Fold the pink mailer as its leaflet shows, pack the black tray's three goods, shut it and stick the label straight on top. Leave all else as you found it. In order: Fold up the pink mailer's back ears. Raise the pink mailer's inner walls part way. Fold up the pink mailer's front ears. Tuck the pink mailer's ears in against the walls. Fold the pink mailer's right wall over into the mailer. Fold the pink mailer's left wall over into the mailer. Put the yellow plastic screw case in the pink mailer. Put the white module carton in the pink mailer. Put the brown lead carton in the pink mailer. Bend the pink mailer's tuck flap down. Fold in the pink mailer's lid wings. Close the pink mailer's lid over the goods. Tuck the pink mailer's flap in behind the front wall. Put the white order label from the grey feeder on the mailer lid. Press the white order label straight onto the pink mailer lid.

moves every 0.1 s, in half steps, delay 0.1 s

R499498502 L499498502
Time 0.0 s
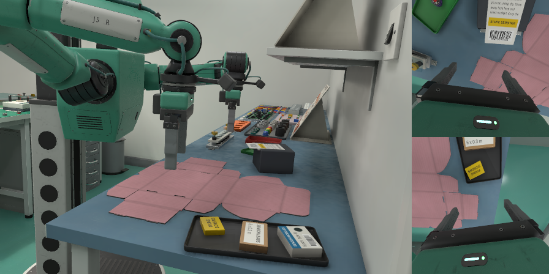C511 R492540410500600501494501400110e400470406 L528544538501600500494500400110e525500631

B498498500
B491491501
R494496501 B483482503
B475474504
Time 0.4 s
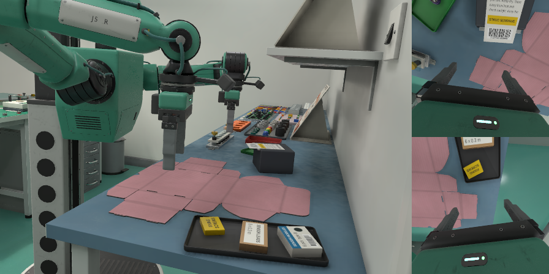C511 R491540409499600500494500400110e399470404 L526545536500600500494500400110e523499629

L492496497 B469467504
B463461505
B459457506
B457454506
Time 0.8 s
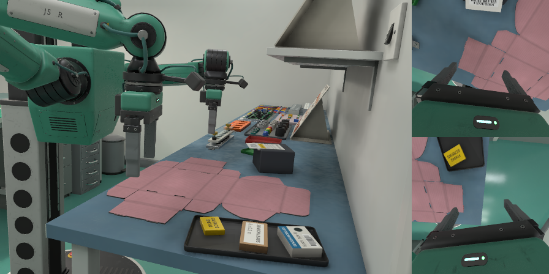C511 R477540395500600501495501400110e386469391 L510544523500600500496500400110e508499618

B457454506
B458456506
B460459506
B465464505
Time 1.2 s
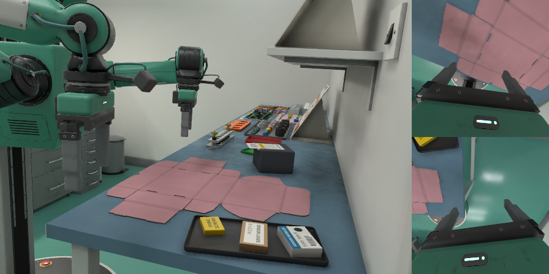C511 R459540377500600501497501400110e369470372 L490544506501600500498500400110e486500601

B471469504
B478477503
B486485502
B494493501
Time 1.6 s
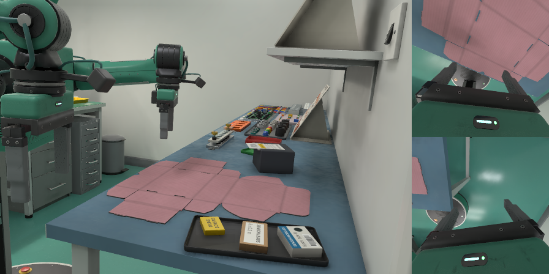C511 R449540366500600501498501400110e358470358 L478544495501600500499501400110e471500589

hold
hold
R497498501
hold
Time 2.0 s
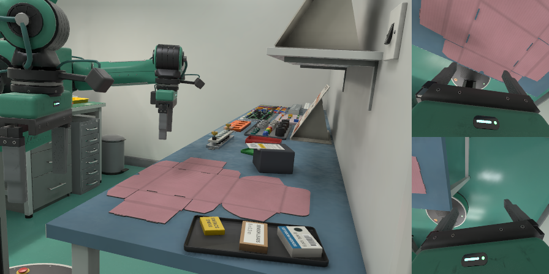C511 R449540366500600500498500400110e357470356 L478544495500600500499500400110e469500588

hold
hold
hold
hold
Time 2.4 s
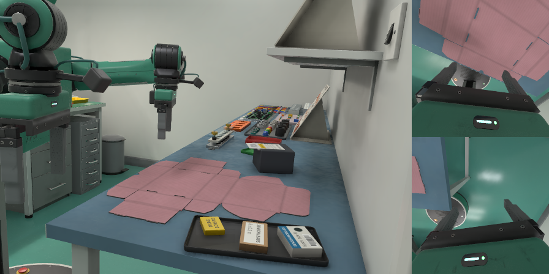C511 R448540365500600501498501400110e356470356 L478544495500600500499500400110e470500587

R499498502
R503502502500496496500
R511506505501490491500
R522510507500486488500
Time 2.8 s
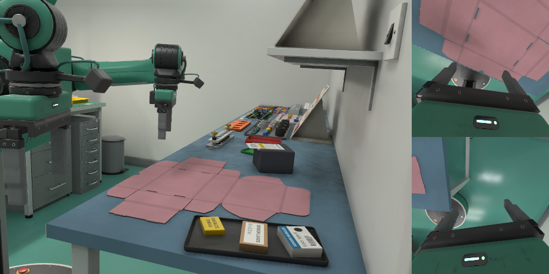C511 R449541366502600501501501400110e356470356 L478544495500600500499500400110e469500588

R531514511498482485500
R541516514498476477500e506542483
R547516519498470473500e507552481
R557516527498464470500e510556480
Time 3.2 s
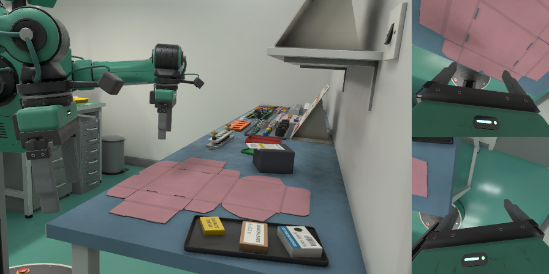C511 R458544368516599502517499401110e357476354 L478544495500600500499500400110e470499588

R567512536495460463500e516560482
R578504545493456460500e519564481
R586496555490450453500e525570483
R594484568485446445500e531576484
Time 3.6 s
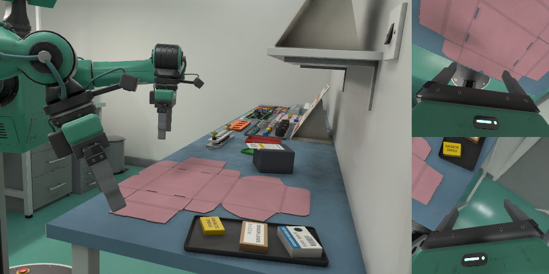C511 R474546377542591507546486412110e360489350 L478544495500600500499500400110e470500588

R603466580479444437500e539576487
R605446591473440428500e547574490
R599428597467440422500
R586412596460446418500
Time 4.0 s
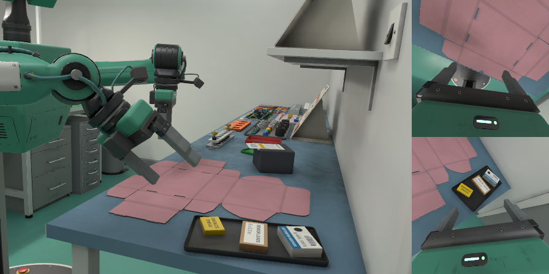C511 R497538395575563520562444444110e368506347 L478544495500600500499500400110e469500588

R570402595455450414500e553550503
R553398591451454414500e552536505
R535404589448458414500e551528506
R519412588445462415500e551526509
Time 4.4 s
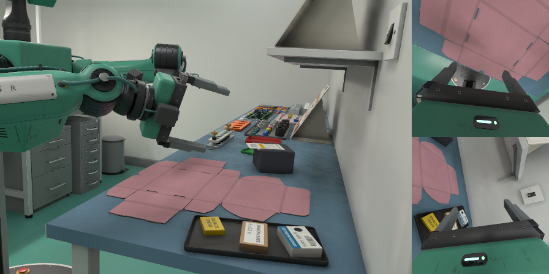C511 R511517415591517539523403491110e380516348 L478544495500600500499500400110e470499588

R505426589444464417500e548524510
R491442592442466420500e552516512
R481460592441468422500e552510512
R472478596440466423500e552510515
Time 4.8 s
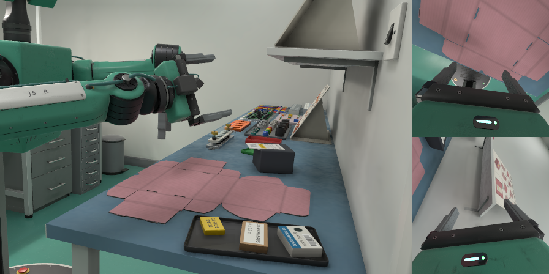C511 R512503436577485563458414531110e391521350 L478544495500600500499500400110e470499587

R466498597438464427500
R461522594437464428500
R457540589435462430500
R457558579435460435500e555490521
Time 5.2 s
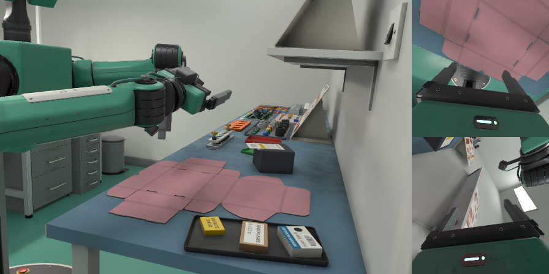C511 R505503454550484585417463542110e402522353 L478544495500600500499500400110e470499587

R458572566436458437500e552480519
R463582550435456439500
R470590533435456446500
R476594515436458452500
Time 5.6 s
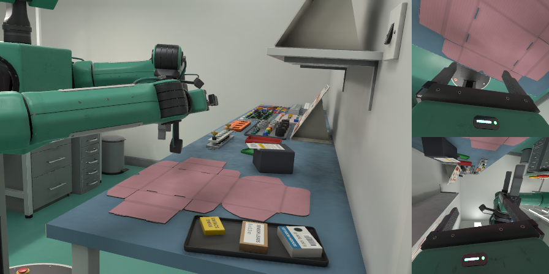C511 R496522469515519597405531508110e413519357 L478544495500600500499500400110e469500587

R485594498436458455500e541472521
R493588481436458459500e541470524
R500580467437460465500e536470521
R507572455441464469500e534472522
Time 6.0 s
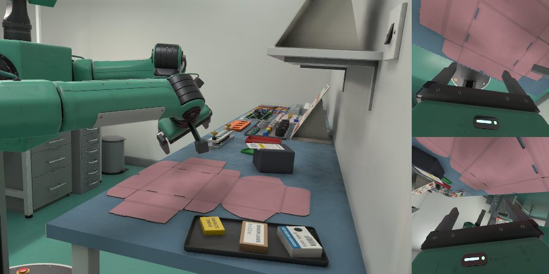C511 R494543467498561579426553458110e422513362 L478544495500600500499500400110e470499587

R515558448445468474500e533472523
R517544444447470478500
R518534443450474482500
R518524445455476485500
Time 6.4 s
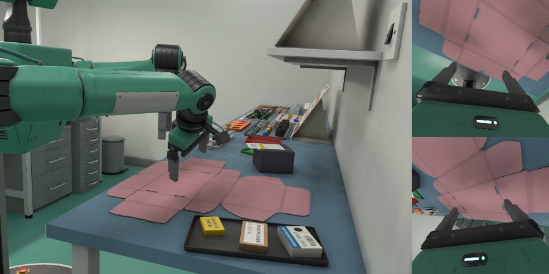C511 R497555455497588548450540423110e428507366 L478544495500600500499500400110e469500587

R519514448460480489500
R517508451463484491500
R514502459469488492500
R512500467475490494500
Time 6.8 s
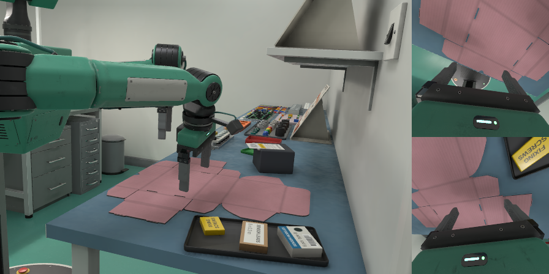C511 R502559443500598519466518408110e432503369 L478544495500600500499500400110e469500587

R508496477482492495500
R504496486489496498500
R502498494494498498500
hold
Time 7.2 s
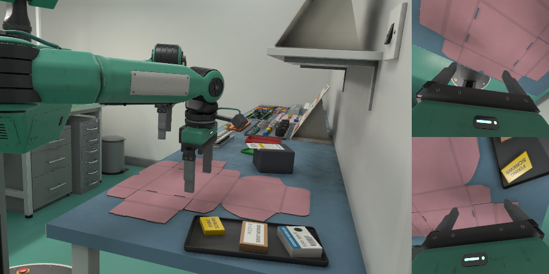C511 R504559438502600508471508405110e433501371 L478544495500600500499500400110e469500587

hold
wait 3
R496494502
hold
hold
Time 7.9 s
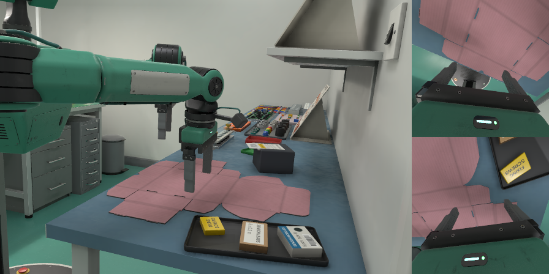C511 R504558438502600507471507405110e433501371 L478544495500600500499500400110e469500587

hold
R499508502500500500460 L536516511497506501460
R498518503 L574534521497512501500
R500522504 L587544527496514500500
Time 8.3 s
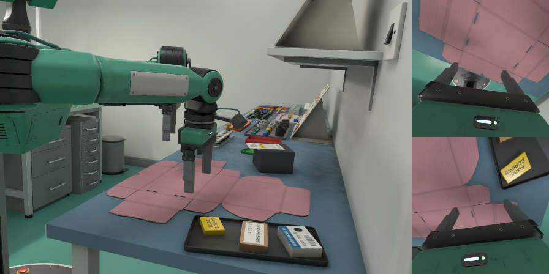C511 R504560438502600507471507405097e433501371 L483547496500600499496499400093e469501588

R499520502 L588542526496516500500e500524512
R497520501 L588540526496516500500
R497520501500502500500 L586538524496514500500
R497522501 L585542526496514500500
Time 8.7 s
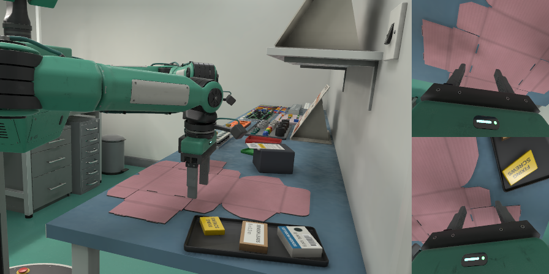C511 R504565438502600507471507405070e433503371 L503556502499600496484496401070e469507591

R499518502 L588542526496514500500
R498510503 L588542526496514500500
L580536523496514500500e504520472
L547522516e502506482
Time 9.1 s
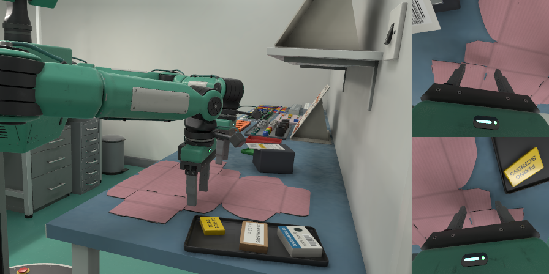C511 R504569438502600507470507405070e434504371 L523566507497600494473493404070e470514588

L513504506499504497500e501504491
Le502504494
hold
hold
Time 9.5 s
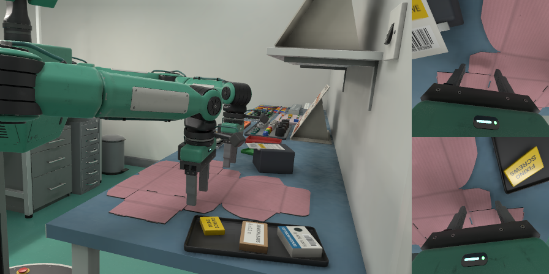C511 R504568438502600507470507405070e434504371 L527568509498600493470493405070e470515586

L499498502
hold
L496496502
R497498501
hold
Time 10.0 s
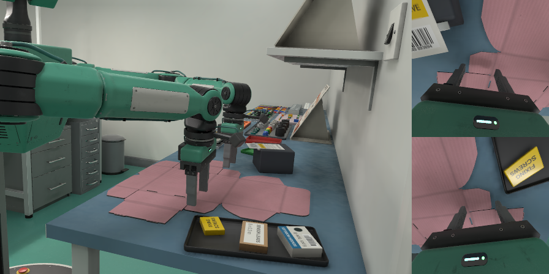C511 R504568438502600507470507405070e434504371 L527568509498600493470493405070e470515587

hold
hold
R501508503 L498510503
R501520503 L498520503
R502526504 L499526502
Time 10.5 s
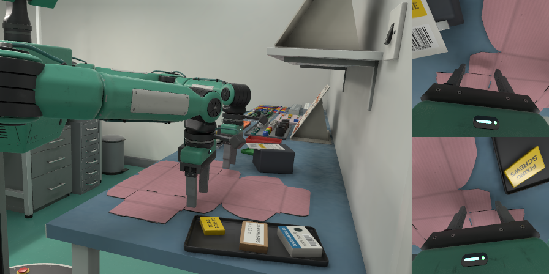C511 R504570438502600507470507405070e434505371 L527569509498600493470493405070e470515587

R502524504 L498524499500498500500
R503512514 L494514491
R503504521 L493504486
R503504518 L493502488
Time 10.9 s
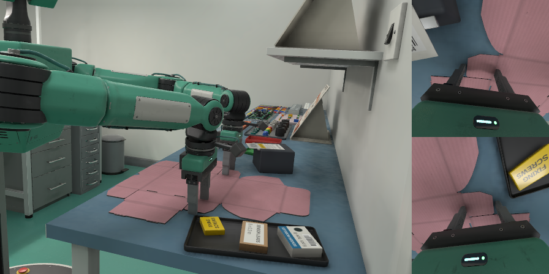C511 R505574439502600507470507405071e435507372 L526573507498600493471493405071e470518586

R501504513503498499500
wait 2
R500500507 L497498498
R498496506e500498500 L497496498
R498490506e498492499 L497488498
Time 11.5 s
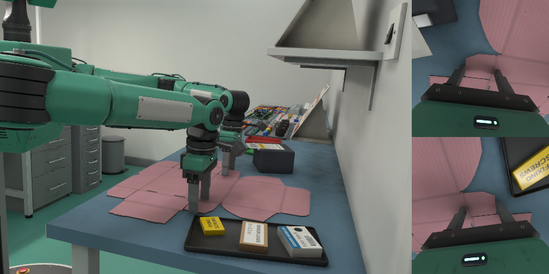C511 R505574440501600506470506405071e436507373 L526574507498600494471494404071e470518585

R498482506 L497480498
R497476508 L495476497
R499472509 L494474494
R501470513 L494472491
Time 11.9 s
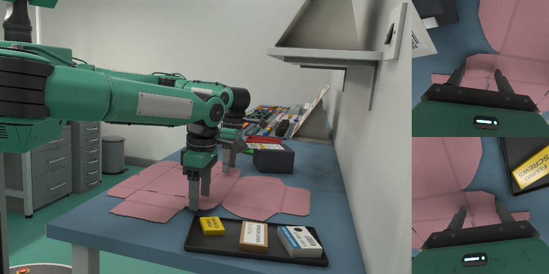C511 R505571440502600507471507405071e436505373 L526571507498600494471494404071e470516585

R504470517 L494470487e501484487
R505470522 L492470483e504482483
R505470525 L491472477
R507474530 L488476474
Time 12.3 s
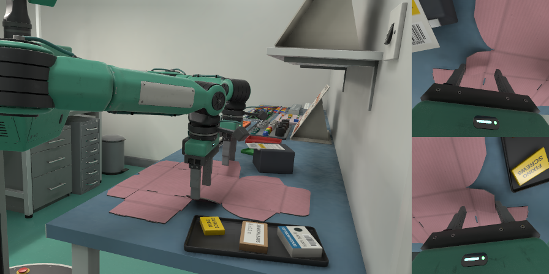C511 R506565442502600507471507405071e437502374 L526564505499600494471494404071e471512583

R508474536 L487474468
R508482539 L487482465
R509486541e524492525 L486488463496502502500
R511492543511500498500e515498514 L486492463491502504500
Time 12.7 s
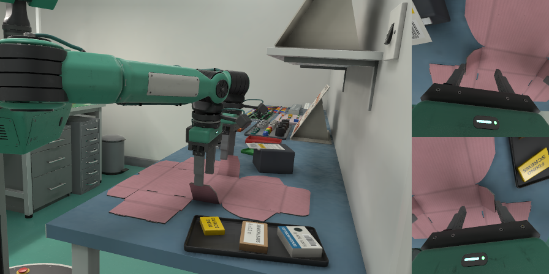C511 R507560447502600506470506405071e441501378 L524559500499600494471494404071e471510579

R511496543518500495497 L486496463482500505497
R509504534526500493500 L489504469473500509500
R508512529534500491481 L490510475466500512482
R505526525537500490500 L492524479464500512500
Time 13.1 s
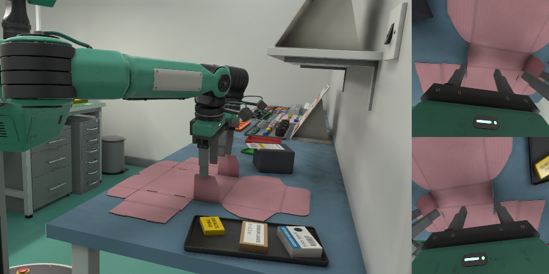C511 R510556456505599516471517406067e442500379 L521556491495599483471483406067e471511577

R507532523538500489482 L491530477462500511481
R507542523537500490500 L492540479464500512500
R508530529536500488500 L489530472464500512500
R503530525534500488500 L490530479465498511500
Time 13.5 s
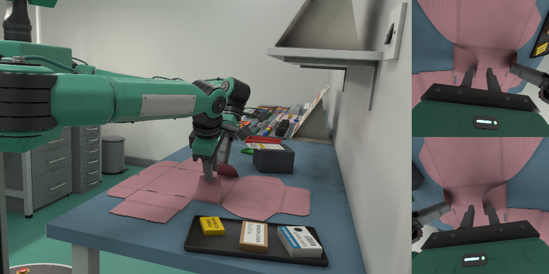C511 R512563461512590542474544414030e437510373 L520562486487590458474456414030e470523583

R496526517527502491500 L488526492471498508500
R469486504504502498500 L472488518496500500500
R438446489480500506540e485452486 L456448546520502494540e504448543
R423446468467498510540 L458446573533500490540e503436547
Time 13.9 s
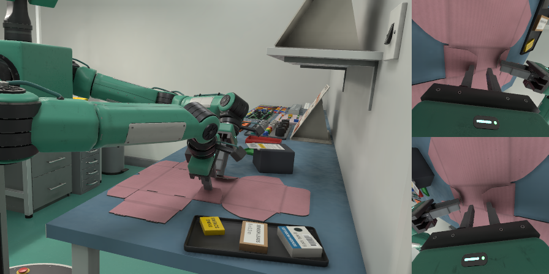C511 R510566464517581556476559423030e432516369 L517566484483581444476441423030e468532588

R426472445465500511540 L471472590535500489540e496446550
R430494427464500512540 L483496601535500489540
R431504418465500513536 L489504607537500490535
R430508417465500513500 L491508611536500492500
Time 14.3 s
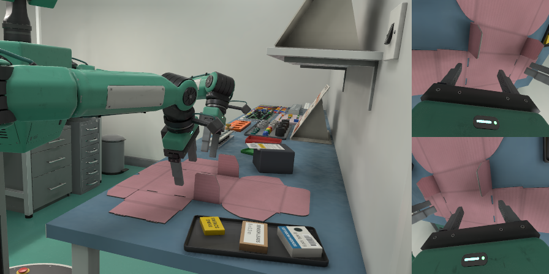C511 R494559453511593534473536411094e425507364 L510559502491594466473465411097e467520601

R429514419466500512500 L490514608534500491500
R437536428470500509500 L490536598527500491500e483490546
R446556439477500507500 L489556581520502494500
R469560466487500506500e485510490 L491560547511502498500
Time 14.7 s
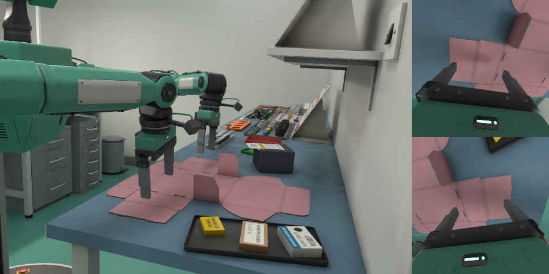C511 R479564435504599511471512405110e416506359 L508563525498599489471489405110e463515612

R489550491 L496548514
R501526510 L496528491
R504508519 L493510481
R504504517 L492502483500500500500
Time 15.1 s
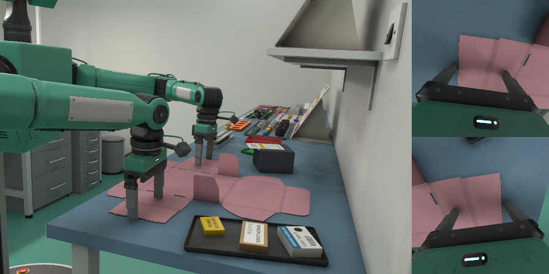C511 R476574432501600505470505405110e415508358 L507573530499600495471495405110e461519615

R502502511
hold
hold
R502504511 L495502492
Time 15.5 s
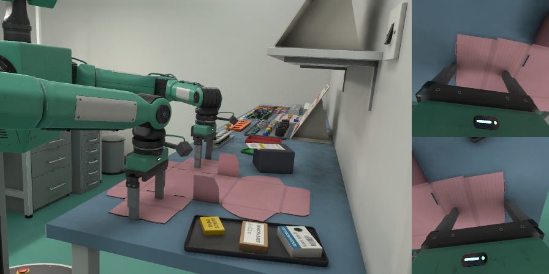C511 R476574432500600503470503405110e417508359 L507574529499600497471497404110e462519613

L495504492
R502506511
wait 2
R501500510 L496500495
R500496507 L497496498
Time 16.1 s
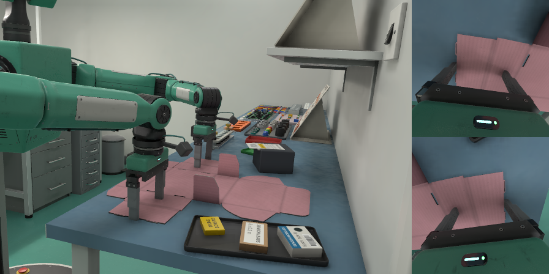C511 R476574432500600502470502405110e417508359 L507574529499600497471497404110e462519613

R500488507 L497488498
R500480507 L497480498
R499474509 L496474495
R501472510 L495474492
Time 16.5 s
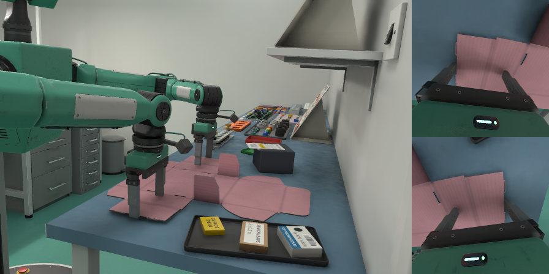C511 R476572433501600504470504405110e416507359 L507571530499600496471496404110e462518614

R503470514 L493472488
R504470517 L494470484
R505470522 L491470480
R507470526 L490470475e507482485
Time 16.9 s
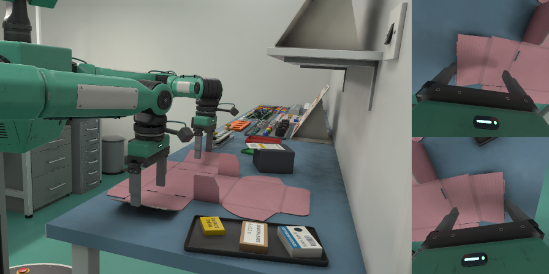C511 R476566434501600504470504405110e417506359 L506566528499600496471496404110e462516613

R508472531 L488472471e510486478
R511476535 L487476465e510492478
R512482541 L486484463
R512486544507498497500e529496521 L485488460
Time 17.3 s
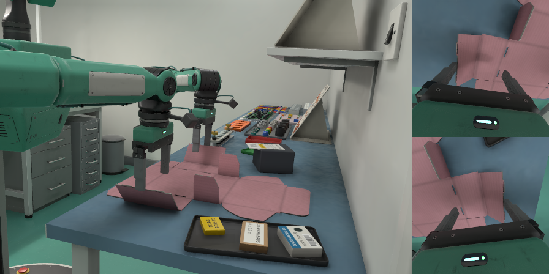C511 R478560439500600503470503405110e422502362 L505559523500600497471497404110e464511609

R514488549515498495500e517494511 L484488454485500505500
R514490549524498492500 L484492454476500508500
R513494546531500489500 L484496454470502509500
R512502544536500488500 L484500454465500511500
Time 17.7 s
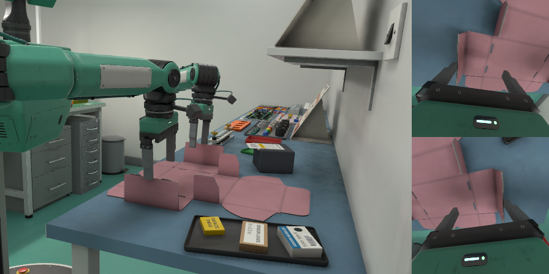C511 R481555449504599512471512405110e426501365 L502555514497599488471487405110e466511605

R512508541538500489500 L485508460461500513500
R508510536534500491461 L486510467466500512460
R488490516508500498500 L480492494493500503500
R460460500482498505500 L467458522518500495500
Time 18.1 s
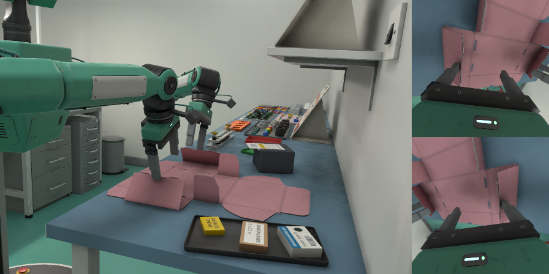C511 R483556456509594532471534410089e423506363 L499556506490594468473466410089e465519607

R422466493474498507500 L440464552527500491500
R399498487474500507500e485478490 L425498573524500492500
R403524488480500506500 L429526571520500494500e478494550
R420542491482500505500 L440546557517500496500e481504538
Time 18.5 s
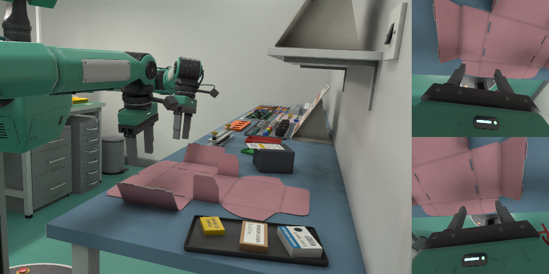C511 R465553454505599514471515405070e422500363 L486552518496599486471485405070e463512613

R448572495488500504500 L461572532511500498500e487524525
R473592502 L477590514e493542507
R491578504499500502500 L489580502e496540502
R497554505 L494556498
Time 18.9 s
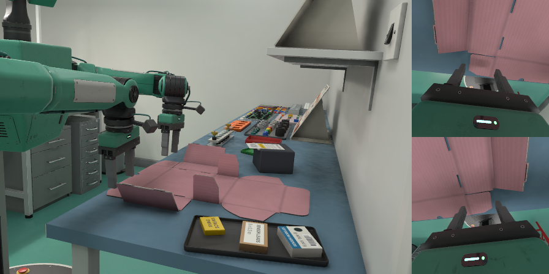C511 R456569453502600508471508405070e421504362 L479569524498600493471492405070e459516619

R501526513 L493526488
R503508521 L492506483
L494504487
R501504510
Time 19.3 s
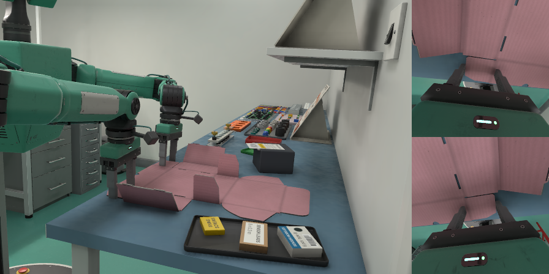C511 R456574455502600506471507405071e425507364 L478574522498600493471493405071e460520617

hold
R501502510
hold
R500500507 L497500498
R500496507 L498496499
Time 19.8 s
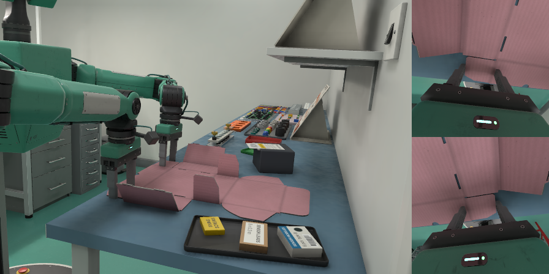C511 R456574455502600505471505405071e426507365 L478574522498600494471494404071e460520617

R500490507 L498490499
R500482507 L497482498
R500474507 L494476494
R502472508 L494474491
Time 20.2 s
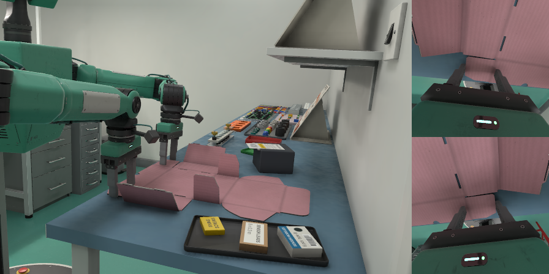C511 R456573455502600506471506405071e425507364 L478572522498600494471493404070e460519617

R501472513 L495472490
R504472517 L493472486
R506470520 L491472480
R507470526 L491472477
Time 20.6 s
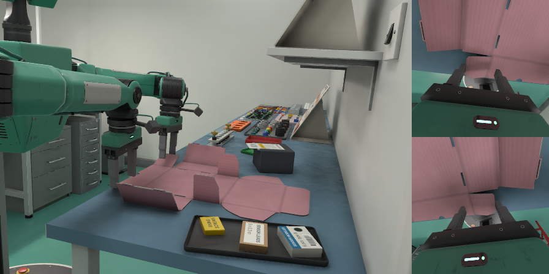C511 R457567457501600506471506405071e426504365 L477567521498600494471494404071e461517616

R508474529 L489474472
R510478533 L489478469
R511482538 L487484465
R510488540 L486488463
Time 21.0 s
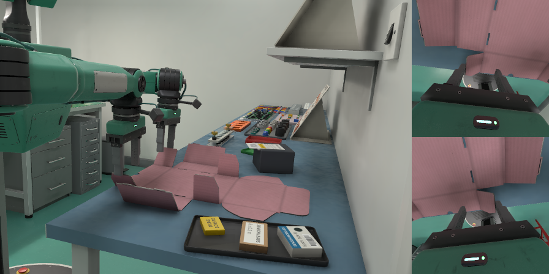C511 R458561461501600506470506405071e431501369 L476560516498600494471494404071e463514611

R512492541512500496500e516496515 L487492461491502504500
R512496541520500494497 L487496461481500507497
R511502535527500491500 L488504466471500508497
R508510529535500489479 L491512473465500511482
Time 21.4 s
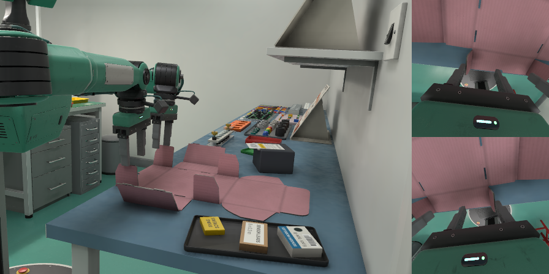C511 R461557469504599511470512405070e435499373 L473556508497599489471489405067e465513606

R508524524538500489500 L492524476464500512500e481554538
R507532523538500489482 L492532476462500511482
R508538524538500489500 L492542476464500512500
R508528529536500488500 L488530474462500511500
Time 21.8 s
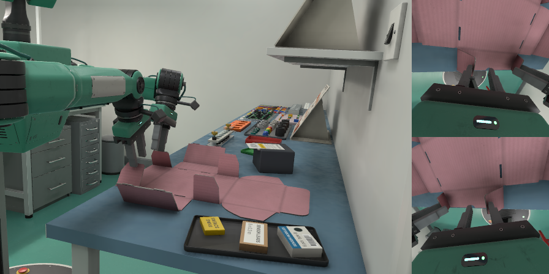C511 R462561475510593536472537411030e428507367 L472560502490593465473463411030e462524613

R505532525534500488500 L488530478463500510500
R504530517528500489500 L493526488471502508540
R502500504512500496500 L500480507496504500540
R503466492494500501500 L508432524516510489540
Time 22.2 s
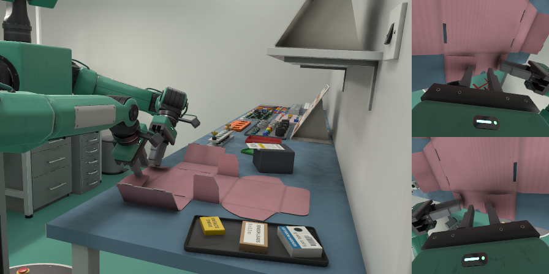C511 R464568480518580558476560424030e421517362 L470567498482580442476440424045e456538618

R508454488486500503500e516466508 L511436531520526480540
R511458490485500505540e523464512 L511462531516542475540
R520470491481500507540 L512478529513550475500
R527480491479500508540 L514480530513552473500
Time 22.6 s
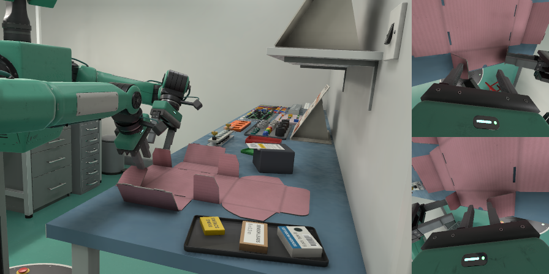C511 R466560478516584552475554420041e423511362 L473556503484588456454454424092e459527617

R534490491477500507540 L513480532511554472500
R539496492477500507529 L514482530511554472500e507464493
R540498493476500508500 L513486527511552472500
R538500493474500507500 L511490524511552472500
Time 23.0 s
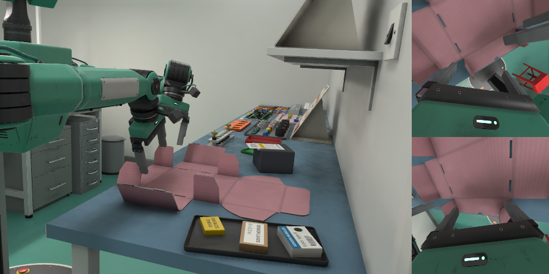C511 R472557476512592539473540413109e432506369 L475552509487594468423471443110e461519615

R535508497475500505500 L508500517508554472500
R533516500477500507500 L507508512505554470500
R532526506477500507500 L505512508503554469500
R528534508477500507500 L500512507503554469500
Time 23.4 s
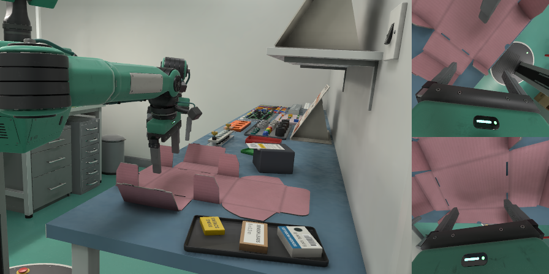C511 R482559474505598519471519406110e442503379 L478552514500598479401497484110e461516615

R527538510480500506500e542494553 L496512507504552472500
R524536511481500504500e539496554 L492512505503548473500
R513522506486500503500e525502535 L493508503502530482500
Re508506510 L496502502502510494500
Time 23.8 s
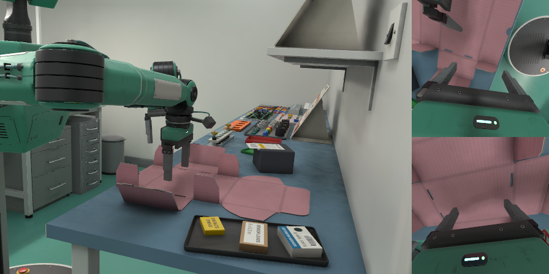C511 R489568476500600502471502404110e451502390 L478555515514597479405519524110e460517618

R498498499
hold
hold
hold
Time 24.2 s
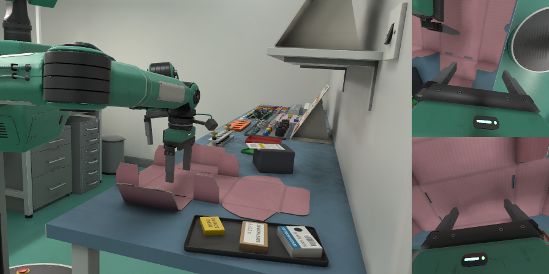C511 R489568476500600500470500404110e452502392 L478555515515597479407521529110e460517618

hold
R498500499
hold
hold
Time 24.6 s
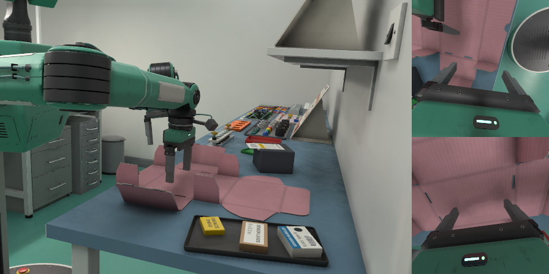C511 R489569476500600500470500404110e452502391 L478555515515597479406521528110e460517618

hold
R499516502 L509506501
R500534504 L516512501
R499536502 L515514498
R499524502 L511508498
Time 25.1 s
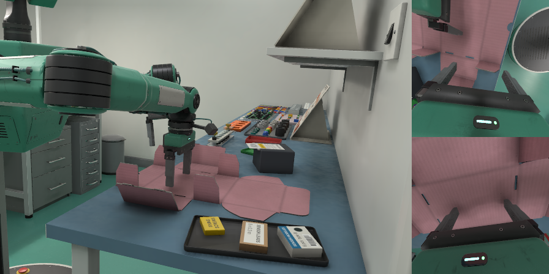C511 R489571477500600500471500404110e452504392 L480556515515597479406521528110e460518618

R498516499 L508502498
L511498498
L516490494
L521482492
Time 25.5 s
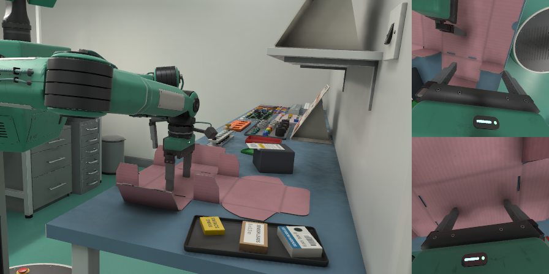C511 R490574477500600500471500404110e453505392 L483558515515597479406521528110e460518617

L531478489
L541478488498500499500e509484482
L549484486
L556488483
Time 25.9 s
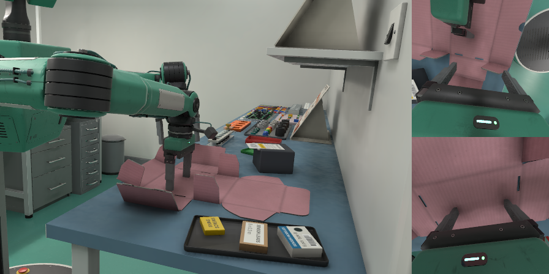C511 R490574477500600500471500404110e453505392 L488553513514597479406520529110e462516614

L560498481
L560504481
L556512483
L547518485
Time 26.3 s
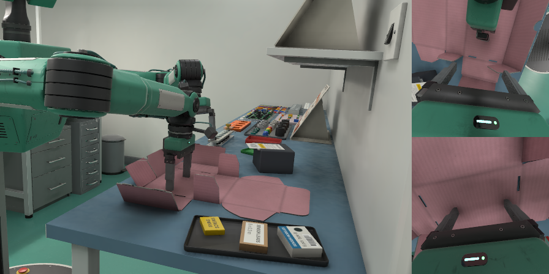C511 R490574477500600500471500404110e453505392 L500551509514597479406519529110e465515608

L538522489
L526522493
L514516497
L504506500501500498500
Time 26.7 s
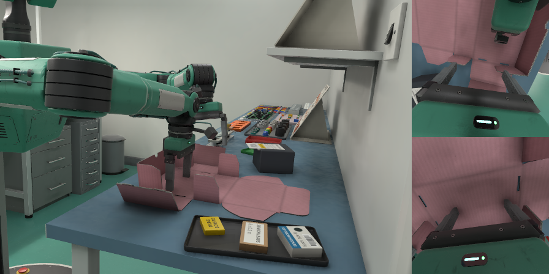C511 R490574477500600500471500404110e453505392 L509554507514597479406520528110e466516604

L503492499502500504500
L509480496505502510500
L533490490505502515500
L553512484504500517500
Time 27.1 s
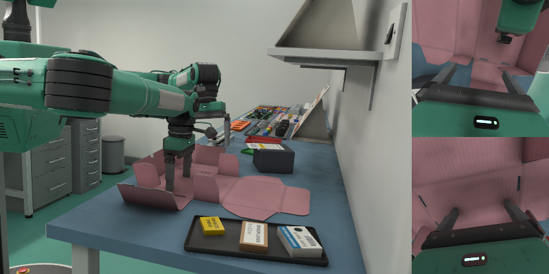C511 R490574477500600500471500404110e453505392 L510553506509598481405514529110e467515600

L547532485505500515500e513502442
L528540489505500515500
L508530498
L493516503
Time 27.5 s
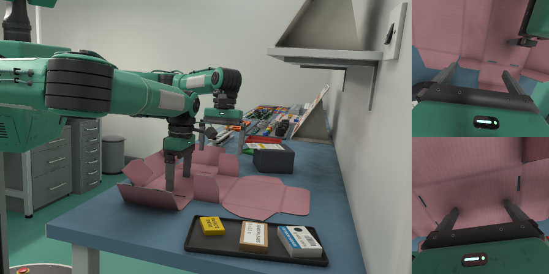C511 R490574477500600500471500404110e453505392 L519557503498599484405503530110e470515589

L487504506502500501500
L485496505
L481490504503500507500
L474482507504500512500
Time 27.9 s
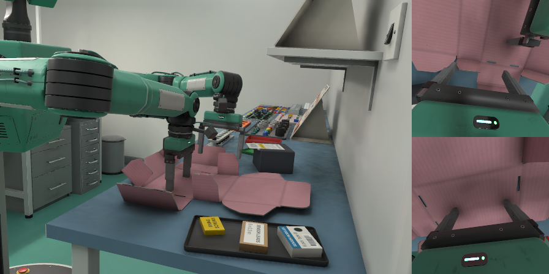C511 R490574477500600500471500404110e453505392 L518560504495599485404500530110e470516590

L465476511505500515500
L455474514505500518500
L450476515506500520500
L444482517508502521500
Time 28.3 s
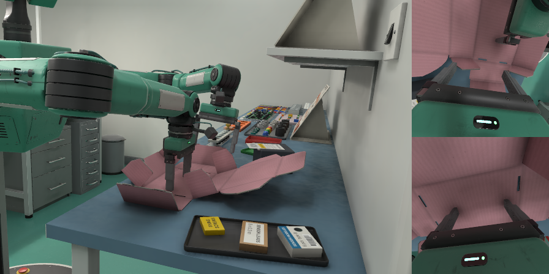C511 R490574477500600500471500404110e453505392 L512554506487598487405491529110e469514591

L442490517507502519500
L440498519506500516500
L446506518502500511500e495510523
L453514515e495508523
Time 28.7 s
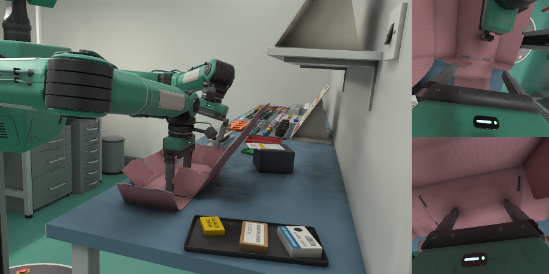C511 R490574477500600500471500404110e453505392 L500551509476597491407479529110e469515594

L470512509
L488506504502500504500
hold
hold
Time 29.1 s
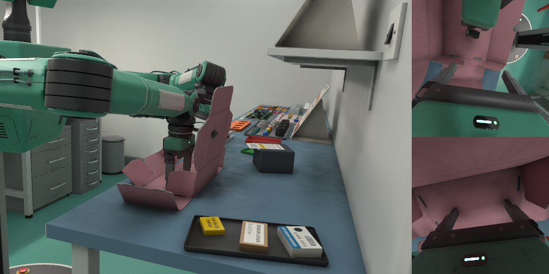C511 R490574477500600500471500404110e453505392 L494553511474596492407477529110e468516598

L493510503499500494500
L491516504495500485500
L495518504495500485500
L500516500496500491495
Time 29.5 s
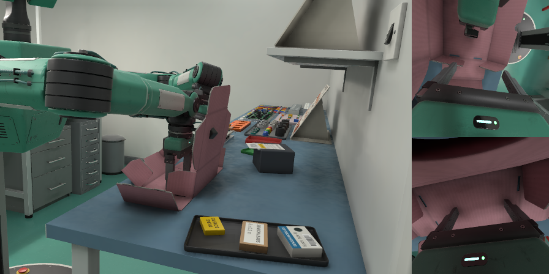C511 R490574477500600500471500404110e453505392 L493554511479597490406483529110e467516601

L509514496
L516512494501500506480
L520514491502500504500
L521518490501500498480
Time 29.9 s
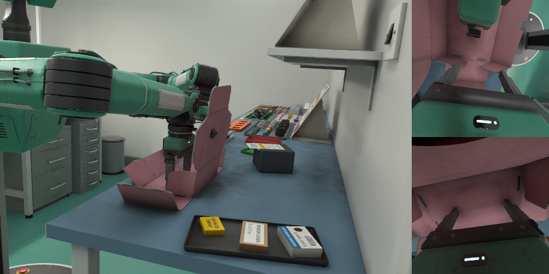C511 R490574477500600500471500404110e453505392 L495555511483598488405487529085e467517601

L521520490496500491500
L517520492495500485482
L510522495
R497508501 L501518498501500498500
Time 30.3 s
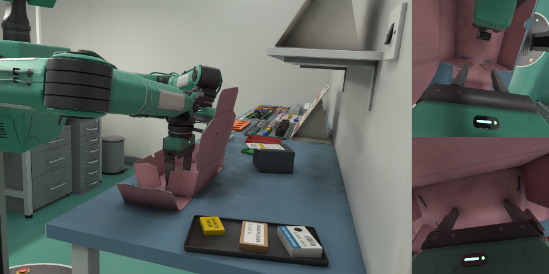C511 R490574477500600500471500404110e453505392 L500557509490599486405494529046e467518600

R499468502
R498420499502500501460
R496398488506500499460e481452481
R491414473508500498460
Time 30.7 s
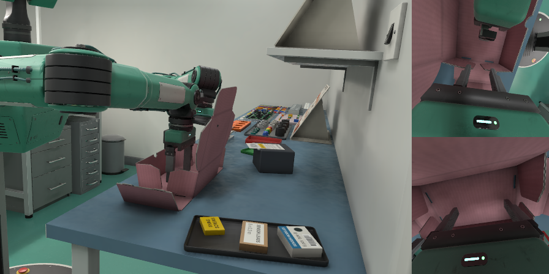C511 R490566477500600500471500404106e452502392 L500557509491599486405495529046e467518601

R486448444515500495460
R480480416523500493460
R475496398527500491460
R473498397527500491474
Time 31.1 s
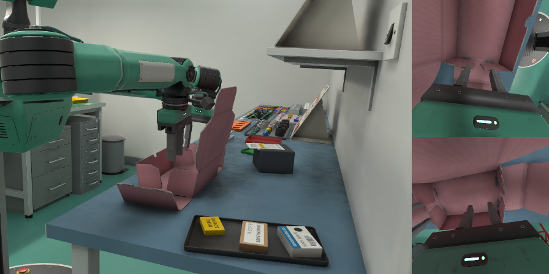C511 R487554468503600509471509405034e439499377 L500557509491599486405495529046e467518601

R475498398527500491500e377530414
R474500400529500492500e371522427
R473502402533500490500
R472506403536500488500
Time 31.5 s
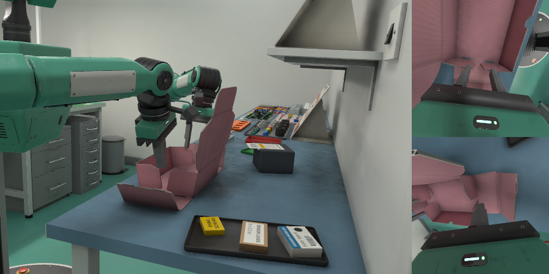C511 R481553442510594533473535410000e411506356 L500557509491599486405495529046e467518601

R471510408538502489500
R474518419538502489500
R485548453536500488500 L500516500
R497572486534500488500
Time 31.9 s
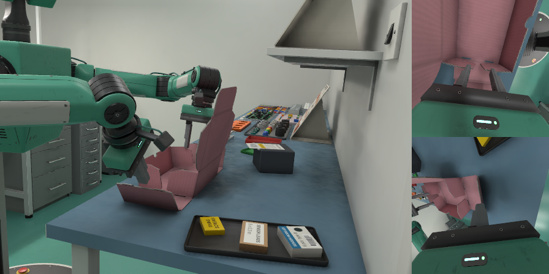C511 R475556421518579559476562425000e381511348 L500557509491599486405495529046e467518601

R502552501520500494500
R502516501507500497500
hold
R499500502
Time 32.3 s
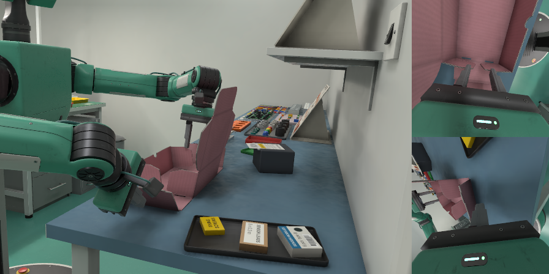C511 R475566419522566571480575437000e377512347 L500557509491599486405495529046e467518601

R500502507 L500518500500500500486
R507514530 L500520500
R514526556 L499520502
R517528563
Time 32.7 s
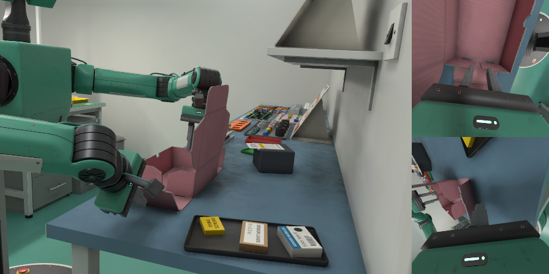C511 R475568422522567571480575437000e378513347 L500558508491599486405495529031e467518601

R516522553
R509512534 L499516502
R504500517
R501486513
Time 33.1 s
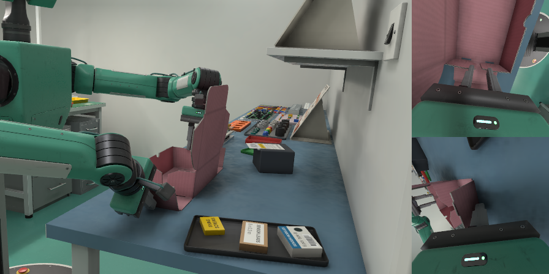C511 R478573433522567571480575436000e387515349 L500558508491599486405495529031e467518601

R503472514
R504468517e512488500
R504468519e512492503
R505466522e515494502
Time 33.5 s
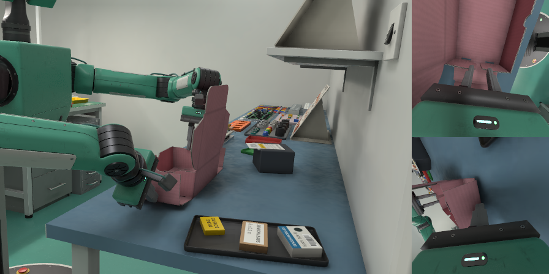C511 R479568435522567571480574436000e388514349 L500558508491599486405495529031e467518601

R507468523500498500518
R507472526
R507476526500500500528
R509476534
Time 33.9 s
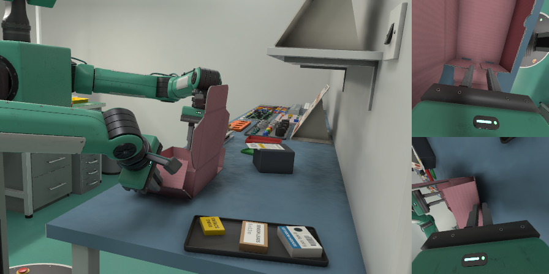C511 R480562439522567571480574436010e391512349 L500558509491599486405495529031e467518601

R512478541
R512484544
R512488544 L498516503502500501500
R513496546497500501500
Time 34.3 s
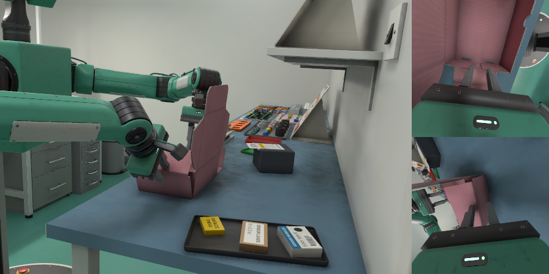C511 R483557447522567571480574436028e397512351 L500558508491599486405495529031e467518601

R513500546492500502503
R510506533482504503500
R507508514471506501500
R506508506467508500500e540470519
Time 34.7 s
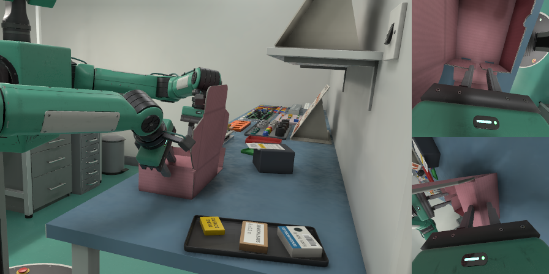C511 R485557456522572566479569431031e407511354 L500558509490599486405495529031e467518600

R507506504467508500500
R506506502469508497500
R507506500473508494503
R509506501475506494500
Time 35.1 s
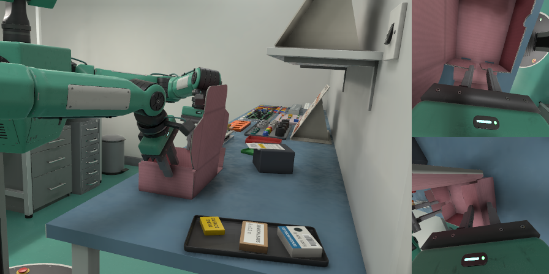C511 R487559456526585545475551418031e415505358 L500558509490599486405495529031e467519600

R508506503475506494500
R508508503475508494497
R508508503477506492500
R507508500474504493500
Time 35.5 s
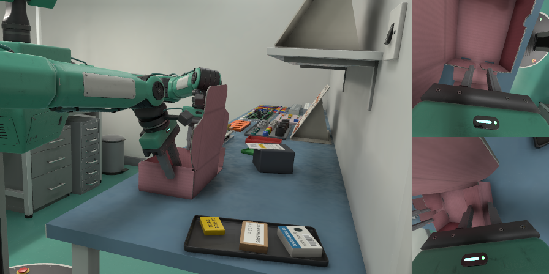C511 R489560456533591527472536411035e422501363 L500558509490599486405495529031e467519600

R509508501474504493500
R509510501474502493500
R510510499474502493500
R508510498474502493500
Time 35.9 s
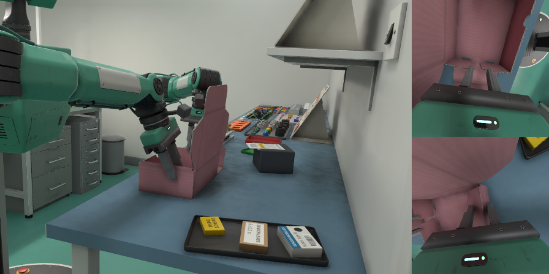C511 R490561456539592508472520406032e429498368 L500558509491599486405495529031e467519600

R508510498474502493500
R506510494474500493500e533484533
R503510488471500493497
R502510482471500493497
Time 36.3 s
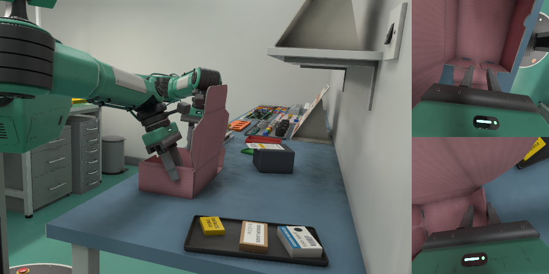C511 R492563455544589489471502404032e437495375 L500558509490599486405495529031e467518600

R502510482471498493500
R503512481470498495500
R504514479473500494500
R501518479494502494500
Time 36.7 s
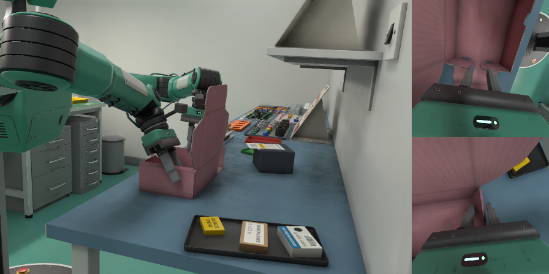C511 R492564453549582471472483405030e443493382 L500558509491599486404495529031e467518601

R499520480516502494500
R496520481519502493500
R496518483514502497500
R498520489507500500500
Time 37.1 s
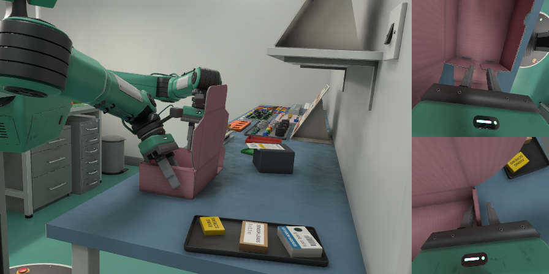C511 R493566450555580475471491405030e439496378 L500558509491599486404495529031e467518601

R498524492
R497532493
R497536493
R497542493
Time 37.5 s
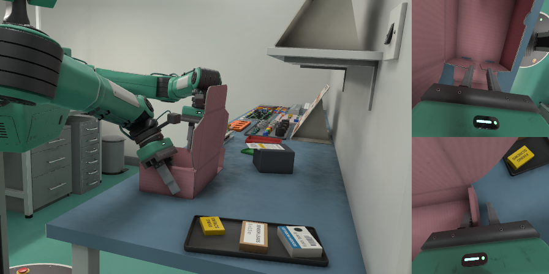C511 R493570450555580479471495404029e438498375 L500558509491599486404495529031e467518601

R497546493
R500546493
R501540491
R503520492
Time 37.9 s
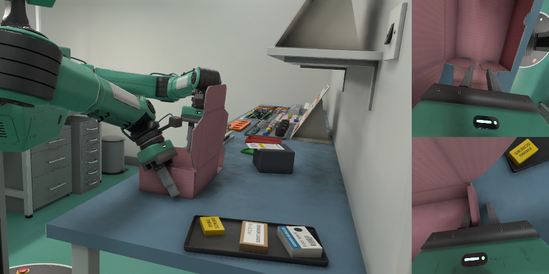C511 R492571450552583480471496404029e438499375 L500558509491599486404495529030e467518600

R505502496496500491500
R509492508501500487500e503498502
R510490514506500487500e504496505
R506494513e506500506
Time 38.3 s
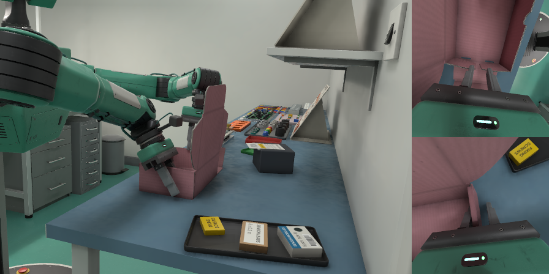C511 R492570451553583482471497404029e438499375 L500558509490599486405495529030e467519601

hold
hold
hold
R500504500500500500478 L501482513490494494470
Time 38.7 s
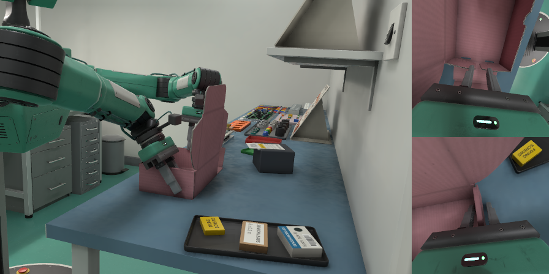C511 R493570452556581483471500404029e438498376 L500558509490599486405495529030e467518601

R500508500 L505454529481484488500
L508454543484468499500e479490558
L509476546489454517500
L511490545492448523500
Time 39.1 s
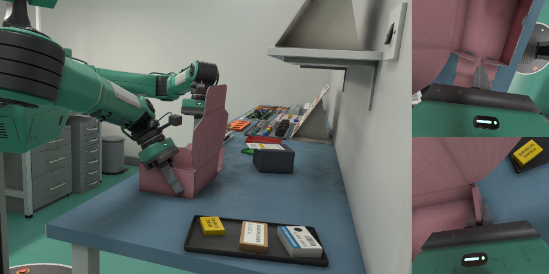C511 R493570452556581483471500404009e438499376 L501552514496597476401500517000e464517610

R497504501501502498496 L512494548491448525500
L512494548491448525500
L511496545491448525500
R499504502 L512498544493450526500
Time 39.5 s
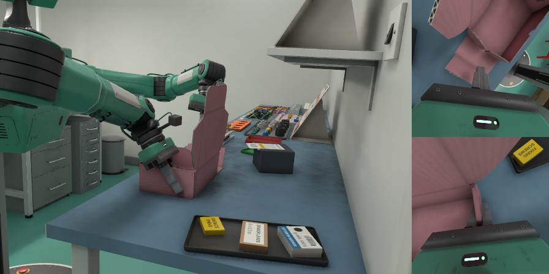C511 R493570452556581483471500404009e438499376 L504550525489594467404481477000e459520619

L515502540493452529500e482508529
L518506538492452531500e485506524
L518510535491454532500
L518512535490454534500
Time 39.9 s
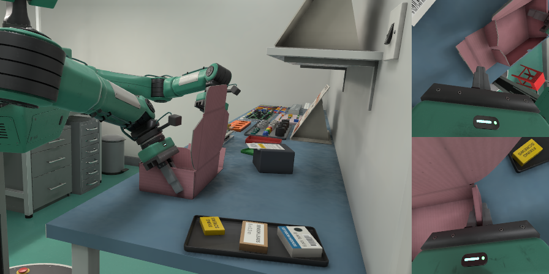C511 R493570453556581483471500404009e438499376 L508550534484588456426460446000e455521626

L518512535491454532500
L516514531489456531500
L513524527488460530500
L507552514481474526500
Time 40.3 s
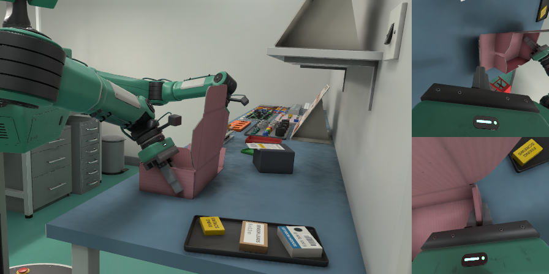C511 R493570453556581483470500404009e438499376 L512554541481580443462440430000e451526631

L501572498475488517500
L499550494481494507500e488538500
L497516498
hold
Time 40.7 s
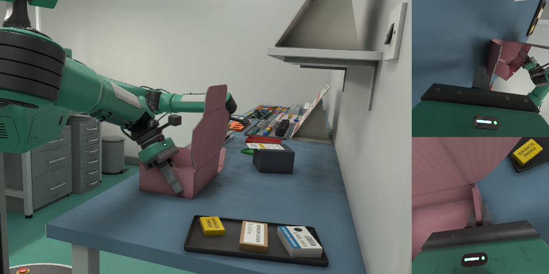C511 R493570453556581483470500404009e438499376 L513566543478567429481426436000e447536633

hold
hold
hold
L499498497
L500498496
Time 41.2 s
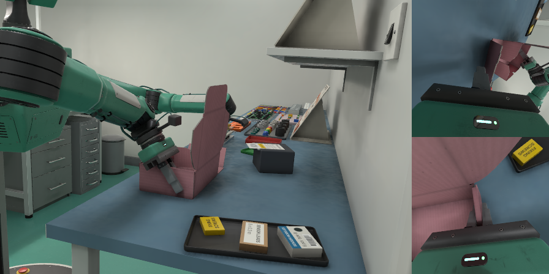C511 R493570453556581483470500405009e438499376 L513566543479567429480426436000e446536633

hold
hold
hold
L491514473
L485528445500502500500
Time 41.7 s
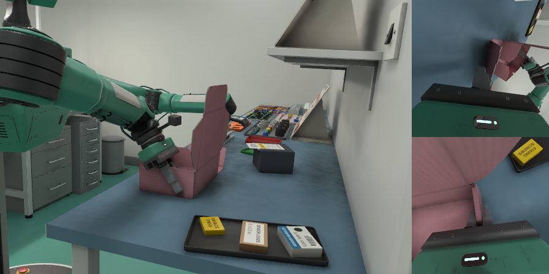C511 R493570453556581483470500405009e438499376 L513566542479567429480426436000e447536633

R499504497500500500500 L484528440
L486522451
L489512469
L494502484
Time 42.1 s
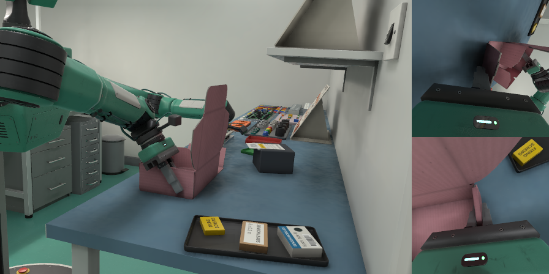C511 R493570453556581483471500404009e438499376 L510572531478567429480426436000e449540628

L495486490
L494474487
L495466485e510482495
L494468484
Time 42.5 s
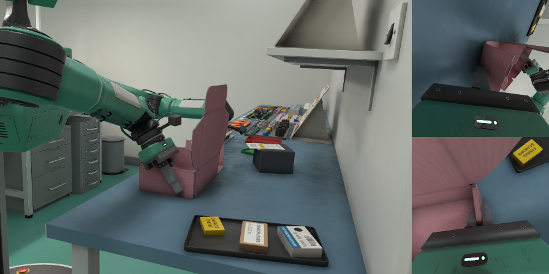C511 R493570453556581483471500404009e438499376 L509569528478567429480426436000e450539627

L493468481
L492468479499500502518
L491472477
L490476475500500500518
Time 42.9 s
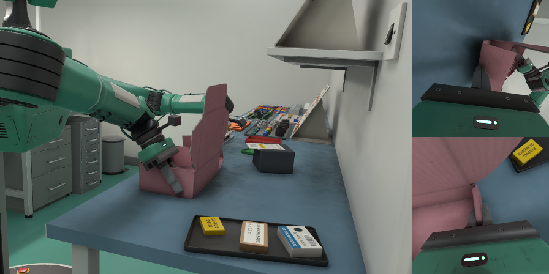C511 R493570453556581483470501404009e438499376 L508563524478567429480426436010e452536626

L487478468
L487480461
L486484458
L485488457
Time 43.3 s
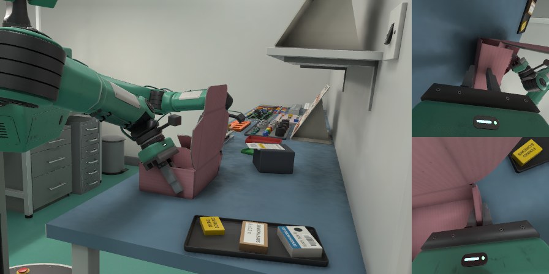C511 R493570452556581483470500404009e438499376 L506558517478567429480426436028e454534623

L483496456503500499500
L485502457509500496503e519484474
L492504469516496489500
L498506485522494483500
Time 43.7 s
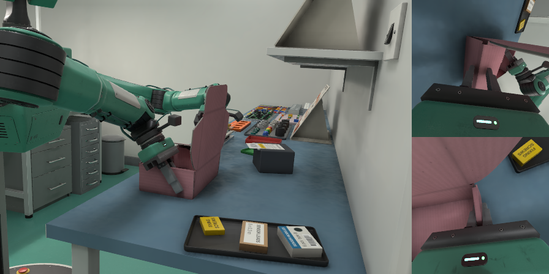C511 R493570452556581483470500404009e438499376 L503556508479569431479428434031e457532618

L502508494526492481500
L503508495526490481500
L505506496522492481500
L505506496517494480503
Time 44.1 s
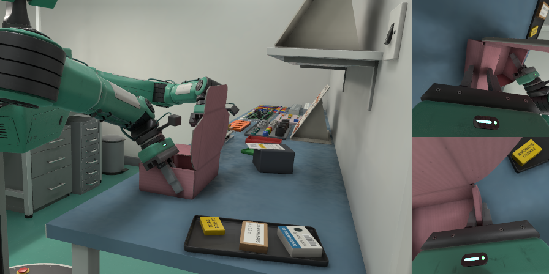C511 R493570452556581483470500405009e438499376 L503558505493583445475445420032e460524616

L505506496517494480500
L505506496517494480500
L505506496516494479497
L507506497516494479500
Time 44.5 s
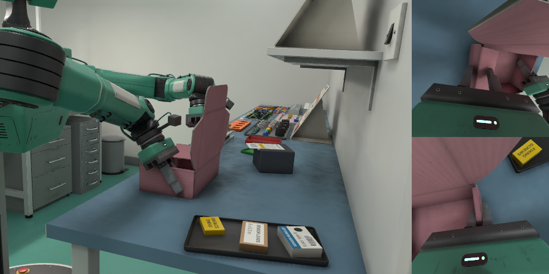C511 R493570452556581483470500405009e438499376 L505559504508590457472460413035e462519613

L507508497516494479500e509474482
L507508497516496479500
L507508497517498480500
L508508498517496480500
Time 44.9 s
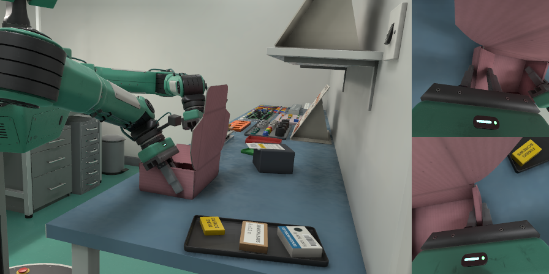C511 R493570452556581482470500405009e438499376 L506560504524592468470476408032e464513610

L508510498517496480503
L509510501517498478500
L510510506518500479497
L511508512520500477495
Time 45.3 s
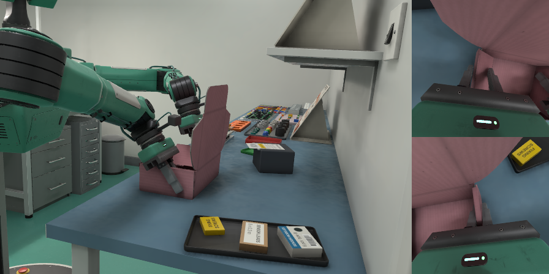C511 R493570452556581482470500405009e439499376 L508562503539590481470493405036e466510605

L512508515520500477500
L514510516521500478497
L517512518521500478500
L516512520518500479500e505492482
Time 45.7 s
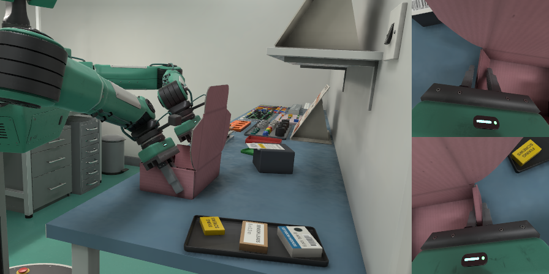C511 R494570452556581482469500405009e439499376 L510563504554584493469512406029e467507600

L514516519501498491500e498506506
L510520518483498504500e490522534
L509520520481498507500
L505518518488498504500
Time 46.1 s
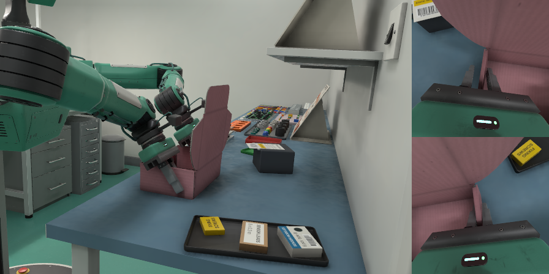C511 R494570452556581482469500405009e439498377 L511565506560580494470516406029e467508602

L505518515496498502500
L506524513
L506532513
L504538512
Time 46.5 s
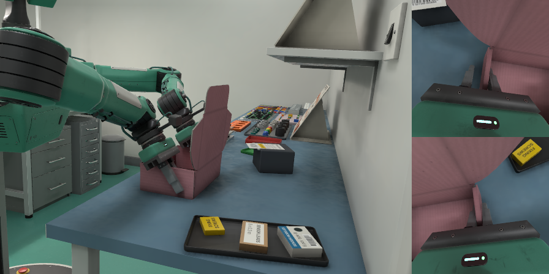C511 R494570453556581482469500405009e439499377 L512568507558580486469505405030e465511606

L504544512
L504548512
L504546512
L504542512
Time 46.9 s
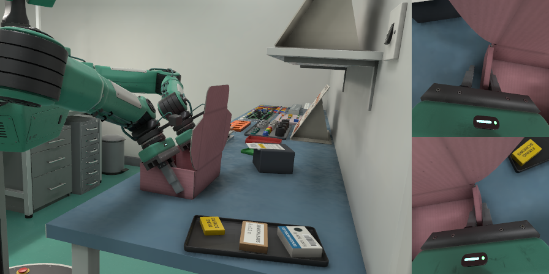C511 R494570453556581482469500405009e439499377 L512570507557581486469505405029e465513606

L506522509500498496500
L506504506497498493500e499502502
L503494495493498493500
L500490488492498495500
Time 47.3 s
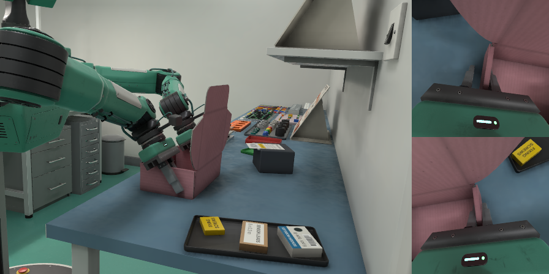C511 R494570453556581482469500405009e439499377 L511571507554583486469504405029e465512606

L498492489493498496500
L497494493
hold
hold
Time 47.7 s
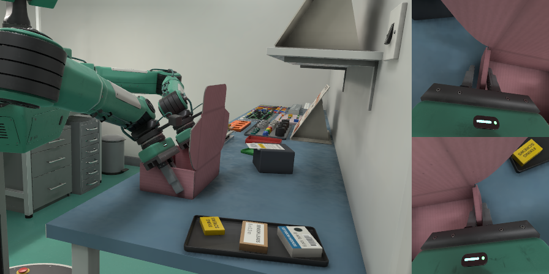C511 R494570453556581483470500405009e438499376 L511569505556581483471500404028e465513606

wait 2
L499500502
hold
L499500502
hold
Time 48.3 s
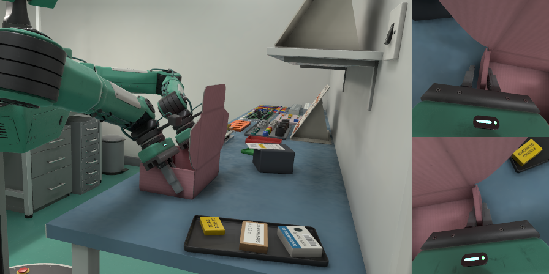C511 R493570452556581483470500404009e438499376 L512569505556581483471500404028e465513606

hold
R499504502500500500519 L499452502
R500496500 L498406503500502500503e498448503
R498456499 L493400507502510504500e493444515
R498414499501500498522 L488418516506518509500e489452521
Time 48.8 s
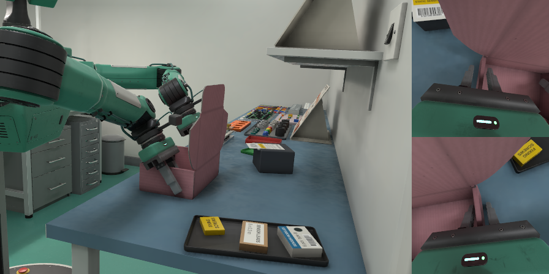C511 R493570452556581483470500404028e438498376 L511559505556581482470500405031e465507607

R492402495501500503500 L479444529513534518500
R481414481502502508500 L471464538518548524500
R462452452507506519500 L470476543519554526500
R444486424512508529500 L471474545519556526500
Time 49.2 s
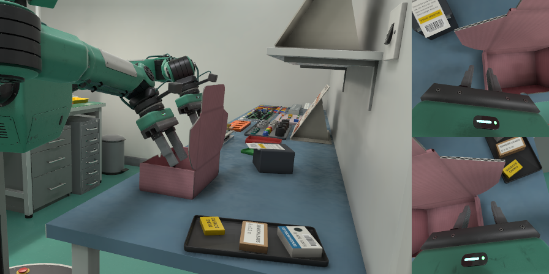C511 R491550449552584484469500405050e432490372 L506545512537590478443504418031e462499613

R436500411514508533500 L474468552518556524500
R434500410514510533500e405520441 L482456565516558520500
R434496415514510533500 L493446581512562515500
R435498416513510535500 L502438594510564511500
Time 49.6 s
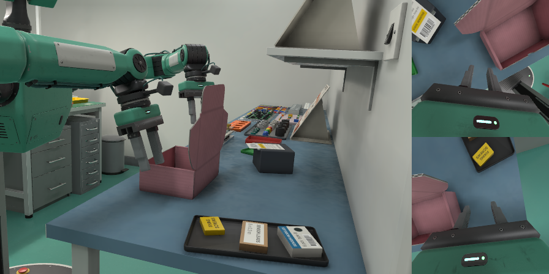C511 R477550429528595491462502407050e412494358 L502537525511597479413500451031e458496620

R448500422511514531500 L506434599508564510500
R469504430511520528500 L504436593506560509500e479480525
R502510444509528523500 L503460559504536505500
R538516460506540516500
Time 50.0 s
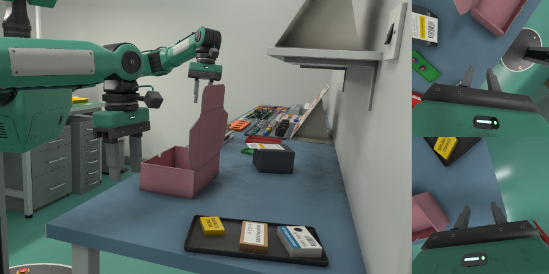C511 R468550414508600498453502412050e396500351 L503525543497598482401495491031e453493628

R576522478504550509500e558480521 L501500503502502501500
R602528492501558503500 L500502500
R615530498498562499500
R616530501498562499500
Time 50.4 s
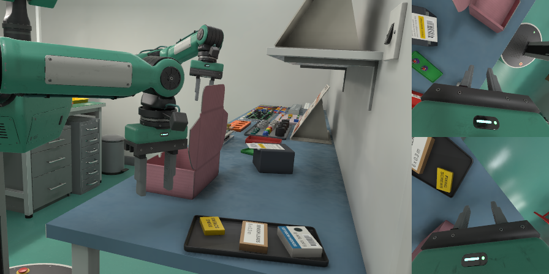C511 R487556408499600501420500439050e406497355 L503523546494598483400494496031e452492628

R616530501498562499500
R609528501498558499500e586496555
R568516501499536497500
hold
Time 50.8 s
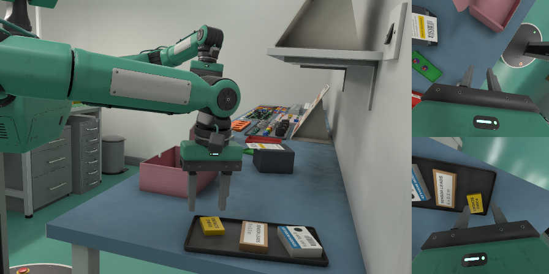C511 R511563408499600501402499479050e426496366 L503523546494598483400494496031e452492628

hold
R497498501498500499500
hold
hold
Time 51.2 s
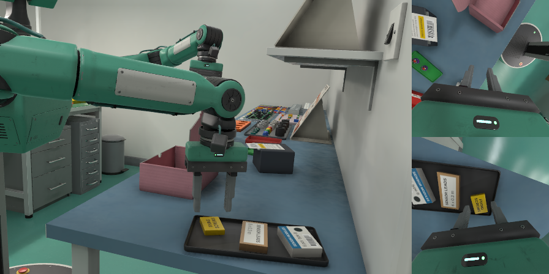C511 R512563408500600500402500481050e427496367 L503523546495598483400494496031e452492628

hold
R502526501
R504554500
R504548500500498500500
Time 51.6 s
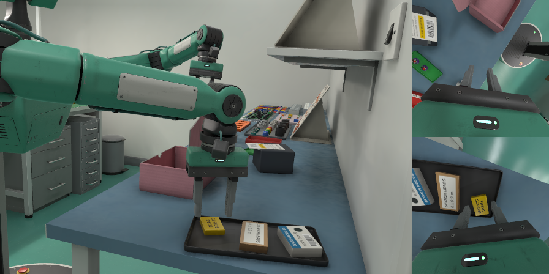C511 R512567408500600500402500481050e428497367 L503523546495598483400494496031e452492628

R502524501
hold
R496500502
R497498501500500500488
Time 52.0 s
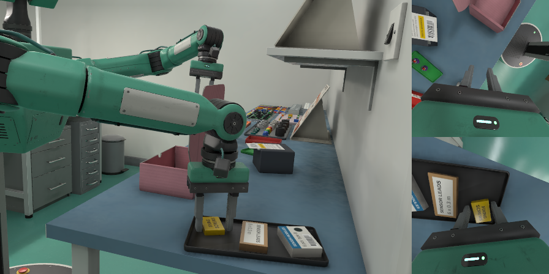C511 R513573408500600500402500480050e429500368 L503523546494598483400494496031e452492628

hold
R499500502
hold
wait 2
R493460503500500500497
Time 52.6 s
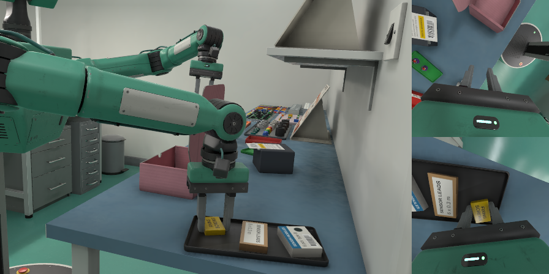C511 R513573408500600500402500480040e429500368 L503523546495598483400494496031e452492628

R484424506500496500500
R454428516501484498500
R426454524500474500500e458486473
R413466528500470500500e455486474
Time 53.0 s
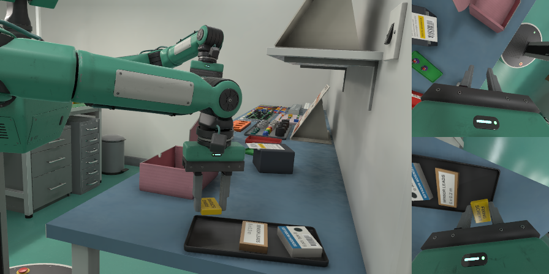C511 R508561409500600501403500475039e425497365 L503523546494598483400494496031e452492628

R408470532500470500500
R408472532500468500500
R412470534500468500500
R420474539501468503500
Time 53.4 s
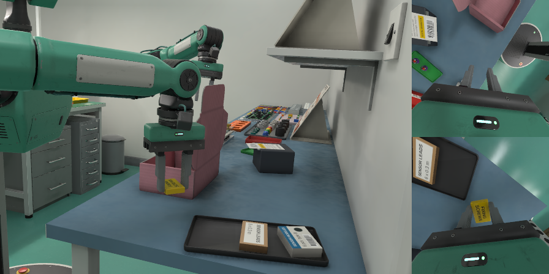C511 R489555415501600500412501453039e414495359 L503523546494598483400494496031e452492628

R438480548501468503500
R459484564500466500500e519484512
R480490580500464500500e545478526
R503496595500464500500e572478544
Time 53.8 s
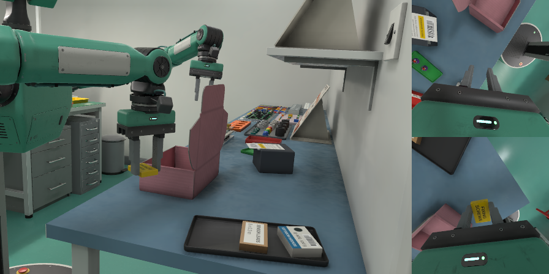C511 R475550426501600500426501433039e411494358 L503523545494598483400494496031e452492628

R521500604502464501500e588476559
R530502609502462501500
R530504609500462500500
R530504609500464500500
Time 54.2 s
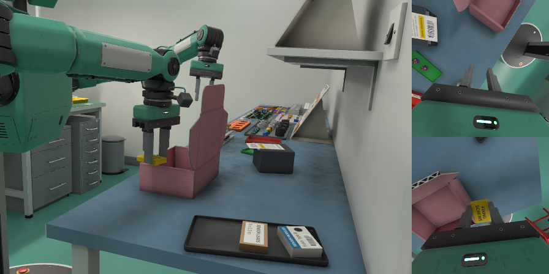C511 R479550448500600500448500414039e428489369 L503523546494598483400494496031e452492628

R528502601501466498500
R518500561501478498500
R503500518
hold
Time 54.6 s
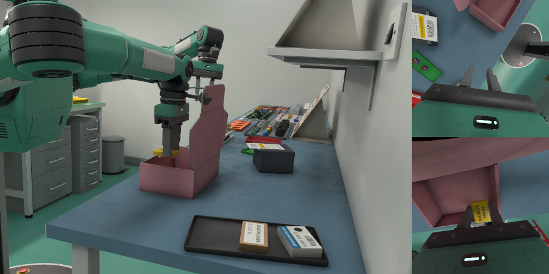C511 R485552468500600500470500405039e444488384 L503523546494598483400494496031e452492628

hold
hold
hold
hold
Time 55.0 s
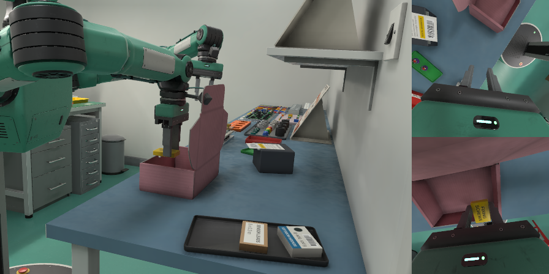C511 R485552468500600500470500405039e444488384 L503523546495598483400494496031e452492628

R499496497
hold
hold
hold
R498534499e505510503
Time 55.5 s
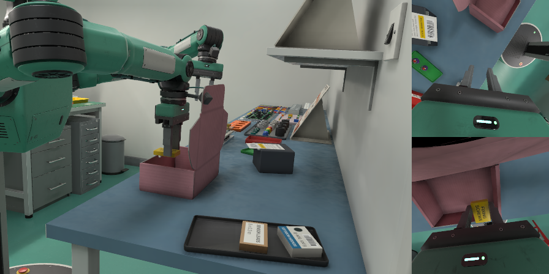C511 R485551468500600500470500405039e444488384 L503523546494598483400494496031e452492628

R499570497e509526504
R499584497e512538503
R499578497500498500500
R498558499
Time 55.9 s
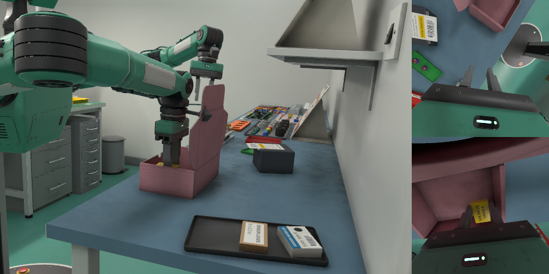C511 R485562468500600500470500405039e445493384 L503523546494598483400494496031e452492628

R498536499500500500510
R498514499
L497498501
R497498501
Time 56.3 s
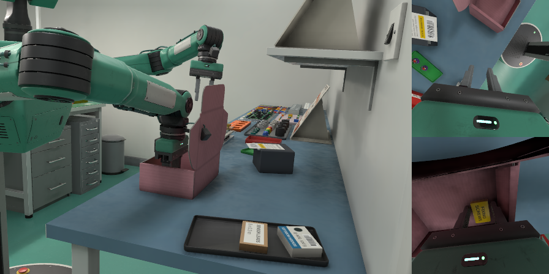C511 R485573467499600500471500404049e446497385 L503523546494598483400494496031e452492628

hold
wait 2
R498452499
R498406499
R497394498e486452496
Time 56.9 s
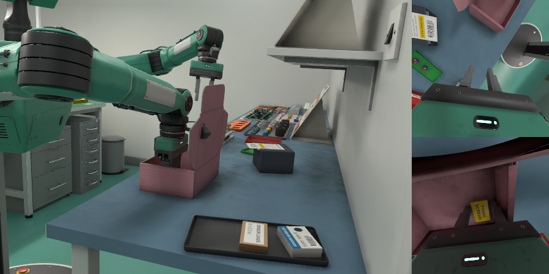C511 R485569467499600500471500404049e446496384 L503523546494598483400494496031e452492628

R493404488500502500522e483456494
R482440458500510500500e464478467
R470476424500518500500e442502439
R462494404500522500500e426512426
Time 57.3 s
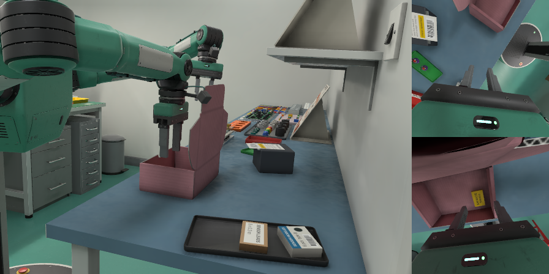C511 R484550463500600500467500405071e440487380 L503523546494598483400494496031e452492628

R459498400500524500500e419514429
R458498402500524500500e416522434
R458498402499524502500e415524441
R460498403499522502500e413526447
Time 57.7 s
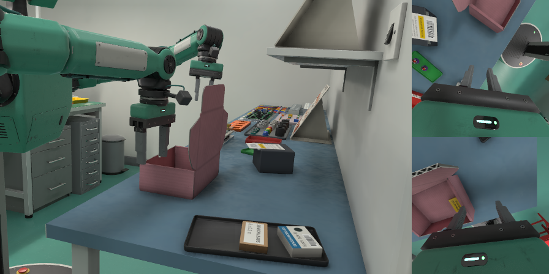C511 R475549441500600501451501413071e421491364 L503523546494598483400494496031e452492628

R464498404499522502500e413528454
R471500408498524499500e418530462
R483500415498524499500e435522475
R509502430496524500500e468514487
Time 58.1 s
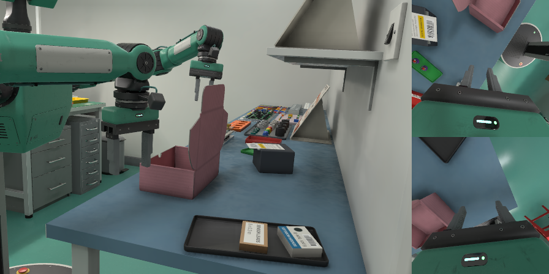C511 R468549420500600501436501423071e401497353 L503523546494598483400494496031e452492628

R538506444494524498500e504506500
R574510462492526497500e544488516
R599512478491526496500e574480529
R615512488491526496500e591478539
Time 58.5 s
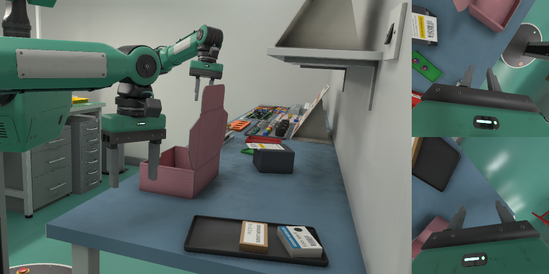C511 R476551406501600497423499437071e400498353 L503523545495598483400494496031e452492628

R620512491491526496500e596480547
R621512489490526494500e594484553
R621512489490526494500
R618512490490526494500
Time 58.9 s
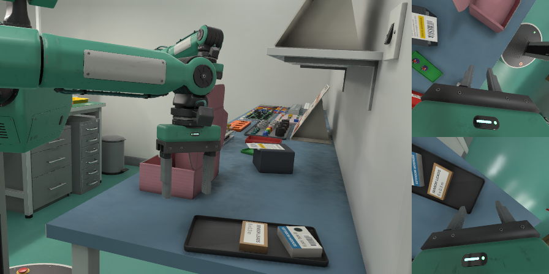C511 R499554403502600491413497452071e419494362 L503523546494598483400494496031e452492628

R620514491490526494500
R621514492490526494500
R620512491490526494500
R608512491492524495500
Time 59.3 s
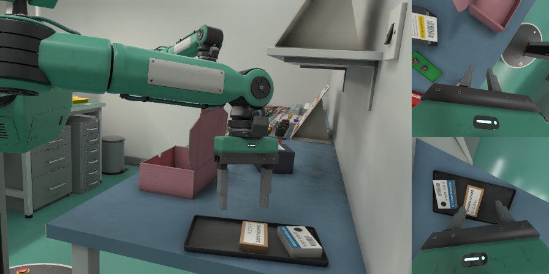C511 R529558400502598483404498473071e440495378 L503523546495598483400494496031e452492628

R599510494492522495500
R573506497493514496500
R532502502
R503498502498502496500
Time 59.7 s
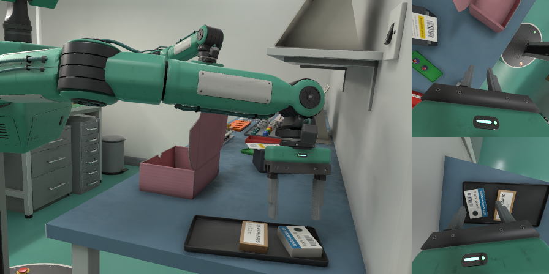C511 R551560398501597477401499489071e456500400 L503523546494598483400494496031e452492628

hold
hold
R502528504
R506554506
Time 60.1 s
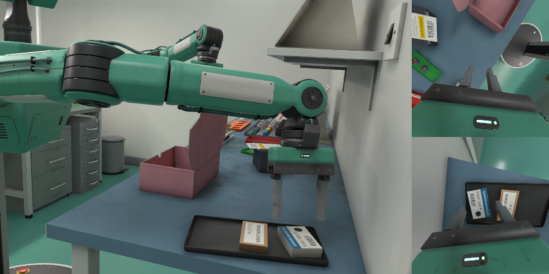C511 R551560398503597476400500490071e457500400 L503523546495598483400494496031e452492628

R501546506
R498522503500500500481
R497508501
hold
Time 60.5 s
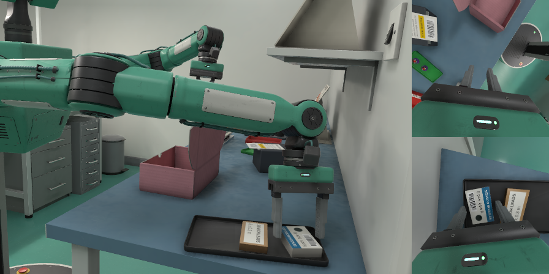C511 R552570399502597476400500490061e458505402 L503523546494598483400494496031e452492628

hold
hold
R497502501500500500506
R497504501
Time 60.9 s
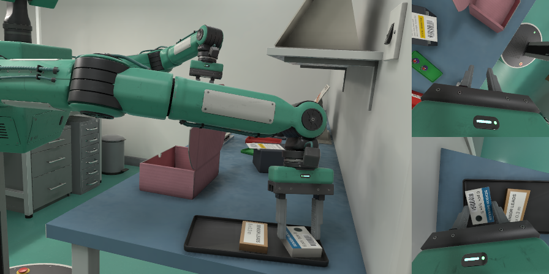C511 R552570399502597476400500490054e458505402 L503523546495598483400494496031e452492628

R497506501
hold
hold
R496498502501500498493
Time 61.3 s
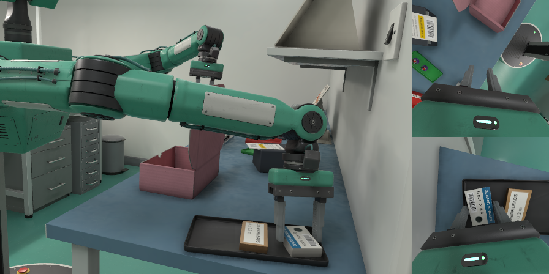C511 R552571399502597476401500490060e458506402 L503523546494598483400494496031e452492628

hold
R497498501
R497498501500500500497
hold
hold
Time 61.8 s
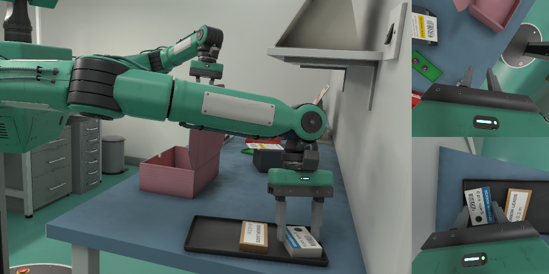C511 R552571399502597476400500490054e458506402 L503523546494598483400494496031e452492628

hold
R497498501500500500496
R494498501500500500508
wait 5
R492456502500496500500
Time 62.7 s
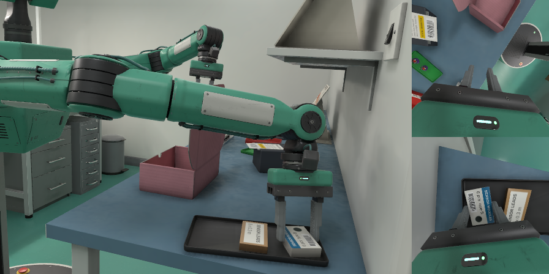C511 R552571399502597476401500490054e458506401 L503523546494598483400494496031e452492628

R482422503500488500500e486452481
R455436504500472500500
R426472507500456500500
R409492508500444500500
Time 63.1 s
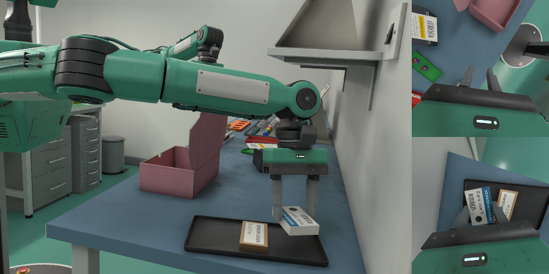C511 R547560400505597476402500479054e453497394 L503523546494598483400494496031e452492628

R403494511502440501500
R398494515502438501500
R398492518500438500500
R400488526500446500500
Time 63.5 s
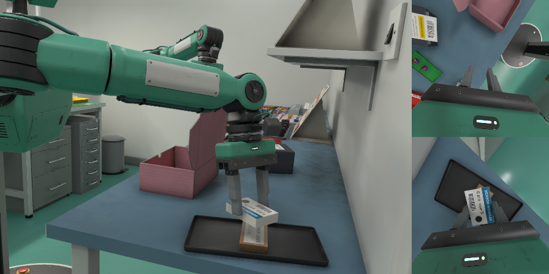C511 R526559402515597481421500438054e434494372 L503523546494598483400494496031e452492628

R404482538502458501500
R407476549502468501500e450494470
R409472556500474500500e461492480
R410470559499476502500e468494484
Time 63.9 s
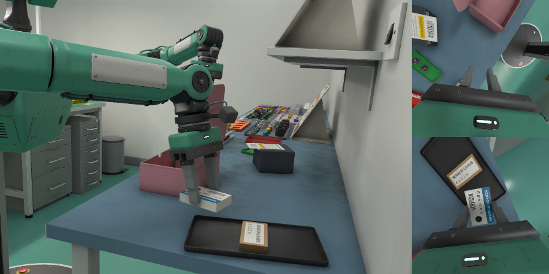C511 R505556409521597488446501416054e418494361 L503523545494598483400494496031e452492628

R413470558501478503500e473494487
R421472561502480501500e483492494
R431476567500480500500
R455482578500484500500
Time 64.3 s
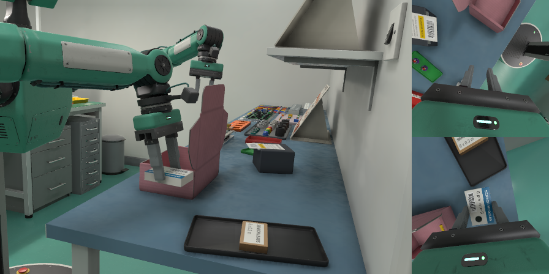C511 R486550422523597491462500408054e411493358 L503523546494598483400494496031e452492628

R481486590500488500500
R509494601e581468555
R530500612502498501500e601466576
R542502617e603474587
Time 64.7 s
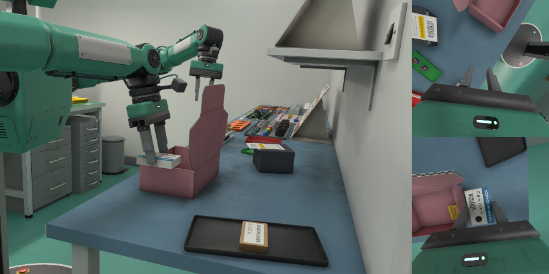C511 R481547441523597493470500405054e421488365 L503523545494598483400494496031e452492628

R544502616e598482596
R545502615e590488600
R545502612e580492601
R529502580
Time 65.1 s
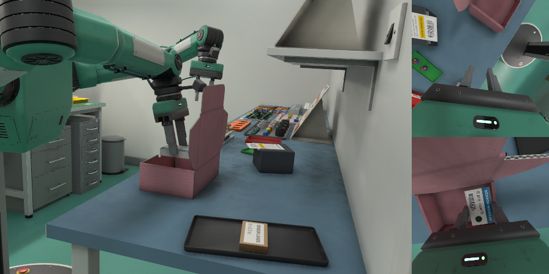C511 R491549467523597493470500405054e443483385 L503523546494598483400494496031e452492628

R511500531
hold
hold
R498498499
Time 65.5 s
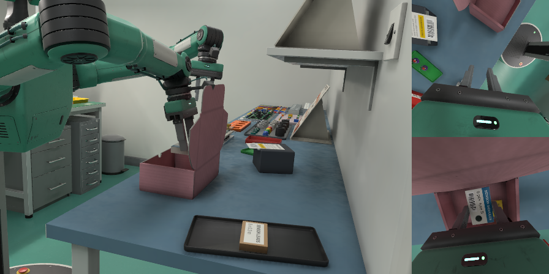C511 R495549478523597493470501405054e449482395 L503523546494598483400494496031e452492628

hold
hold
R500498500
hold
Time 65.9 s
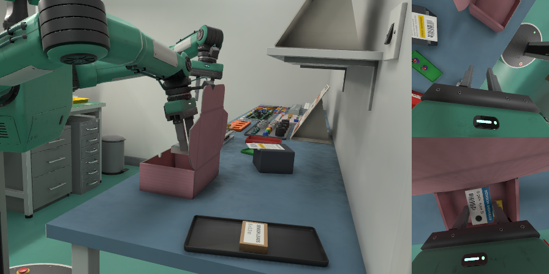C511 R496549478523597494470501404054e449482395 L503523546494598483400494496031e452492628

hold
R498534499
R499570497
R501584498
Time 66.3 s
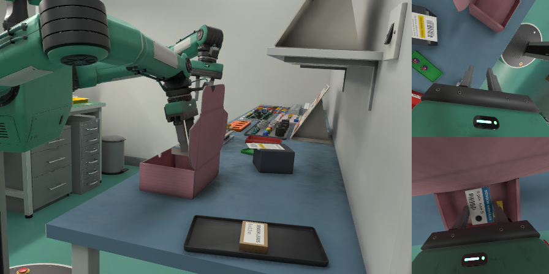C511 R496550478523597494470501404054e450484395 L503523546494598483400494496031e452492628

R500580500
R497558501
R497536501500500500510e507514507
R497514501
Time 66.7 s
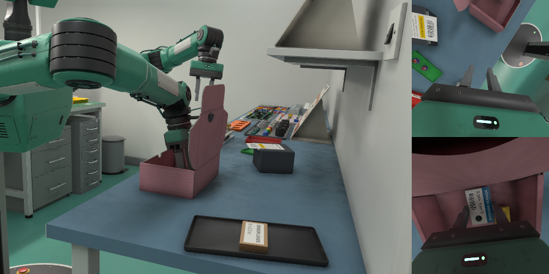C511 R496569477523597494470501404054e453493396 L503523546494598483400494496031e452492628

hold
R498498499
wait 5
R497498498
hold
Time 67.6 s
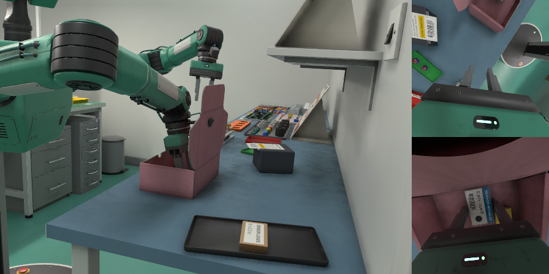C511 R496571477523597493470501404064e453493396 L503523546494598483400494496031e452492628

hold
hold
R497454501
R498410499500500500503
R494398494
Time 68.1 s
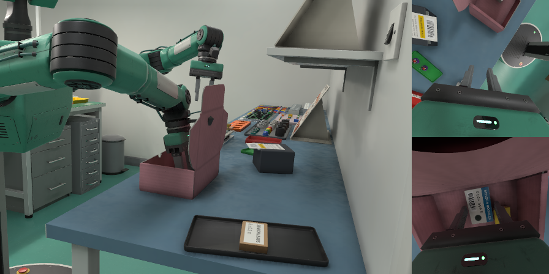C511 R496568477523597494470501404064e452491395 L503523546494598483400494496031e452492628

R490410482501502503500
R479446451501510506500
R465480421505518508500e449498434
R457498404506520509500e436508421
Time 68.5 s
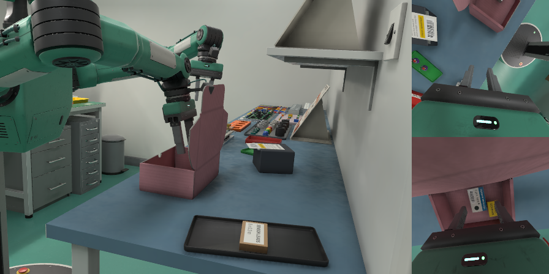C511 R494549472521598493467500406067e446484390 L503523546494598483400494496031e452492628

R455500403507520512500
R456498405507522512500
R456498405504522512500
R458498406504520512500
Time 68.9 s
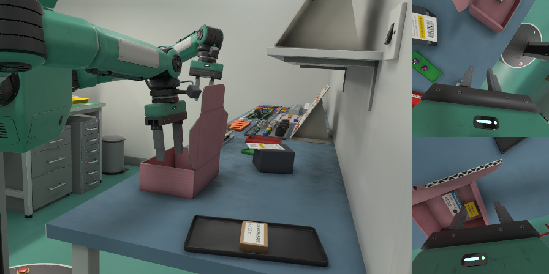C511 R485549451512599496452502412067e431487372 L503523546494598483400494496031e452492628

R459498408505520510500e423520446
R471500412504524509500e431518456
R488502419504526509500e448518469
R516508430503532507500
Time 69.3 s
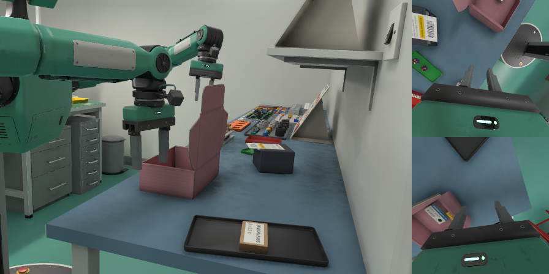C511 R477549430504600499438501421067e414492359 L503523546495598483400494496031e452492628

R546514439502540504500
R576520451501548503500
R596522462499552502500
R607522466497552501500e566492538
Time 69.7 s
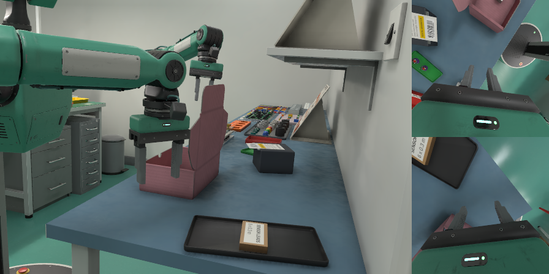C511 R486553416500600501417500444067e412495358 L503523546495598483400494496031e452492628

R611522467498552499500e573496545
R611522467498554499500e571500548
R609524467499554497500
R611522467499554497500
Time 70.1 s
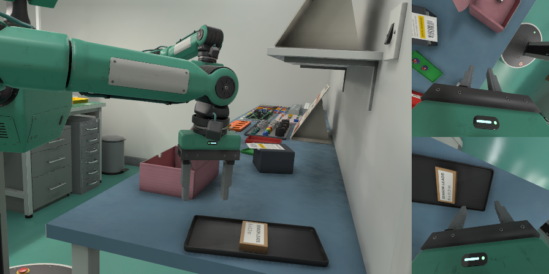C511 R511558408499600501402499481067e427494367 L503523546495598483400494496031e452492628

R602520470498550499500
R562512485498532499500
R521502497
hold
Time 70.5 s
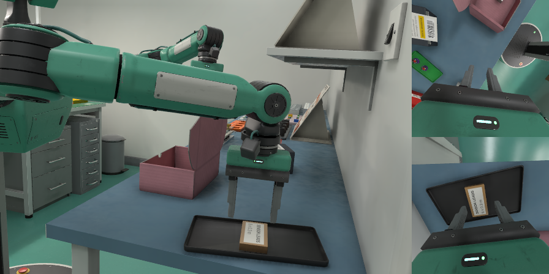C511 R531563401498600501401498516067e440497378 L503523546494598483400494496031e452492628

R498496503
hold
hold
R500498504
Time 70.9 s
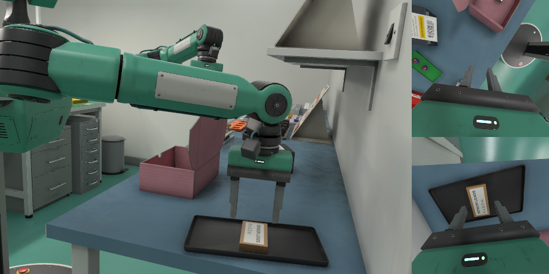C511 R531563401499600501401499516067e441497378 L503523546495598483400494496031e452492628

hold
hold
R499498502
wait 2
R499526502
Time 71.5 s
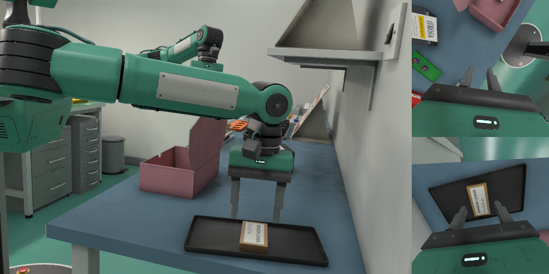C511 R532563402500600500401499516067e441497379 L503523546494598483400494496031e452492628

R501552503
R502546501
R500524500
R497508501
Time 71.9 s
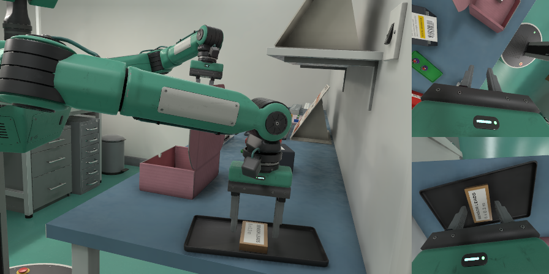C511 R532571402499600500401499516067e442501379 L503523546494598483400494496031e452492628

hold
hold
R499498502500500500481
hold
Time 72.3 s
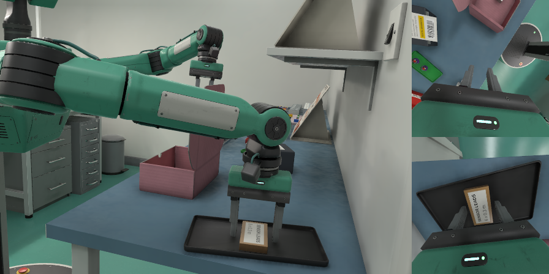C511 R532573402499600500401499516067e442502379 L503523546495598483400494496031e452492628

hold
R497498501
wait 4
R496498500
hold
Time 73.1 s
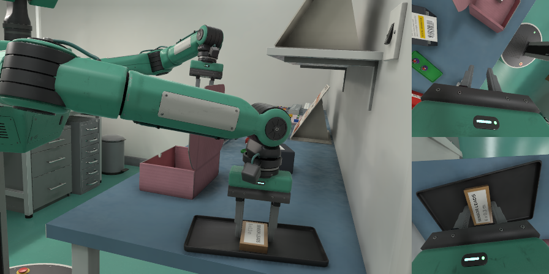C511 R532573402499600501401499516049e442502379 L503523546494598483400494496031e452492628

hold
hold
R492456502500496500497
R478420505500492500500e485462490
R446430518499478497500e464464470
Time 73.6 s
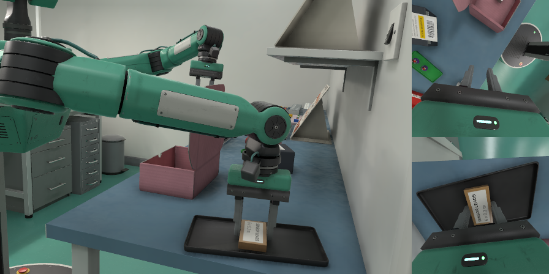C511 R531569402499600501401499514049e441500379 L503523546494598483400494496031e452492628

R415458529499462497500e446480454
R400474531500456500500e439488451
R399476532501454503500
R397478534501452503500
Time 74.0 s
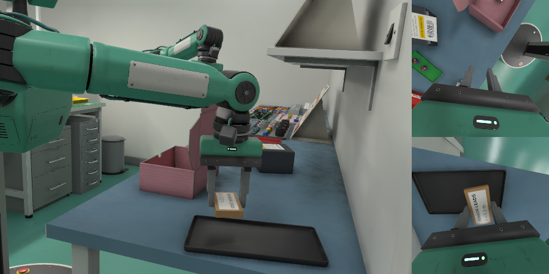C511 R515558407501600500400501490049e429494369 L503523546494598483400494496031e452492628

R397476534500454500500
R396476533500454500500
R399476535502454501500e451502473
R410480540502456501500e463494483
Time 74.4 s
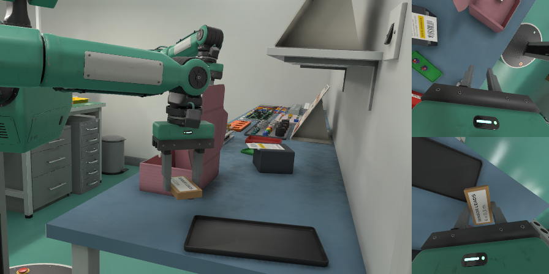C511 R493554414501600500410501456049e415494360 L503523546494598483400494496031e452492628

R424482549499458502500e483494494
R449486565499462502500
R476490582502466501500
R506494599502472501500
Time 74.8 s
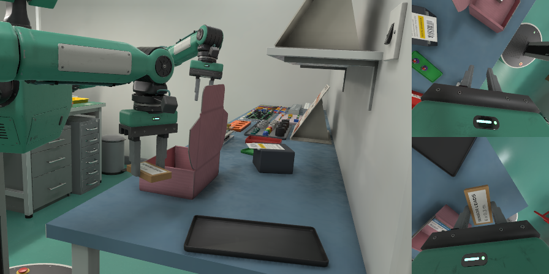C511 R477550422501600500426500432049e411493358 L503523546494598483400494496031e452492628

R527498610499476502500e597472564
R537500616500478500500e601472576
R540502616500480500500e594480579
R540502616503480499500e590488586
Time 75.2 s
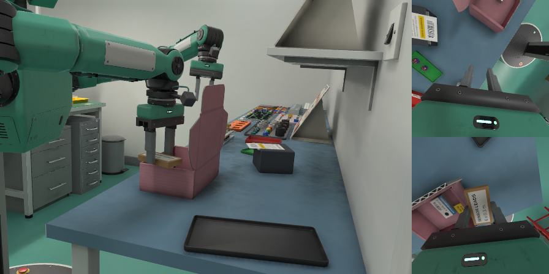C511 R481550448500600500444500417049e429488370 L503523546494598483400494496031e452492628

R540500616503478499500e584492592
R541500614501478498500e578496597
R541502614501480498500e572500603
R540502616501480498500e565504606
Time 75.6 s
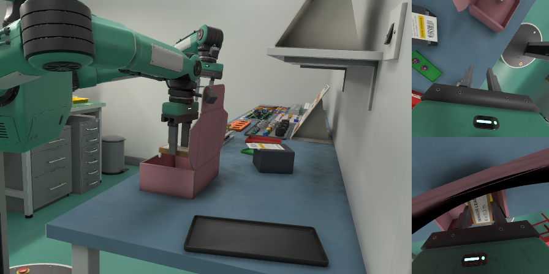C511 R490551473500600500458500409049e448485391 L503523546494598483400494496031e452492628

R536500606501480498500e554506601
R521500563501488498500
hold
R499496497
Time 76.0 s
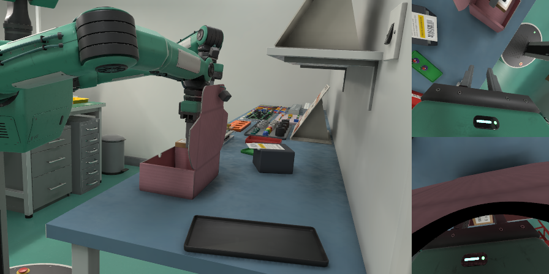C511 R498551495500600500471500404049e459485410 L503523546494598483400494496031e452492628

hold
R499504497
R499534497
R501566498
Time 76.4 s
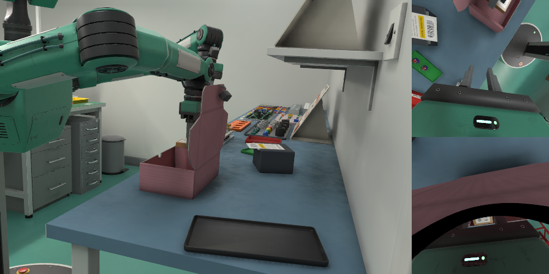C511 R498552495500600500471501404049e459486410 L503523546495598483400494496031e452492628

R501580498
R501576498
R499558497
R498536499500500500510
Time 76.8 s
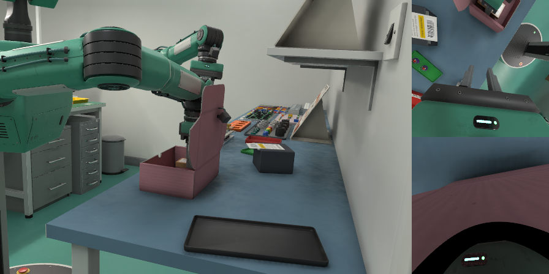C511 R499568495500600501471500404049e461494411 L503523546494598483400494496031e452492628

R498516499
hold
R498498499
hold
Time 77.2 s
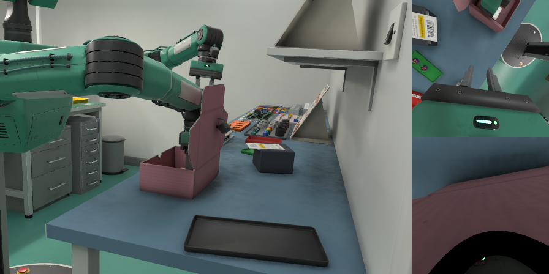C511 R499573495500600500471500404059e461497411 L503523546494598483400494496031e452492628

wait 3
R499498497
hold
R498498499
hold
hold
R498454499e496474500 L506470454498508492500
R498410499e491452499 L515442410496516483500
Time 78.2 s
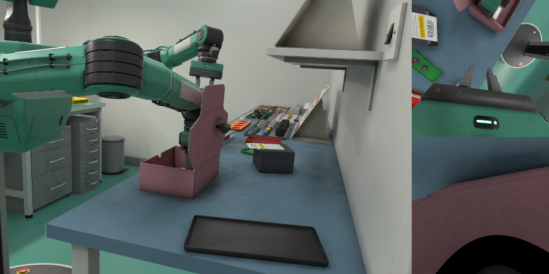C511 R499573495500600500471500404059e461497411 L503523546494598483400494496031e452492628

R496394495e489452498 L515430391496520481500
R494404491501506498461e487458491 L515432391497520482500
R489434476505524496500e478472467 L517442395498518485500
R482464458510542492500e467484441 L517448392498518489500
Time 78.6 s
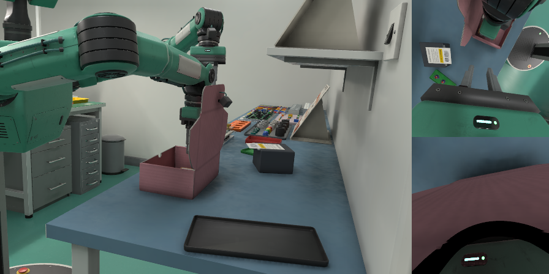C511 R498553494500600501469501405050e458486409 L507510524504598481401506510031e459484612

R478482445513552491500e460492429 L514462385499518497500
R477486440514556490500e455494429 L511476383503516507500
R477490440514558490500e451496428 L511488383504514512500
R478490445513554491500 L509494389505512515500
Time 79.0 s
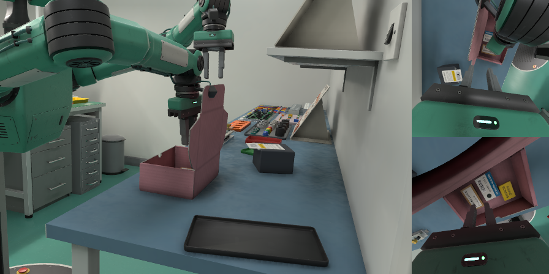C511 R494547483509599508437512424020e449483394 L511501499503598481403508523031e465478587

R484492469508534495500 L504498431504508509500
hold
hold
hold
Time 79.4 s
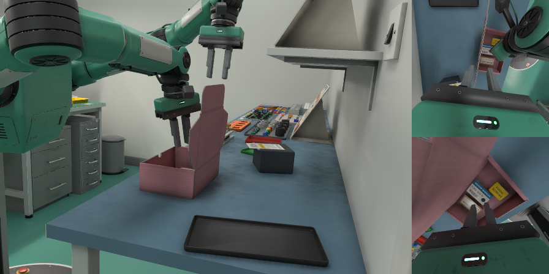C511 R492546474516598511420520444020e443483385 L512501483495599484404500530031e465477566

L497498501
hold
R498500499 L497496498
hold
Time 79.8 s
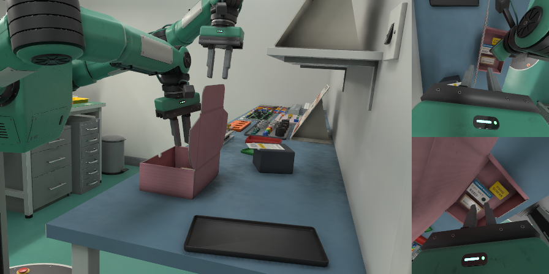C511 R492546475516598511420519443020e443483385 L512501483495599483404500529031e465477566

R497498501 L496496502
hold
hold
hold
R489494476508524495500 L499520502499500502500
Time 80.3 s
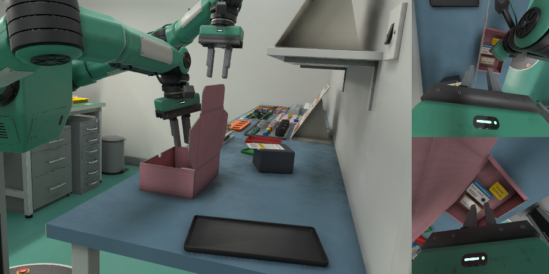C511 R492546475516598511420519443020e442483385 L512501483495598483404500529031e465477566

R481490452515548491540 L499544502501500503500
R478488441521556490540 L498552499
R478490441525554490540 L500544500502502501469
R481488440528550489500e421526430 L500528504e503512499
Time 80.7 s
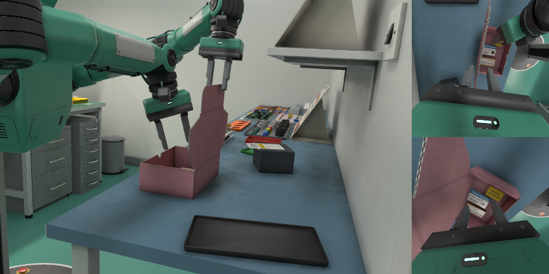C511 R489545466525596515409528471052e433485374 L512508483494598484404499529031e467481567

R486488441531548489500e413530432 L498510503
R483488442534548488500e408540436 L495504504498500496500
R485490443535546489500e409544446 L493508503495500490500
R487490446533544490500 L490512505488500466500
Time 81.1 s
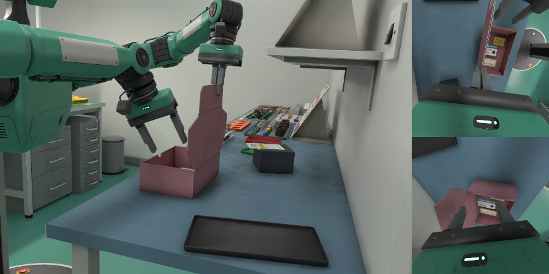C511 R485542451543586527410538521070e413492359 L512512483496599484405501530002e467483569

R488490448531542492500 L483514508482500443500
R493488448534542491500 L479520510478500431500
R500488445537542490500 L479524510476500426500
R511488443539540492500 L482528510476500426500
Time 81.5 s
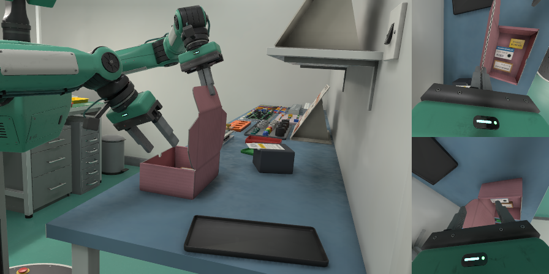C511 R483540438559575532426533558070e393501350 L508513484539587470415546526002e466482587

R520486446540538493500 L483530508477500428500e489516557
R529486452542534494500 L486532507478502434500e495524537
R534486455541530495500 L488534507481502438500e506550520
R543488463535526497500 L492534505482502439500e514576511
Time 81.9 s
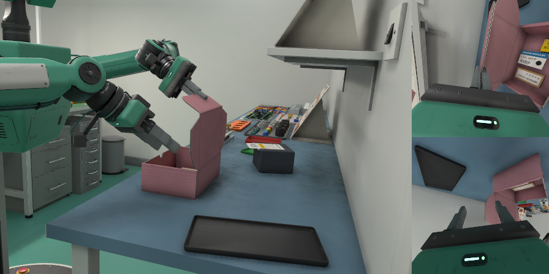C511 R488537426571561535447513584070e378508347 L505517485579545458456589513002e464485601

R561492479524518496500 L496532502483502442500e515588502
R574494493512510496500 L496530502483502449500e511584498
R549496498506504499500 L499514502496502491500
R514498500 L500498500512502536524
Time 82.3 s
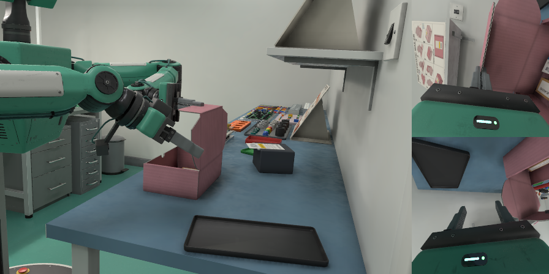C511 R502536422577553536458500591070e382508348 L504521486589500454500600500002e466504602

L499486502519500560500e493454507
L500476500522500566500e499486497
L499464502522500569510e505496484
L490458505520502565500e502472478
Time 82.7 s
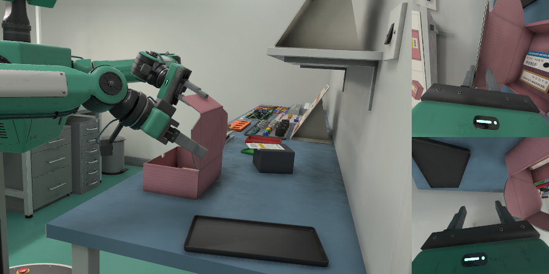C511 R502536422577553536458499591070e383507348 L505517486579545458457589514035e466497603

L479450508518502561500e499450471
L471448508516500553500
L471462515510498544514
L488494545487490535500
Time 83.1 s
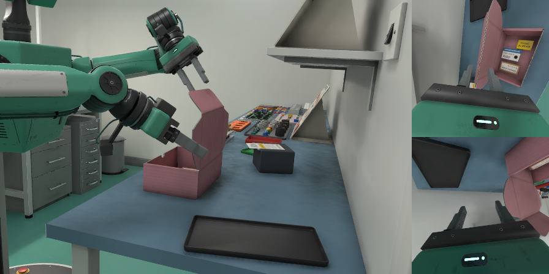C511 R502536422577553536458499591070e383507348 L500507487551579466424560524047e466489597

L505520574466478528500
L512532589456474524500
L512532586454474523500
L510530580456474524500e453572603
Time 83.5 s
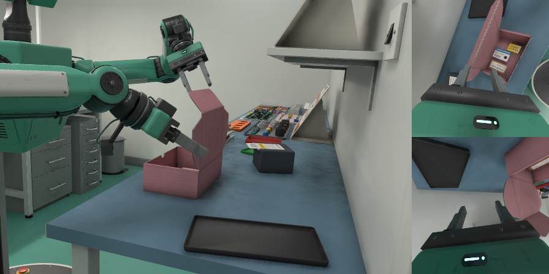C511 R502536422577553536458499591070e383507348 L502511503540578452411545497050e462499612

Re506500502 L514530578457474522520e447570594
L521534575460476522500e445574581
Re504496500 L531542567464478520500e448566566
L550548556468480517500
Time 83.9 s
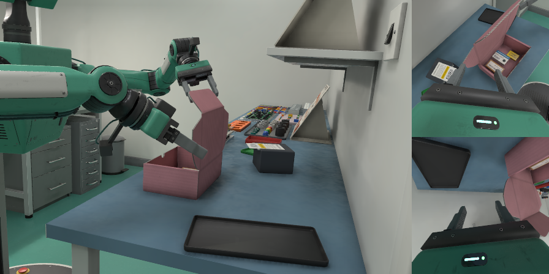C511 R502536422577553536458499591070e383508348 L506519519539566436408523468070e451515632

L564554545470482514500
L572560536474482512500
L575554524479484510500
L579536496486490507500
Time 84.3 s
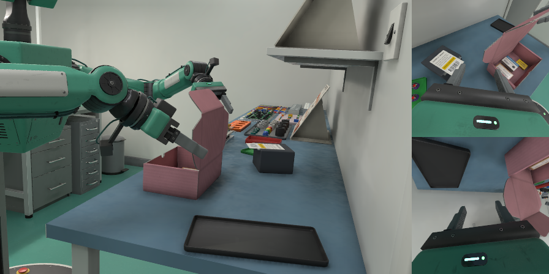C511 R502536422577553536458499591070e383507348 L521531529542556428412505453070e444528639

L573516471492496502500
L543504473
L511498490500498500500
L496496502
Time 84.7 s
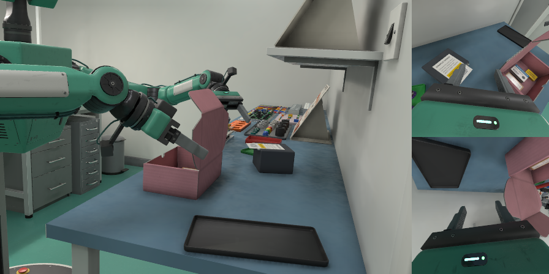C511 R502536422577553536458499591070e383507348 L534536525543553426414500450070e449533632

hold
hold
hold
R500498504 L499498502
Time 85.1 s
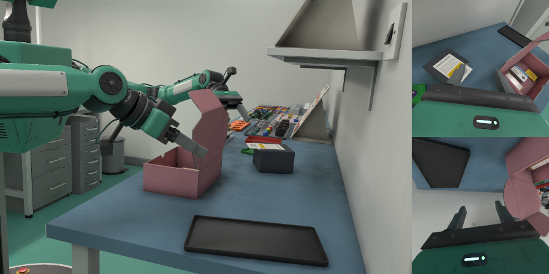C511 R502536422577553536458499591070e383507348 L533535525543553427414500449070e449532632

L500498504
hold
hold
R499498502
R503498502 L503498502
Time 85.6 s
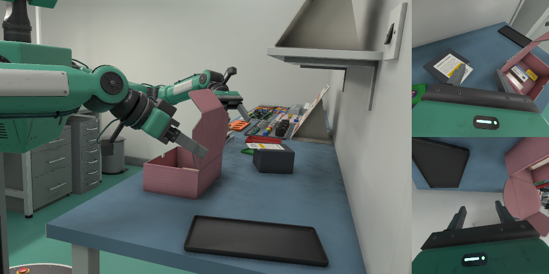C511 R502536422577553536458499591070e384507348 L534535525543553427414500449070e449532632

R511496505 L510498499500498500500
R521494518 L512496481e517490480
R526494531 L507494464
R507498530 L488496474
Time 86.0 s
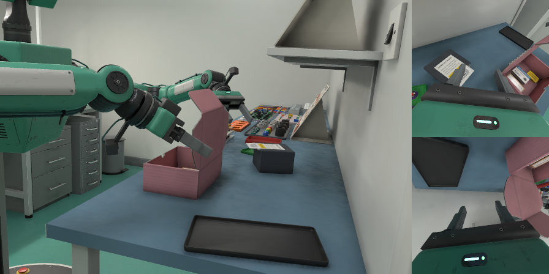C511 R505536424577553536458499591070e387506349 L536535523543553427414500449070e450531630

R479500525 L468500491
R465496525 L458498499
R466496528 L456498498
R472498537 L454500490
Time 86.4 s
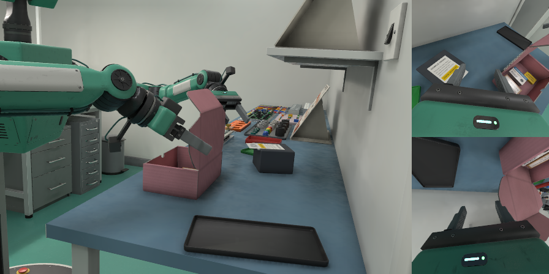C511 R503536429577553536458500591069e389505349 L531535520544553428414500448069e450531630

R476500541501496498500 L456500479498504499500
R489502540500480500500 L468500475500522500500
R502502534500462500500 L484500473500540500500
R509500530502452501500 L493500470499548502500
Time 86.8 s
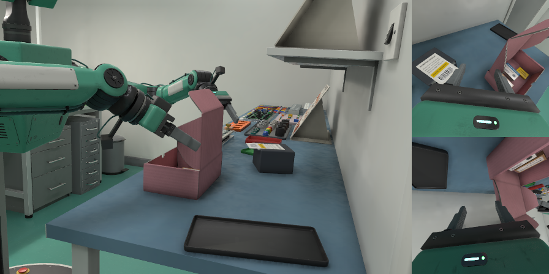C511 R498536437574553541452500588070e390505349 L523535517539553425411501455070e449532631

R512498529500450500500 L492500469499550502500
R512496534501448498500 L488498464498552499500
R510498540501446498500e559522516 L486498463498554499500e539504428
R510498540501446498500e567528522 L486498463498556499500e542494420
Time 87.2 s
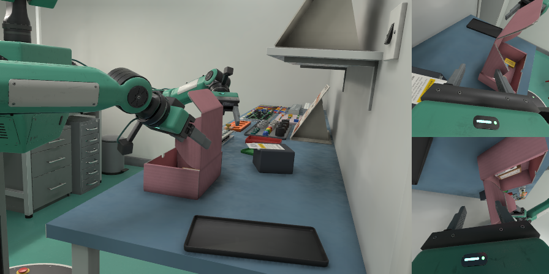C511 R501537443553554566423499563070e396505351 L521536510508553416400500491070e455535621

R506498528501462498500 L488498474498540499500
R500496514501484498500
hold
hold
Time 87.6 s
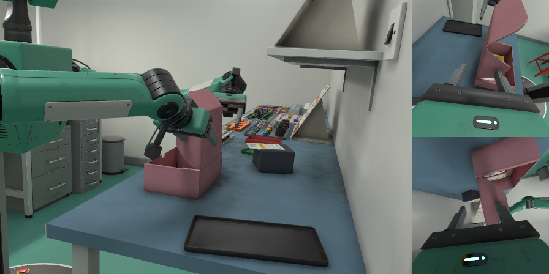C511 R503537448533553578408499539070e406509354 L520536504484553417402500519070e461535610

L500498500500500500500
R499498502500500500500 L498498499500502500500
R501500517498468499500 L491500492500530500500
R502500537498424499500 L481502481500570500500
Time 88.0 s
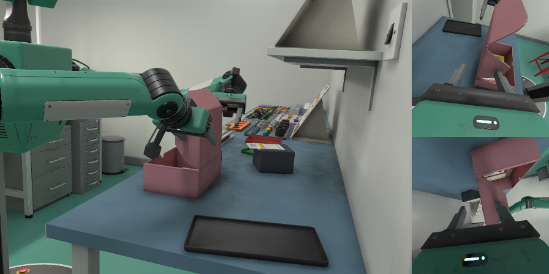C511 R502537449533553578408500539070e406509354 L519536504483553417402500520070e461534609

R494502539502428501500 L475502484500568500500
R476498527502466501484 L463498498500532500484
R455492519 L452494512
R450494518 L449496517e489512536
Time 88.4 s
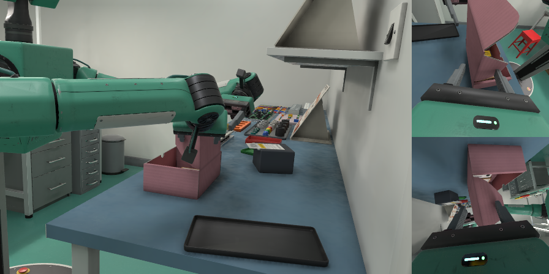C511 R501537455497553585400499497060e420511361 L515537502452553430417500556070e467531594

R457508515 L455508514500500500500
R460518515 L457518511
R455524514 L455522514
R451524514500498500512 L452524519500500500512
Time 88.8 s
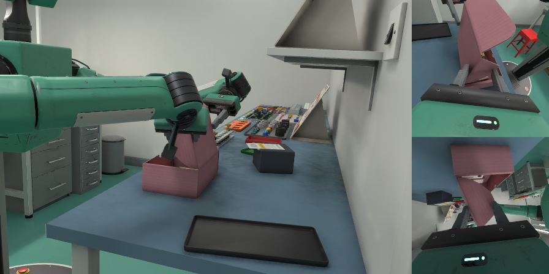C511 R491538458498553585400500498054e414512358 L505538505453553430417500556055e463535603

R452524512 L455524519
R457524511500500500516 L460524517499502502516
R470516507 L474516514
R486506503e500494500 L488506507
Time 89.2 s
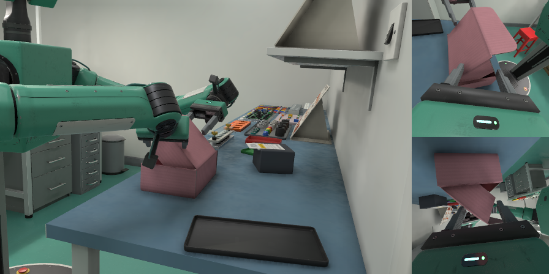C511 R481544460498552585400501497082e408514355 L495543508453553430417501556083e458541611

hold
R499500502499500502500
hold
hold
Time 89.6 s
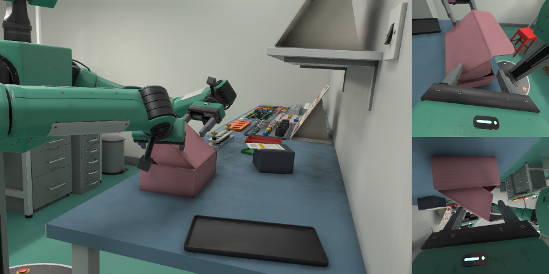C511 R480545460498552585400501497082e408513355 L494544509452553430418500557082e457542612

R497450498
R494404498499500502518
R485410519490504501500
R477440547483508501500
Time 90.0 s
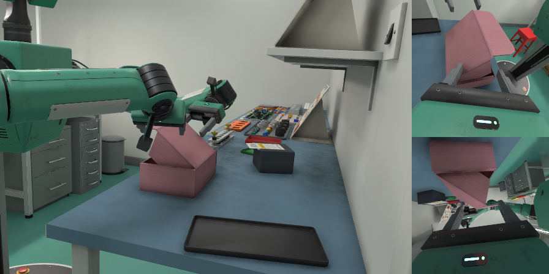C511 R479532460498554584400500498095e407510355 L494544509452553430418500557082e457542612

R470470576474512500500e544452524
R466492594467514503500
R463500602466516502500
R462504604464518501500
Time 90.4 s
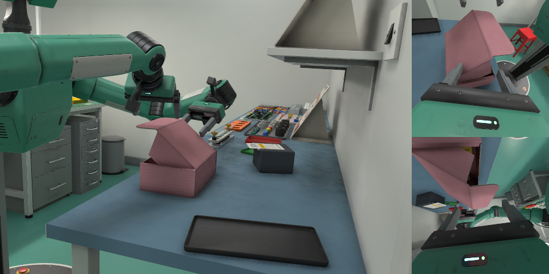C511 R472527477505571571400499508100e416500359 L494544509452553430418500557082e457542612

R460504603466518502500e590410589
R460504603465516503500e591400610
R461504601465516503500e583398629
R463504591468516501500e567412636
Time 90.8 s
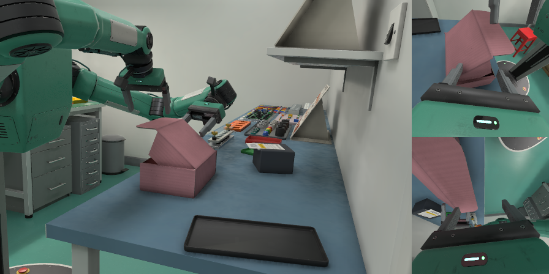C511 R464529500512587547402502520100e436480379 L494544509452553430418500557082e458542612

R476502556481510500500
R491500518493504500500
hold
hold
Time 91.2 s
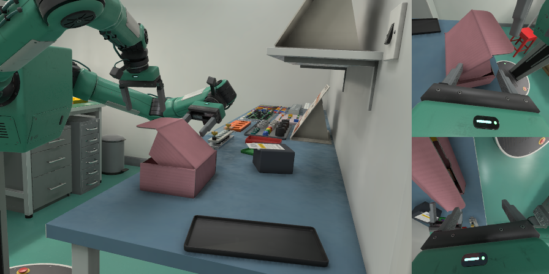C511 R460529510515593534404505526100e445467398 L494544509452552430418500557082e458542612

hold
hold
R500510500
R500524500
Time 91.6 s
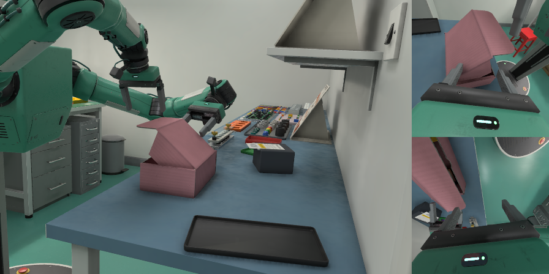C511 R461530509514593535404505526100e445467398 L494544509452553430418500557083e457542612

R500528500500500496500
R500528500498500492500
R501530498498500489500
R504532498497500486500
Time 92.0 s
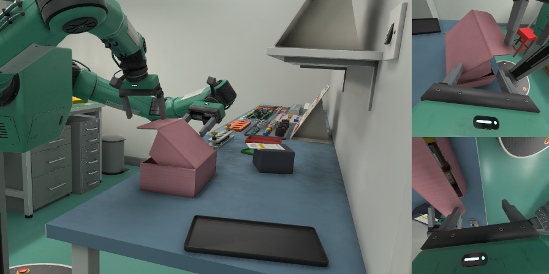C511 R461535509517592534404508526100e446469399 L494544509452553430418500557082e457542612

R509536496495500485500
R515536495494500484500e509500515
R523536493495502482500e509502515 Le502494501
R526532493496502483500e510508511
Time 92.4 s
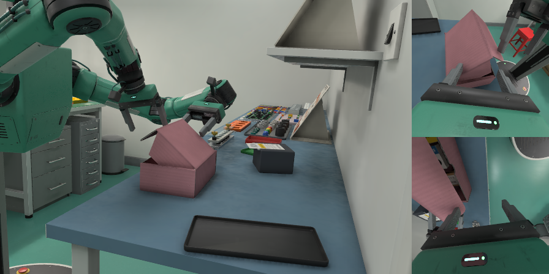C511 R464544509530590531406522525100e448469401 L494544509452553430418500557083e457542612

R530526491495500485500
R530524491495500485500
R518526495495502485500 L494504501
R503532499496500488500 L490510501
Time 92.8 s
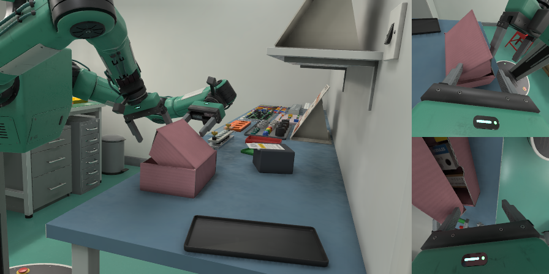C511 R469549507539587529409533524100e450471403 L494544509452553430418500557082e458541612

R496534500497500493500 L490512501
R496530500 L492512502
R497530501e512516508 L492512502
R496524500 L492512502
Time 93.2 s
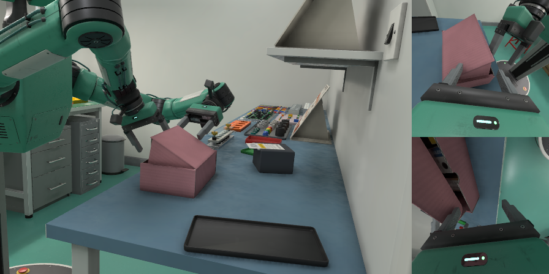C511 R469557507545585527411539524100e453474406 L492547510452553430418500557082e457543613

R481508500501502503500 L492512502
R466486497500502507500 L493514500
R462454485500502519500 L492520502
R467434470497504531500 L492522502
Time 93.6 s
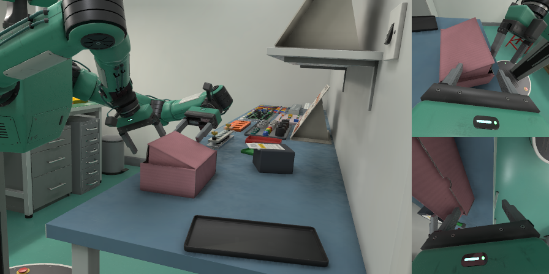C511 R464557507541587527410535524100e453475407 L491549510452552429417501556083e455545614

R490440453494504539500 L494518498
R514460440490504541500 L496514500
R526492441487502539500
R524522451488500533500e503526488 L500498504503498499460
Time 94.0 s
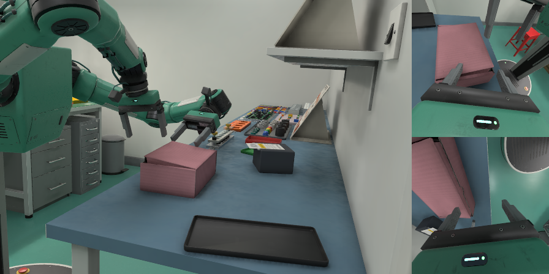C511 R464547496516597520404510526100e445471396 L491553510452552429418501557082e454547615

R514540471490500520500 L508470524505496496460
R502544489 L518442542508492491460
R497534498497500501500 L526448538516480479480
R496526500 L533474523522470469500e497446538
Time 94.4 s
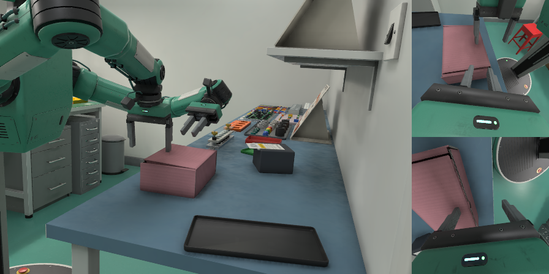C511 R467555490503599514403500525100e446476394 L494545516459558430414503552030e454542618

R497514501 L536488514525466464500
L539490513525464461500
L541490514526462460500
L539492513528464461500
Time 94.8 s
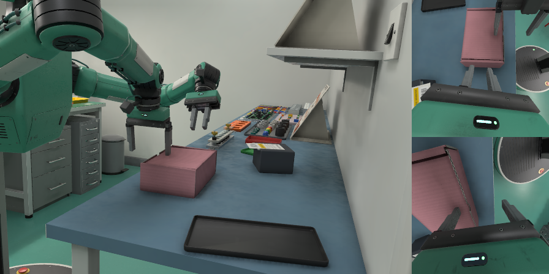C511 R467557490504599514403501525100e447477395 L503542520497578437407521530030e453531626

L539492513528464461500
L539490513526464460500
L541490514526462460500
L541492514526462462500
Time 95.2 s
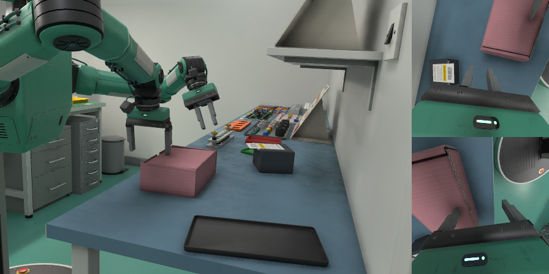C511 R467557490505599514403501526100e447477395 L512541523537583459411545510030e454522627

L539494513525466464500
L540494511525468464500
L542500513522470466500
L547510511518472471500
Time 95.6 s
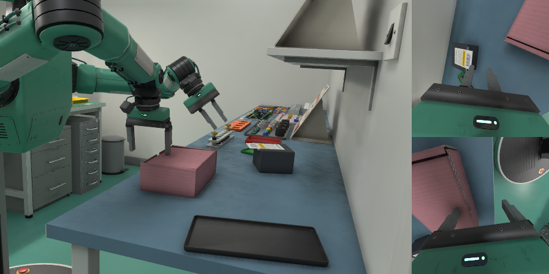C511 R467557490505599514403501526100e447477395 L521540526567574488426567499030e458517621

L566532509513480480500
L574550507508490488500e513516468
L549538505506496494500e507512481
hold
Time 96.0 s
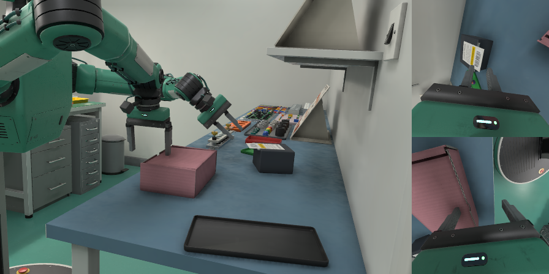C511 R467557490504599514403501525100e447476395 L535547528576565504436576497030e462519614

hold
hold
R499470494501500503460 L517512504
R504440483501500503460 L536526504
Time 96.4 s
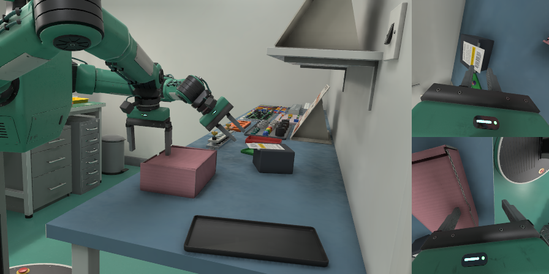C511 R467557490504599513403501525100e447476395 L536548528577564504436577497030e462519613

R513450458504500500460 L538530503
R523478431506500499460e456514439 L534528503498498499470
R528494416506500499460e450522433 L522516500
R530498412506500499480e449530434 L506504499500500500500
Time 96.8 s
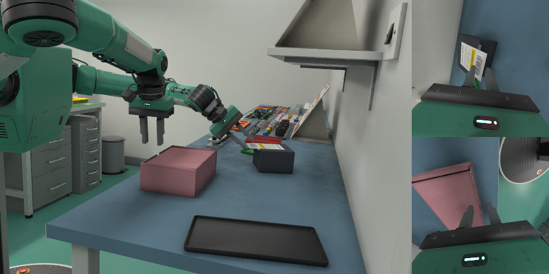C511 R471548479504599516403500525023e440476385 L545555529577564504436577496014e463523611

R530500412e451532440 L499498502
R532502413503500499500e452530448
R533502415506500499500
R532500413506498499500 L499510502
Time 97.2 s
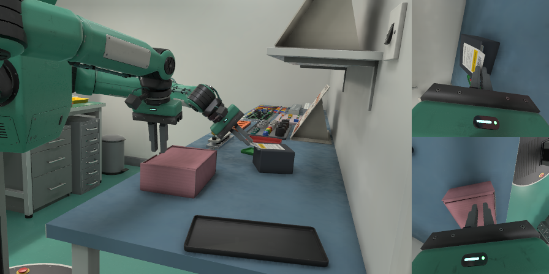C511 R479548459505598520403499525013e428482371 L545553528578563504437578497003e463523611

R532500413504498498500 L499504502
R530500420504500498500 L502496501
R519498453 L506488502
R504498486 L508480503
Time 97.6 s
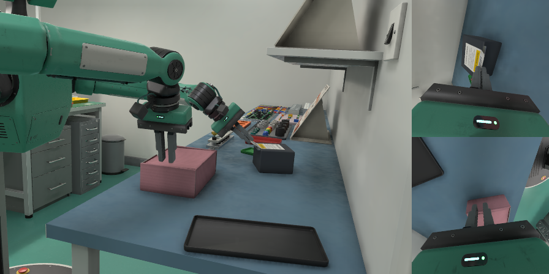C511 R485549441506597524403499525013e417490362 L546551529578562504438578497001e463522611

L511470502
L515452502
L516446501
L514440500e505464492
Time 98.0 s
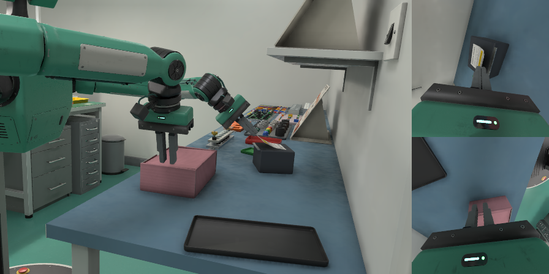C511 R486549440506597524403499525013e416490361 L549544529577564504436577497000e464518609

Re504492505 L494440491500502500500e504466491
L466444476500506500500e504474493
L437466457500508500500
L417490440500510500500
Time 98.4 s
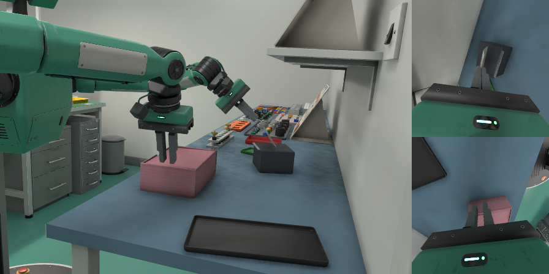C511 R486549440506597524403500525013e416489361 L545532525577564502436577498000e465511608

L411498431500512500500
L410500433500512500500
R499498502 L412500434500512500500
L412500434500512500500
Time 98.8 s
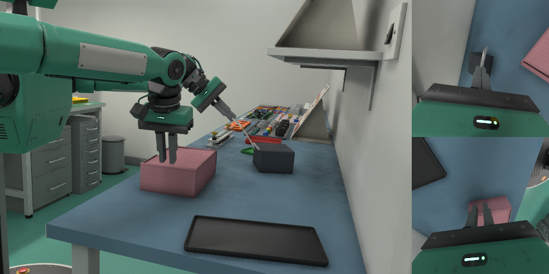C511 R486549440506597524403500525013e416489361 L526532509577564495436577504000e466511604

L410500433500512500500e513496458
L410500433500512500500e512494451
L412500434500512500500e512498444
L412500434499512502500e510500440
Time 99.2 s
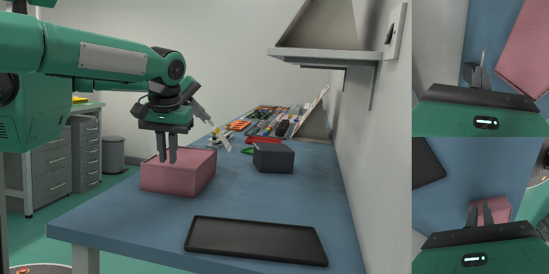C511 R486549440506597524403500525013e416489361 L509532496576564489437577510000e469510594

L410500433499512502500e510500435
L418500438500512500500e508500436
L450500463e504502460
Le500500488
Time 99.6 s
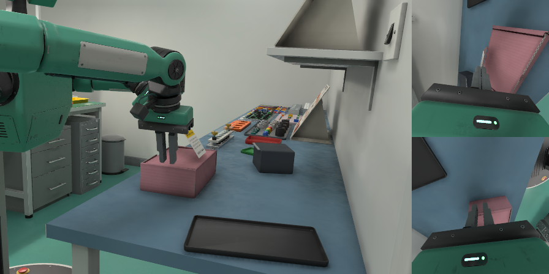C511 R486549440506597524403500525013e416488362 L488532479574564482438577516000e471510580

L498498503
hold
hold
hold
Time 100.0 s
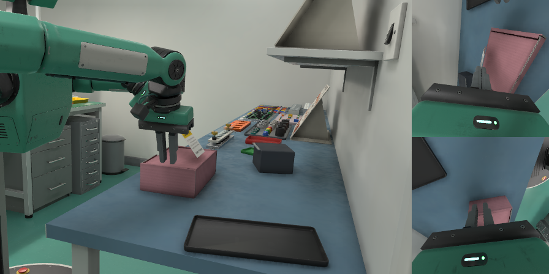C511 R486549441506597524403500525013e416489362 L488532479574564482438577516000e471509578

hold
R498496503
hold
hold
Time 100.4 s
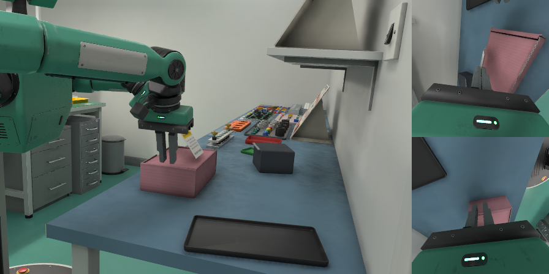C511 R486549441506597524403500525013e416489362 L488532479574564482438577516000e471509578

R497498501
hold
L498506503
L497516505500502500500
L492524505499502497500
L487524506497500493500
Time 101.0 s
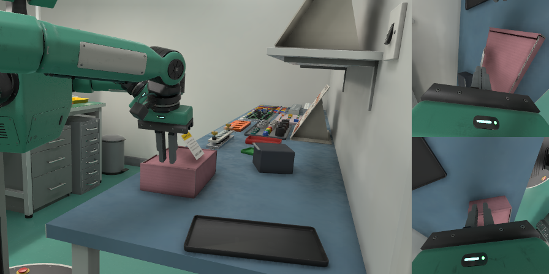C511 R486549440506597524403500525013e416489361 L488534479574564481438576516000e471511579

R506498528494500501500 L479526508496500491500
R521496571486500503500 L475528510498500489500
R534496603481500504500 L476532511496500488500
R537498609480500506500e606456606 L479534510495500485500
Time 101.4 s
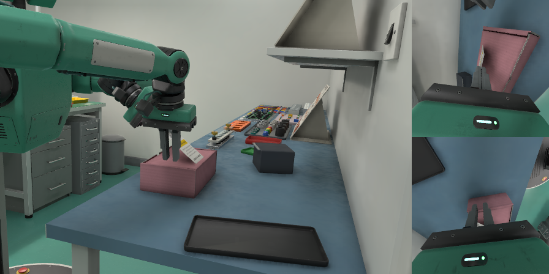C511 R488548447505598519403500525013e424486367 L484541480578559480443581515000e471515580

R534496610480502506500e598458615 L480538506495500482500
R534494607481502504500e589468624 L482538503495500482500
R526512581485500502500 L486528503497500486500
R511540538 L492514502
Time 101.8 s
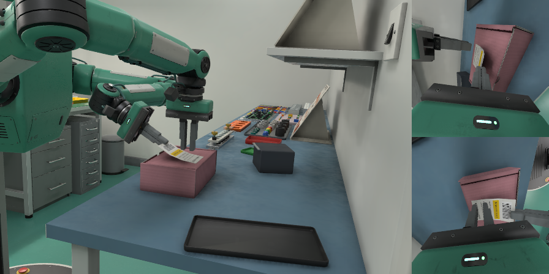C511 R496548471500600503403499526013e446477392 L480549482585548478454588512000e471520579

R500550507
R497540498
R497522501 L498494499500500500512
R497516501 L499492502
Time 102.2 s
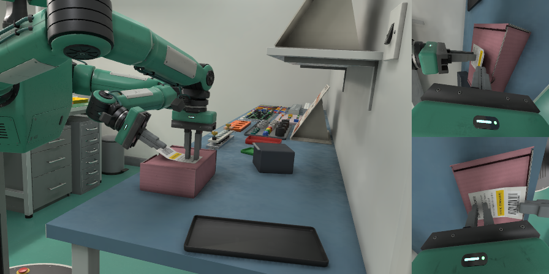C511 R498556476500600500403500525013e451480398 L479551482586545478456589511000e471521578

L482490505501500503500
L454488513501500506500
L449490524503500514500
L470490540507500526500e498496532
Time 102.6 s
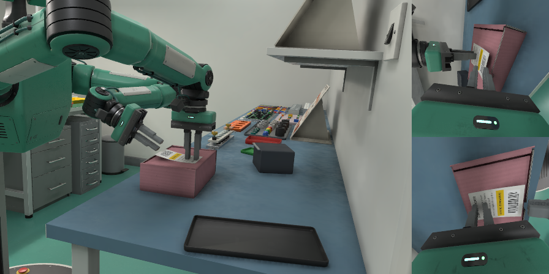C511 R498556476501600500403501526013e451480398 L474549483585547478455588512012e471521577

L490490548510500533500e496480550
L495490549509500534500e497464560
R497502501 L501486558507500533528e491462570
R497480501 L514478575509500534500e483474594
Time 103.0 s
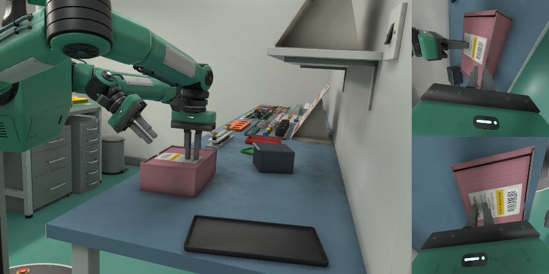C511 R498556476501600500403501526013e451479398 L470547492573566481436575517012e470517586

R486470503 L524472589511500535500
R465478511 L528470594509500534500
R463504510 L531470593509500534500
R481532504 L532470592509500534500
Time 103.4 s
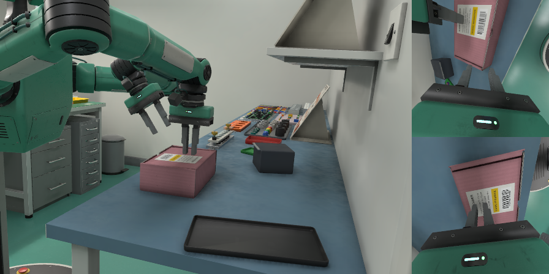C511 R495553477500600500403500525013e449477397 L475542511552584486419554521040e465512608

R496536500 L533472593510500533500
R500518500 L533472593510498533500
R498502499 L524478570507498526500
R498478499e496488502 L513490532
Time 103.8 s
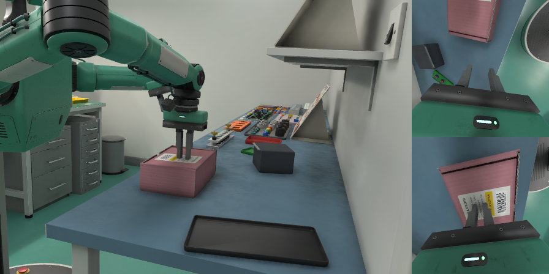C511 R492557478501600500403501525013e450479397 L482536532528596492408529524040e456509624

R475468505e492480502 L501496506
R434476517e489480495
R429504519e497494498
R463530510e507510504 L498500499500500500500
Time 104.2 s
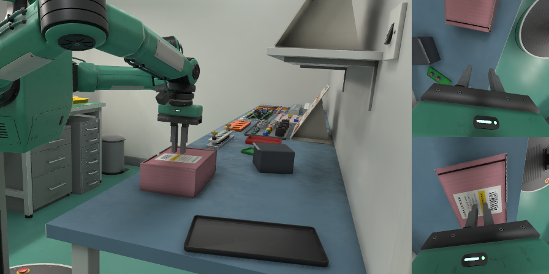C511 R486553480500600500403500525013e448475396 L484534536524597494406524524040e455509627

R492538502
R500520500
R499486497 L497498501
R497438493
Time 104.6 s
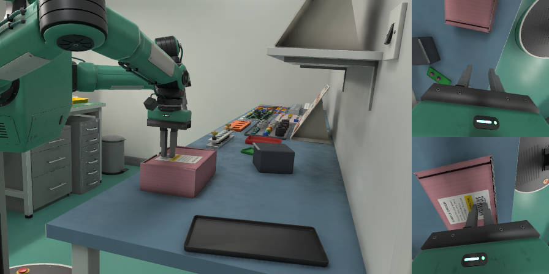C511 R481557481501600500403501525013e449476397 L484534536523597494406524524040e455509627

R488414471504500500527
R472430437508500498500e438486427
R462456407511500498500e419506403
R458468395511500498500e408520398
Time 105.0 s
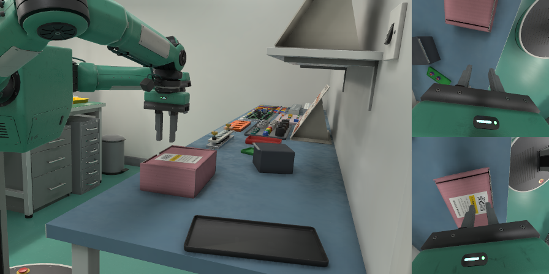C511 R479544474501600503403500525037e440473388 L484534536523597493406524524040e455509627

R458472395511500498500
R458472395511500498500
R466478419508500498500
R482490465
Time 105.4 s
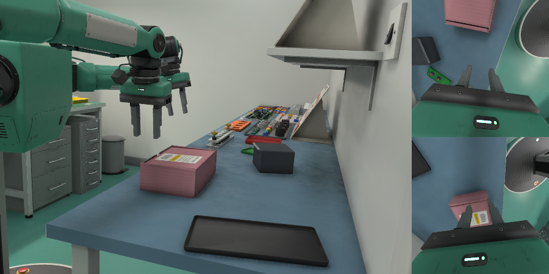C511 R470537450503599513403500525040e417480365 L484534536523597494406524524040e455509627

R496496495
hold
hold
hold
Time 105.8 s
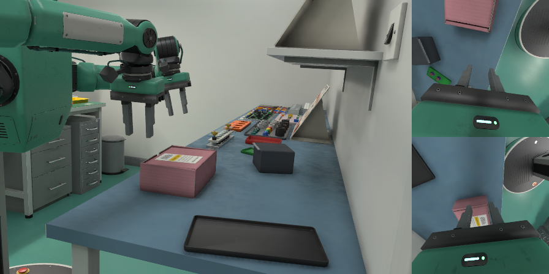C511 R468536446503599514403500525040e412482361 L484534536523597494406524524040e455509627

hold
R497500501
hold
L498498499
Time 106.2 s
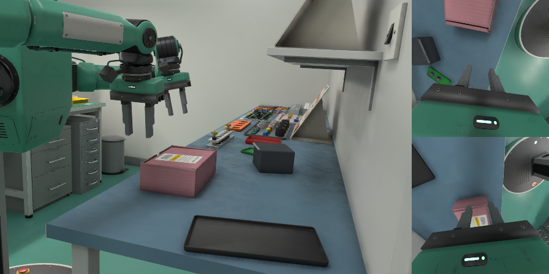C511 R468536445503599514403500525040e412482361 L484534536523597494406524524040e455509627

hold
hold
hold
hold
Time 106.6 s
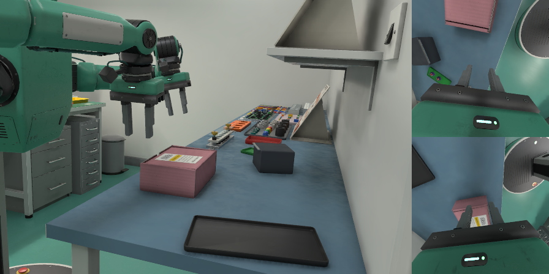C511 R468536445503599514403499525040e412482361 L484534535523597494406524524040e455509626

hold
hold
hold
hold
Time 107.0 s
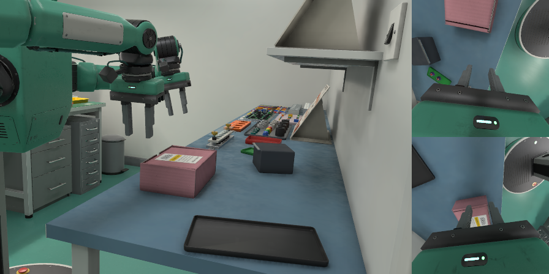C511 R468536445503599514403499525040e412482361 L484534535523597494406524524040e455509626

hold
hold
hold
hold
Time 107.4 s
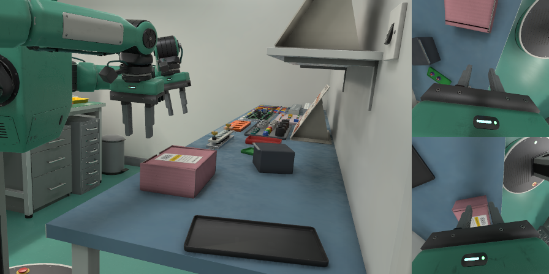C511 R468536445503599514403499525040e412482361 L484534535523597494406524524040e455509626

done
